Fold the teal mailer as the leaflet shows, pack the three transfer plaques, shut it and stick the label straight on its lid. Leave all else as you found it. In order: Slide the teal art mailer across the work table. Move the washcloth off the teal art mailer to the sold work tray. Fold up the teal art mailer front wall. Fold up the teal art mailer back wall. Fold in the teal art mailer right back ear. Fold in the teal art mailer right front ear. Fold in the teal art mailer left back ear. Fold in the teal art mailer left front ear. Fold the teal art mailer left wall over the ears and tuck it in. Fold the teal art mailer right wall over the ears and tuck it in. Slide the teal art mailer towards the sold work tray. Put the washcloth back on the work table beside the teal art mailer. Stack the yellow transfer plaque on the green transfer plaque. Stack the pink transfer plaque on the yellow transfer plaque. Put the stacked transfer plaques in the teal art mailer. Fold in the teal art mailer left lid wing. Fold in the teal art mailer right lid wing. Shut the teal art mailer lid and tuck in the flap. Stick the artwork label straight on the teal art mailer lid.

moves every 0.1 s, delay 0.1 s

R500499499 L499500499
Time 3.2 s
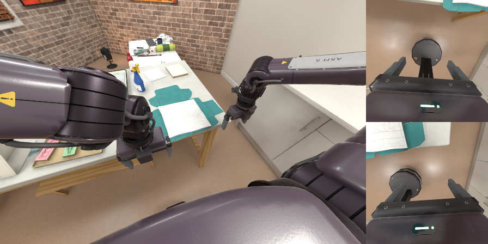C550 R565618345500600500595500532110e608517293 L475592289500600500595500532110e422483247 E481550

R500497498 L499498498
R499493498e499494502 L500494498e501495501
R499488498e498487502 L500488498e501488502
R499482499e498482503 L499482498e501483503
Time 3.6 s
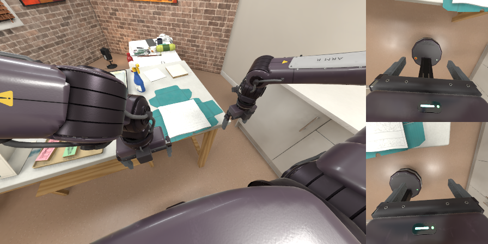C550 R565618345500600500595500532110e608517292 L475591289500600500595500532110e422483246 E481550

R500478499e499479502 L499478498e500480501
R500474499e499477500 L499474499e500478499
R500474498e499477500 L500475499e501479499
R499477498e498479501 L500478498e501480501
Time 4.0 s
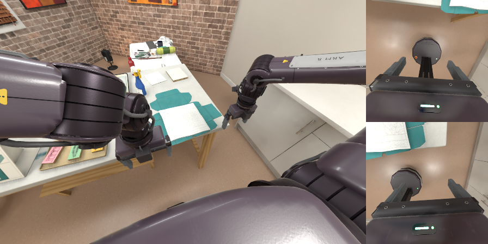C550 R565617345500600500595500532110e608516292 L475590289500600500595500532110e421482246 E481550

R499479499e498480502 L499480498e501481502
R500479499e498480502 L499480499e501480501
R500480499e499480502 L499481499e501481502
R499479498e499480502 L499480499e501481502
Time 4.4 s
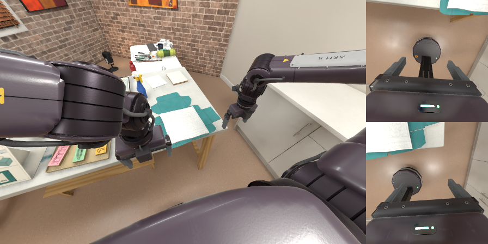C550 R565617345500600500595500532110e608516292 L475590289500600500595500532110e421482245 E481550

R499480498e498480502 L499480498e501481502
R500480498e498479502 L499480498e501481502
R500479498e498479502 L499480498e501480502
R499479499e499479502 L500480499e501480502
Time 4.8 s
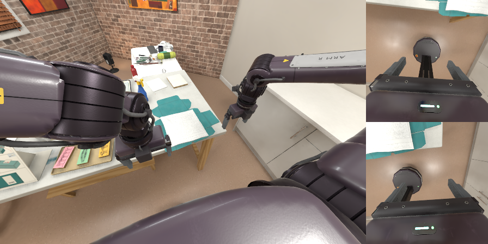C550 R565617345500600500595500532110e608516292 L475590289500600500595500532110e421482245 E481550

R499480499e498480502 L500480499e501480502
R500479499e499480502 L499480498e501481502
R500478498e499479501 L499479498e501480501
R499479498e499480502 L499480498e501480502
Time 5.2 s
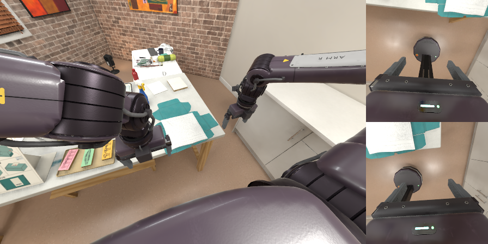C550 R565617345500600500595500532110e608517292 L475590289500600500595500532110e421483245 E481550

R499480498e498480503 L499481498e501480503
R500483498e498480504 L499484498e502481505
R500488499e498484504 L500488499e502485506
R499494499e498492503 L500494499e502493504
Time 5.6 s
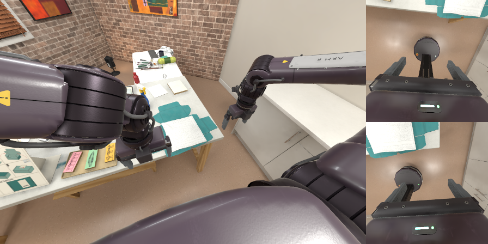C550 R565618345500600500595500532110e608517293 L475592289500600500595500532110e422483247 E481550

Re498498502
L499499498
hold
hold
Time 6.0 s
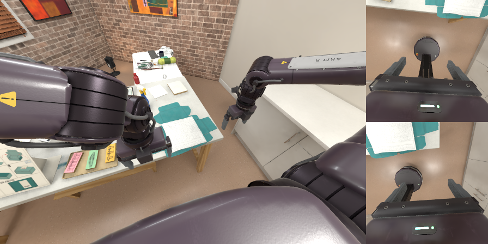C550 R565618345500600500595500532110e608517292 L475592289500600500595500532110e422483246 E481550

hold
R500499498
R502499498
R504499498501499500500
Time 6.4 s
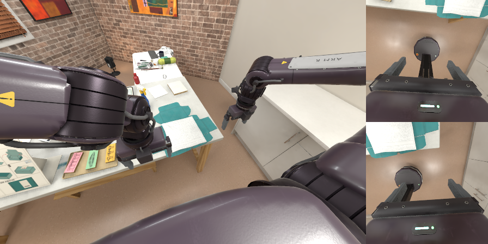C550 R566618345500600500595500532110e608517292 L475592289500600500595500532110e422483247 E481550

R505499497501497501500
R507499496501496501500e505501494
R508499496502496502500e506501492
R508500495502495502500
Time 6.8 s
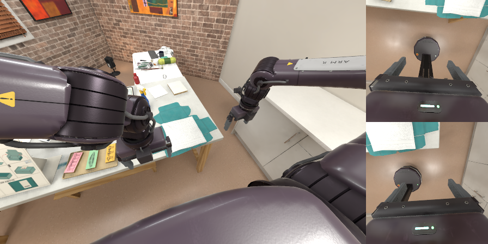C550 R569619344498600502593501537110e611518288 L475592289500600500595500532110e422483247 E481550

R508502494502493502500
R506504493502492503500
R503506492502491504500
R500507491503489504500e511515488
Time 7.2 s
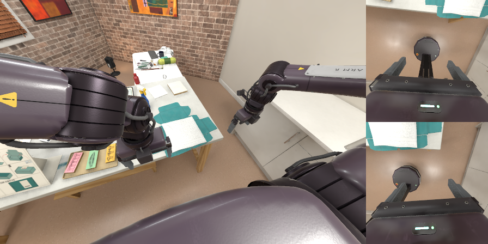C550 R571621342492600504588505548110e616523283 L475592289500600500595500532110e421483247 E481550

R496508491503487504500e511520490
R491509490503486505500e510521491
R486510490503485506500e509523493
R481510490504483506500e507524495
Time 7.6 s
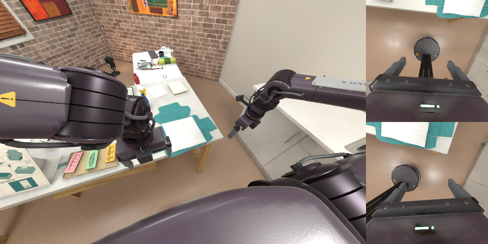C550 R569625339485599506577508563110e620529279 L475592289500600500595500532110e421483247 E481550

R476510491504481506500e505527499
R471509491504480506500e504528502
R468508491505479505500e501527506
R465506492506478505500e500525508
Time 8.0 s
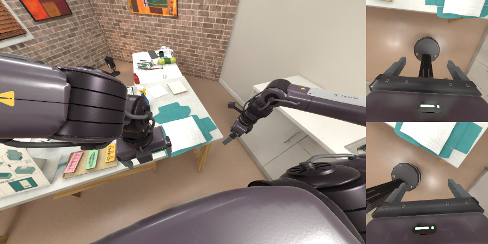C550 R558629336474596506554509583110e622539278 L475592289500600500595500532110e421483247 E481550

R464504492507478505500
R464502491507478505500
R466501492507478504500e495518513
R467500492507478503500e494514515
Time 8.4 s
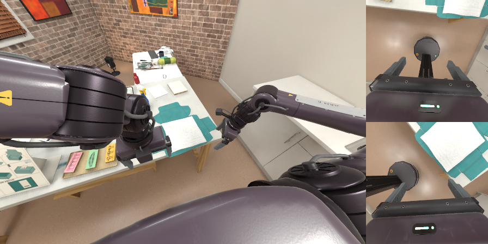C550 R542631333465594505522503597110e621549281 L475591289500600500595500532110e421483246 E481550

R469498493508479502500e493510515
R473498492507481502500e492507515
R476497493507483501500
R480497493507485501500
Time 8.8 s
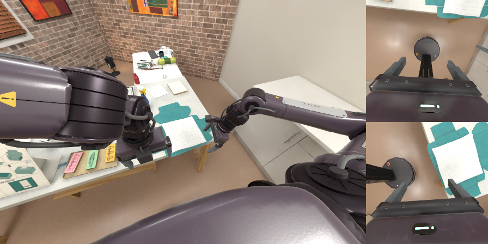C550 R528631330461592504488491599110e617554289 L475592289500600500595500532110e422483247 E481550

R483497493505487500500e493502512
R487497495504489500500
R490497496504491500500
R493499496503494500500
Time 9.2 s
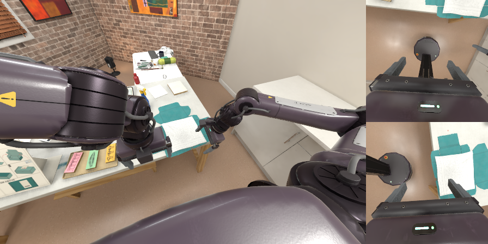C550 R523630329460592503473485595110e616555292 L475592289500600500595500532110e422483247 E481550

hold
R498499498
R499499498500500500500
hold
hold
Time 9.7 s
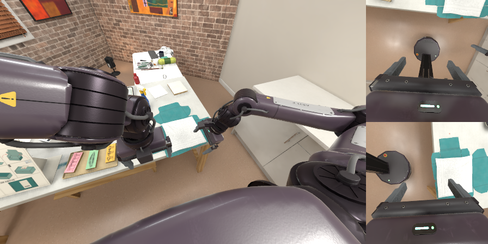C550 R522630328460591504469483593110e615555293 L475592289500600500595500532110e422483247 E481550

hold
hold
R499498498
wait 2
L498501498500497499480
L491506499498481493500
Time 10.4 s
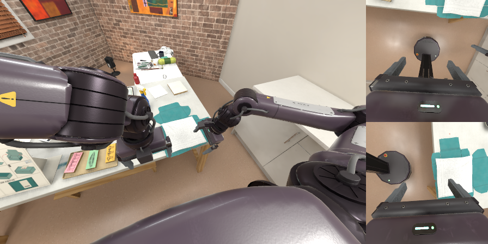C550 R521630328460592504469483593110e615555293 L475592289500600500595500532110e422483247 E481550

L483512501495463487500
L478515502493456484500
L477515501493455484500e443540493
L479514500492454486500e443548489
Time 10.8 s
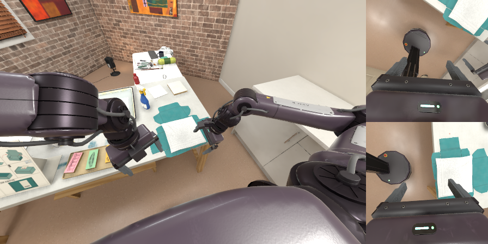C550 R521630328460591503469483593110e615555293 L468597290520598497563489577091e398496245 E481550

L481514500490454487500e447555485
L483514500488454487500e458552480
L483514501485454488500e468544477
L482514501483454488500e475543475
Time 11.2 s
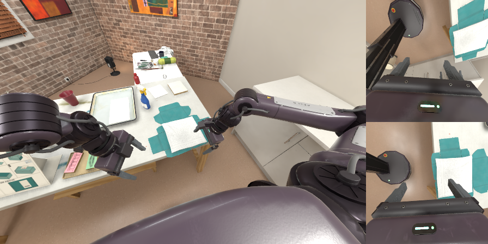C550 R522630328460592504469483593110e616555293 L461603291539592502504496600090e383514239 E481550

L481514501483454488500
L481514501482454488500
L482513501481454489500
L482513501480454489500
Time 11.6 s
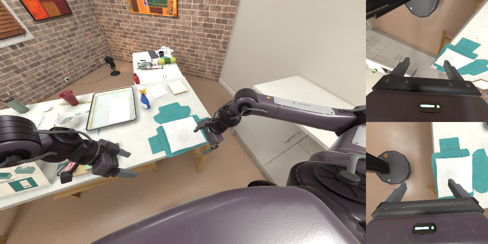C550 R522630328460592504469483593110e616555293 L452610293552585511435531569090e372534223 E481550

L482513502478454490500
L483513502477455490500
L483513502477454490500
L482514501478454491500
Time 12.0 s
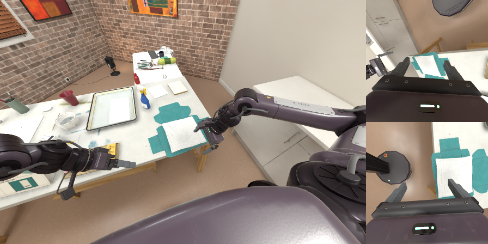C550 R522630328460592504469483593110e615555293 L445615294554582520416554509090e371540217 E481550

L483513501478454491500
L483513501478454492500
L483513501479454494500
L483513501479453494500
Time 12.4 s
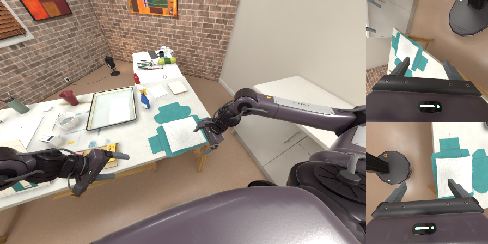C550 R522630328460592504469483593110e616555293 L437622295548583528444554437090e371544211 E481550

L483513501479453494500e500497508
L483513501478454494500e499494515
L484512502480457495500e500495520
L491507501488473497500
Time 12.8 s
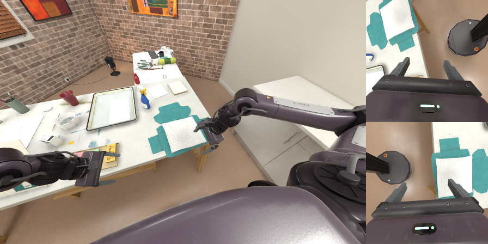C550 R522630328460592504469483593110e615555293 L430628296535589529508529404090e371544213 E481550

L497501499496490499500
hold
hold
hold
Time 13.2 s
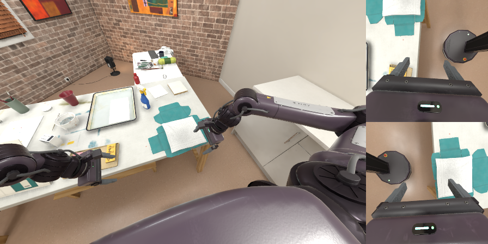C550 R522630328460592504469483593110e616555293 L427629296530591527532517407090e371543215 E481550

hold
R500500499
hold
L501499498
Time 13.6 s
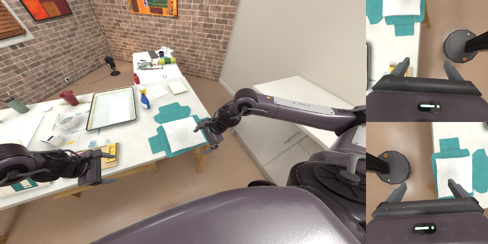C550 R522630328460592504469483593110e615555293 L427629296530591527531518407090e371543215 E481550

L501499498
hold
hold
E508499
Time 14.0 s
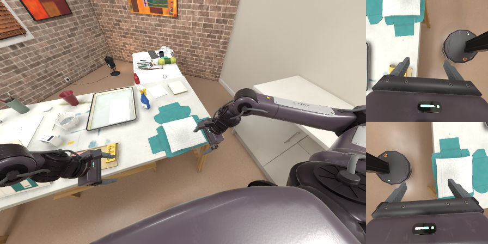C550 R522630328460592504469483593110e615555293 L427629296530591527531518407090e371543215 E481550

E530497
E562495
E595492
E620490
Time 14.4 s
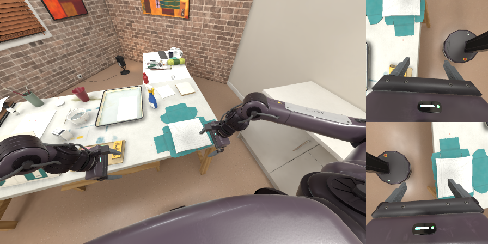C550 R532630325461592508479483596110e621555280 L435630304533591524521518404090e370543229 E487550

E632489
E629489
E611490
E581493
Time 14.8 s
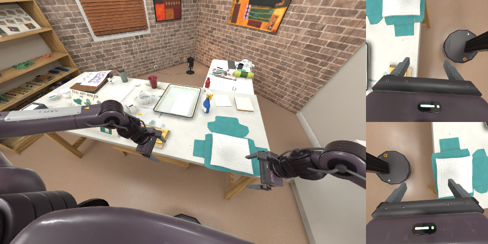C547 R580631289472592529538483591110e628556201 L488631327541591501462518409090e392544303 E522547

hold
hold
hold
hold
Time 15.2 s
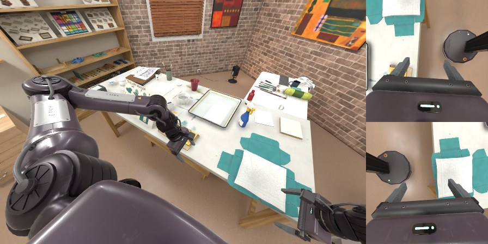C546 R590631271479592534556483581110e619557175 L509631327540591492444518419090e410545324 E534546

hold
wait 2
B501499500
B504493500
B510483500
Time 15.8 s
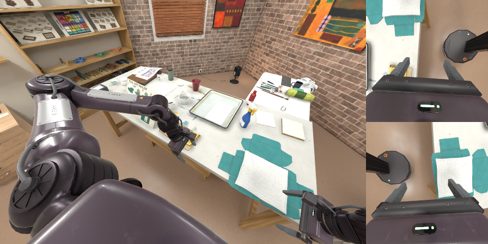C546 R591631270479592534557483581110e620557174 L509631327540591492444518419090e412545324 E534546

B515472501
B520464501
B525456500
B529450500
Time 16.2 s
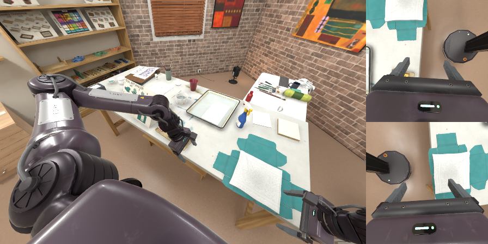C546 R592631270479592534557483581110e623557174 L510631327540591492444518419090e416544325 E534546

B530446501
B531445501
B532444501
B531445501
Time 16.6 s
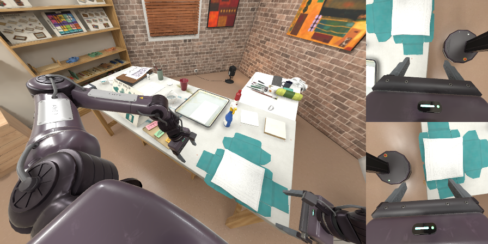C546 R590631270479592534557483581110e618557174 L509631327540591492444518419090e410545324 E534546

B529449501
B526454500
B523460500
B518468500
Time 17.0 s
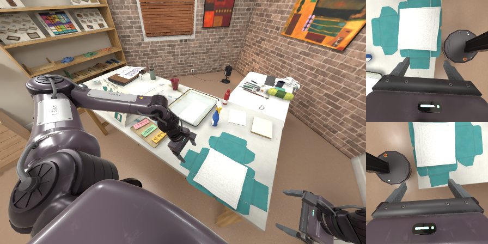C546 R590632270479591534557483581110e619557174 L508631327540591492444518419090e411545324 E534546

B513477501
B507487500
hold
hold
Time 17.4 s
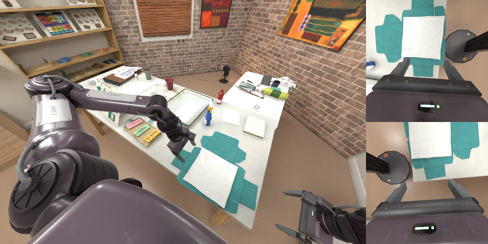C546 R589632270479591534557483581110e616557174 L508631327540591492444518419090e408545324 E534546

hold
hold
hold
hold
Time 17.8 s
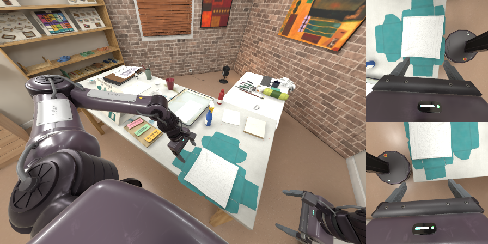C546 R591631270479592534557483581110e620557174 L509631327540591492444518419090e411545324 E534546

hold
hold
hold
hold
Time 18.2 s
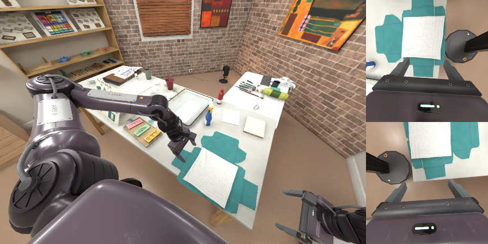C546 R590631270479592534557483581110e618557174 L509631327540591492444518419090e410545324 E534546

E495502
E474509
E442519
E411529
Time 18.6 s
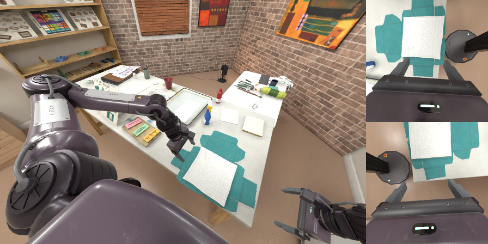C547 R588631276477592533552483584110e622556182 L503630328540591494449518416090e405544319 E531547

E394535
E398534
E421527
hold
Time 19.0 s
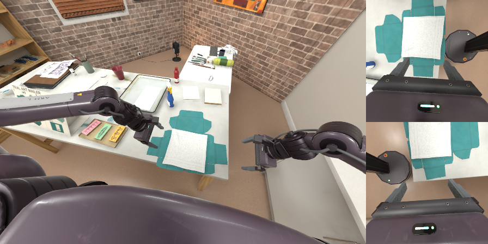C555 R561628311465592520512483598110e631554239 L462628323539591512488518402090e376542274 E506555

hold
hold
hold
hold
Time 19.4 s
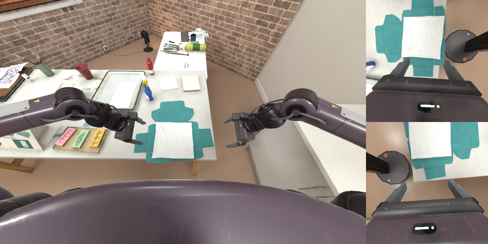C557 R552628318463592517501483598110e629553254 L453627319538591516499518402090e373541261 E500557

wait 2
R493517518500499497460 L492517514500499503460
R486535536500499494460 L485535529499497506460
R481542545499499493460 L481543536498496507460
R482542546499499492500 L481542537499496507500e517510535
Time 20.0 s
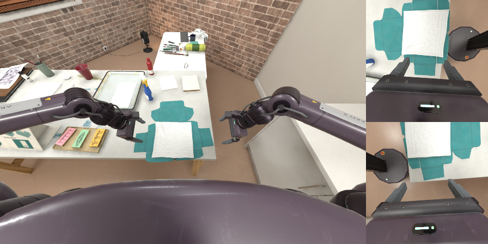C557 R549635327467593516500483598110e625559266 L449635326533593516500517401090e375541270 E500557

R482541543500499492460 L481540534499497508460e519514534
R483539539500499493460e479515524 L482539530499497507460e522514534
R483539539500499493460 L482538530500496507460e526514534
R484539542500499491460 L482538531500496508460
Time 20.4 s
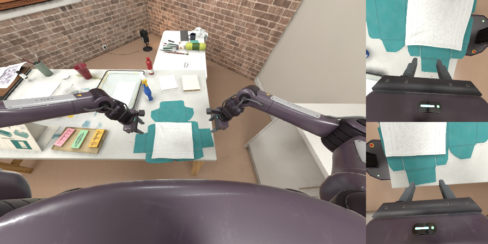C557 R542653344476596514496485599056e610569282 L442653340522596514503514401048e384546281 E500557

R483540542500499492460 L482540533500497508467
R484538540500499493500 L484537533500497507500
R490523525e456503520 L490523520
R497506508501500498500e483498507 L497506505500499501500
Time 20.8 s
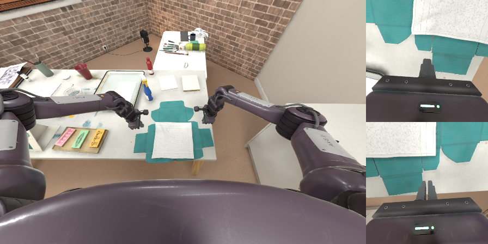C557 R534673364488599512492487599000e582575299 L434673356510598514507514401000e398556295 E500557

hold
R502498496501500500500
R502499498
hold
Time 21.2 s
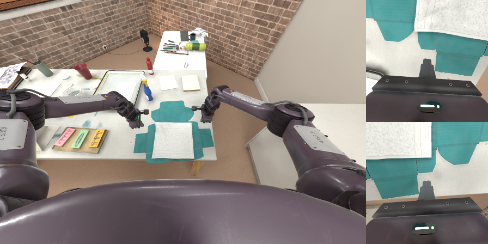C557 R534673365489599513492486599000e583575300 L433673357510598514508514401000e398556296 E500557

hold
R500500500 L500500500
R501500500 L500500500
hold
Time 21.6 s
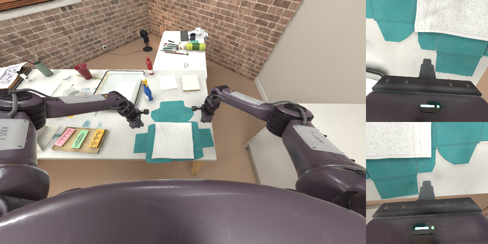C557 R534673365489599513492486599000e582575300 L433673357510598514508514401000e399556295 E500557

hold
hold
hold
R501512498 L501511498
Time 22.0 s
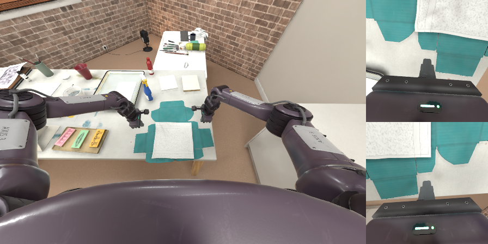C557 R534673366489599513492486599000e582575300 L433673357510598514508514401000e399556296 E500557

R500523496 L501523496
R500527494 L501528495
R500525496 L501525496
R501521497 L501521496
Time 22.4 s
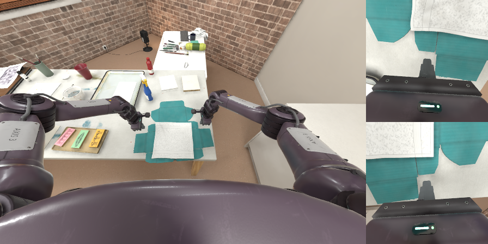C557 R534682365489599513492486599000e578579300 L433681357510598514508514401000e402561297 E500557

R501515497 L501515498
R501508498 L501507499
R500502497 L501502498
R498502493 L504502494
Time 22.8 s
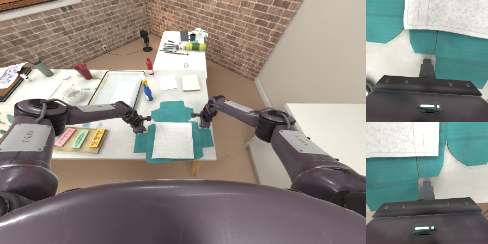C557 R534688365489598513492486599000e575582300 L433688356510598515508514401000e404566298 E500557

R497503488 L508502490e502499502
R500502485 L513502488499501500500
R505502482497501501500 L518502488498502499500
R515503481496503501500 L524502489497503499500
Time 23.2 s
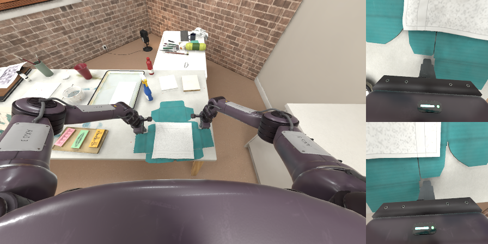C557 R534688362489598514492485599000e578582298 L435688355509598515508515401000e404564297 E500557

R523503481496503500500 L528502491496503499500
R528503482496503499500 L527502494496503499500
R527503483496503500500 L526502496497503499500
R526503483496504500500 L525502496497503499500
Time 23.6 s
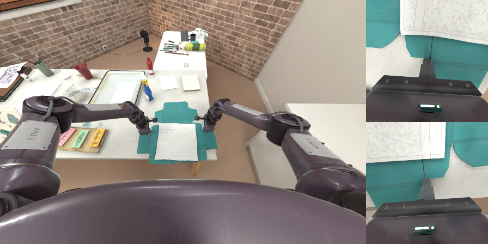C557 R541688357489599510496489599000e585582296 L444688353510599511504510401000e409566301 E500557

R524503484497504500500 L524502495497504499500
R521503486497502499500 L521502495497503499500
R516501487497501499500 L518499494498502499500
R508489484498501500500e512492497 L519487491498501498500
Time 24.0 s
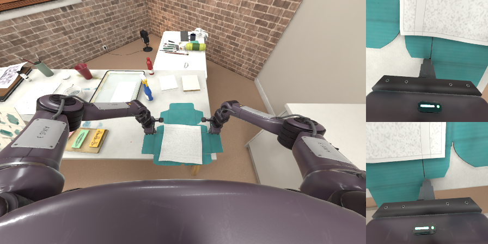C557 R550688351489599506501494600000e593581292 L453688352510599506499506400000e415567303 E500557

R499476480499501502540 L525473486498501497540
R491473473499500503540 L533473478498500495540e495486501
R488481462497500504540 L540482471498500493540e499495501
R485486458497500505540 L545488468497501492540e503503501
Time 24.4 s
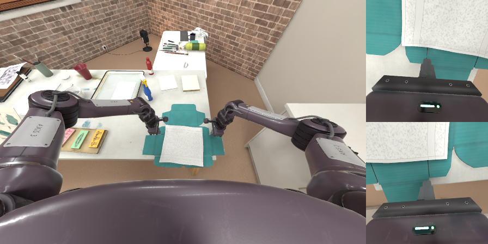C557 R549681342487599504502496600005e600578287 L463680345515599503498503400000e411563302 E500557

R486489460497500505540 L543490471497500492540e504504501
R491494475498500503536 L527494482498500495540
L509498494500500498540
R499500499 L501500499500500499540
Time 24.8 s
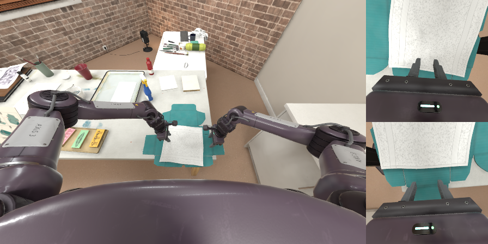C557 R544677328481598501502499600062e607577282 L480676335524597500498500400041e412563303 E500557

L499500500500500499535
hold
hold
hold
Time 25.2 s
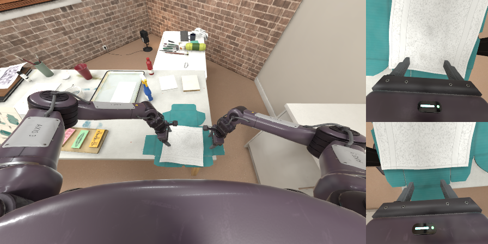C557 R544677327481598501502500600070e608577281 L480677335526597500498500400090e412563303 E500557

hold
hold
hold
hold
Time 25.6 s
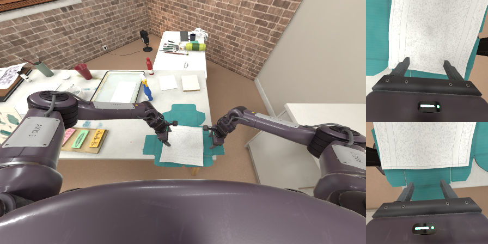C557 R544677327481598501502500600070e607577281 L480677335526597500498500400090e412563303 E500557

L499499498
R499498498 L499499497
L499499497
R500499498
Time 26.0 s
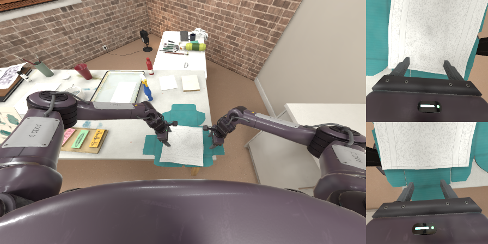C557 R544677327481598501502500600070e608577281 L480676334526597500498500400090e411563303 E500557

hold
hold
R500516498 L497516497
R500531496 L496532496500500501500
R499531496 L497530496
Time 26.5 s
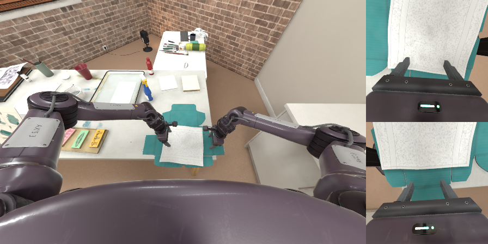C557 R544682327481598500502500600070e606580281 L479682333525597499498500400090e413568302 E500557

R499522499 L498519499
R500511499 L496509499
R500507499 L490508499
L476508502
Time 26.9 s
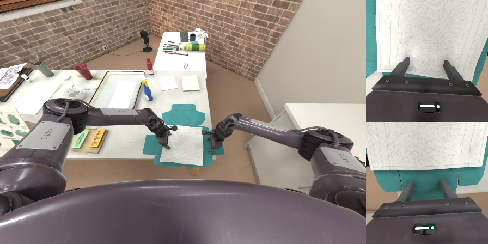C557 R544688328481598501502500600070e604582283 L479687335525597500498501400090e414570303 E500557

L461508504
L448509506500500504500e484495494
L444509505500500505500e486494495
L441509506500499506500e486494494
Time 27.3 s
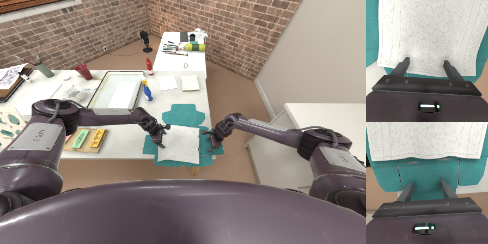C557 R543688328480598501502500600070e603582284 L465687338525597500497501400090e407567301 E500557

L440509506500500506500
L439509506500500507500
L440509506501500507500
L440508506501500506500
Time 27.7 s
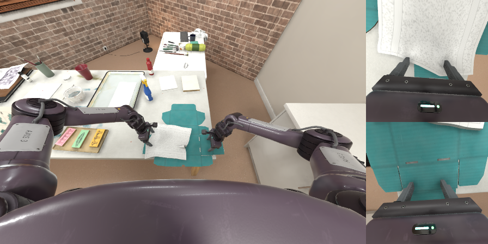C557 R543688328480598501502500600070e603582284 L446687340520598499498499400090e402565299 E500557

L440508506502501506500e488503490
L445506508502501505500
R499500500 L500500500499500500500
hold
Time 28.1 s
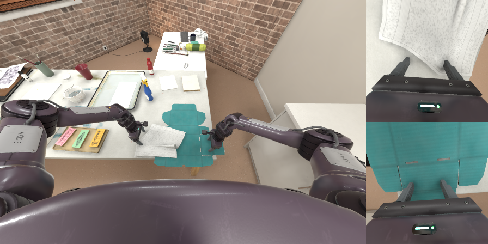C557 R544688328481598500502500600070e604582283 L433688342516599498499499400090e400564297 E500557

hold
hold
hold
hold
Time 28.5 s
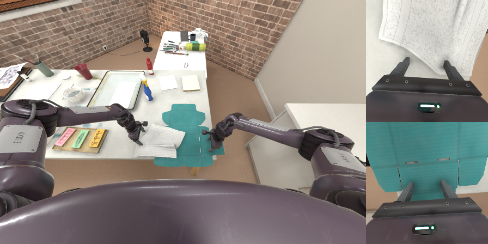C557 R544688327481598500502500600070e604582282 L432688341516599497499497400090e400564296 E500557

R499500499500500500475 L500493499501500500460
L502486499501503500514
L509487503501516501500
L517493506501530501500e519500514
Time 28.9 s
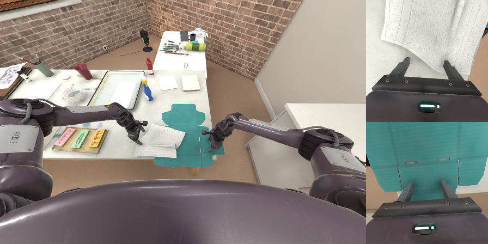C557 R544688327481598500502500600070e604582282 L433684341516599497494498400090e400561296 E500557

L521495510502536501500e522504513
L520497507502534501500e523504514
R501503499 L512503504501521501500
R501506499 L504511500500508500500
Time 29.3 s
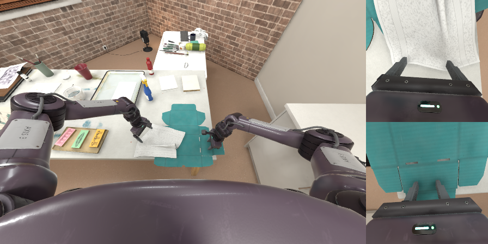C557 R543688327481598500502500600045e604582282 L441683345512599493448500415104e408562301 E500557

R501506499500500500500 L500515499500501500500
L499514500
L497509501
L492505501
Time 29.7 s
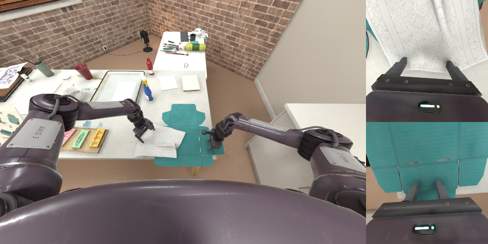C557 R544688328481598501502500600045e604582283 L441688346512599492445500416104e411566303 E500557

L481505502
L470505503501497501500
L463505503501494502500e489508492
L459505503501492503500
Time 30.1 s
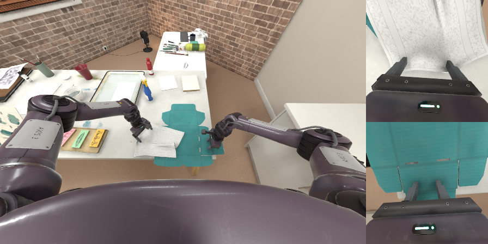C557 R543688328480598500502500600045e603582283 L433688347512599493447500415104e407566301 E500557

L457505503501490503500
L456505503501489503500
L456505502501489504500
L456505502501489504500
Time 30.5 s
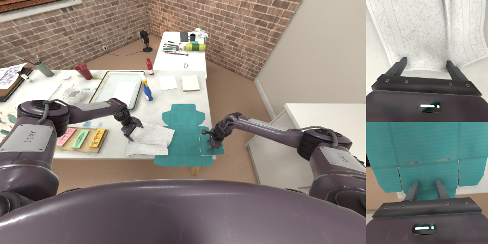C557 R543688328480598500502500600045e603582283 L419688350510599496458500409104e404567298 E500557

L457505502501489504500
L456505503501488504500
L457505503501488504500
L457505502501489504500
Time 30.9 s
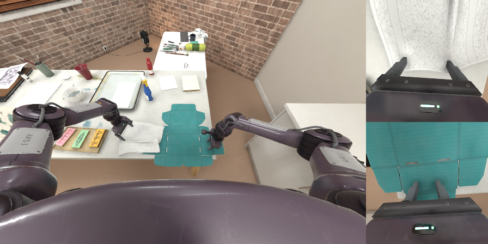C557 R543688328480598500502500600045e603582283 L400688352505600499476500403104e402569296 E500557

L458505502501490504500
L459505502500491503500
L462506502500493503500
L469504501501496502500
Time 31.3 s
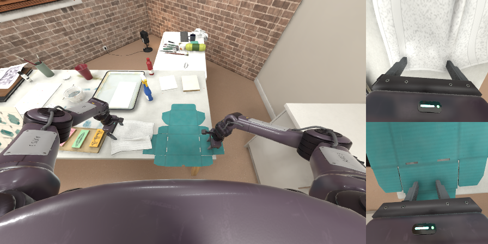C557 R543688328480598501502500600045e603582283 L385688354502600500489500401104e405573297 E500557

L480495499501498502500
L491486498
L497478499
L501475499
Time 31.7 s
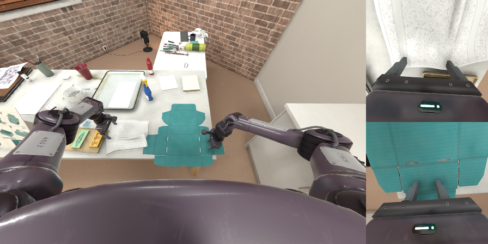C557 R544688327481598500502500600045e604582283 L377686354500600501493501400104e405574296 E500557

L503483499
hold
hold
hold
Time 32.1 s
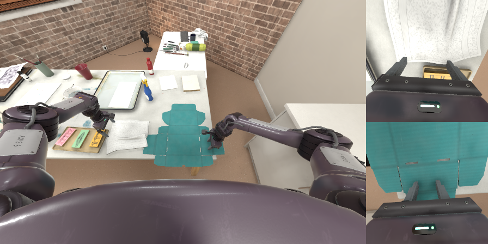C557 R544688328481598500502500600045e604582283 L378679355500600501493501400104e399567294 E500557

hold
hold
L502498498
hold
hold
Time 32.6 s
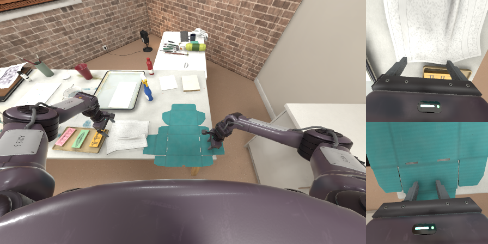C557 R544688327481598500502500600045e604582283 L378679354500600501493501400104e399567294 E500557

hold
R499491491507499502500 L510479498500500499500
R497478482515497504500 L519461496501500497460
R495478472521495506500 L529460492502500496460
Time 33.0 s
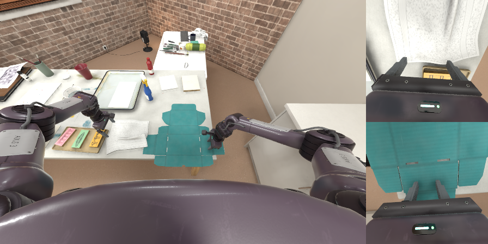C557 R544686325480598504501496600045e607581279 L379676353500600500493500400104e396564291 E500557

R494486466525494507500e532494450 L537471488502500495460e483481485
R493492466526494507500e525500446 L541479489502499494500e489487489
R494494470526495507500e516502452 L541483491502499494460
R495495472526495507500e509505459 L541485494502500494464
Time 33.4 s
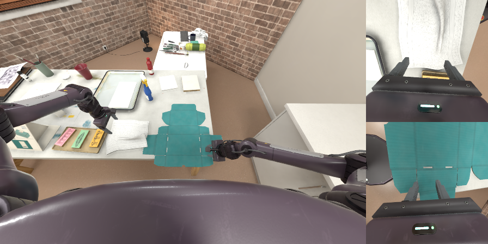C557 R540680313470589534495463593045e621578260 L393662351507600504493505400086e385554284 E500557

R494495471528495507500e502512461 L542484494502500493500
R493494466530494508500e495519462 L547482491503500492500
R494493462533494508500e488524467 L551480489503500492500
R494492459536494508500 L554478488503499492500
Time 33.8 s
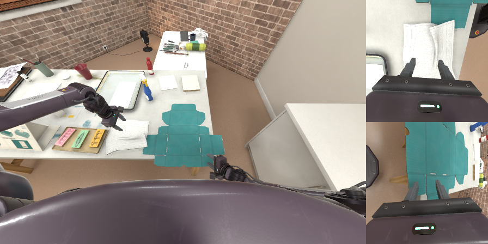C557 R537677298456561566495425566045e621585238 L415654346519598508495510401050e381551277 E500557

R491496463534493507500 L555478489503499492500
R488502472530494507500 L555479489503500492500
R483513489522495505500 L555479490503500492500
R479527509512497503500 L555479490503500491500
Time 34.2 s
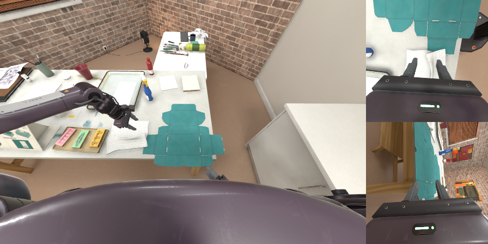C557 R534676286446524581499404528045e611597232 L436646343528595513497514401050e379551276 E500557

R482527517 L542484492503500493500e502498504
R491514510501500500500 L520492495
hold
hold
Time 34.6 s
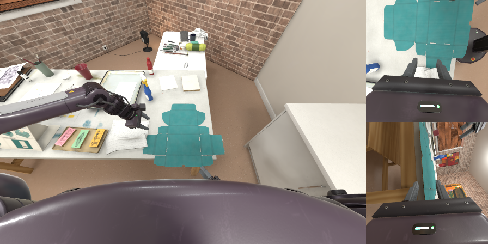C557 R527685290443514581501402517045e598608231 L454639339537592516498518402050e380550276 E500557

hold
hold
hold
R501501499 L500500500
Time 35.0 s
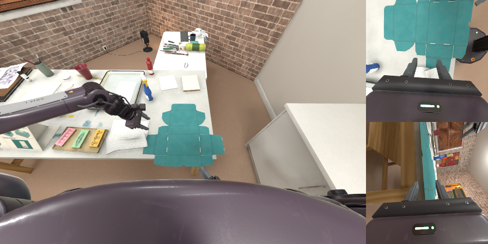C557 R527685290443514581500402517045e599607231 L453639339537592516498518402050e380550277 E500557

L500500500
hold
hold
R494501508
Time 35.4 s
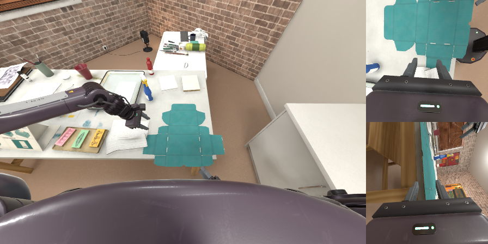C557 R527685289443514581500402517045e598608231 L453639340537592516498518402050e380550277 E500557

R487502518
R484502522
R485502520500500500460
R491502511500500500460
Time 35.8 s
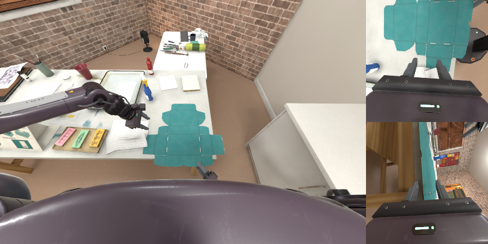C557 R522686297444514581501402517045e596609234 L453639340537592516498518402050e380550277 E500557

R497500503500500500460
R501500499500500500461
hold
hold
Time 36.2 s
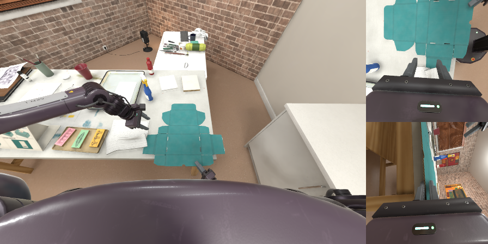C557 R520686299444514581501401517003e594611235 L453639339537592516498518402050e380550277 E500557

R500499498498500500500
R500496496489500500500
R500492492479500501500 L500500499498499499500
R501490490474500501500 L499503501490497493500
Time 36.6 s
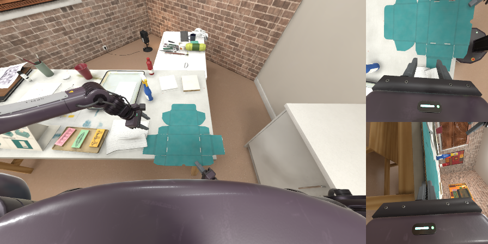C557 R520685299444522580501404527003e598608236 L453639340537591516499518402050e380550277 E500557

R500490489473500501500e534470514 L499506503481495488500
R499491490473499501500 L498507504476494485500
R499492491473499501500 L497508505475494485500
R500492490473499501500 L497508505476494485500
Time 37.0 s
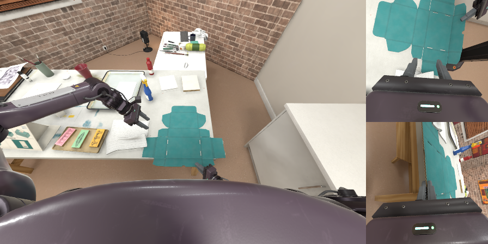C557 R520681295444551566501421562003e612596240 L452642341553585493507488401050e384553282 E500557

R500493489473500501500 L498507503476494485500
R500494490474500501500 L498507501477494485500
R500495491475499501500 L498507502478494485500
R500499496476499501500 L498507504479494486500e555516534
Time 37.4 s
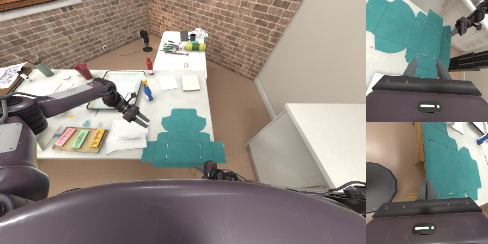C557 R520678290443573539502454589003e620585246 L451647343574560469508447415050e402561298 E500557

R500503502477500501500 L499505507481494487500e551520524
R500507506477500501500 L500505505482495488500e542532510
R500512508475499501500 L504511500483496489500e533544497
R500515511473500501500 L509518495486497491500e527549488
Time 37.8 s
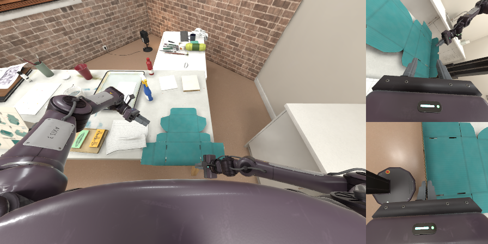C557 R520680293443581511501487599003e618585255 L451650346585536461502425434050e420574303 E500557

R500516514473501500500 L514526491490497494500e524546483
R500512514479500500500 L514525490495498497500e519536484
R500506509490500500500 L508513494e510518491
Le503505497
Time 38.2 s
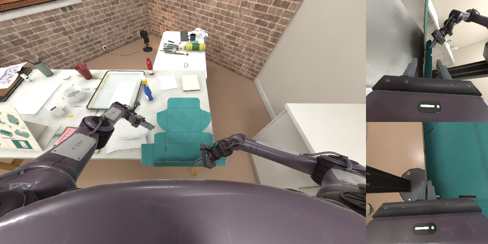C557 R520683297442581486501517598003e611589264 L456659343587527459498419441050e427587298 E500557

R500502503501501500500
L501499497500499500500
hold
hold
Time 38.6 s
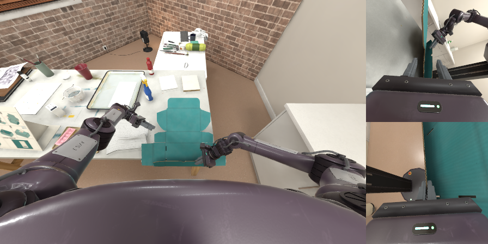C557 R520683297442580486501518598003e610590266 L456659343588527460499419441050e428588298 E500557

hold
L513504492499500500500e492493502
L526509487498500500500e487490503
L531510486498500500500e491494501
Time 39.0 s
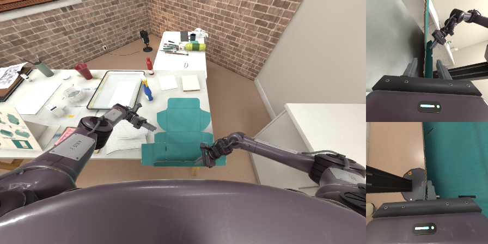C557 R520683297442580486501518598003e610590266 L460661341588527460499418442050e426587298 E500557

L531511487498500500500
L531511487498500500500
L530510487498500501500
L517506492
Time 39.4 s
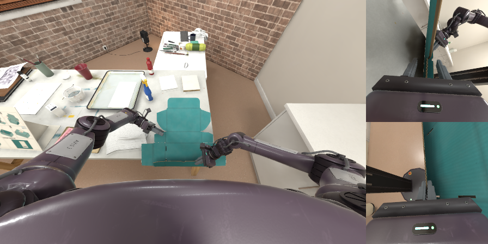C557 R520683297442580486501518598003e610590266 L473666336588525459498417445050e425586298 E500557

L505501497
hold
L500499499500500500460
L500499499500500500460
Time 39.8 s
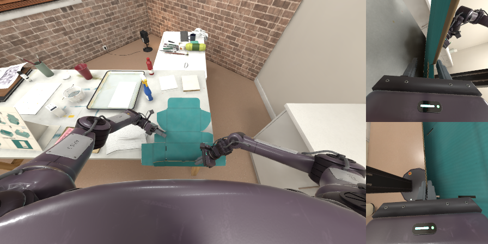C557 R520683297442580486501518598003e610590266 L476668335587526459499416445050e425586298 E500557

L501499498500500500460
hold
L500499499
L500499499500500500460
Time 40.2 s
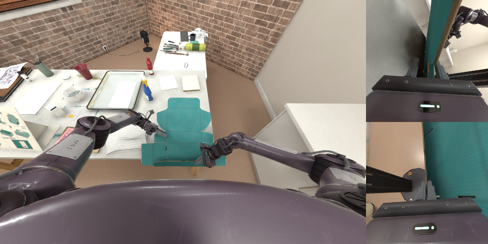C557 R520683297442580486501518598003e610590266 L476668335587526459499416445033e425586298 E500557

hold
hold
hold
hold
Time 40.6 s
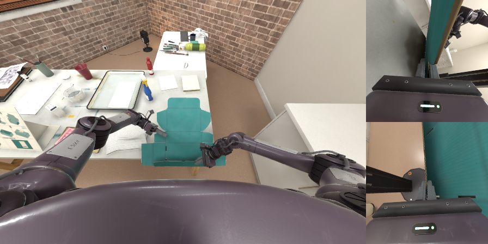C557 R520683297442580486501518598003e610590266 L476668335587526459499416446008e425587298 E500557

L500499499
hold
R500502502 L500499499501500500500
R500498501503500500500 L500499501508500500500
R500494499505500500500 L500500503515500500500
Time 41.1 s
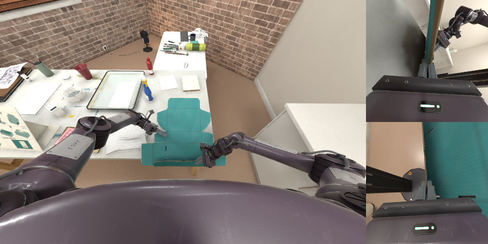C557 R520683297442580486501518598003e610590266 L476668335587526459499416445003e425587298 E500557

R499492499506500500500 L499501504519500500500
R499492498505501500500 L499502503520500500500
R499492498505501501500 L499503502520500500500
R499492499505500501500 L499505501520500500500
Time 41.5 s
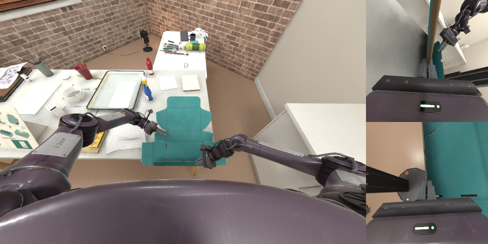C557 R520680296443582493502510599003e613587262 L476669337588535468498435424003e414581296 E500557

R499492499504500501500 L498506500520500500500
R499493499504500501500 L499507499520500500500
R500495499505501501500 L499509498520500500500
R500496499505501501500 L499510497519500501500
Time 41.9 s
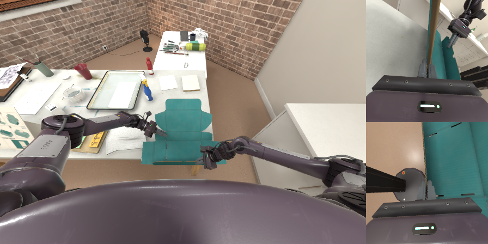C557 R520678296443582498501503600003e615586260 L476672337588542479498459409003e406579293 E500557

R500496500505501501500 L499512497519500501500
R500497500504501501500 L499512496519500500500
R500498499504501501500 L499508494519500500500
R500500498505501501500 L499504493518500500500
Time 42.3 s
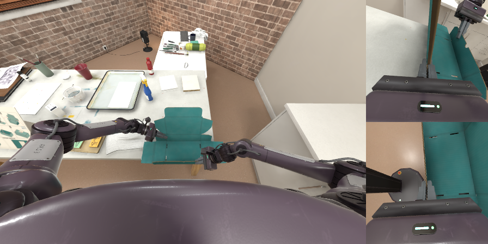C557 R520677297443582503501497600003e616585259 L476676336588546491499483402003e403580290 E500557

L500501495512500500500
hold
hold
hold
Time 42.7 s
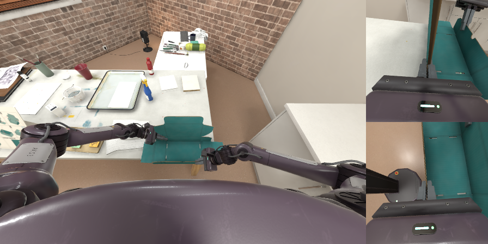C557 R520677297443582507501493600003e617585257 L476677335588547499499500400003e399580287 E500557

R501500500500500500537
hold
R500500499500501500500
hold
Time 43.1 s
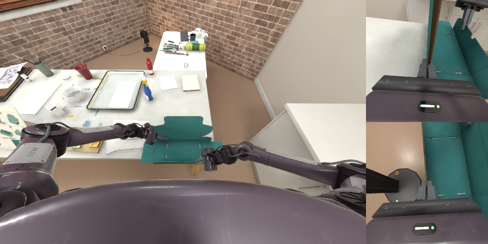C557 R520677297442582506501493600003e617585257 L476677335588547499499499400003e399580287 E500557

hold
R500499499
hold
hold
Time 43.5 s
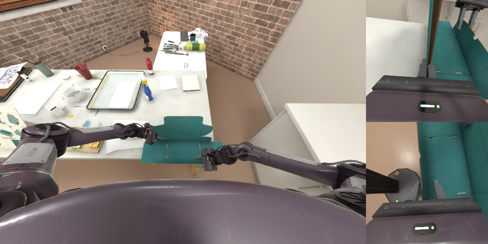C557 R520677296443582507502493600040e617585257 L476677335588547499499499400002e399580287 E500557

R506491498
R517475497
R528471506500500500460
R535481521
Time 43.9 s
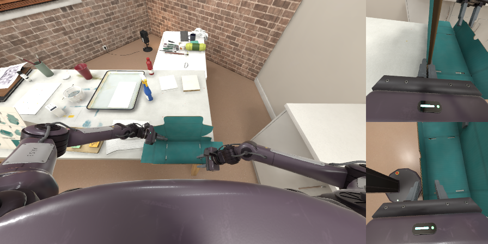C557 R525670296443582507502493600040e622577254 L476677335588547499499499400002e399580287 E500557

R537492533500499502500
R537500537500499504500
R534508537500500506500
R532514536500500509500
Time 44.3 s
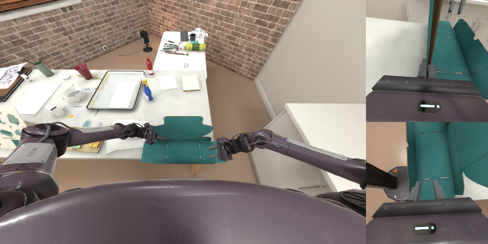C557 R541667311439579506502493600018e623574256 L476677335588547498499499400002e399580287 E500557

R529517536500499511500e487512520
R527519537500499511500
R520517538498499509500
R511514537496500506500
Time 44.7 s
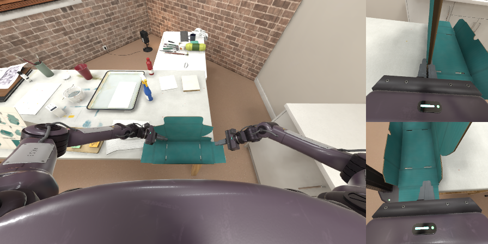C557 R552675325428570505501494600000e618578263 L476677335588547499499499400002e399580287 E500557

R503510537495500504500
R489508526497500502500
R475505515
R471504500
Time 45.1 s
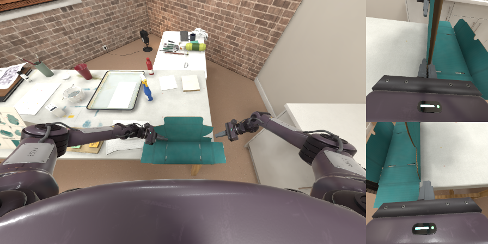C557 R553680340423564501501500600000e604584279 L476677334588547498499499400002e399580286 E500557

R472502491e500504496
R483502479502501499500
R495501470506501498500
R497502467514501495500
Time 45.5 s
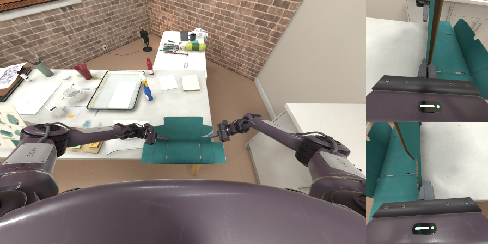C557 R542681337423564502501499600000e605586277 L476677335588547499499500400002e399580286 E500557

R492500470521501492500
R483499474524502488500
R477499479523505485500 L499499500
R472499486519507483500
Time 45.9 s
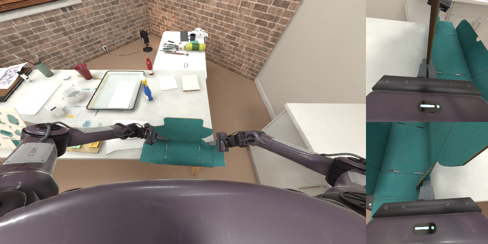C557 R538682325432570522501471596000e616584260 L476677335588548498498499400003e399580287 E500557

R470500493514509481500
R469500501510510481500
R471499508508510482500
R475499512504509485500
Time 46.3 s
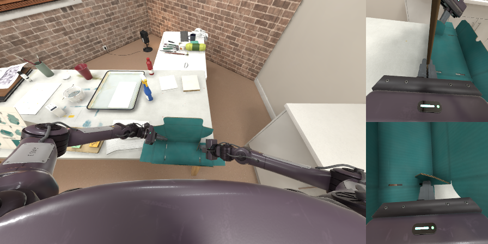C557 R527681323457578545502450587000e614590256 L476677335588547498498499400003e399580287 E500557

R481500515501507488500
R488499516501505492500
R492498513501503495500
R497499507
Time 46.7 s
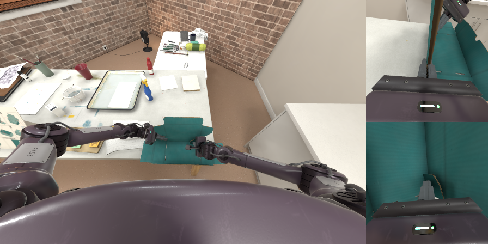C557 R519681329478582552501447585000e604599261 L476677335588547499499499400003e400580287 E500557

hold
hold
hold
R511498477496499502500e514491493
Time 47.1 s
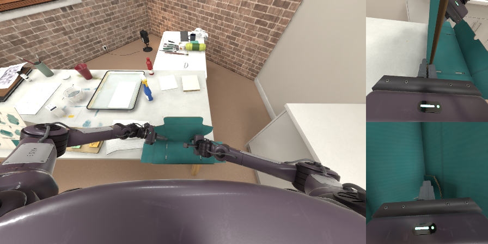C557 R518681331480583552501447585000e602600262 L476677335588547499499500400002e399580287 E500557

R522497455492498505500e529481482
R528497449486496508500
R532497454482495511500
R542498466484496511500
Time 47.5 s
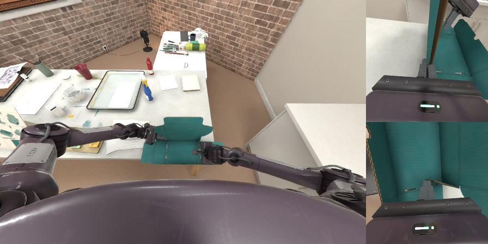C557 R527680314470587538502461592000e612592256 L476677335588547499499500400002e399580287 E500557

R550500475487496510500
R552501477490497509500
R549502473493498507500
R531504462497499504500
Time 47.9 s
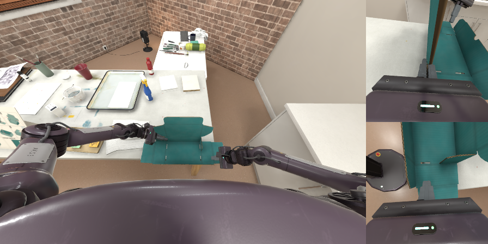C557 R548680302456588521502478597000e624577248 L476677335588547498499499400002e399580287 E500557

R510506456
R489510469
R477512489
R474507503
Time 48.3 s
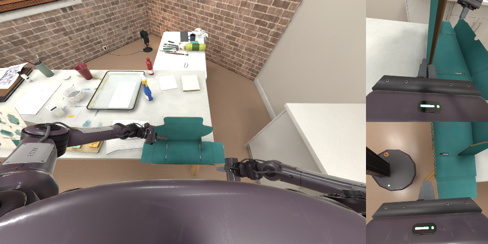C557 R548684288454587519502479598000e626573243 L476677335588547499499500400002e399580288 E500557

R477499512
R487493521501500498500
R495490527502501496500
R493489529503501495500
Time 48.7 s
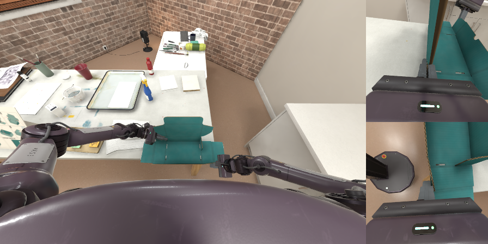C557 R542683296457588521502478597000e624578246 L476677335588547499499500400002e399580287 E500557

R487490526503501494500e491512517
R480491521503501494500 Le504498505
R474492516503502495500
R470495509503502495500
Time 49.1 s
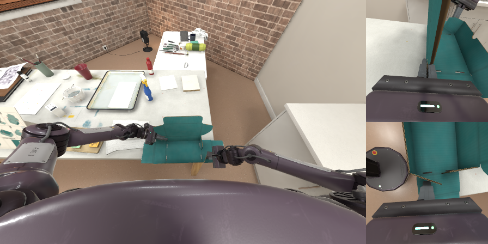C557 R534679306465590525502474596000e619584252 L476677335588547499499500400003e399580287 E500557

R469498502503501495500
R471501494503501495500
R474503488503502495500
R478505484503502495500
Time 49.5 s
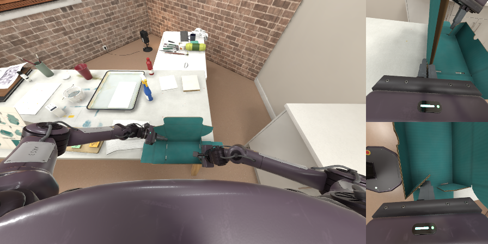C557 R522679305473591530501469595000e611593255 L476677335588547498499499400002e400579288 E500557

R484506482503502495500
R490506482
R494505484
R497503490
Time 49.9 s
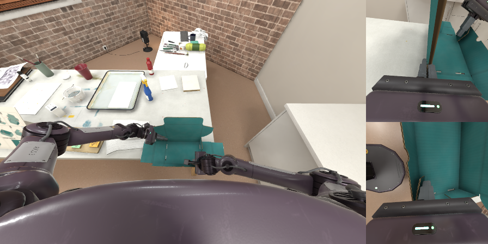C557 R517682299478592533502467594000e608597255 L476677335588547498498499400002e400579288 E500557

R500498497
R509487509499500500500
R516475519497500500500
R515473519493500499500e501494513
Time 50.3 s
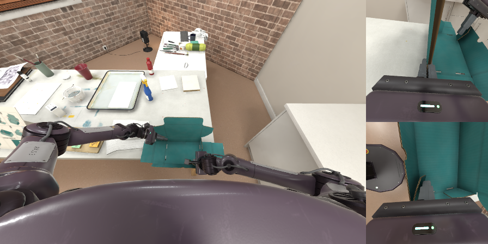C557 R519678301477592532502468595000e609596255 L476677335588547498498499400002e400579288 E500557

R513475515489500498500e493496527
R513476514486500497540e488497533
R519478512482501495540e484494539
R522480509480501493540e484489542
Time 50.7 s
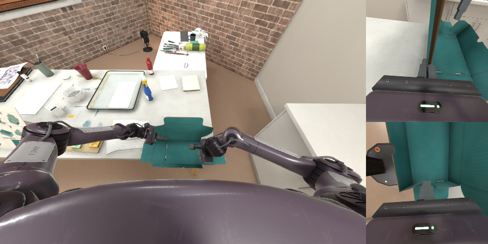C557 R525667308480597515501484599000e608594263 L476677335588547498498499400002e400579288 E500557

R516486505487501495540
R506494501495500497540
R501499498499500499540
R501500498500500500530
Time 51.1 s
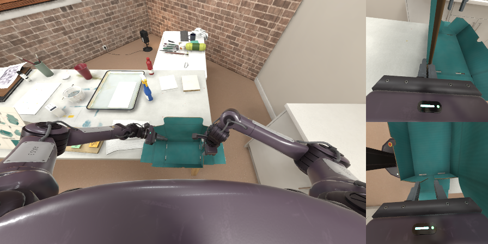C557 R530663309486599500501500600051e604590274 L476677335588547499499500400002e399579287 E500557

hold
hold
R500499500
hold
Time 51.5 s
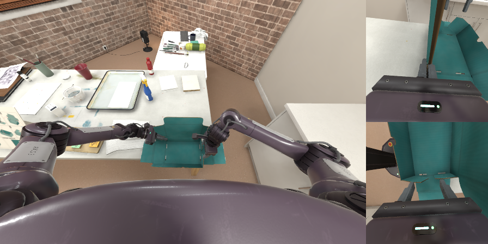C557 R530663309486599500501500600066e604590274 L476677335588547499499500400002e399579288 E500557

hold
R500508490e503496501
R500516482e506492501
R501515488e504493502
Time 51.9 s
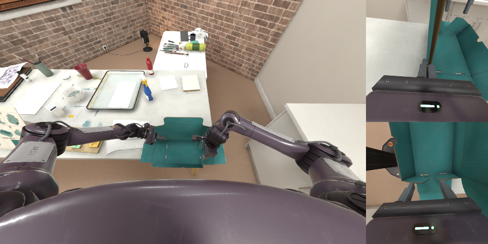C557 R530667306486599500501500600066e606589274 L476677335588547499499499400002e400579287 E500557

R501510500e500496504
R501507508e496499506
R500505512
R500506515
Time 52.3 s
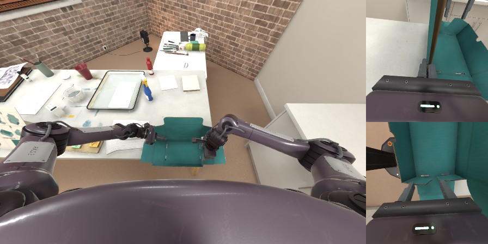C557 R530670309486599500501500600066e605587276 L476677335588547499499500400002e400579288 E500557

R501507515
R501507512
R500507509
R500505505
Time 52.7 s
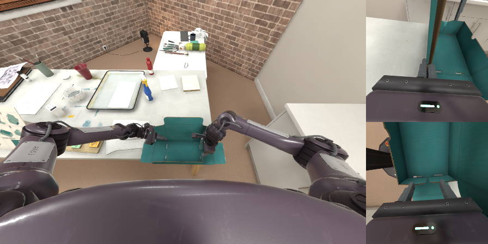C557 R530672314486599500501500600066e603588277 L476677335588547498499499400002e400579288 E500557

R501505502 L501499499501500499523
R501505501
hold
hold
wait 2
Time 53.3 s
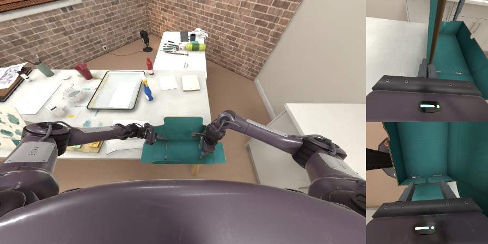C557 R530672316485599500501500600065e603588279 L476677335588547498499499400002e400579288 E500557

hold
hold
L498500500500500501500
L484502500500500506500
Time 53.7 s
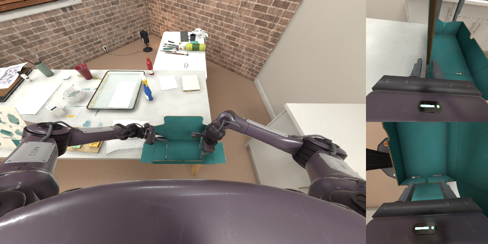C557 R530672316485599501501499600066e603588279 L476677335588547499499500400025e400580288 E500557

L469504499500500511500
L467506498500500514500
L474507496501500513500
L486506486503500509500
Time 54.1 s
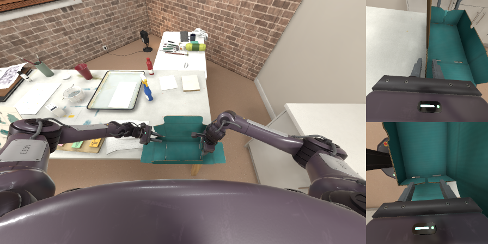C557 R530672316485599502501499600066e603588279 L466679335581559499499500400025e396574289 E500557

L495505475507500505500
L504505472515500505500
L510505473521499508474e482500477
L518503477523497512500
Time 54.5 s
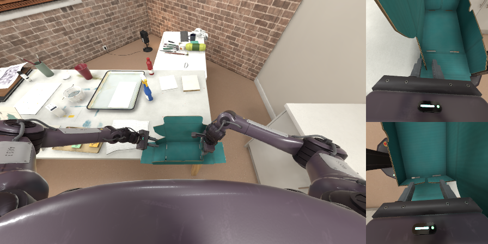C557 R530672316485599502501499600066e603588278 L463682325573567510499516401026e388570281 E500557

L524502484523495516500
L530497496519493518500
L532493509514491519500
L532494515510490519500
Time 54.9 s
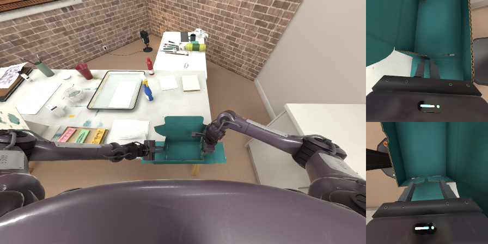C557 R531672317486599501501499600066e603588279 L471683320557575535499543410005e387572279 E500557

L530498512507490518500
L526498514504492514500
L520499516502494511500e528510520
L513499516501495507500
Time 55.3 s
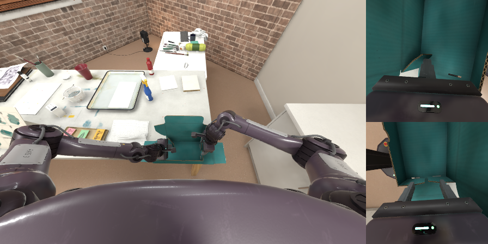C557 R530672317485599501501499600066e603588279 L484681327529582550499553415000e400580289 E500557

L508499513500497504500
L504499507
L501499502500499501500
hold
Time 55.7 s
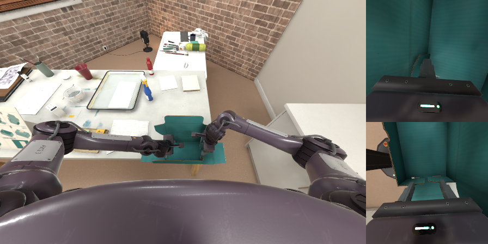C557 R530672316485599502501499600066e603588278 L486681331522583551499553415000e404581290 E500557

hold
L490498478496502498500
L478496457491503495500
L471496452486505492500e463479478
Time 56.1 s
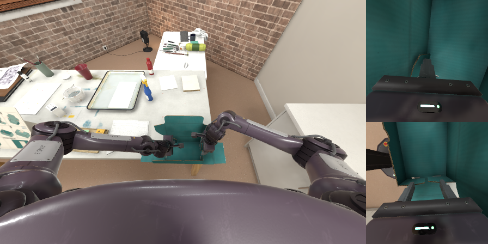C557 R530672316485599501501499600066e602588278 L485681328523584549499551414000e401580289 E500557

L468497457482506490500
L459499470483505490500
L451500480486504491500
L447501483487503491500
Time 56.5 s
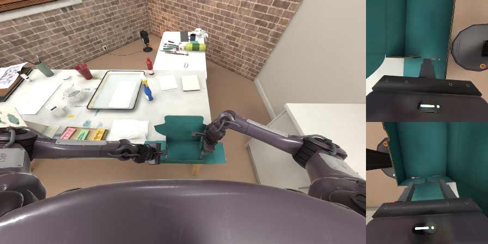C557 R530672317485599501501499600066e603588279 L470679310537589527497530405000e385570278 E500557

L450502482488502492500
L467504469492501495500e487486479
L489505459
L510505468
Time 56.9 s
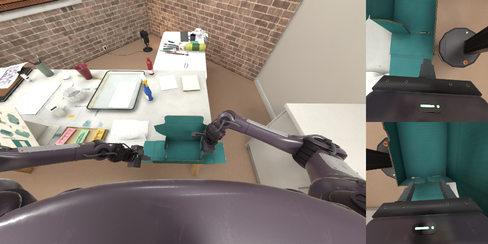C557 R531672316486599501501499600066e603588279 L450680301547587511497514401000e377562265 E500557

L523504485
L527502501
L524501512500500501500
L514500522499499503500
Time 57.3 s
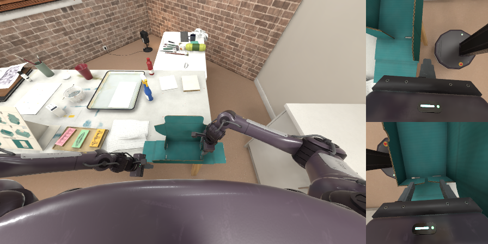C557 R530672317485599501501499600066e603588279 L458682294547587511497514401000e379566268 E500557

L507499530497499504500
L508499531497500505500
L514499528497500505500e519504529
L521499523497499506500e523505531
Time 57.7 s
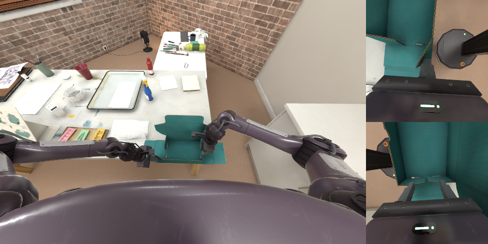C557 R530672317485599502501499600066e603588279 L463682306542591508497510401000e385568278 E500557

L526499518498499506500e525507529
L530499509498499505500
L531499502497500505500
L530500493497500506500
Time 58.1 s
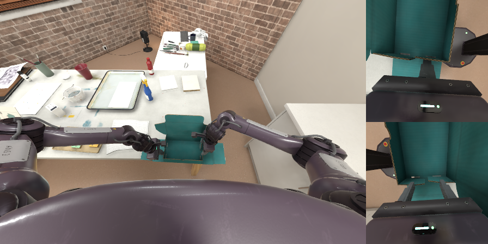C557 R530672316485599502501499600066e603588278 L473682312535594505497506400000e393570287 E500557

L528499488497500506500
L522500483497500505500
L515500482498500505500
L509500483
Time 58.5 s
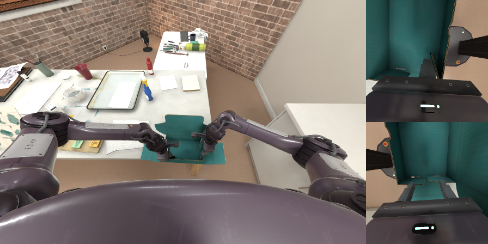C557 R530672316485599502501499600066e603588278 L484682307527596501497501400000e403574294 E500557

L506499487499500501500
L502500492
L498499499
L486492514503500498500e486488496
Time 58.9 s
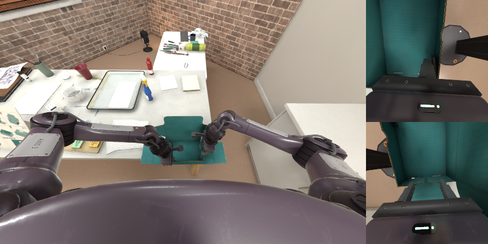C557 R530672316485599501501499600066e603588278 L487682302524597499497500400000e405576295 E500557

L472484527507501495500e471479488
L461483523510501491500e455477471
L455485510511500488500e449480455
L454487497509497488500e454481449
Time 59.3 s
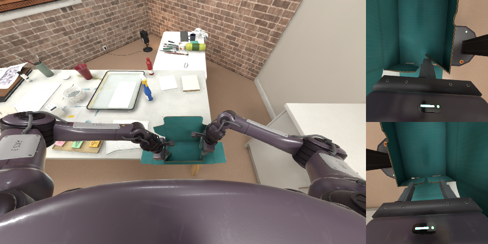C557 R530672316485599501501499600066e602588278 L476677310531595508497509400000e393569288 E500557

L458488488503492488500
L467488484493480487500
L476488482485469486500
L481489482481462485500
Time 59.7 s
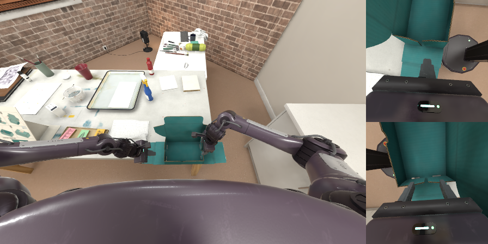C557 R531672317486599502501499600066e603588279 L457671306547586517521508403000e375560263 E500557

L481491483479460484500
L478500485478463482500
L474510488477466479500
L469520490477468477500
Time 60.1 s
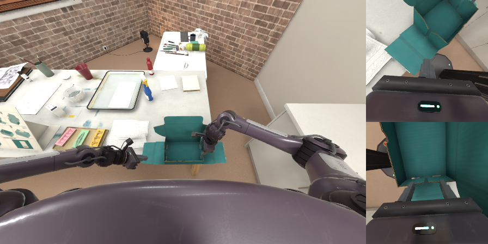C557 R530672317485599502501499600066e603588279 L448669300556580520564473428000e371556253 E500557

L466526492477469476500
L466529492477470476500
L468527493479472477500
L481515495487483486500e506519506
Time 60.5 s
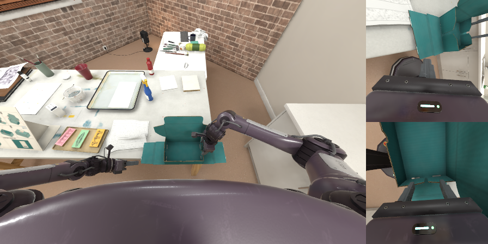C557 R530672317486599501501499600066e603588279 L432681297573563526567427486000e374565252 E500557

L495504497
L502499501500499499500
L502500500500500500500
hold
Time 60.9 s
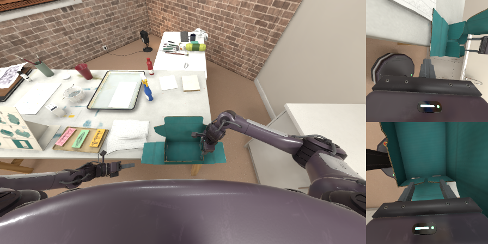C557 R531672317485599501501499600066e603588279 L429683296576558529561421498000e374567254 E500557

hold
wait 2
L502499500
hold
hold
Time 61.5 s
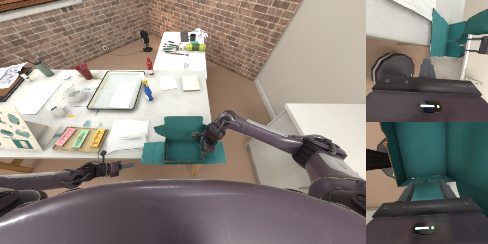C557 R530672317485599501501499600066e603588279 L429684296576558529561421498000e374567254 E500557

hold
L504522499502495500500
L508543499504491500500
L517537502503493500500
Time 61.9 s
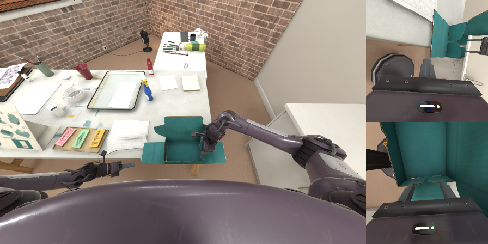C557 R530672317485599502501499600066e603588279 L429687296575558532562421499000e375570254 E500557

L523520509
L523506512
L519496510
L511480506499501500500
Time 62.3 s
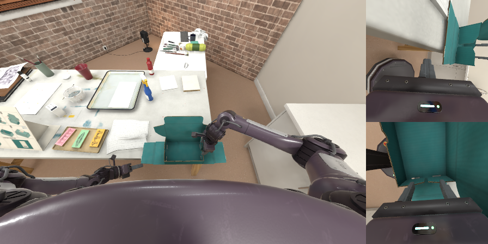C557 R530672317485599501501499600066e603588279 L438698300573557538561421500000e381582257 E500557

L502467502498503500500
L501461501497504500500e484464499
L505461501496505500525
L511464501496505500500
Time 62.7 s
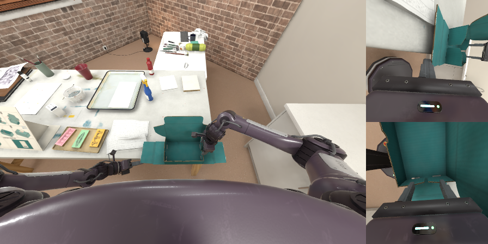C557 R531672317486599502501499600066e603588279 L440684301574558533562421501000e375568256 E500557

L517468503496505500540
L525479513496506499540
L533491523496506499540
L537500527497504500536
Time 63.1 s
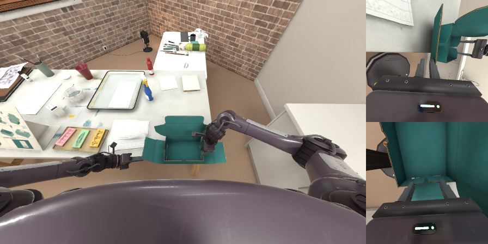C557 R531672317486599502501499600066e603588279 L448673305577560523562421500026e375564258 E500557

L538502526497503500500
L537501520498503500500
L536499514e512510521
L532496507e509506516
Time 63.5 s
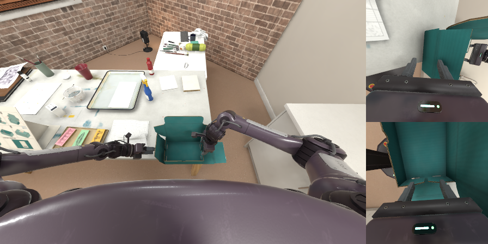C557 R530672317485599501501499600066e603588279 L462673314578561517561421500055e379569266 E500557

L528492503500500501500
L525492500500499505500
L524495500501498510500
L521498499502498517500
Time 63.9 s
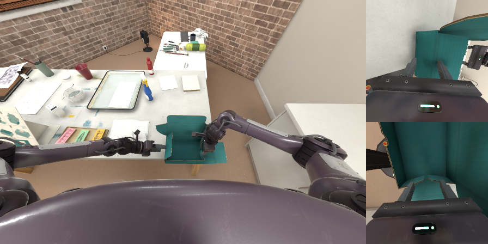C557 R531672317486599502502499600067e604588279 L474671316574565518566425501054e382570271 E500557

L517500499503498523500
L513503500504497526500
L508505502506496527500e521505528
L504507503508496528500e528509532
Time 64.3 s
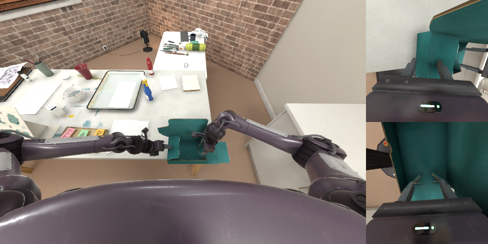C557 R531672317486599501502499600067e603588279 L479671316548584524587451501055e387571279 E500557

L502509505510497529500e535515533
L501512507511497527500e541521530
L500514509512497524500e542523524
L499516511512498517500e534518516
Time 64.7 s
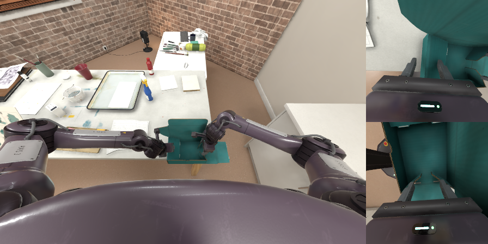C557 R530672317486599501502499600067e602588279 L480675319511591540599488500055e402578291 E500557

L499516511511500509500
L497517509509500504500
L497514506506500502460
L495509503503500501460
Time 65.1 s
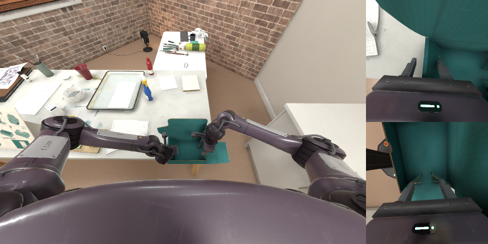C557 R530672316485599501501499600066e602588279 L480681323500585552600499500055e408580294 E500557

L493503500501500500460
L491500499
L489500499
L487501500500499501460
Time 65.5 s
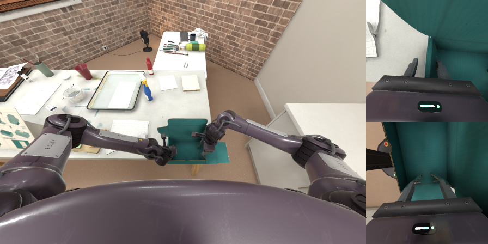C557 R529672316485599501501499600065e602588278 L478683323501584554600499500033e408579295 E500557

L487501500e497495501
Le499496502
L493502500
hold
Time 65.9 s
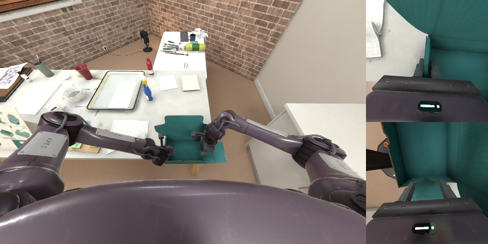C557 R530672317485599501501499600066e602588279 L474683324500584554600500500009e407577296 E500557

hold
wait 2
L499504500500500500500
L499507500
L499510500
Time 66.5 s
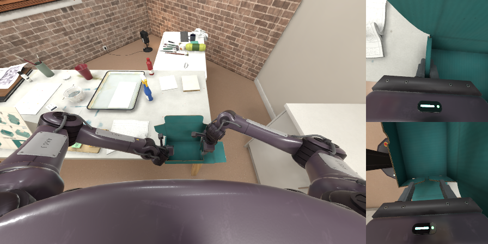C557 R530672317485599501501499600066e602588279 L474683324500584554600500500009e408577296 E500557

L499512500
L499515500
L499517500
L498518499
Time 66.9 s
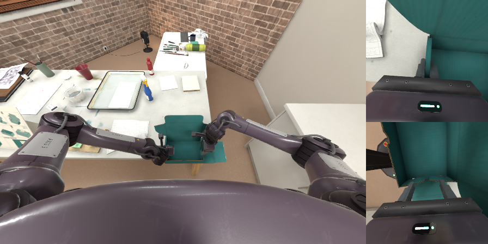C557 R530672318485599501501499600066e602588280 L474683325500584555600500500010e408578297 E500557

R502503496 L499518499
R509489490 L498518499
R518476483499501500460e522484491
R525477479499508505460e534478477 L498511499
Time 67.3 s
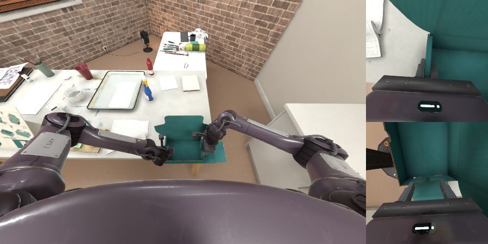C557 R533669314485599501502500600066e607585277 L475685324500584555600500500009e409578297 E500557

R530489475498516510460 L499508499
R528499477497525516460 L499507499
R524503480496532521460
R522505482497535523468
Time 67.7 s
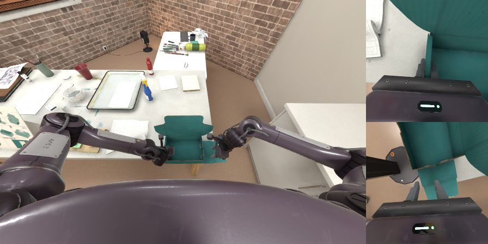C557 R543664305472596503524504597032e620576262 L474685324500584555600500500009e408578296 E500557

R523506484496536523500
R526510487492535524500
R530517490488534524500
R533524491482533525500
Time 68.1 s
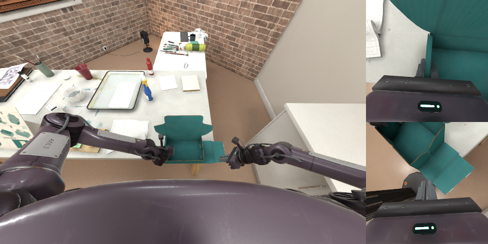C557 R554668298446582518565527571000e630561244 L474685324500584555600500500009e408578297 E500557

R535529492478532526500
R536530493477532526500
R533528493478529524500
R520517495486517515500
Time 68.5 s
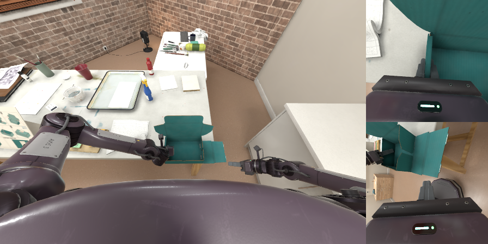C557 R571681294427563528567573513000e628568240 L474685324500584554600500500009e408578296 E500557

R505506498495506505500
hold
R498499500
R499503500501501499500
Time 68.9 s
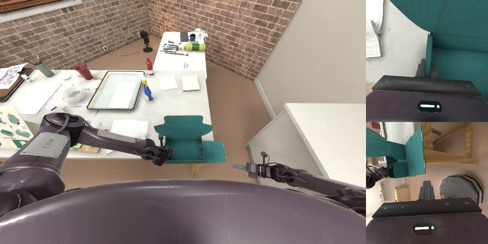C557 R574684294425558531561579500000e627570240 L474685324500584554600500500009e408578296 E500557

R497523502503503499500
R493541505504505500500
R485535509503504500500e482536506
R478520512
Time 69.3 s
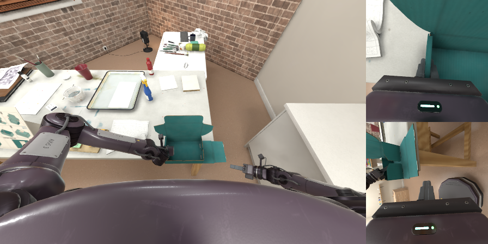C557 R573693295426557536561579500000e623579240 L474685324500584554600500500009e408578296 E500557

R477506513
R480496509
R490480506499499499500
R498466502498497500500
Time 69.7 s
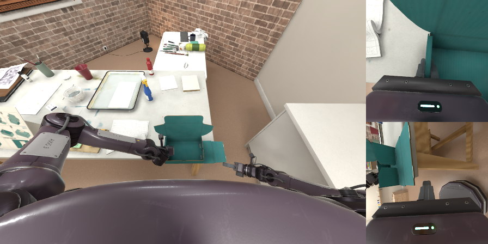C557 R564698300427557537561579500000e620585242 L474685324500584554600500500009e408578296 E500557

R499460501497496500500
R495461501497495500525
R489464504497495500500
R483469508496495500540
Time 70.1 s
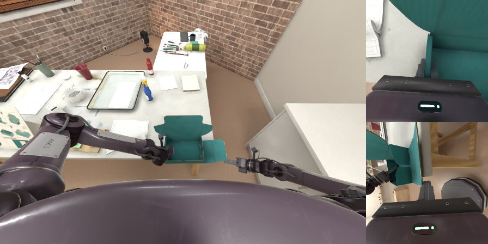C557 R563680301425559530562578501000e627570243 L474685324500584554600500500009e408578296 E500557

R475480516496495500540
R469491523496495501540
R464499526496495501527
R462503526497496500500
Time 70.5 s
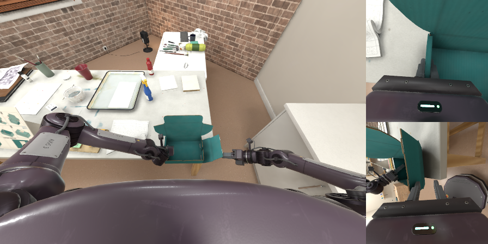C557 R554673307423560522562579500042e626571246 L474685324500584554600500500009e408578296 E500557

R462502520e486521521
R464499513499499500500
R468495506
R472493502500500499500
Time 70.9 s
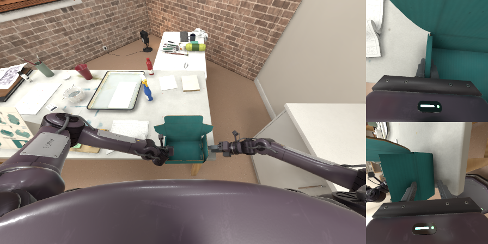C557 R537673316422560516561579501054e620581255 L474685324500584554600500501009e408578296 E500557

R474493500501501495500
R473494499501501490500
R477499499502502483500
R486502499503503477500
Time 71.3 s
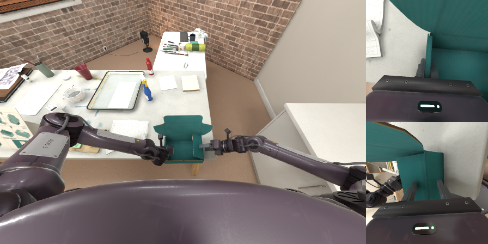C557 R528671317427566518567574501054e618582256 L473685324499584554600500501009e407578296 E500557

R492505500505504474500
R494506502507504473500
R494508504509504473500
R495509506510503473500e476520520
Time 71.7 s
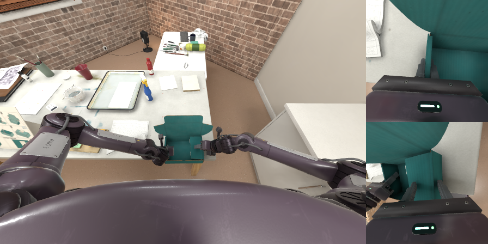C557 R525672317458587527590543500055e615586261 L474685324499584554600500501009e408578296 E500557

R496511508512503475500e474519520
R496513510513502478500e475516518
R496516511512501486500e481506519
R498518512511501493500e487497522
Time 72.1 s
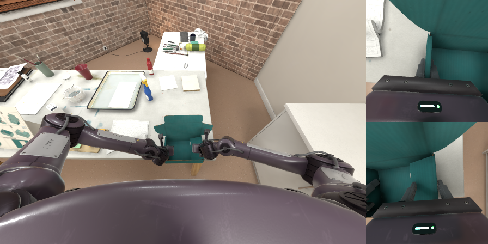C557 R524676320494590543600506500056e605594269 L474685324499584554600500501009e408578296 E500557

R499518511509500498500
R499516509506500500460
R501512505503500500490
R504506502501500500460
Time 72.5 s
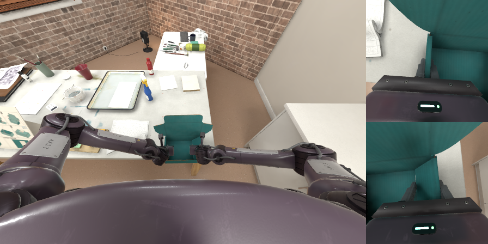C557 R524682324500584554600500500056e601592276 L474685324499584554600500501009e408578296 E500557

R508501500500500500490
R508500500500500501490
R510500500501500500490
R506500500501500500490
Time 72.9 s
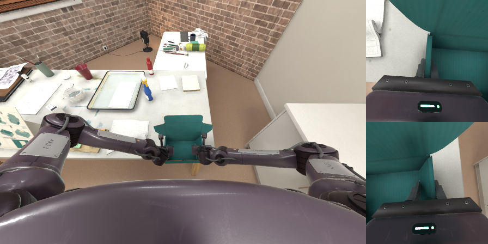C557 R528683324500584554600500501029e603591275 L474685324499584554600500501009e408578296 E500557

R505501500500501499465
hold
hold
hold
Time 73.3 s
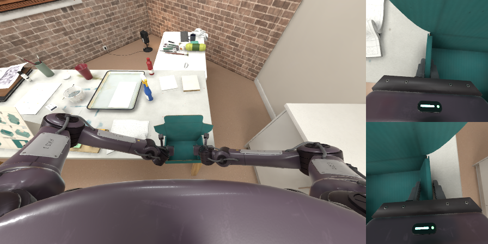C557 R529683324499584555600501501027e604590275 L475685324500584554600500501009e409578296 E500557

hold
hold
hold
hold
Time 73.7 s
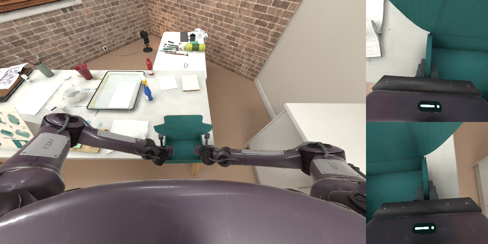C557 R530683325500583555600500500009e604589275 L474685324499584554600500501009e408578296 E500557

R497505499
R497508499
R496510499
R497513499
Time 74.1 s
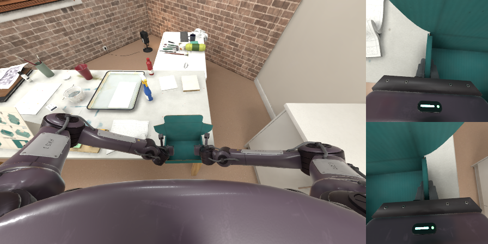C557 R530683325500583556600500501009e604590276 L474685325499584554600500501009e408578296 E500557

R497515499
R497517499
R497518499
R497519499
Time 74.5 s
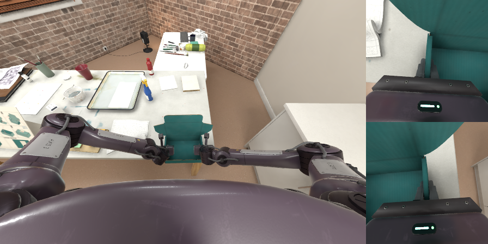C557 R530684326500583556600500501010e603590276 L474685325499584554600500501009e408579297 E500557

R497518499
R497517499500501500520 L499506499500501500521
hold
hold
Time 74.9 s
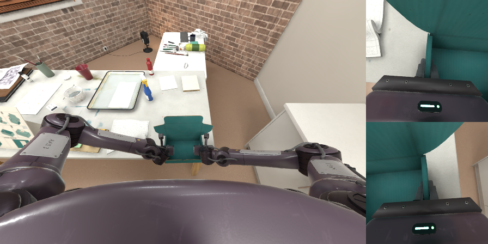C557 R530685326500584555600500501009e603591276 L474685325499584554600500501009e408579297 E500557

hold
hold
R497513500502501499500 L499505499
R498509500 L499502498
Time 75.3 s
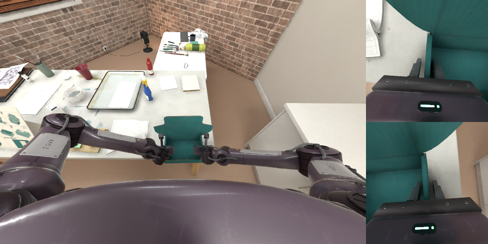C557 R530686325499585553600501501030e603591275 L474685325500585553600500501030e408579296 E500557

R497490495501501499500e501497503 L499485492499500501500e492497497
R496471489499501498500e508495495 L500468487496500501500e484497490
R496465490497501498500e506501488 L502466488494500501500e486502488
R498475490494501497500e498512484 L501477489492500502500e495508490
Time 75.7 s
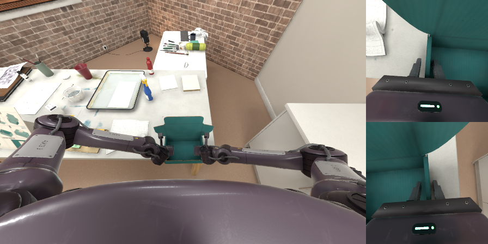C557 R529678320500587549600499501030e607591269 L474677320499587549600501500030e403578290 E500557

R499482493492501497500e488522482 L501483492491499503500
R500484495491501497500e480528481 L501485495491499503500
R500484496490500496500e468536479 L500486496491499502500
R501485496490500496470e455541476 L499487496491500503470
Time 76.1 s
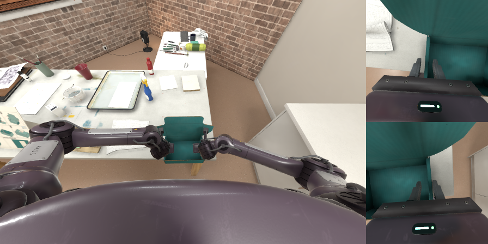C557 R528670318504592538600495500030e598603262 L474669318495593537600505500030e404582291 E500557

R501491496492496495500e453536475 L500491496492505505500
R500497497494491494500e446534463 L500496496493509506500
R501500496494489493500 L501499496493511506500
R502501494493489493500 L501499496494512506500e511492512
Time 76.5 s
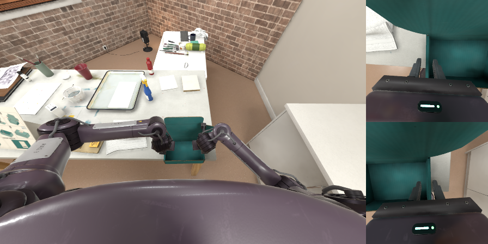C557 R528666317507595529599490508026e582615250 L474666316492596528599511493025e408581293 E500557

R501500496494489493500 L501499497494512506500e512487515
R500500497494488493500e469504488 L501500498494511506500e513486515
R500499498494488493500 L501500498494511506500e513487514
R500499497495490494500e482501497 L501499498494510505500e512487512
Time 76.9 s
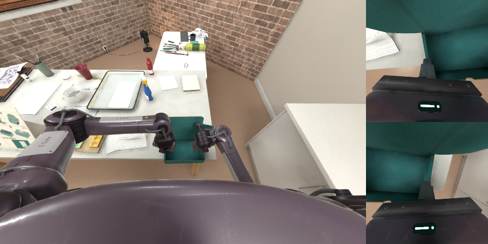C557 R529667316513597520594481529000e559620239 L475666316487597520594519472000e415576300 E500557

hold
R500501498500498499500 L500500498499501501500
R500505499 L500505498e503499502
R501509499e518499510 L500510499e504498502
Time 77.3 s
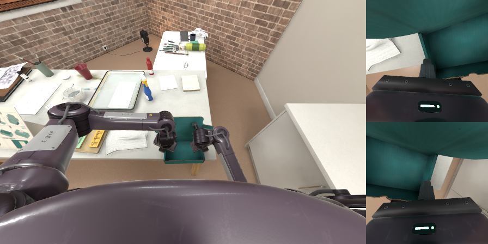C557 R529667315516597518591479537000e558620238 L475666315484597517591521464000e417574302 E500557

R501510500e521498510 L501510500e503498502
R501509499e518498509 L501509499e503498502
R500507499e515497508 L500507499
R500509498e515497508 L499509499
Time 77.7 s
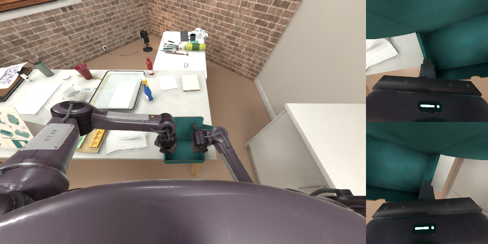C557 R529670316516597518590478537000e565620241 L475670316484597517591521464000e419573303 E500557

R501511498e514498507 L499511499500500500500
R501513498e513498505 L499512499
Re511499504
R501509499 L499508499
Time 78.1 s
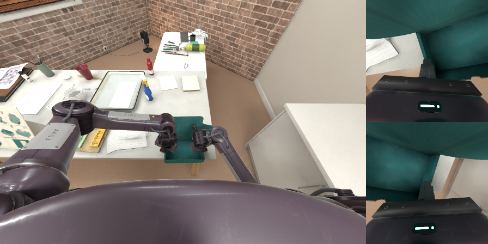C557 R529671318516597519590477536000e568619245 L475670317484597518591521464000e419573305 E500557

R501497499e493502489 L499497499
R501488496501503503540e493501481 L496486499500505498500e489486501
R502485489508511509540e524495482 L487478499503520495500e466474493
R502488480513518514540e562484493 L479477495504532493500
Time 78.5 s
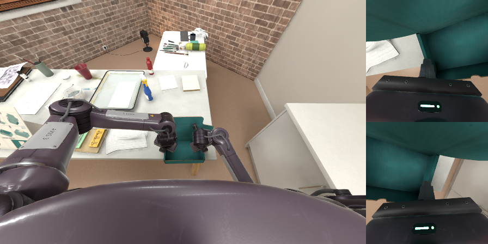C557 R529668315515597518591479535000e565620238 L474667315485597517590520461000e417570303 E500557

R500492478513518514540 L479480494504533493500
R500495481511516513540 L482484497503529493500e451475468
R502498486509514512530 L482486501503529494500e455475465
R503499494505508507500 L480484502504534493500e456476455
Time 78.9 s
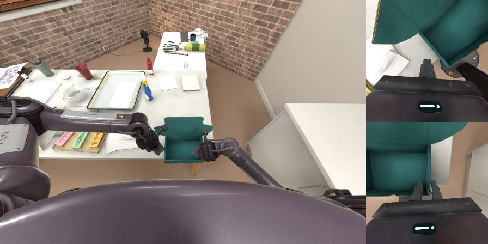C557 R529665309503594534600494508029e596609241 L466659315505597525565515426000e395559294 E500557

L477481500504538492500
L474479498504540491500
R499500497500500500500 L476481497504537492500
R500500498 L487489498503522495500
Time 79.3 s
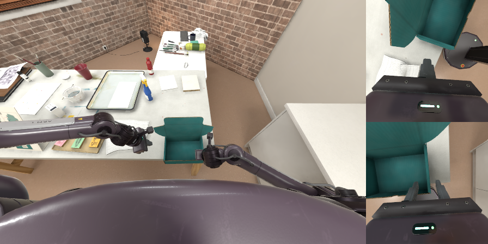C557 R530664306500593538600500500045e605602244 L456651315529593520519515403000e377549270 E500557

hold
L502500501
hold
hold
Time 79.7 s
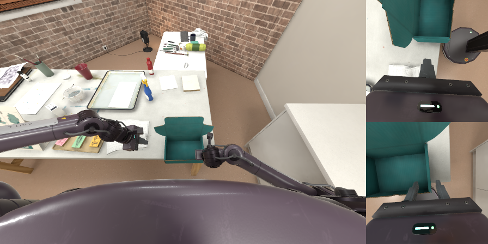C557 R530664307500593538600499500045e605602245 L453648316537591516501517402000e374548265 E500557

hold
L499500497
R500499498 L499501497
hold
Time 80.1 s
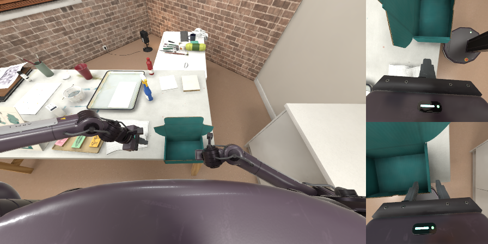C557 R530664306500593538600499500045e605602245 L452649315537591516501517402000e374548265 E500557

L500500499
hold
hold
R501514506
R502527513
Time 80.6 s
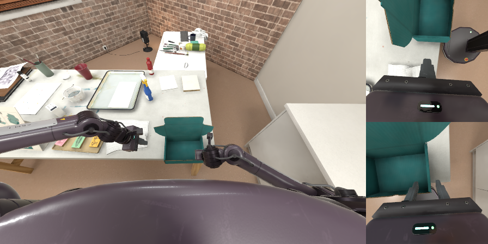C557 R529664306500593538600499500045e605602244 L452649315537592516501517401000e374548264 E500557

R504531517500499500500
R503529515500499500460
R502518508500499501460
R501505501501500501460
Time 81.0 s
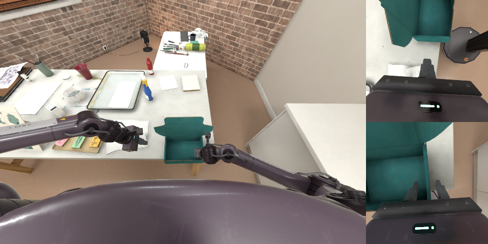C557 R530677313501593538600499501045e605600253 L452649315537592516501517401000e374548264 E500557

R501500498501500500500
R501499499500500500469
R501499500500500500500
hold
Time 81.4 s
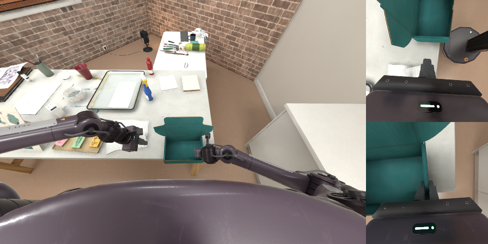C557 R531678314500593538600500501009e606600254 L452649315537592516501517402000e374548264 E500557

hold
hold
hold
L499501501500500501540
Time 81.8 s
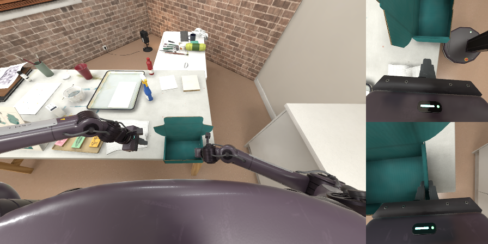C557 R530678314500592538600500501009e606600253 L452649315537592516501517401000e374548264 E500557

L491512513498499504540
L483525526495498506540
L479530532494498508540
R502498500 L478530533494498509540e523505539
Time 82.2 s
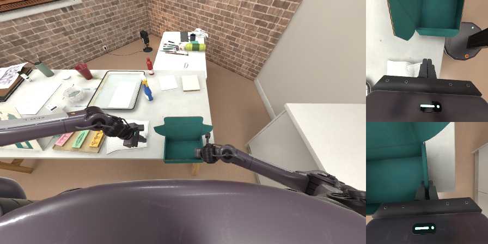C557 R530678314500592538600500501009e606600254 L447656323531594512502513401008e377549271 E500557

R511485499 L478530532494498508540e526507538
R523472498 L478530531494498508527e528510535
R537473499 L479529530495497509500e531514533
R549482500500501500500 L481526529495498509500e534516531
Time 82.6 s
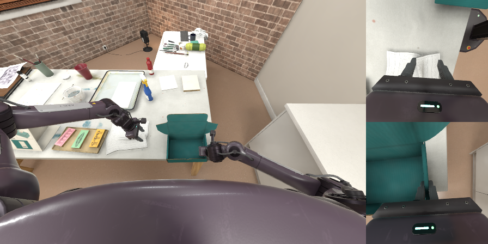C557 R537670313500592538600500502009e609598250 L437670337518598504504503400056e388553286 E500557

R555487501 L489516518497499505500e523511519
R556490501500501500500 L496505506e509504507
R556489501500501500500
R554488500500501500500
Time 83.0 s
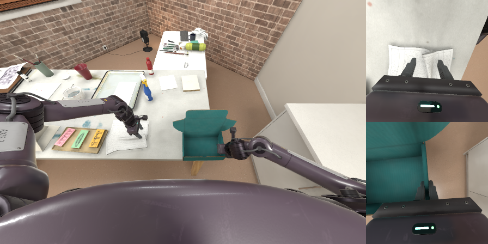C557 R564665314500593538600500500009e624577242 L432677344512599500505499400056e396557294 E500557

R555489500500501500500
R556489502 L500499499
R556489503500501500500
R551489502
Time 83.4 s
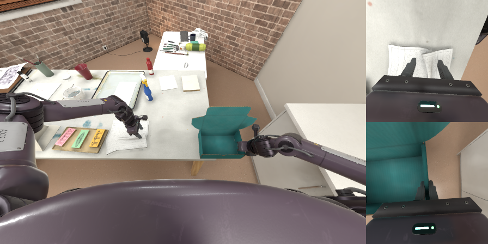C557 R586660315501593538600500499009e630560240 L432676344512599500505500400056e396557295 E500557

R531493500501501500500
R510497498
hold
hold
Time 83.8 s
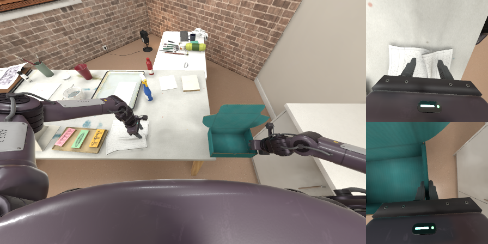C557 R597658315501592538600500498009e631547240 L432676344512599500505500400056e396557295 E500557

hold
hold
L500500500
R499499500
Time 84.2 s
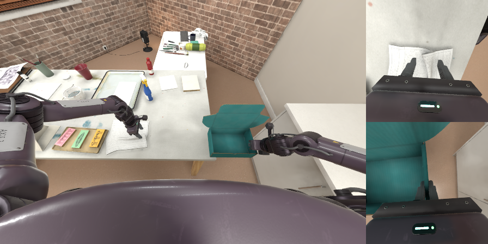C557 R597658315501592538600499498009e632547240 L432676344512599500505500400056e396557294 E500557

hold
L499499499
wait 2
L497508498
L496517496500500501500
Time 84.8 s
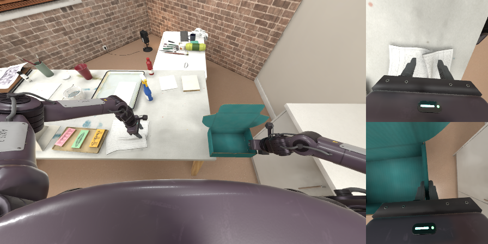C557 R596658316501592538600499498009e631547240 L432676344512599500505500400056e396557295 E500557

L495521495
L495520496
L497518497
L499515498501500500508
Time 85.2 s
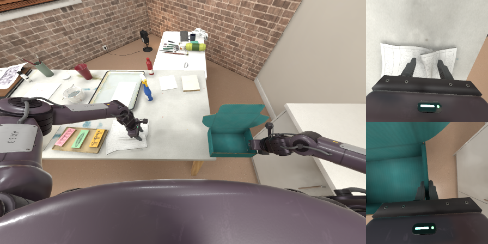C557 R596658316501592538600499498009e631547240 L431685343511599500505500400056e399562295 E500557

L502508497
L506504496500500500520
L513504494499501499500
L520504491500502498527
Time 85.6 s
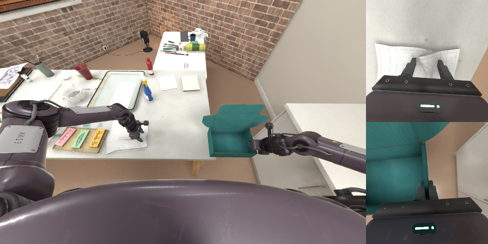C557 R596658316501592538600499498009e631548240 L432688343511599501505500400068e400565296 E500557

L526504489500502497500
L531504488500501497512e508504505
L535504488500500496500
L538504489500500496510
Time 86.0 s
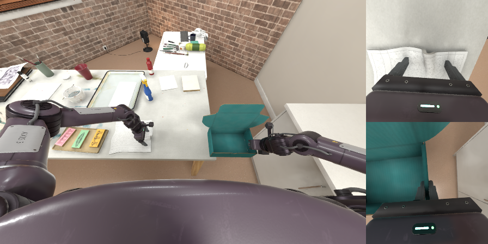C557 R596658316501592538600499498009e632548240 L441688340513599501504501400100e402565297 E500557

L541504490500500496500
L543504490500500496500
L544504492500501495500
L545504494500501495500e521510509
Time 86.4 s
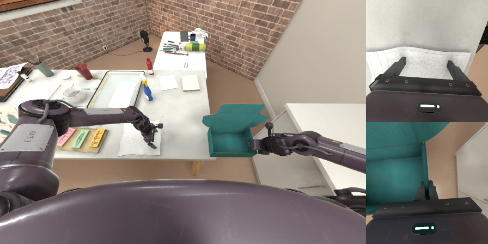C557 R596658316501592538600499498009e632547240 L459688337518598501504500400109e407568300 E500557

L544504495500501495500e523509509
L544504496500501495500
L544504496500501495500
L544504496500501496500
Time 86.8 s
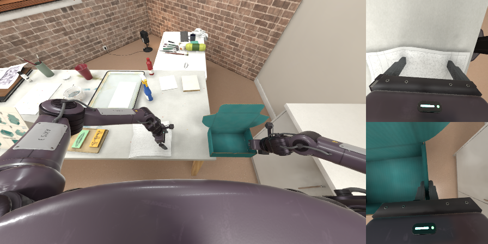C557 R596658316501592538600499498009e631548240 L475688337524597501503500400109e414570302 E500557

L544504496500501496500
L544505496500501495500
L542505495500501495500
L540505495500501496500e528509504
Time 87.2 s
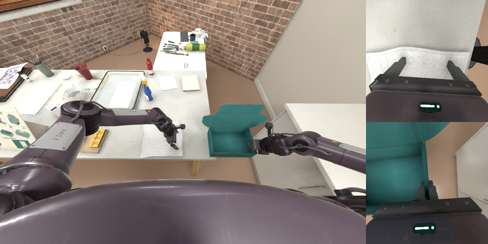C557 R596658316501592538600499498009e631548240 L496688336530596501501500400109e426576305 E500557

L536505495500501497500
L531503495
L519497495
L504488496
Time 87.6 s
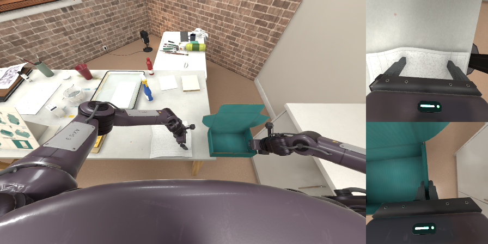C557 R596658316501592538600499498009e631548240 L508687335532595500501500400109e433576306 E500557

L482473498
L464463497500500500466
L455461494501500501500e457471497
R495498498 L453463490501501502500
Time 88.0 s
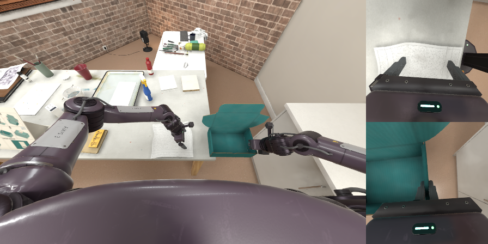C557 R596658316501592538600500498009e630547239 L502677334532595500501500400110e422570305 E500557

R479497500 L454465488501501504500
R460495502 L455466487501500505500
R451494503 L454466487501500504500
R449493503500499501500 L452467487501500504500e465475478
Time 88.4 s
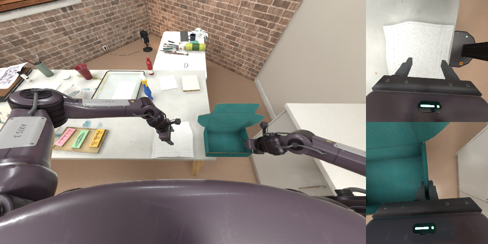C557 R587657316501593538600499498009e631554240 L483662329527596503500503400076e404559300 E500557

R449493502 L452467487501500505500e468475476
R450493502 L452467486500501505500e470477473
R450494503 L453467486500501505500e471481470
R453494503 L457469487501500504500e475484467
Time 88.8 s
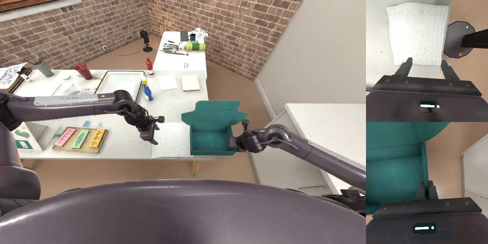C557 R566655318501593538600500499009e625575245 L463647324521598504500504400076e389548289 E500557

R471496501 L473480491
R490498499 L490493496
R500500499
hold
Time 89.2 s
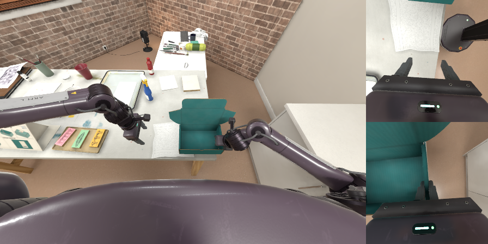C557 R553653319501593538600500499009e617588251 L451639321518598505499505400076e382544279 E500557

L501500499500500501500
hold
R500499497
R500500497
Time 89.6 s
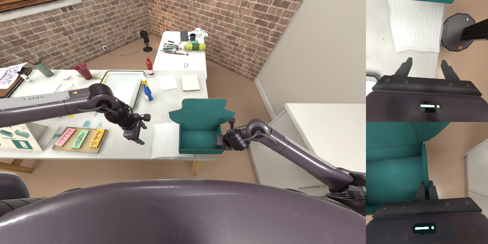C557 R553653319500593538600500499009e617588251 L451639321517598505499505400076e381544279 E500557

hold
hold
hold
B500502500
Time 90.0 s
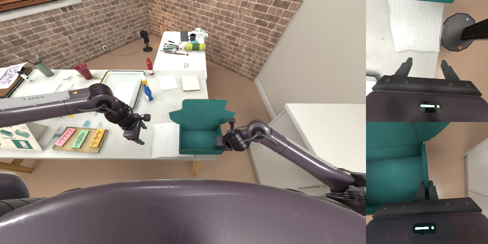C557 R553653319501593538600500499009e617588251 L451639321517598505499505400076e381544279 E500557

B500508500
B500516500
B500525500
B500534500
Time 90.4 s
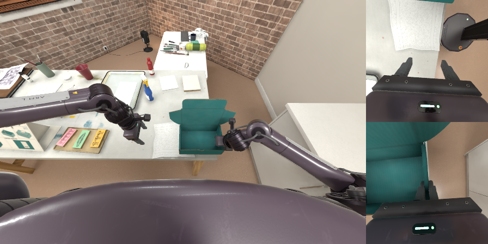C557 R553654319500593538600500499009e613588251 L450639321517598505499505400076e378544279 E500557

B500541499
B500547499
B500552499
B500556500
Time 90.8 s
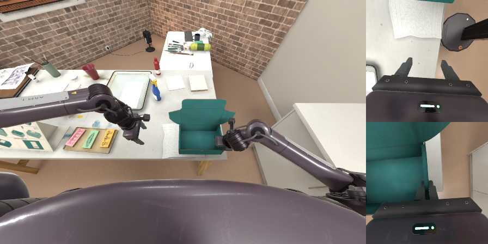C557 R553653319500593538600500499009e614588251 L450639321517598505499505400076e378544279 E500557

B500558500
B500560499
B500561499
B500561499
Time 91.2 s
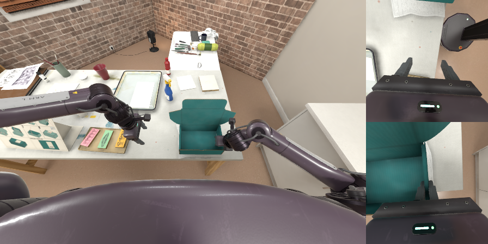C557 R553654319500593538600500499009e617588251 L451639321517598505499505400076e381544279 E500557

B500559499
B500556499
B500552500
B499546500
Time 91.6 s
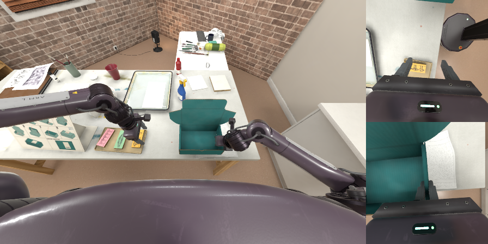C557 R554653319501593538600500499009e618588251 L451639321517598505499505400076e382544279 E500557

B499540500
B500532499
B500525499
B500516500
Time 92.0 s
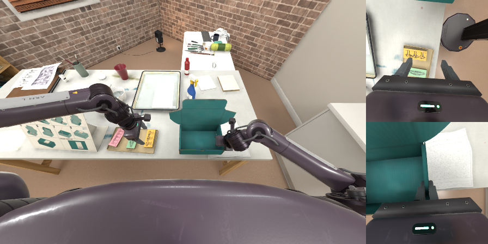C557 R554653319501593538600500499009e618587251 L452639321518598505499505400076e382544280 E500557

B500508500
hold
hold
hold
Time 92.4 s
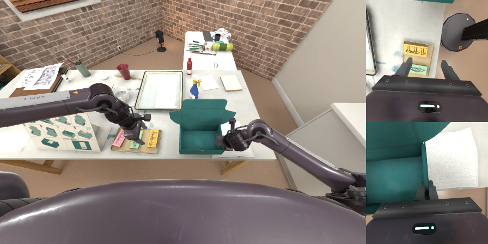C557 R554653319501593538600500499009e618587250 L451639321517598505499505400076e383544279 E500557

hold
hold
hold
hold
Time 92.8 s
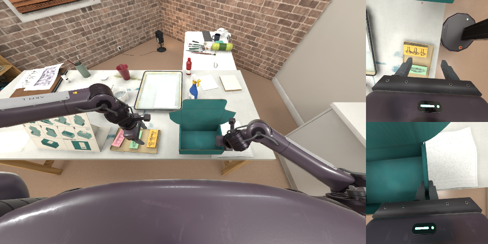C557 R553653319500593538600500499009e617588251 L451639321517598505499505400076e381544279 E500557

hold
hold
L501512507498479501500
L500526516495458503500
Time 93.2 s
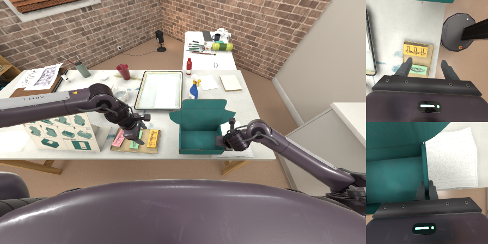C557 R553653319501593538600500499009e617588251 L451639321517598505499505400076e381544279 E500557

L500531520494451503500
L500530521495450503500e522514525
L500530519495450504500
L500529518495450504500
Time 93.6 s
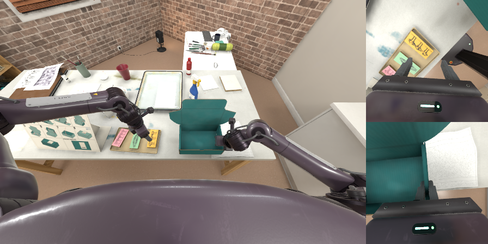C557 R553654319501593538600500499009e617588250 L451654331507600506571499429076e392552291 E500557

L500529518495450503500
L500527517495454503500
L500516510497472502500
L500505502500490501500
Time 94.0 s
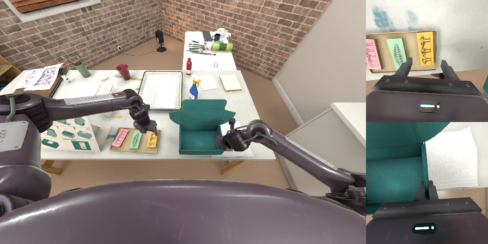C557 R553654319500593538600500499009e617588250 L451665338500600500599500486076e400560297 E500557

hold
L499499498
L499501499500501499496
L498512499e505503503
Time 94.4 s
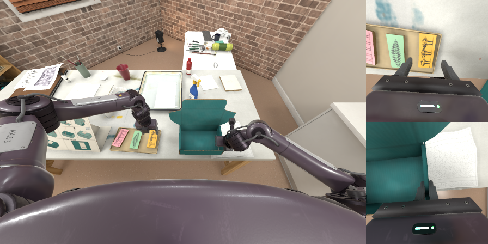C557 R553654319500593538600500499009e617588250 L451666339500600500600500495076e401562297 E500557

L497525499
L497531500
L498530499
L498522498
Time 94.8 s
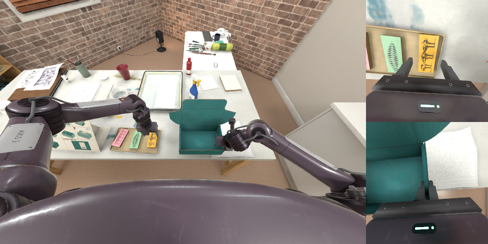C557 R553654319501593538600500499009e617588250 L450676339500600499600500494072e404565298 E500557

L499514498
L499509499
L499507499
L496504499
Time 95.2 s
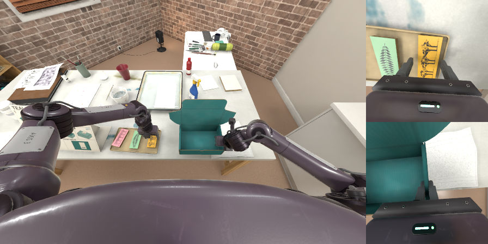C557 R553654319500593538600500499009e617588250 L449684339500600500600500494072e406570298 E500557

L494501499
L495501499
L498502499
hold
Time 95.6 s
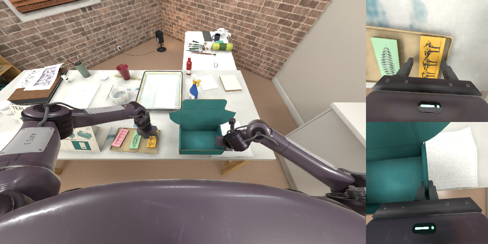C557 R553654319500593538600500499009e617588250 L448685339500600500600500494072e405570297 E500557

L500500499
L500500499500500500460
L500500498500500500460
L500499498500500500460
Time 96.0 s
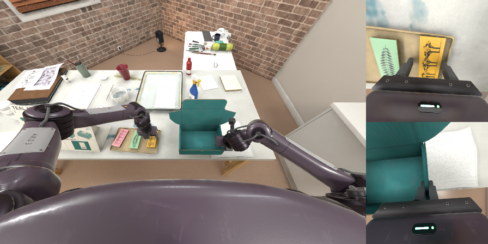C557 R553654319500593538600500499009e617588250 L448686339500600500600500494072e406570297 E500557

hold
L499499500500500500460
L499499500500500500490
L500498499501500500490
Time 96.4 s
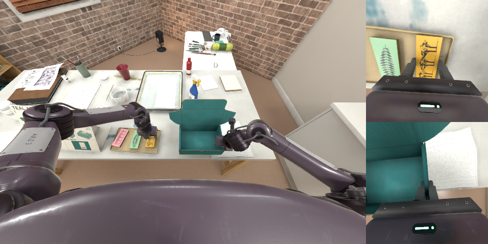C557 R553654319500593538600500499009e617588250 L448686339500600500600500494055e406570297 E500557

L500493499501500500490
L500487499
L499481499e496488502
L500477499
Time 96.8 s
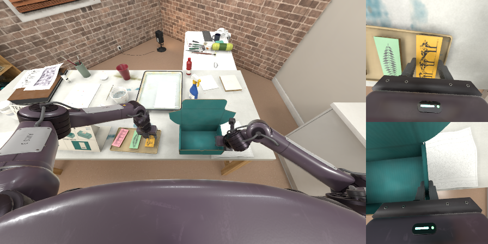C557 R553654319500593538600500499009e617588250 L448682339500600500600500494055e404569297 E500557

L500484499
hold
hold
hold
hold
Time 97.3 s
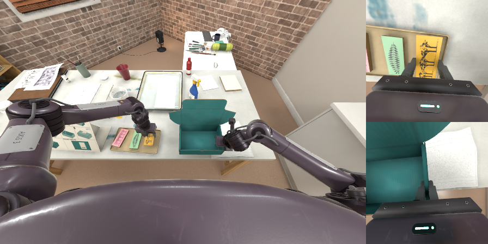C557 R553654319501593538600500499009e617588250 L448677339500600500600500494055e402565297 E500557

hold
L476499497500501500500
L452499495
L441499494500501499500
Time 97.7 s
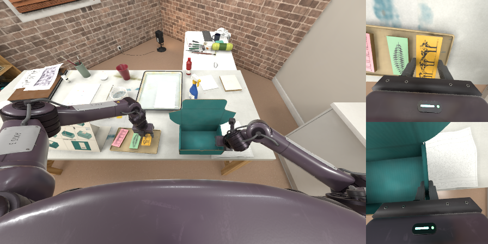C557 R553654319500593538600500499009e616588250 L440677338500600500600500493055e400565295 E500557

L445501494500502500500e480492484
L466506497
L490510500
L501511499
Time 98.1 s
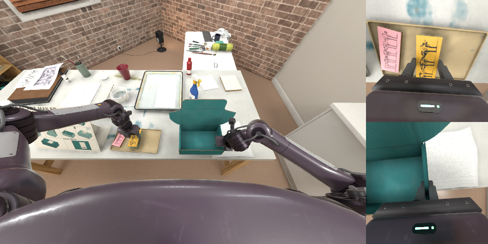C557 R554653319501593538600500499009e618588251 L423680338501600500600499492055e392563289 E500557

L502508499500500500519
hold
L500500499
hold
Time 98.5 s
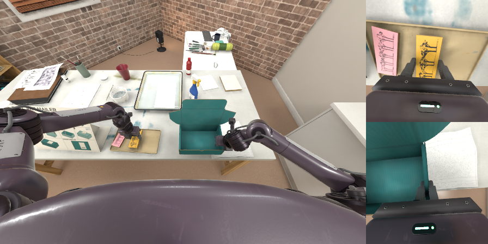C557 R553654319500593538600500499009e617588250 L423682337500600500600499492065e392564289 E500557

hold
hold
L501497499
L501487499
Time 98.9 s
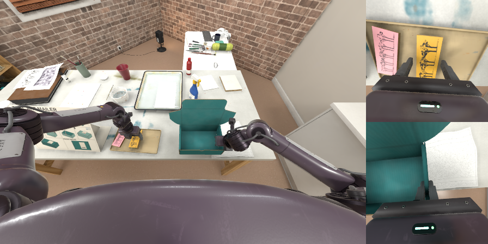C557 R553654319501593538600500499009e617588250 L423682337501600500600499492074e393564289 E500557

L498476499
L486474500500502500497
L474477502500505500497
L464482503500507500500
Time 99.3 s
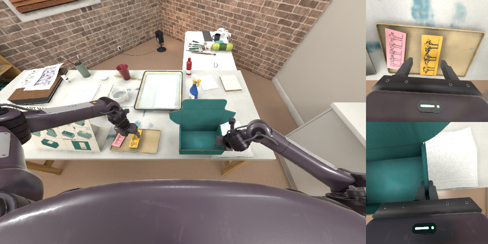C557 R553654319500593538600500499009e617588250 L419673338501600500599499489074e389560286 E500557

L458487504500508500500e492488493
L456489505500508500500
L458489505500508501500
L474493502500505501500
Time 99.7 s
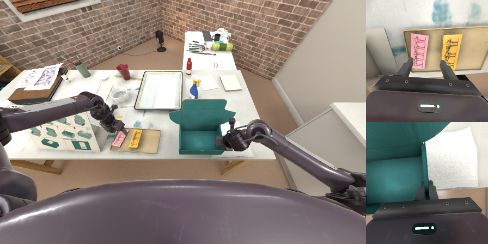C557 R553654319501593538600500499009e617588250 L401667341501600500597499477071e384555282 E500557

hold
hold
hold
hold
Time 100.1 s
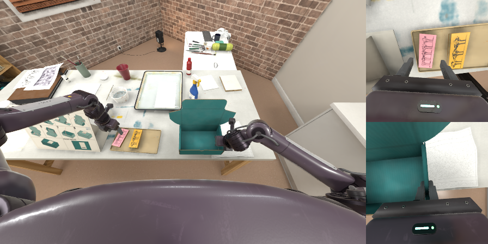C557 R553654319501593538600500499009e617588250 L397666341500600500597500475071e383554281 E500557

hold
L501499498
L502499498
hold
hold
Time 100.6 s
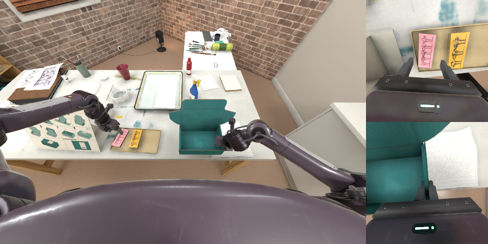C557 R553654319501593538600500499009e617588250 L397666341500600500597500475071e384554281 E500557

hold
L500513499
L499527499
L499532499
L499530499
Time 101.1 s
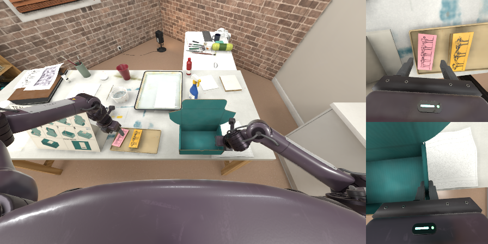C557 R553654319501593538600500499009e617588251 L397674341500600500597500475071e387559284 E500557

L500522498
L500514498
L501509499
L502506498
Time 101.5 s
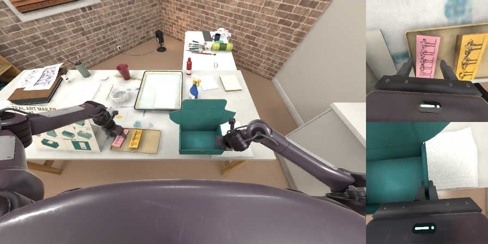C557 R553654319501593538600500499009e617588250 L396683341500600500597500475071e389563285 E500557

L503503499
L504501498
L504501498
L502502499
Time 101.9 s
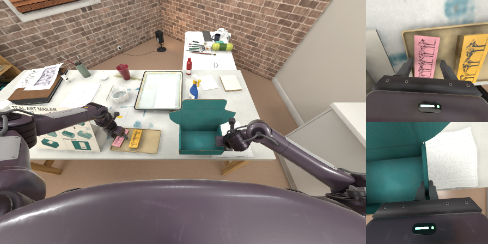C557 R553654319501593538600500499009e617588250 L397685341500600500597500475071e390564286 E500557

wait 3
L500499498500500500460
L500499498500500500460
L500499499500500500460
hold
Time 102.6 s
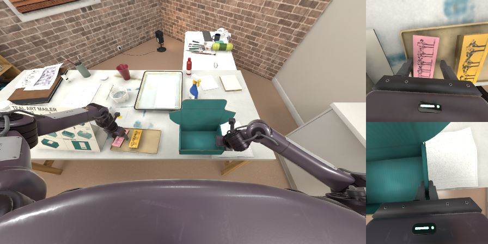C557 R553654319501593538600500499009e617588250 L398686341500600500597500475071e390565286 E500557

L501499499
L501499499500500500460
L501499499500500500490
L501499499500500500490
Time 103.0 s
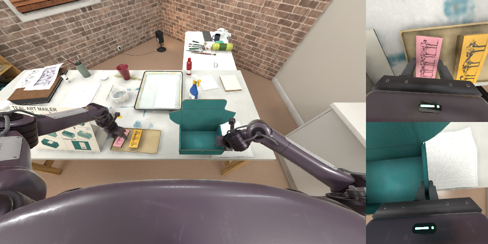C557 R553654319501593538600500499009e617588250 L398686341500600500597500475055e390565286 E500557

L501496499500500500490e502495503
L500490498
L500483498
L500477498
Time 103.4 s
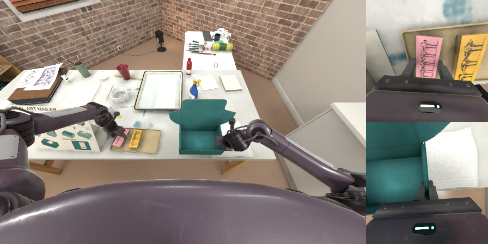C557 R553654319501593538600500499009e617588250 L398683340500600500597500475055e390563286 E500557

L500480499
L501490499
L501497499
hold
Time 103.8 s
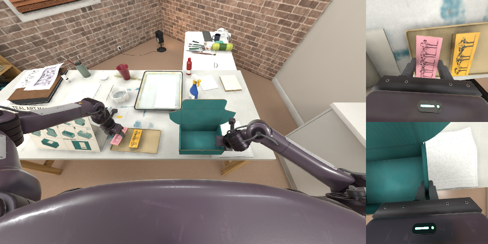C557 R553653319501593538600500499009e617588251 L398677341500600500597500475055e387559284 E500557

hold
L521492497501496500500
L543486494501492500500
L557489492500489500500
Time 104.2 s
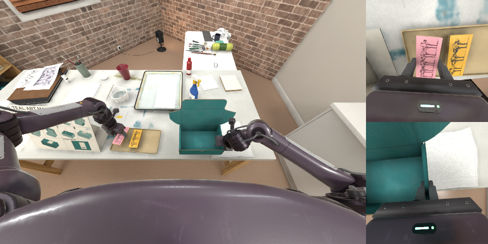C557 R554654319501593538600500499009e618588250 L404675340500600501598500479055e387559283 E500557

L559497492499489500500e514505515
L539506495500493500500
L513510499
L500511499
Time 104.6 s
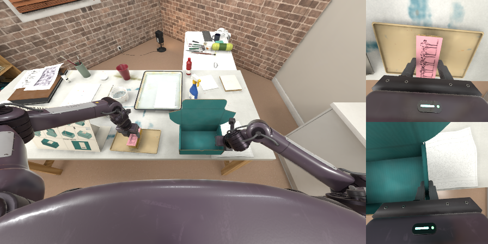C557 R553654319500593538600500499009e617588250 L423676338500600500600500491055e390561288 E500557

L498508498500500500519
L499504497
hold
hold
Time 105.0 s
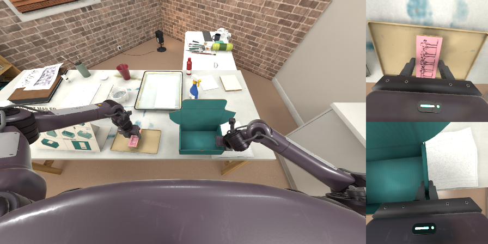C557 R553653319501593538600500499009e618588250 L423679337500600500600500492074e391562288 E500557

hold
hold
L500498500
L500487499
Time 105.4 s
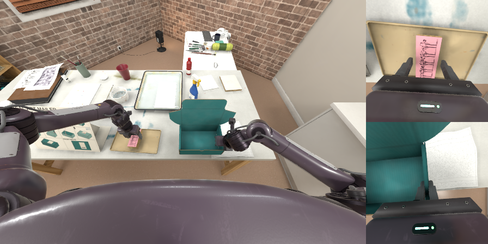C557 R553654319501593538600500499009e617588250 L423678338500600500600500491074e391562288 E500557

L500476499501500499510
L499474499504500499500
L500479498506500500500
L500488498505500500500
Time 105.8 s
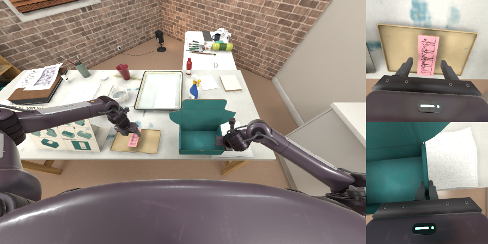C557 R553654319500593538600500499009e617588250 L423669338501600504600500491074e387559285 E500557

L501496499
L501499500
hold
hold
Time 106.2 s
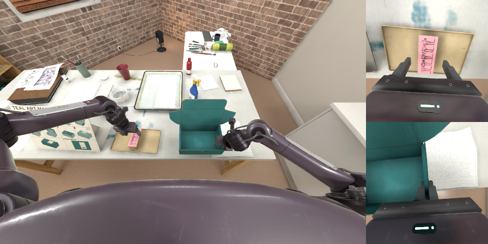C557 R553654319501593538600500499009e617588251 L423668338501600507600500491084e385557282 E500557

hold
hold
hold
hold
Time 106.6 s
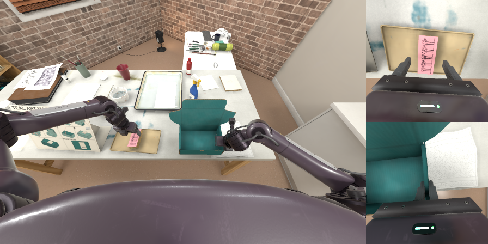C557 R553653319501593538600500499009e617588251 L423668338501600507600500491084e385557282 E500557

hold
hold
hold
L499500499
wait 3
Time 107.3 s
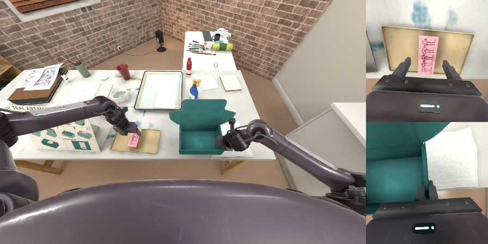C557 R553653319501593538600500499009e617588250 L422668338501600507600500491084e385557282 E500557

L501509498
L501520498e509506510
L501526498e511510511
L500525500500500500500
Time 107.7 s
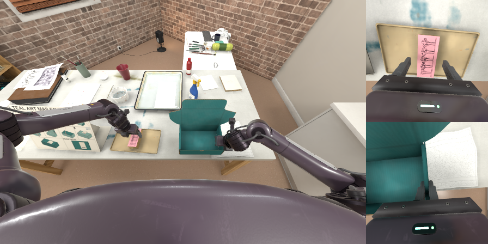C557 R553653319501593538600500499009e617588251 L423675338501600507600500491084e388560285 E500557

L500522498
L500517499
L500513499
L500510499
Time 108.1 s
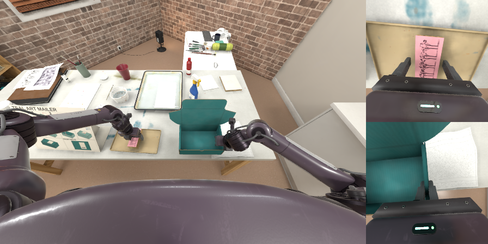C557 R553653319501593538600500499009e617588250 L423683338501600507600500491084e390564286 E500557

L500506499
hold
L501499499
L501499499500500500460
L500499499500500500460
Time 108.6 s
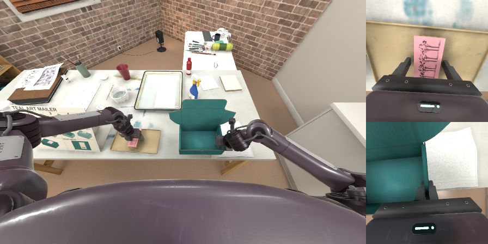C557 R553653319501593538600500499009e617588250 L423686338501600507600500491084e391566287 E500557

L500499499500500500460
hold
L500499499500500500460
L500499499500500500460
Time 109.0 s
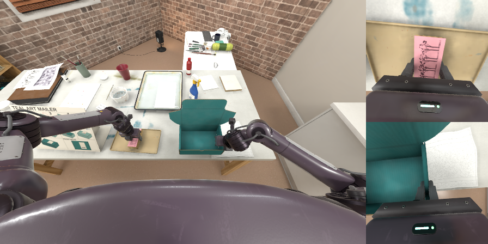C557 R553653319501593538600500499009e617588250 L423686338501600507600500491056e391566287 E500557

L500498499500500500490
L500493499500500500490
L500487499500500500490
L500480499
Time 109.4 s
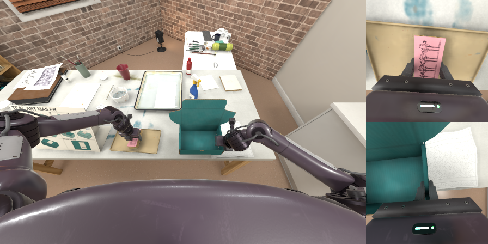C557 R553653319501593538600500499009e617588250 L423683338501600507600500491056e390564286 E500557

L500473499
L501464499
L501460499e492481496
L500473499
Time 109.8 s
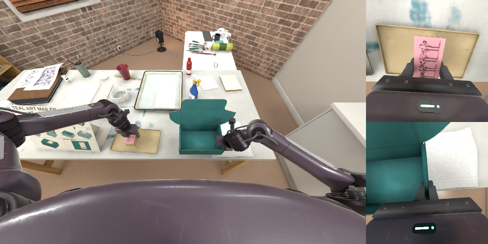C557 R553653319501593538600500499009e617588250 L423671338501600507600500491056e387560284 E500557

hold
hold
hold
R488509500 L515492489501523500500
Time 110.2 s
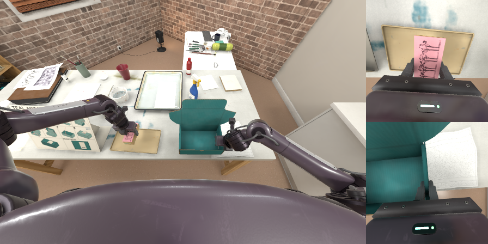C557 R553653319501593538600500499009e617588250 L423667338501600506600500491056e385556283 E500557

R476518500 L529485478502547500500
R471520500 L534483474503555500500e497489498
R471520500 L533484474502555500500e500489502
R472522500 L534484475501555500500e503490506
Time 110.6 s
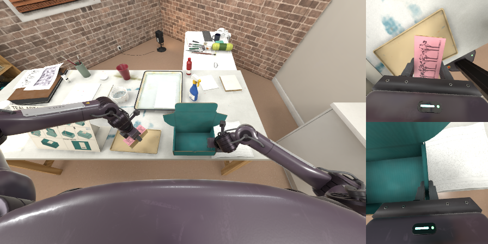C557 R543661320501593538600500499009e611595253 L434661329506600508573501432056e384553281 E500557

R474523500 L535485476501553499500e506490509
R477525501 L538488481501543499500
R481525500 L542493487501532500500
R489520500 L548498495500518501500
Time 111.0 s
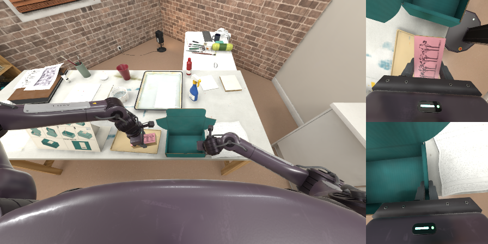C557 R531674320501593538600499498009e604600258 L453656320510599503505503400056e389550288 E500557

R497513499 L553501501499507501500
R501509499 L555503503e544507535
R501507499 L555503504499500501500
L554503504
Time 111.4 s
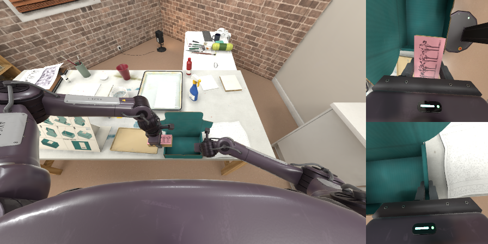C557 R530678320500592538600500499009e603600259 L476657321509600501498501400056e407553303 E500557

L554504504
L553504505500499501500
L550503504499500501500e552507514
L531501502
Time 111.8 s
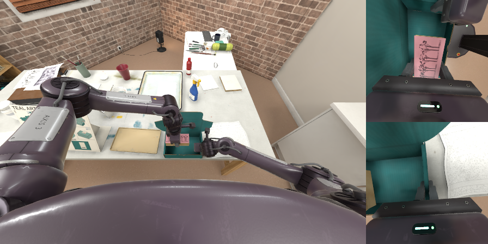C557 R530678321500592538600500499009e603600259 L497659323507600500499500400056e424557309 E500557

hold
L502499499
hold
L501502499
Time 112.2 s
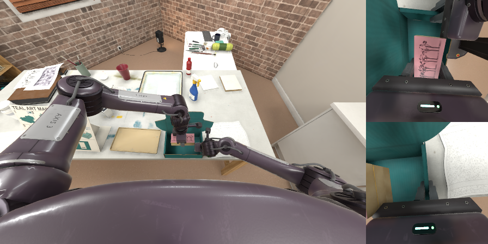C557 R531678321499592538600501499009e604599259 L501660323507600499498500400056e432558311 E500557

L503521500
L503541500500500500500
L503547500
L500543500501500500500
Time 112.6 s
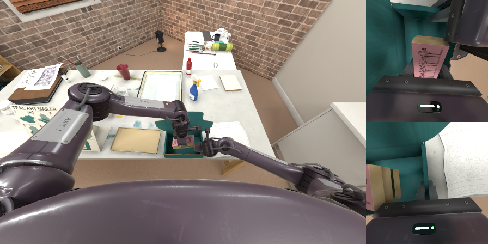C557 R530678321500592538600500499009e603600259 L502671324507600499498499400055e434563310 E500557

L498533499
L497524498501500500519
L497514498
hold
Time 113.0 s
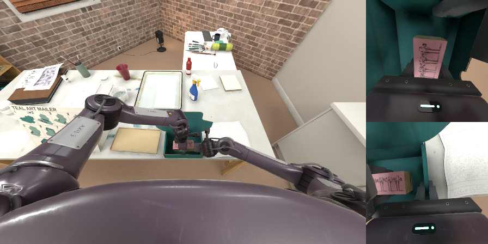C557 R530678321500592538600500499009e603600259 L502685324506600500497500400056e439573308 E500557

hold
hold
hold
L499495499e501495502
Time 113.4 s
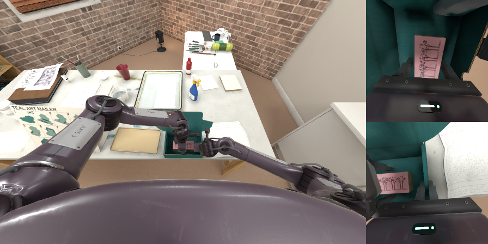C557 R530678321500592538600500499009e603600259 L502686324507600500498500400074e439573308 E500557

L499478500e496485505
L500460500e488477506
L499452500e487475506
L495453498e487474505
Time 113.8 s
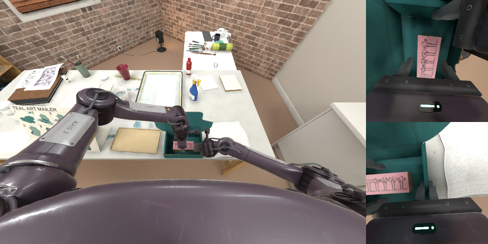C557 R530678321500592538600500499009e603600259 L502674324507600500498500400074e436567309 E500557

L476463496
L455474493499500500460
L444481496499500500460
L442485500500500500460
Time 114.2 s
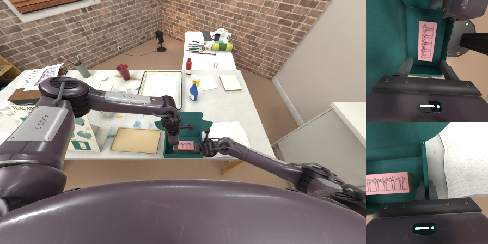C557 R530678321500592538600500499009e603600259 L489659322507600500498500400074e422557309 E500557

L442489504500500500460e454484479
L443492507499500500460e459486477
L448493509498497498461e463491475
L455494510497491495500e468494475
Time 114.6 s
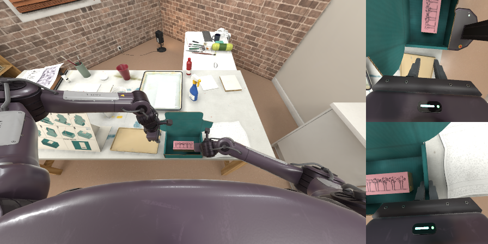C557 R530678321500592538600500499009e603600259 L464655325508600499498499400032e402551300 E500557

L470495511495481490500
L486497512492472485500
L495499513490466482500
L500499515490463480500
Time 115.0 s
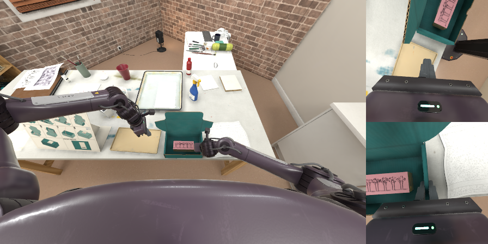C557 R530678321501592538600500499009e603600259 L453653331530595495536484408000e387552286 E500557

L501499514490462479500
L501499514490462478500
L502499514489462478500e488511477
L502499514489462478500
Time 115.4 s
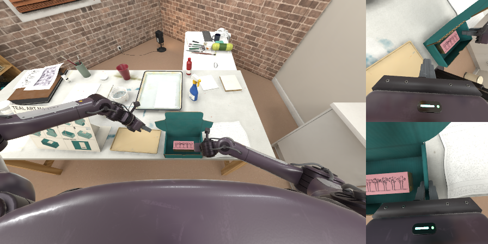C557 R530678321501592538600500498009e603600259 L454653337556583505567458439000e382557278 E500557

L502499514490462479500
L502499514490462479500
L503499514490462478500
L503499514490461478500
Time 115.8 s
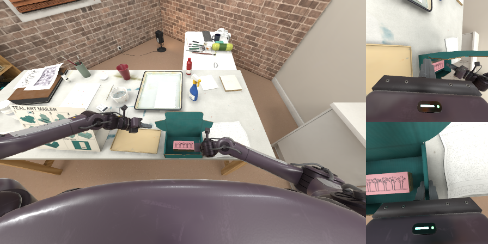C557 R530678321501592538600500498009e604600259 L454653344570565530570429491000e378562268 E500557

L503499514490461479500
L503499513490464480500e501512493
L503499507494478487500
L503499502499492495500
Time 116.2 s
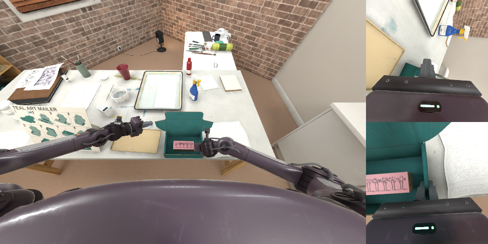C557 R530678321501592538600500498009e603600259 L454652350563551559537414534000e377568262 E500557

hold
L501499498500500500500
hold
hold
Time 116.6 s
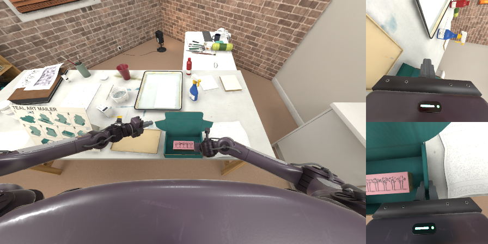C557 R530678321501592538600500498009e603600259 L455652350563550560536413535000e377568262 E500557

L501500500
hold
L510501500
L527504502
L531504497
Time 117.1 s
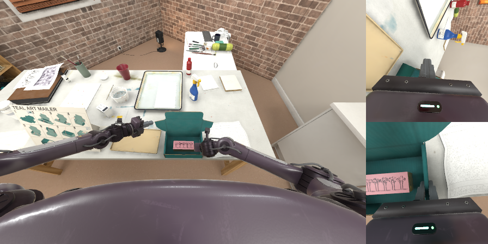C557 R531678321501592538600500498009e604600259 L458653351563550560536413535000e379571264 E500557

L521501486
L512499477
L513500472
L516501474
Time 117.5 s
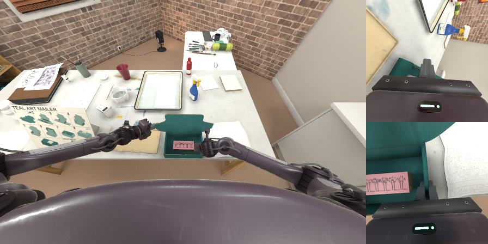C557 R531678321501592538600500498009e604600259 L466654344562550560536414535000e378572262 E500557

L517502479
L517503484
L518504486
L521503489e507508508
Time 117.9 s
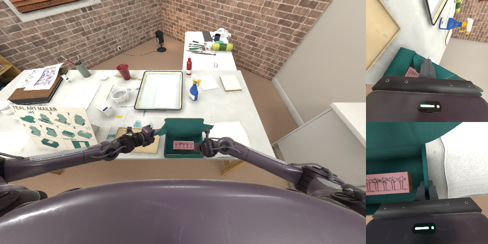C557 R530678321500592538600500499009e604600259 L472655337562550560536413535000e379574261 E500557

L524503492
L526501500
L524501505
L520501510
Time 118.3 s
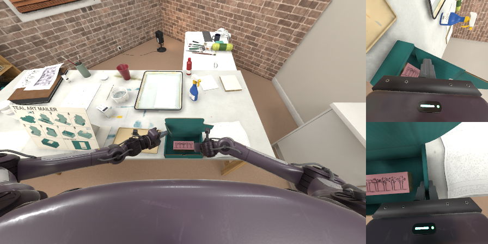C557 R531678321500592538600500499009e604600259 L479656336562550560536413535000e382577264 E500557

L517501513
L513501515
L510501515
L506501513
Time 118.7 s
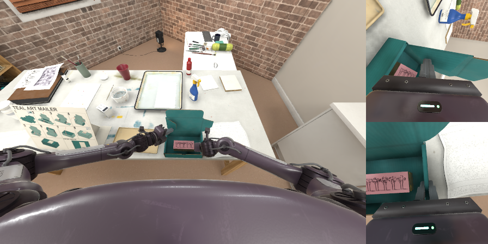C557 R531678321501592538600500497009e603600259 L486657341563550560536413535000e386581269 E500557

L503501510
L502500505
L501500502
L497498492
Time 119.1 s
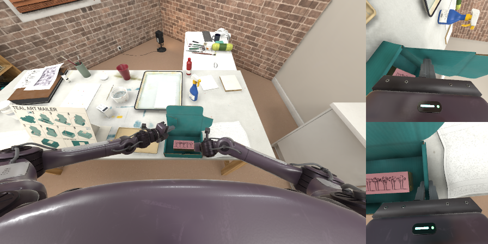C557 R531678321501592538600500497009e603600259 L488657345563550560536413535000e388583271 E500557

L490495475e488490489
L481494468
R500502498499498500500 L472493474
L465493483
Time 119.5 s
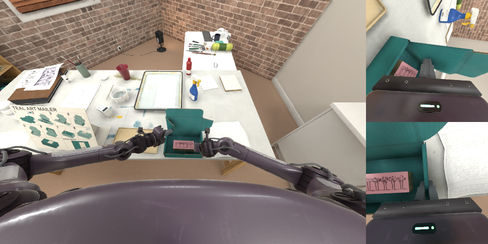C557 R530678321501592538600500498009e603600259 L481656335563550560536414535000e381577264 E500557

L460491493
L470494496505509506500
L488501493514525516500
L501506490520535523500
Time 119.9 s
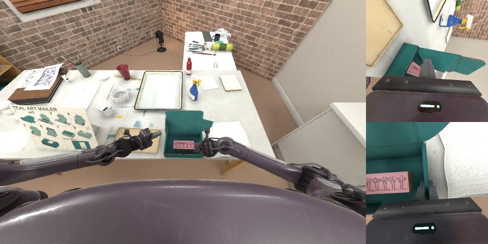C557 R531678321501592538600500498009e603600260 L468653332565551556545415525000e376568258 E500557

L505507490521538525500e502492514
L506507490521539525500
L505506490521539525500
L504507489521539525500
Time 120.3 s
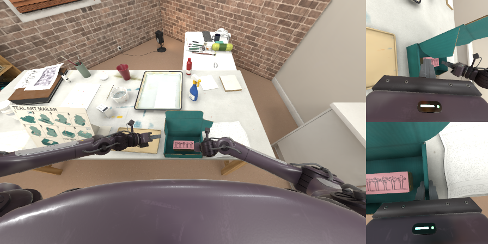C557 R530679321501592538600500498009e603600259 L469656328571560537570434472000e376566263 E500557

L505507489521539525500
L505507489522538526500
L505506489522538526500e510494524
L505507490521537525500e512494526
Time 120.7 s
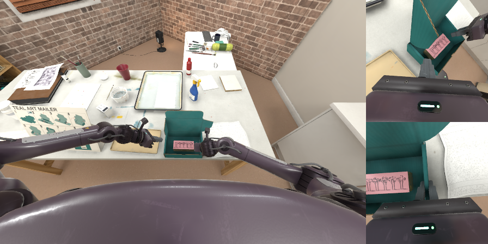C557 R530679321501593538600500498009e603600259 L471660323558579519549485414000e380563273 E500557

L505509491519535523500
L504514492515529519500
L504519494510518512500
L503520497505509506500
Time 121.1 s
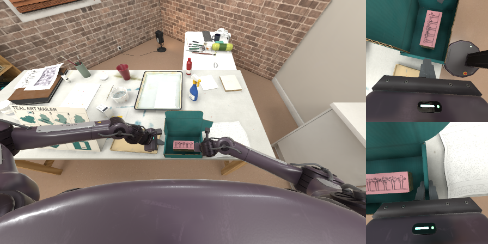C557 R530678321500593538600500498009e603600259 L473665320541590518503518402000e386564281 E500557

R500502498 L502516498
L501511499
L500509499
L499510499
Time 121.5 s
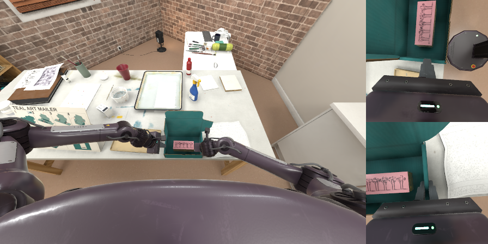C557 R530679321500593538600500498009e603600260 L474670320539590518497521402000e387567283 E500557

hold
hold
R500502498499499500531
hold
hold
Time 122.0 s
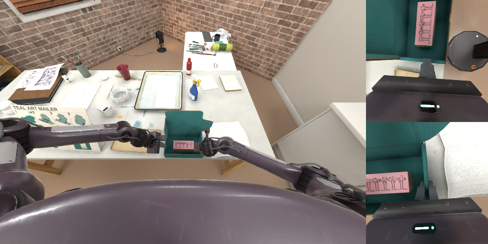C557 R530679322500593538600500498009e603600260 L474670320540590518497521402000e387567283 E500557

hold
hold
hold
hold
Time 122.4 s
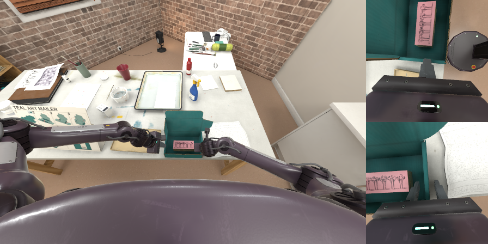C557 R530679321500593537600500499040e603600260 L474670320540590518497521402000e387567283 E500557

hold
R502488495
R504466487
R512454486e505503481
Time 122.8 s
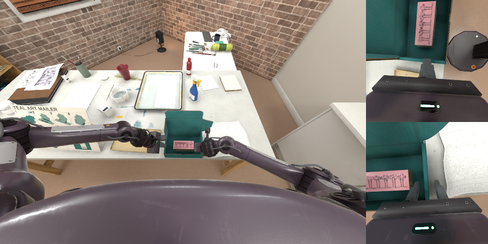C557 R531672318500593537600501499040e604601257 L474670320540590518497521402000e388567283 E500557

R526455491e506501482
R537460498
R543465503499501501500e520482495
R539471507496502507538e531464504
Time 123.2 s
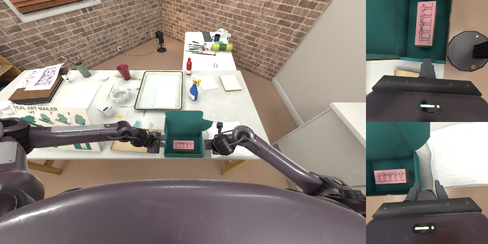C557 R545654317499593537600502499040e610597251 L474670320540590518497521402000e388567283 E500557

R527476512492503515500e533458505
R514481517488504522500e522468503
R504484520485505528500e511482502
R499486522484505532500e507487505
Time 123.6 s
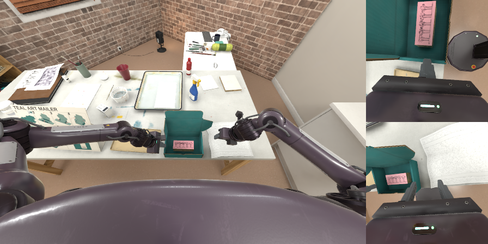C557 R552646322477594526596526492063e619585252 L473670320540590518497521402000e387567283 E500557

R498486523484505533500e502493509
R498486523484506533500e498496514
R498486522484506533500e496497519
R498486521485506532500e492501523
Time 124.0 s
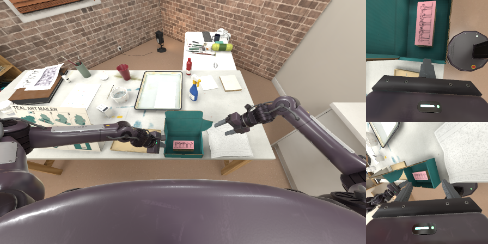C557 R551640332435575508571565474078e620581256 L473671320540590518497521402000e387567283 E500557

R497487521485505532500e488502528
R497487521484505533500e484500535
R498487522484506532500e481498540
R485490518488505524500e483500528
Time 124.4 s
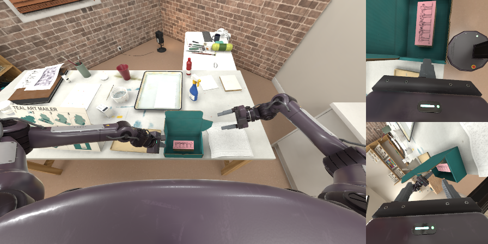C557 R551634341407536501531582451078e615581268 L473670320539590518497521402000e387567283 E500557

R461494509495502512500e488511507
R443498501e487522495
R438499499500501500500e484526495
R453499499506500499489e487518497
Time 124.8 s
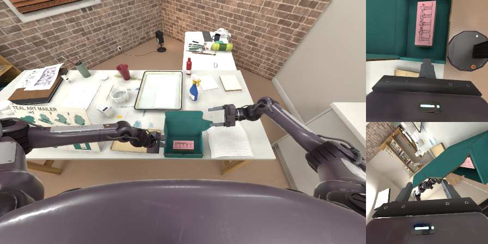C557 R533632345402520501516582444078e609585274 L473670320539590518497521402000e387567283 E500557

R478498498516497499500
R496499496525495499482
R501501492531494500500
R501502490533493500486
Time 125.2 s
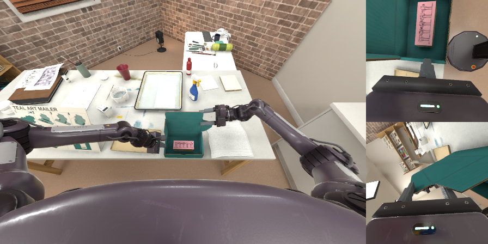C557 R524632343402521502519593470061e607589272 L474670320540590518497521402000e387567283 E500557

R500503490534493499500
R500505492536493499487
R500507493537492500500
R501509495538492499485
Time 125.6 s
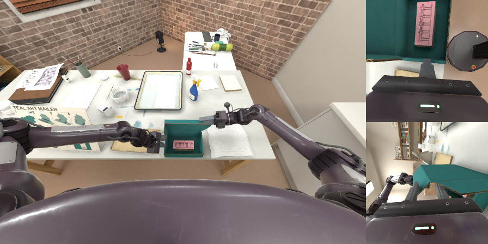C557 R524634339402520502520594529042e611587269 L474670320540590518497521402000e387567283 E500557

R500511497541492499500
R501511498533493499500
R501507499516496499500
R500503500497500499516
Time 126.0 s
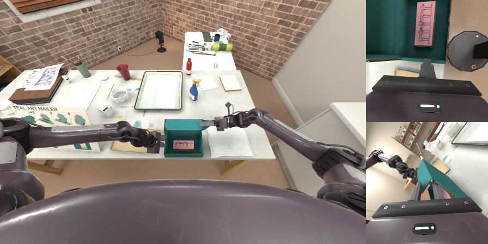C557 R524637338402519502516572567028e612586269 L474670320540590518497521402000e387567283 E500557

R500500500481504499500
R500498499473506499500
R500496498470506499500e500502498
R499495499466507500526e499502499
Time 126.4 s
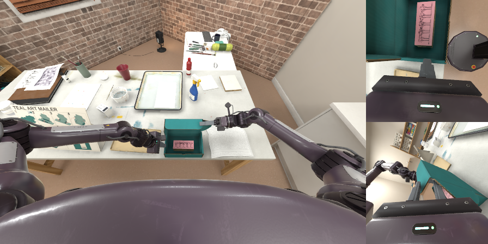C557 R524636337402520502520590539044e612587268 L473670320540590518497521402000e387567283 E500557

R499492502461508500500
R513493501468506500500
R538496500484503500500
R555499500
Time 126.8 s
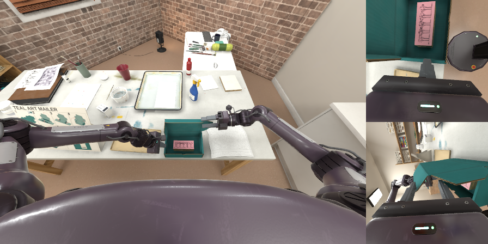C557 R528634337402521502521598497059e612587267 L474671320540590518497521402000e388567283 E500557

R560500499
R546500499
R521499500
hold
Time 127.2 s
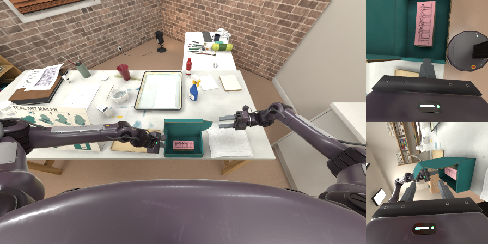C557 R550634337402521502521598495059e616579268 L473671320539590518497521402000e387567283 E500557

hold
hold
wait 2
R498500500
R498500501
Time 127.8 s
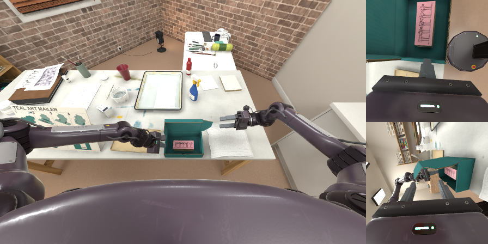C557 R550634337402521502521598495059e616579268 L473671320540590518497521402000e387567283 E500557

hold
hold
hold
R512514510500503499500
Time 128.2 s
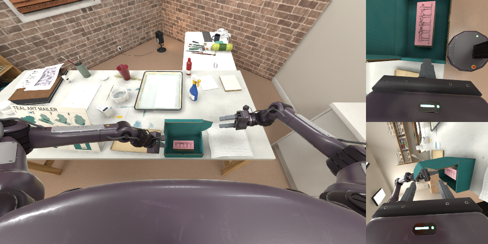C557 R550634338402521502521598495059e616579268 L473671320540590518497521402000e387567283 E500557

R522528518499507497460
R514527517498513495460e500509489
R502520511498519492460
R498515508498523490500
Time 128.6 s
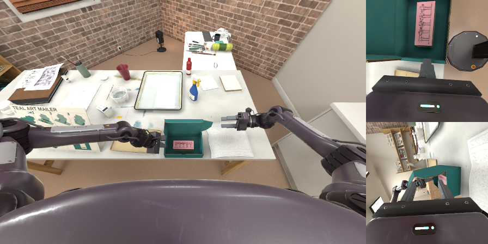C557 R555643343405526515525596490050e615581268 L473670319540590518497521402000e387566282 E500557

R497513508497526489460
R494514509497528489471
R492514511497531488500
R489514511497531488500
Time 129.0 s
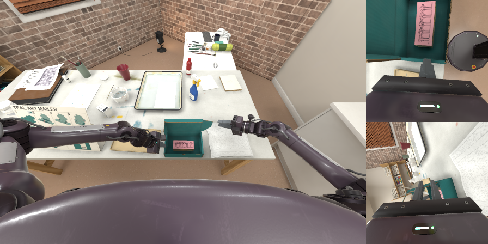C557 R553650348423542547534591474013e618587249 L473670320539590519497521402000e387567283 E500557

R478510507498520492500
R468505502
R474501493500502500500
R485500481e502498489
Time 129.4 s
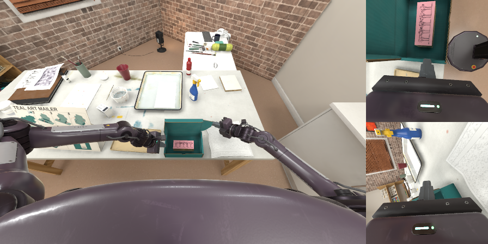C557 R543654350440550562535587464000e614594241 L474670320540590518497521402000e387567283 E500557

R487501473e505494485
R482503471e502498485
R480504476e500501488
R482504482
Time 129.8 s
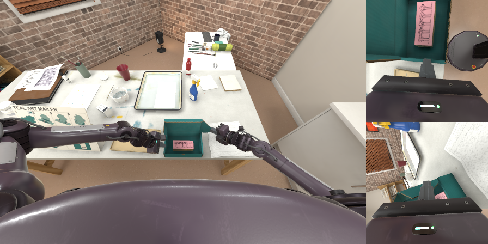C557 R537655339440550563534587464000e615593235 L473670321539590519498521402000e387567284 E500557

R482505487
R481504489
R478503493
R477502498
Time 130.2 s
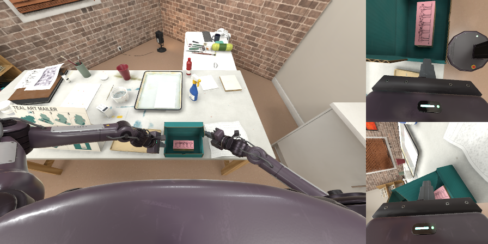C557 R530656335440550563534587464000e612596233 L473670320539590518497521402000e387567283 E500557

R478501504
R479501509
R483501512
R487501515
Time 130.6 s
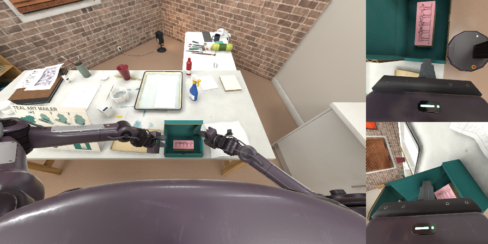C557 R522657338440550563534587464000e607601236 L473670321540590518497521402000e387567283 E500557

R489502515
R492501515
R496500512
R498500508
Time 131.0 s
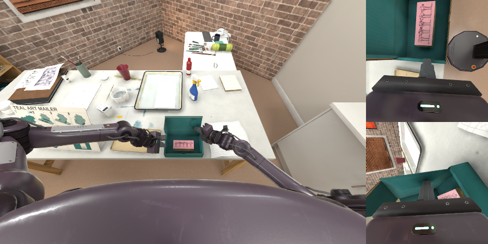C557 R519657344440550563534587463000e603604240 L473670321540590518497521402000e387567283 E500557

R499500504501500500500
R500499499
R505497484
R513495470e520483480
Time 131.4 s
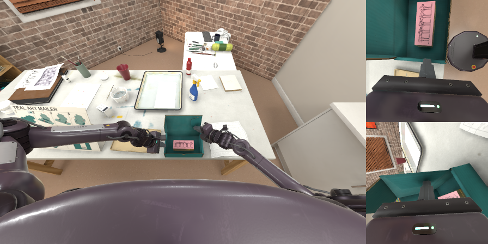C557 R520657342440550563534587464000e604603238 L474670320540590518497521402000e387567283 E500557

R523495469
R531495477
R537493488
R539488495
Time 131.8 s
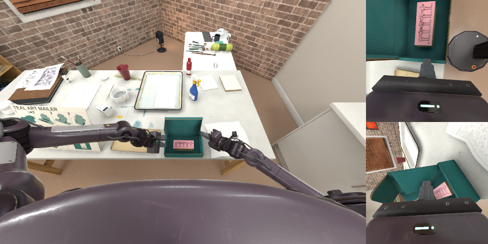C557 R530655332440550563534587464000e612595232 L474670321540590519497521402000e387567283 E500557

R532471501
R521453505
R505445508e520463510 L498509498
R492445510
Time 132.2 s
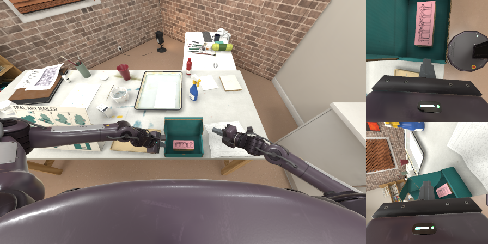C557 R542640333440550563534587464000e623580231 L473670321540590518497521402000e387567283 E500557

R483444513
R479449511
R485468506
R495489502
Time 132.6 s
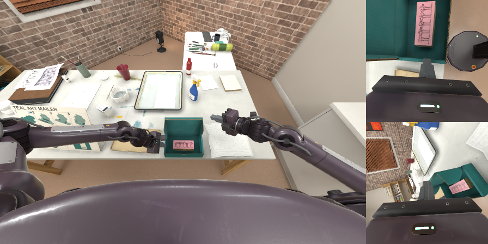C557 R535616337440550563534587464000e627573237 L474670320540590518497521402000e387567283 E500557

hold
hold
hold
hold
R492499501510488487540
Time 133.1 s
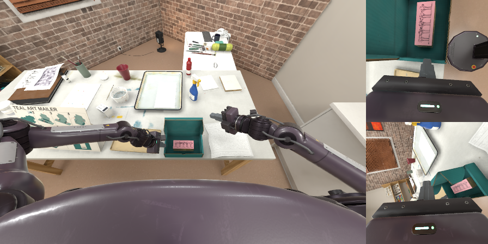C557 R535616338440550563534587464000e626573237 L473670320540590518497521402000e387567283 E500557

R484497503520476474540
R481496505523471470540
R481497504523471469540
R482497503523471469540
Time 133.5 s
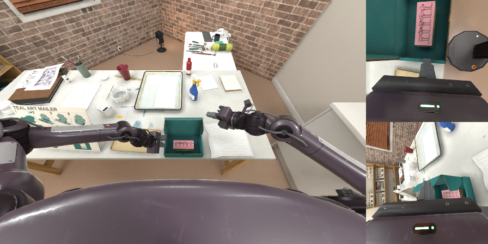C557 R530615339439554557565576499000e624577244 L473670320540590518497521402000e387567283 E500557

R482497503523471470540
R482497503523471470528
R482497503523471469500
R482497503523472469500
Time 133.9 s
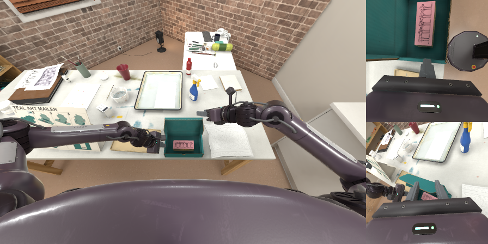C557 R521614341443564551578523558047e617583261 L473670320540590518497521402000e387567283 E500557

R482497503523472470500
R482497503523471470500
R482497504523471470500
R482497504523472470500
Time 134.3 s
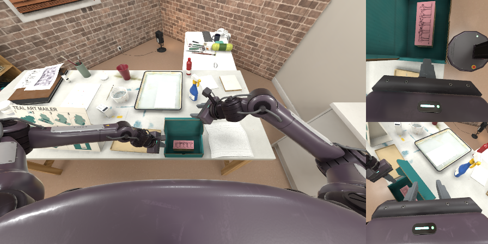C557 R514613342451570552550474583047e612584271 L474670320540590518497521402000e387567283 E500557

R482500503522474472500
R481518504514483483500
R481534502504494494500
R488530485
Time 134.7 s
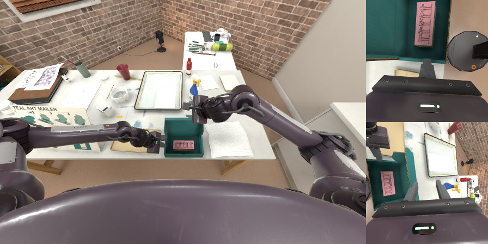C557 R505618344459572556501439579047e603586280 L474670320540590518497521402000e387567283 E500557

R495518467500501501500
R500515459e514502481
R500517461
R500521467
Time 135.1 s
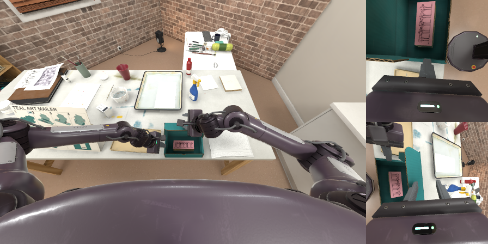C557 R502626331459572557501438579047e608588273 L474670320540590519497521402000e387567283 E500557

R499523471
R499525476
R500527480
R500528486
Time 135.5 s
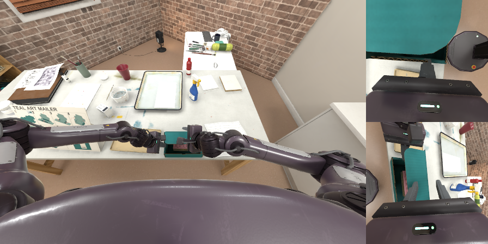C557 R502637319459572557502439579047e611588266 L473670320540590519498521402000e387567283 E500557

R500529492
R500527498
R501525501
R501521504
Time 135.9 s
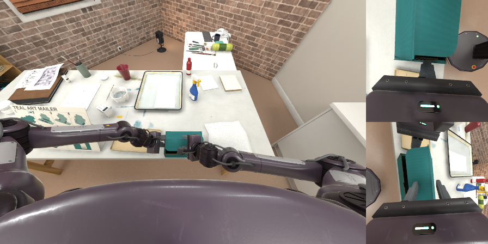C557 R502647316459572556502439579047e611590265 L474670320540590519498521402000e387567283 E500557

R501520505
R501519503
R500519500
R500519499
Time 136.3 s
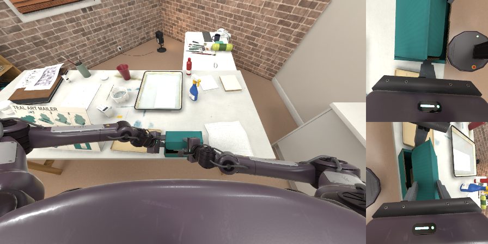C557 R502657316459572556502439579048e609593264 L474670321540590519498521402000e387567283 E500557

R500519496500500500503e495504501
R500513488e497503499
R500509480500500500504
R500513481
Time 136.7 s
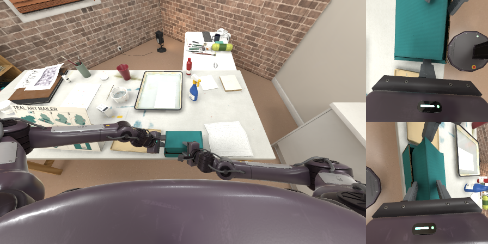C557 R502663312459572556502439579048e607595263 L474670320540590518497521402000e387567283 E500557

R500518488500500500505
R500521495
R499520498
R500514500
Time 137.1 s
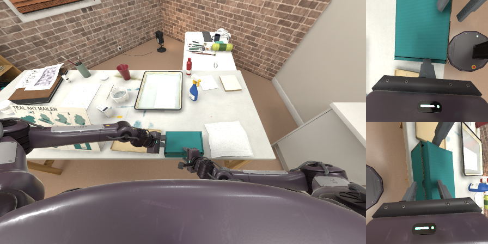C557 R502670308459571557501438579053e606597262 L474670320540590519498521402000e387567283 E500557

R502506501
R510484506
R520462514
R533457521
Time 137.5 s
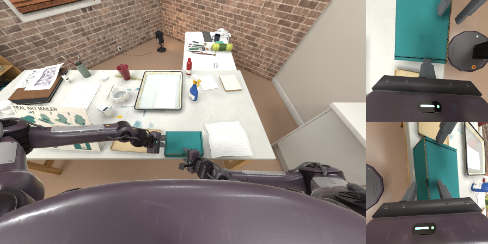C557 R505669310459572557502439579053e610593261 L474670320540590519498521402000e388567283 E500557

R539464525e531459498
R526479517
hold
hold
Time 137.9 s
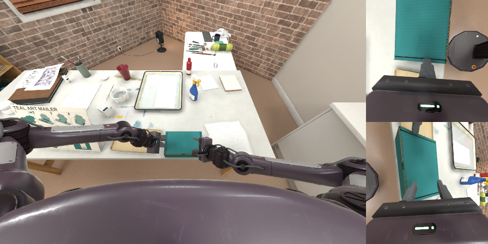C557 R517656318459572556502439579053e618582260 L473670320540590518497521402000e387567283 E500557

hold
R509479498498500500500 L495485497
R520459496496499501479 L491461495500500501500e484479488
R531455492493498502500 L485446493502500498500e476471475
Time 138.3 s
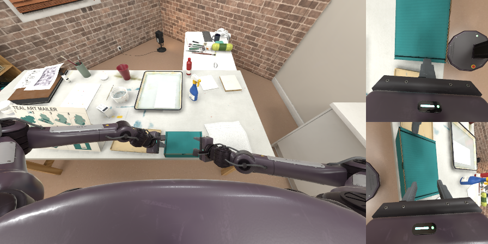C557 R520650317458573555502440580053e623574257 L472665319539590518497521402000e384562279 E500557

R540460488491498503500 L475447486503500497500e472470461
R545462486490498503500 L468450484503500497500
R545463487489498503500 L465452484502500497500
R545464489488498503500 L464452485502500496500
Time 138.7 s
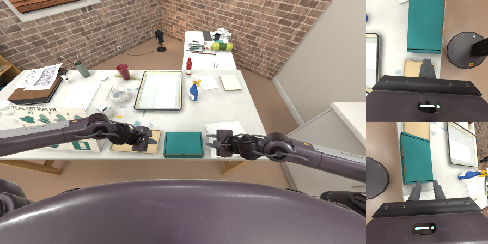C557 R534634313454576545502450586032e630556247 L462646315542588521498524403000e374553265 E500557

R542466491489498503500 L467456487503500496500
R527479494493498502500 L481473492
R510493497 L494490497
hold
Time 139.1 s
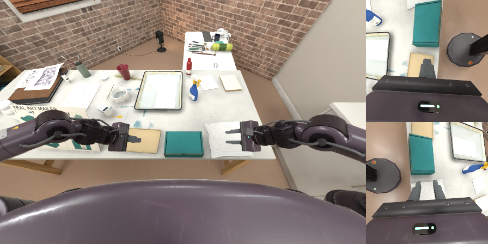C557 R551621310450580533501462593032e632540234 L450629311545586525499528404000e369547242 E500557

hold
hold
hold
R500499496 L500499496
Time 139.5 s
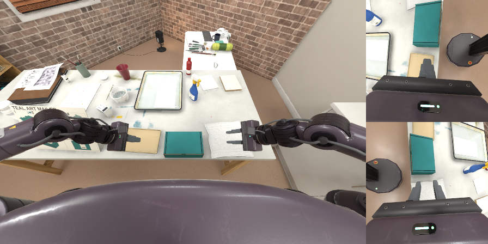C557 R551621310450580532501463593032e631540232 L449628310546586524499528404000e369547240 E500557

R501499496 L499499496
hold
L500500499
hold
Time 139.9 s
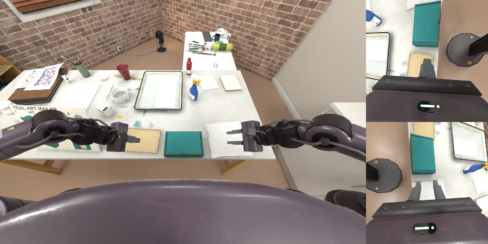C557 R552621309450580533501463593032e631539232 L449628310546586524499528404000e369547241 E500557

hold
B500501501
B501505504
B503511508
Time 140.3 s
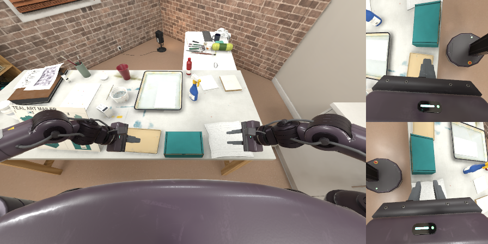C557 R551621309450580532501463593032e631539233 L449628310546586524499528404000e368547240 E500557

B505518512
B506525517
B507532522
B509537526
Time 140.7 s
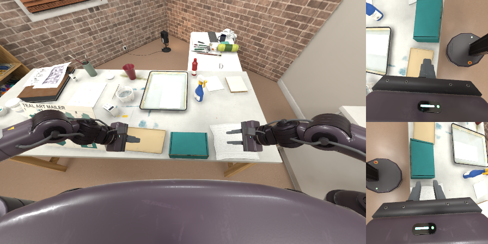C557 R551621310450580532501463593032e630540233 L448628310545586524499528404000e367547241 E500557

B510542530
B510547533
B511552536
B512556539
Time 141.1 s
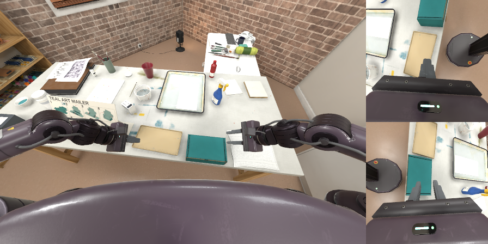C557 R551621309450580532501463593032e627539235 L449628310545586524499528404000e365547239 E500557

B513559541
R497499499 B513561543
B513563545
B513564545
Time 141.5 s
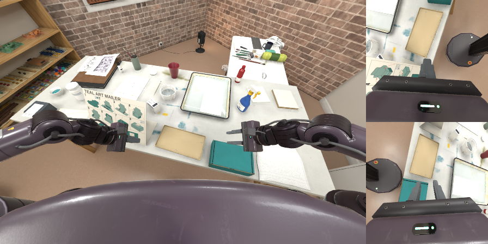C557 R551621309450580532501463593032e627539235 L449628310546586524499528404000e365547238 E500557

B514565545
B514565545
B513563545
B513562544
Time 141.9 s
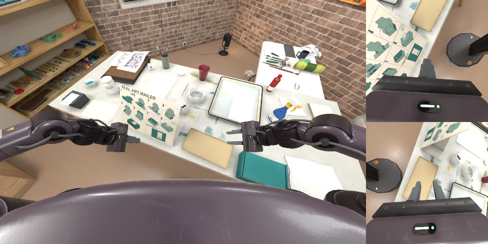C557 R551621309450580532501463593032e628539235 L449628310546586524499528404000e365547238 E500557

B513559541
B512556539
B511552537
B510548534
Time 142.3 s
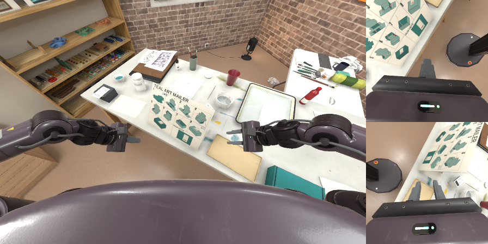C557 R552621309450580532501463593032e632539232 L450628309546586524499528404000e370547240 E500557

B510543530
B509538526
B508532522
B506526519
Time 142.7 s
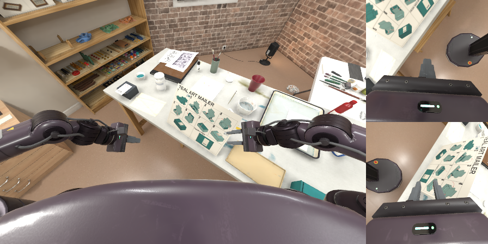C557 R552621309450580532501463593032e631539233 L450628310546586524499528404000e368547240 E500557

B504519514
B503513509
hold
hold
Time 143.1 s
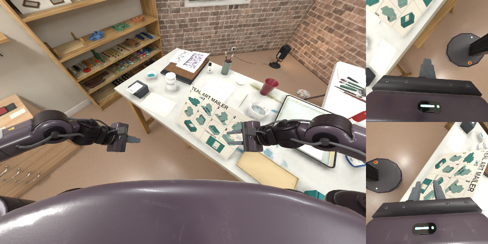C557 R552621309450580532501463593032e633539232 L450628310546586524499528404000e370547240 E500557

hold
hold
hold
hold
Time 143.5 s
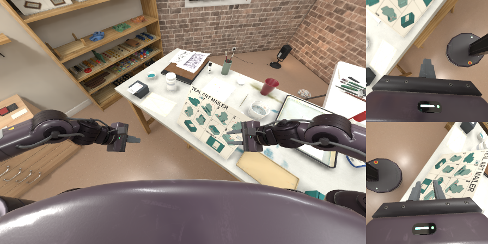C557 R551621309450580532501463593032e631539232 L449628310545586524499528404000e368547241 E500557

hold
hold
hold
hold
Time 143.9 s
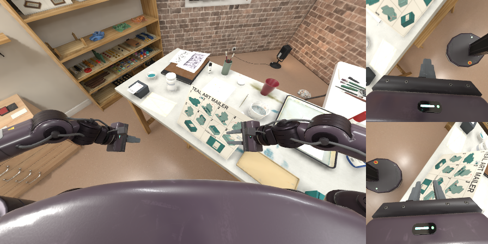C557 R551621309450580532501463593032e632539232 L449628310546586524499528404000e369547240 E500557

B501501500
B503504500
B508510500
B514517500
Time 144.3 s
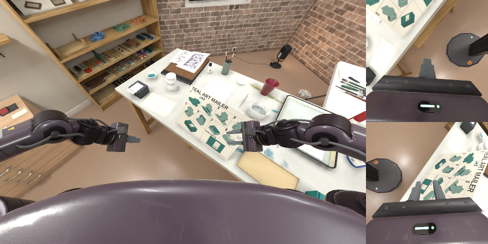C557 R551621310450580533501463593032e631539233 L449628310545586524499528404000e368547241 E500557

B520523500
B524529500
B529534500
B533539500
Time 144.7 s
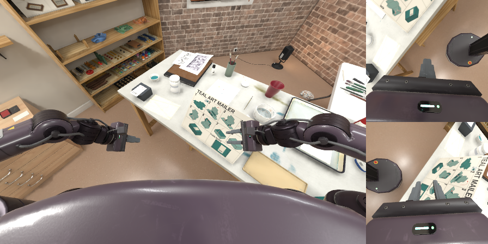C557 R551621310450580532501463593032e629540235 L449628310545586524499528404000e366547243 E500557

B536543500
B538547500
B541549500
B543551500
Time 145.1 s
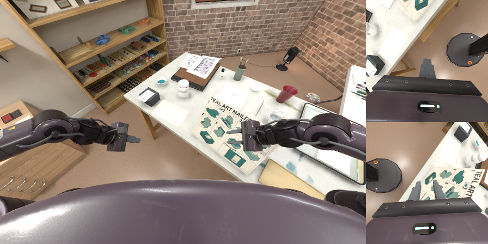C557 R551621310450580532501463593032e631540233 L449628310545586524499528404000e368547241 E500557

B544553500
B544554500
B544553500
B544552500
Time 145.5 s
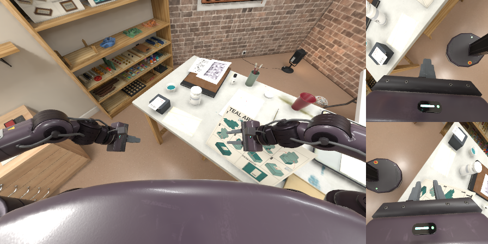C557 R551621309450580532501463593032e631539232 L449628310546586524499528404000e369547241 E500557

B542551500
B540548500
B537544500
B534540500
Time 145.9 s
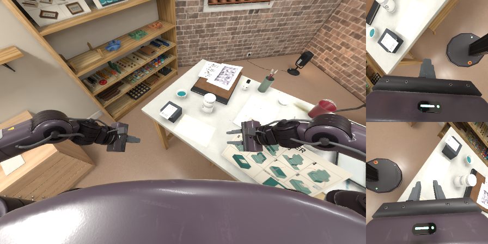C557 R552621309450580532501463593032e632539232 L449628310546586524499528404000e370547240 E500557

B530536500
B526531500
B521526500
B516520500
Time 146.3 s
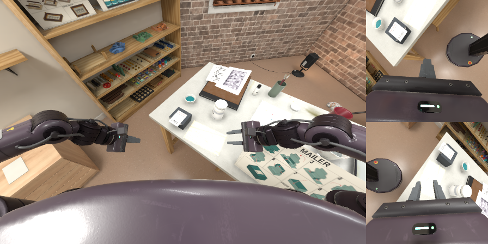C557 R552621309450580532501463593032e631539232 L450628309546586524499528404000e369547240 E500557

B511513500
B506507500
hold
hold
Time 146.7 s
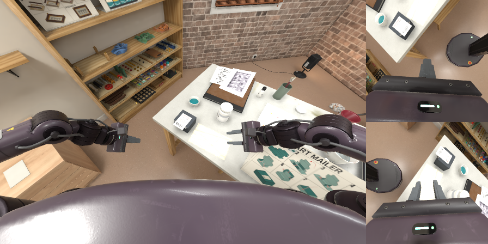C557 R552621309450580532501463593032e632539231 L450628309546586524499528404000e370546239 E500557

hold
hold
hold
hold
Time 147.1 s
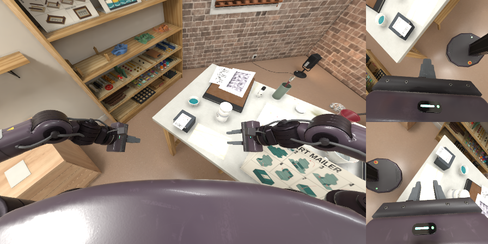C557 R551621309450580532501463593032e631539233 L449628310545586524499528404000e368547241 E500557

hold
hold
hold
L517511515515507495532
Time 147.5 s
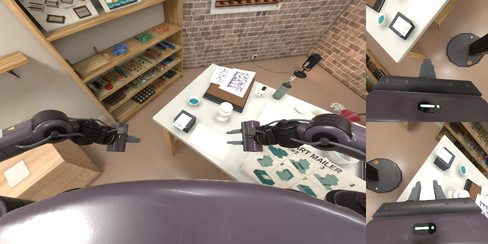C557 R551621309450580532501463593032e632539232 L449628310546586524499528404000e369547240 E500557

L532523531529514491500
L534528537534516490500
L533527538536516489500
L534528538537516489500
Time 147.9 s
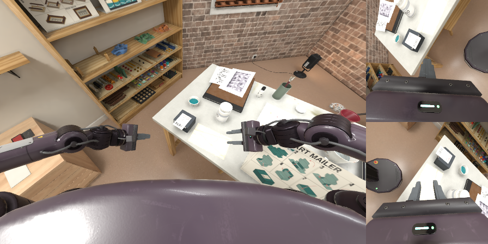C557 R551621310450580532501463593032e631539233 L462638323563565544487564424002e371553254 E500557

L535528537538516489500
L535526534536515490500
L533523531533514490500
L527518524526511492500e540552522
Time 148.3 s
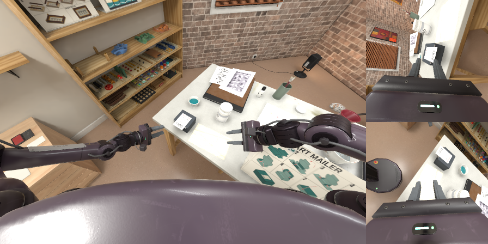C557 R551621309450580532501463593032e631539232 L477650339582527551488595470032e386575274 E500557

L515509510514506496500e523531506
L504502501
hold
hold
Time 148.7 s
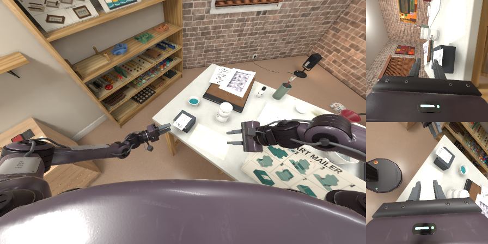C557 R551621309450580532501463593032e631539232 L482654344587513548491599489032e391583275 E500557

hold
hold
L500500502
L500500502
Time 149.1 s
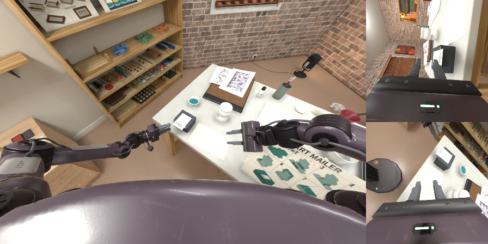C557 R551621309450580532501463593032e631539232 L482654344587513548491599489032e391583276 E500557

hold
hold
L505519503
L510537509
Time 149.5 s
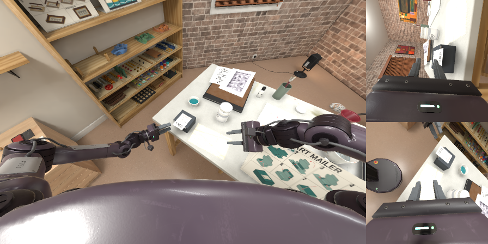C557 R551621309450580532501463593032e631539232 L483655345587513548491599489032e394586277 E500557

L515536512500501499500
L516524514
L517513514
L516505513500499501468
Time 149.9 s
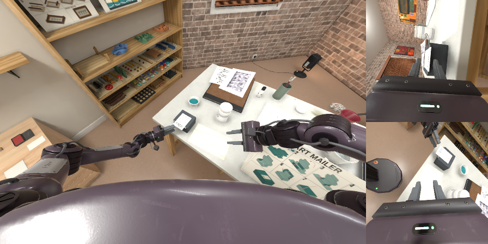C557 R551621309450580532501463593032e631539232 L488668350588512547492599489032e405596278 E500557

L510501508
hold
hold
hold
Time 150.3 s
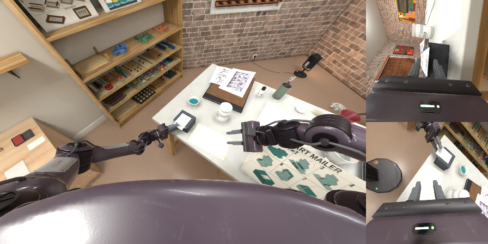C557 R551621309450580532501463593032e631539232 L493670354587513547492599489028e410598280 E500557

hold
hold
hold
L499500498
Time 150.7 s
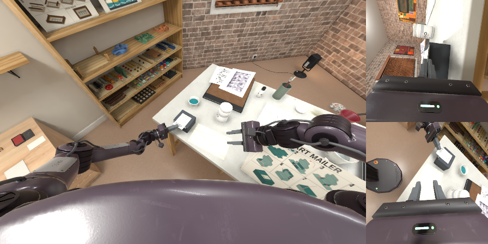C557 R551621309450580532501463593032e631539232 L493669354587512548492599489000e410598280 E500557

L495490492
L490478486
L484468478
L484461476501499499500e464469494
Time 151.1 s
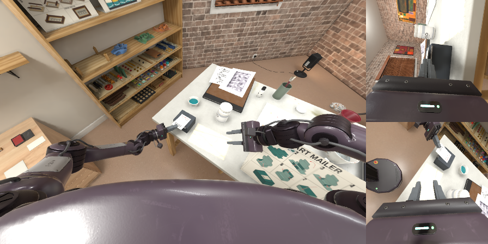C557 R551621309450580532501463593032e631539231 L490663350587513548491599489000e399590278 E500557

L492470469500492499500
L502481464500484500500
L506487460500481500500
L507486460501480499500
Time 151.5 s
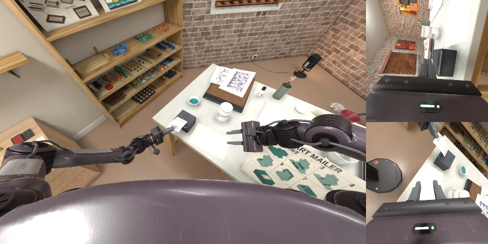C557 R551621309450580532501463593032e632539232 L488652339580513558493599488000e391585273 E500557

L506487460501480499500
L506487460501480499500e511524482
L505487461500480500500
L504488464500481500500
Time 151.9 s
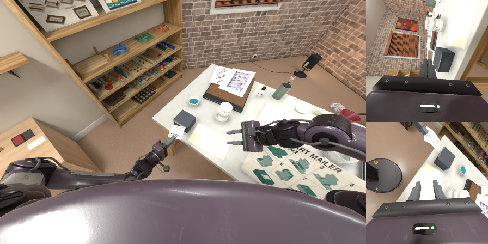C557 R551621309450580532501463593032e631539232 L491646320556512582498599487000e393595262 E500557

L503492477501488499500e516523480
L501497491
L499499499501499500500
L499500501500500500500
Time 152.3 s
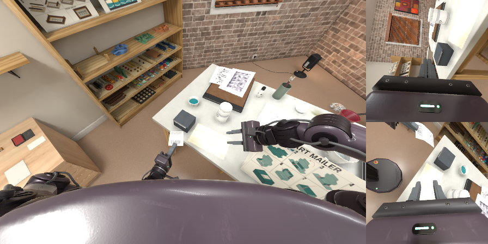C557 R551621310450580532501463593032e631539233 L491643312544512589500599486000e396601257 E500557

hold
hold
B498497499
B493492499
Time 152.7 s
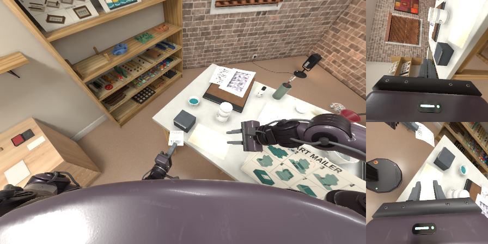C557 R551621309450580532501463593032e632539232 L492643312544513589500599486000e397601256 E500557

B488487498
B484482496
B479476495
B475471495
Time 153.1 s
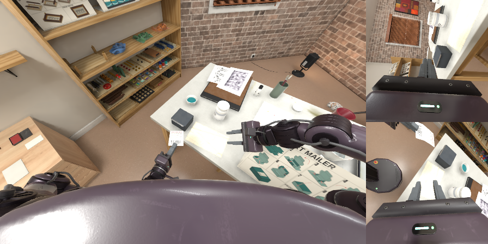C557 R552621309450580532501463593032e634539230 L492643311544512589500599486000e399601254 E500557

B471467494
B467463493
B464459492
B461456491
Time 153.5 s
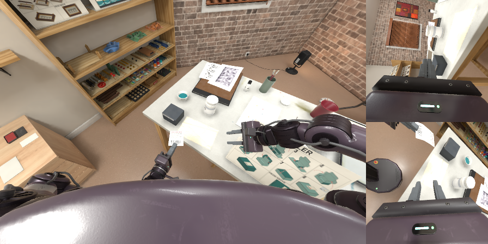C557 R551621309450580532501463593032e632539231 L492643311544513589500599486000e397601256 E500557

B459454491
B457451491
B455449490
B453448490
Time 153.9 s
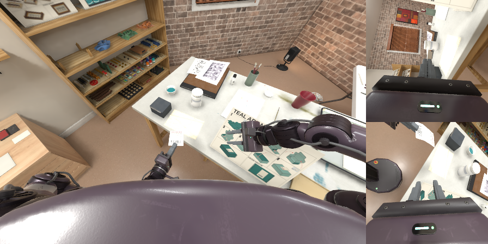C557 R551621309450580532501463593032e631539232 L492643312544512589500599486000e397601256 E500557

B453447490
L499499498 B453447490
B453447490
B453448490
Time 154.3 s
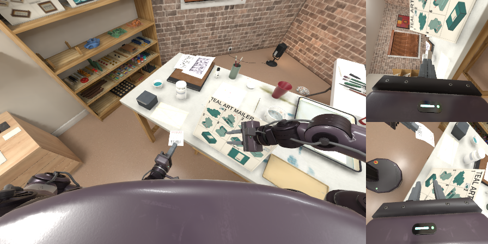C557 R551621309450580532501463593032e631539232 L491643312544512589500599486000e397601257 E500557

B455450490
B457452490
B460454491
B462457492
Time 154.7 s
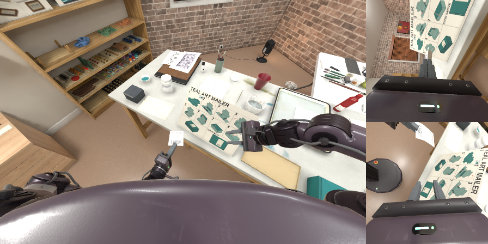C557 R551621310450580532501463593032e631539233 L491643312544512589500599486000e396601257 E500557

B465461493
B469465493
B473469494
B476473495
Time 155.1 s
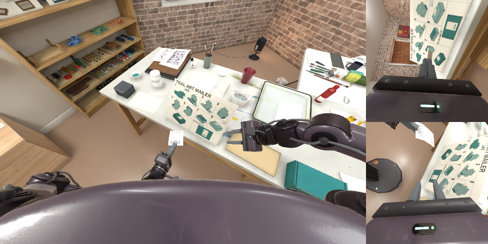C557 R551621310450580533501463593032e630540233 L491643312544512589500599486000e396601257 E500557

B481478496
B486483497
B490489498
B494494499
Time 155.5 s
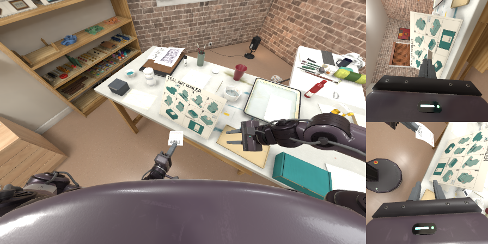C557 R551621310450580533501463593032e631540233 L491643312544512589500599486000e396601257 E500557

B498497498
B500494496
B500487492
B500480488
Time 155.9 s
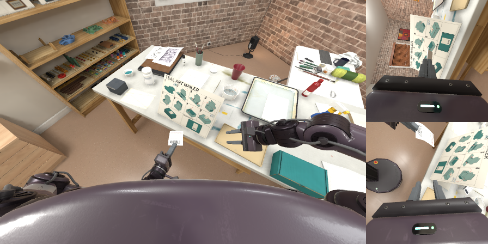C557 R551621310450580532501463593032e632540233 L491643312544512589500599486000e397601257 E500557

B499473483
B498466479
B498461476
B498456473
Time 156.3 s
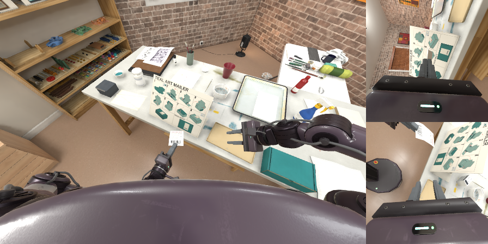C557 R552621309450580532501463593032e634539231 L492643312544512589500599486000e400601257 E500557

B498452470
B497448467
B497445465
B497442464
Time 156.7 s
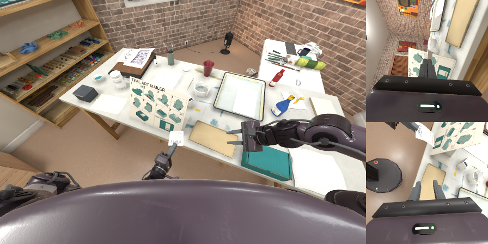C557 R552621309450580532501463593032e635539230 L492643312544512589500599486000e401601257 E500557

B497440463
B496439462
B496439462
B496440463
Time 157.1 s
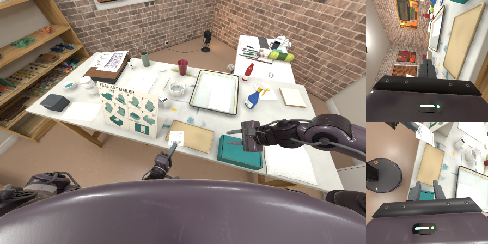C557 R551621309450580532501463593032e631539232 L491643312544513589500599486000e397601256 E500557

B497442463
B497444465
B497447467
B497451469
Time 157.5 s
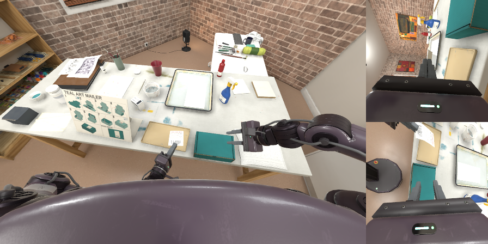C557 R551621309450580532501463593032e634539230 L491643312544513589500599486000e399601257 E500557

B498455471
B498460475
B499466479
B499472483
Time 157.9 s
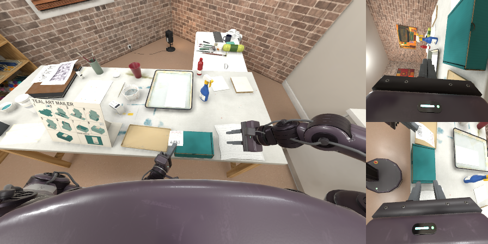C557 R551621309450580532501463593032e632540232 L491643312544513589500599486000e397601257 E500557

B499478486
B499485490
B500492495
hold
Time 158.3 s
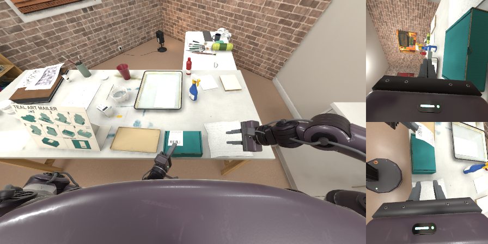C557 R550621309450580532501463593032e630540233 L491643312544513589500599486000e395601256 E500557

hold
hold
hold
hold
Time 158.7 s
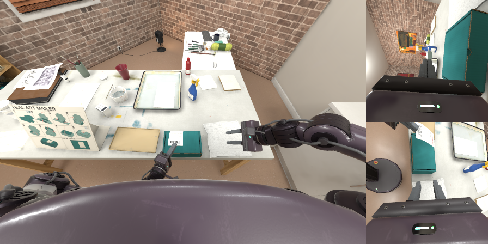C557 R551621309450580532501463593032e632540233 L491643312544512589500599486000e397601256 E500557

R487513509497501498468 L514517505e515514494
R471526520495501495500 L525535512500499500500e530524493
R465531525494501494500 L522539513
R465531525494501494500 L513534509
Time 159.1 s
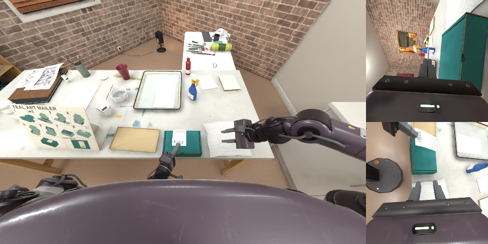C557 R543628316454584529500468595032e629556252 L498653316543512590500599487000e406609255 E500557

R465531523494501494500 L505524501
R464530521494502494500 L500514496
R465529520494502494500 L498510495
R466529520494501494500 L499509495
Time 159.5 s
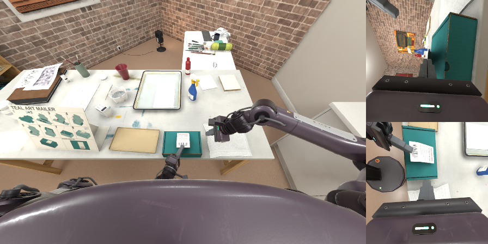C557 R530641325460589522500476597000e619570269 L501662316543512590500599486000e411611253 E500557

R465529520495501495500e456519541 L500508497
R463529518496501496500 L500507498
R460527512497501497500
R460524504
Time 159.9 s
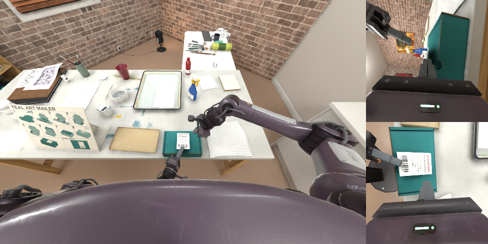C557 R513656335468594514500485599000e596581289 L501666315543513589500599486000e413613251 E500557

R475513500
R492504498
hold
R502499498500500500500
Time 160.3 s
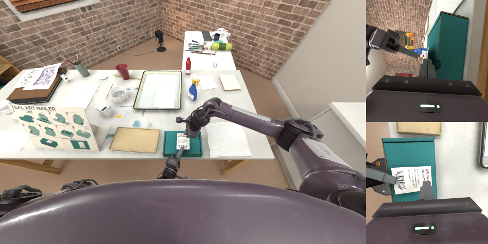C557 R504661335469594513500486599000e591584291 L501666315543512589500599486000e414612251 E500557

R501499499
hold
hold
hold
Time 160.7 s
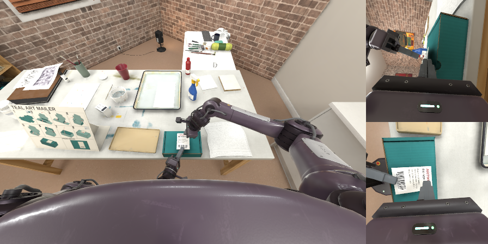C557 R504661335469594513500486599000e591584292 L501666315543513589500599486000e413612252 E500557

R500499500 L500499498
L500499497
hold
hold
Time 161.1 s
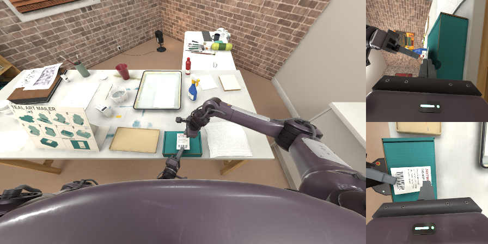C557 R504661336469594513500486599000e591584292 L501666315543513589500599486000e413612251 E500557

hold
R493509499
R487518499
R490518499
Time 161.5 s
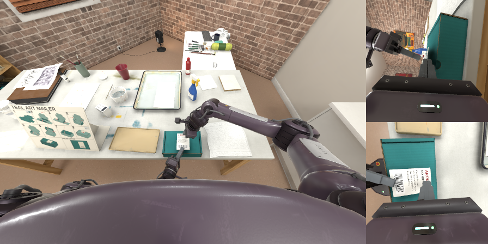C557 R502664336469594513500486599000e589584292 L501666315543513589500599486000e413612251 E500557

R496513499
R500509498
R501506499 L500499499500500500512
R501504499 L500497499
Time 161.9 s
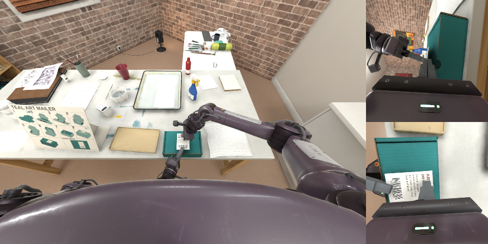C557 R500670336469594513500486599000e586587292 L501666315543513589500599486000e413612252 E500557

L500496499
hold
hold
hold
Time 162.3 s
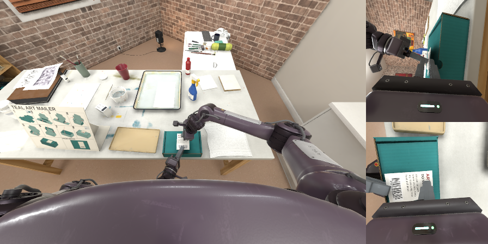C557 R500670336469594513500486599000e586587292 L501665315543513589500599486012e413612252 E500557

L500499497
L496498490
L493497482
L495496473
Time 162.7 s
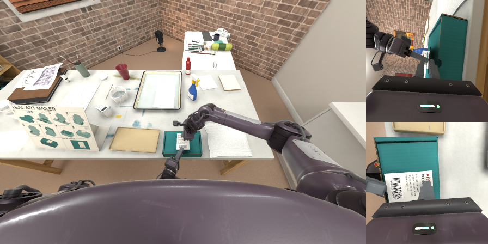C557 R500670336469594513500486599000e586587292 L500665312543513590500599486012e412612251 E500557

R501501498 L495494469e493499480
R501494493 L481486474498500500500e475489476
R501488486 L466477483494501499500e456474486
R500490479 L461476496485503498500
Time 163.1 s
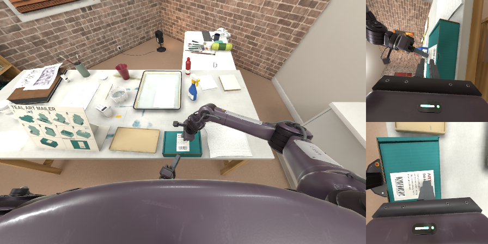C557 R500667333469594513500486599000e587587291 L491658300543517589500598481012e400606242 E500557

R499498475 L463481508476504496500
R500504483 L466485516471505495500
R501507494 L469488518469506495500
R501507499 L472489517470506495500
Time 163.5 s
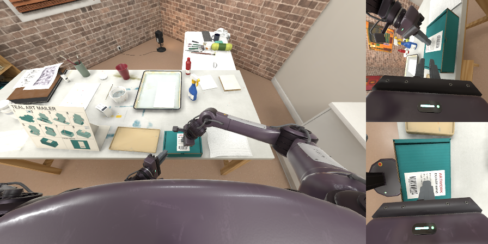C557 R501668327469594513500486599000e591588289 L478652305550543575503586448012e382587247 E500557

R501505499 L473490516471505496500
R501503499 L473491515472505497500
L472491515471506496500
R501500498 L471492516470505496528
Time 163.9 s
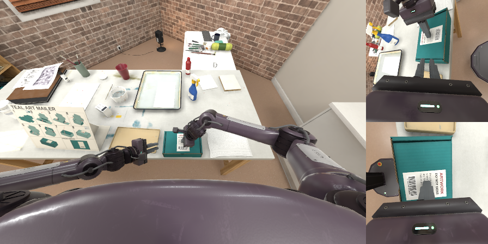C557 R500670326469594513500486599000e590589288 L466648312559566546502556417012e372560247 E500557

R501495494 L479493512479503498500
R501488489 L492496505491501499500
R502488481
R502495473e507499495
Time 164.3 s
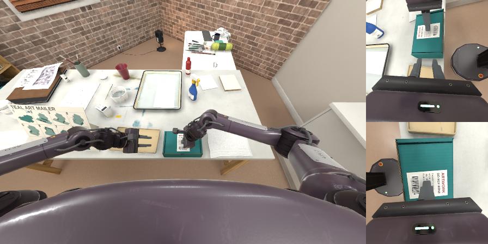C557 R501666322469594513500486599000e593588287 L459646316562574527500534406040e371556248 E500557

R501504479
R500508492
R500508499
R500506500
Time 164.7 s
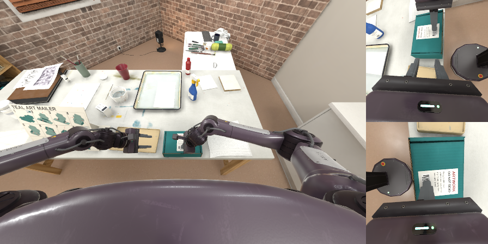C557 R500669317469594513500486599000e593589286 L459646316562574527500534406040e371556250 E500557

R501504499
R502500499
R511485500
R522468501501500501540
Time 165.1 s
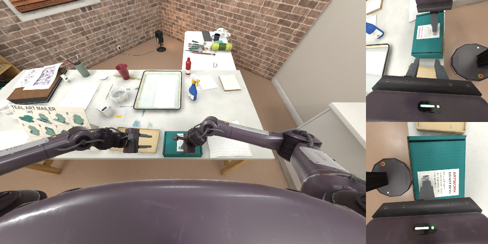C557 R502668317469594513500486599000e595589285 L459646316562574527500534406040e371556249 E500557

R536465503501500503500
R549472505501500504500
R556477505501499504500
R557478505501499504500
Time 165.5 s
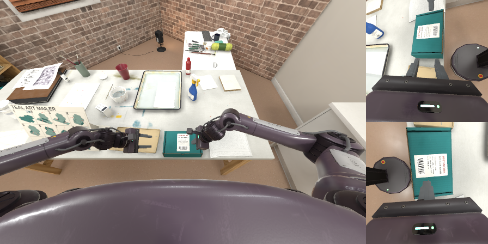C557 R518656319465593515500484599005e607581279 L459646316562574527500534406040e371556249 E500557

R556478506501499504500
R554479506501499504500
R536486504
R514495500
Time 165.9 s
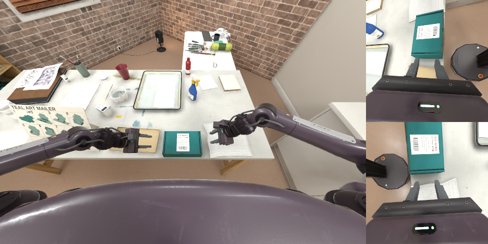C557 R542647322460590516500483599040e624566263 L458646316562574527500534406040e370556250 E500557

hold
R499500500
hold
R500499499501500500500
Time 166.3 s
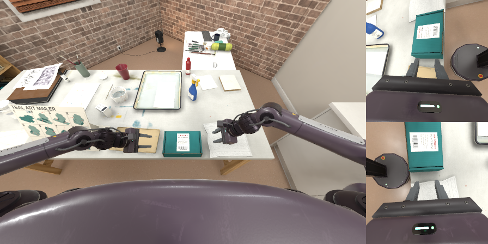C557 R543646322460590515500483599040e625566262 L459646316562574527500534406040e371556249 E500557

hold
R501500498
hold
hold
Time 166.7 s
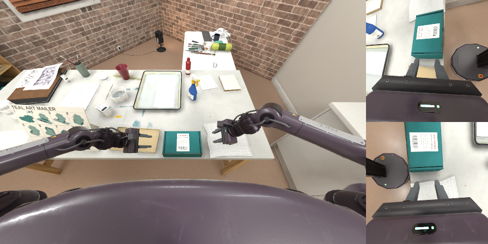C557 R543646322460590516500482598040e624566262 L458646316562574527500534406040e371556249 E500557

hold
hold
hold
hold
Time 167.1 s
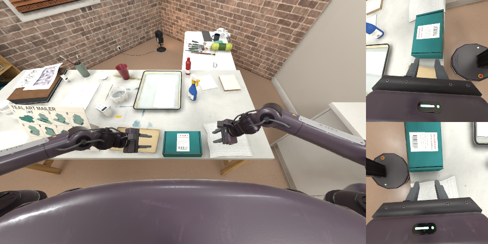C557 R543647322460590516500482598040e625566262 L458646316562574527500534406040e371556249 E500557

hold
hold
hold
hold
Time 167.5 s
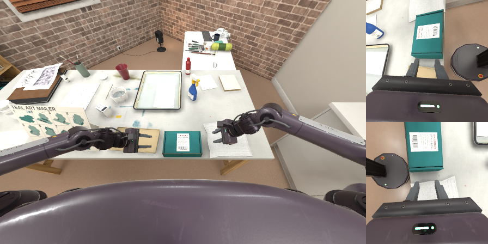C557 R543647322460590516500482598040e625566262 L458646316562574527500534406040e371556249 E500557

done
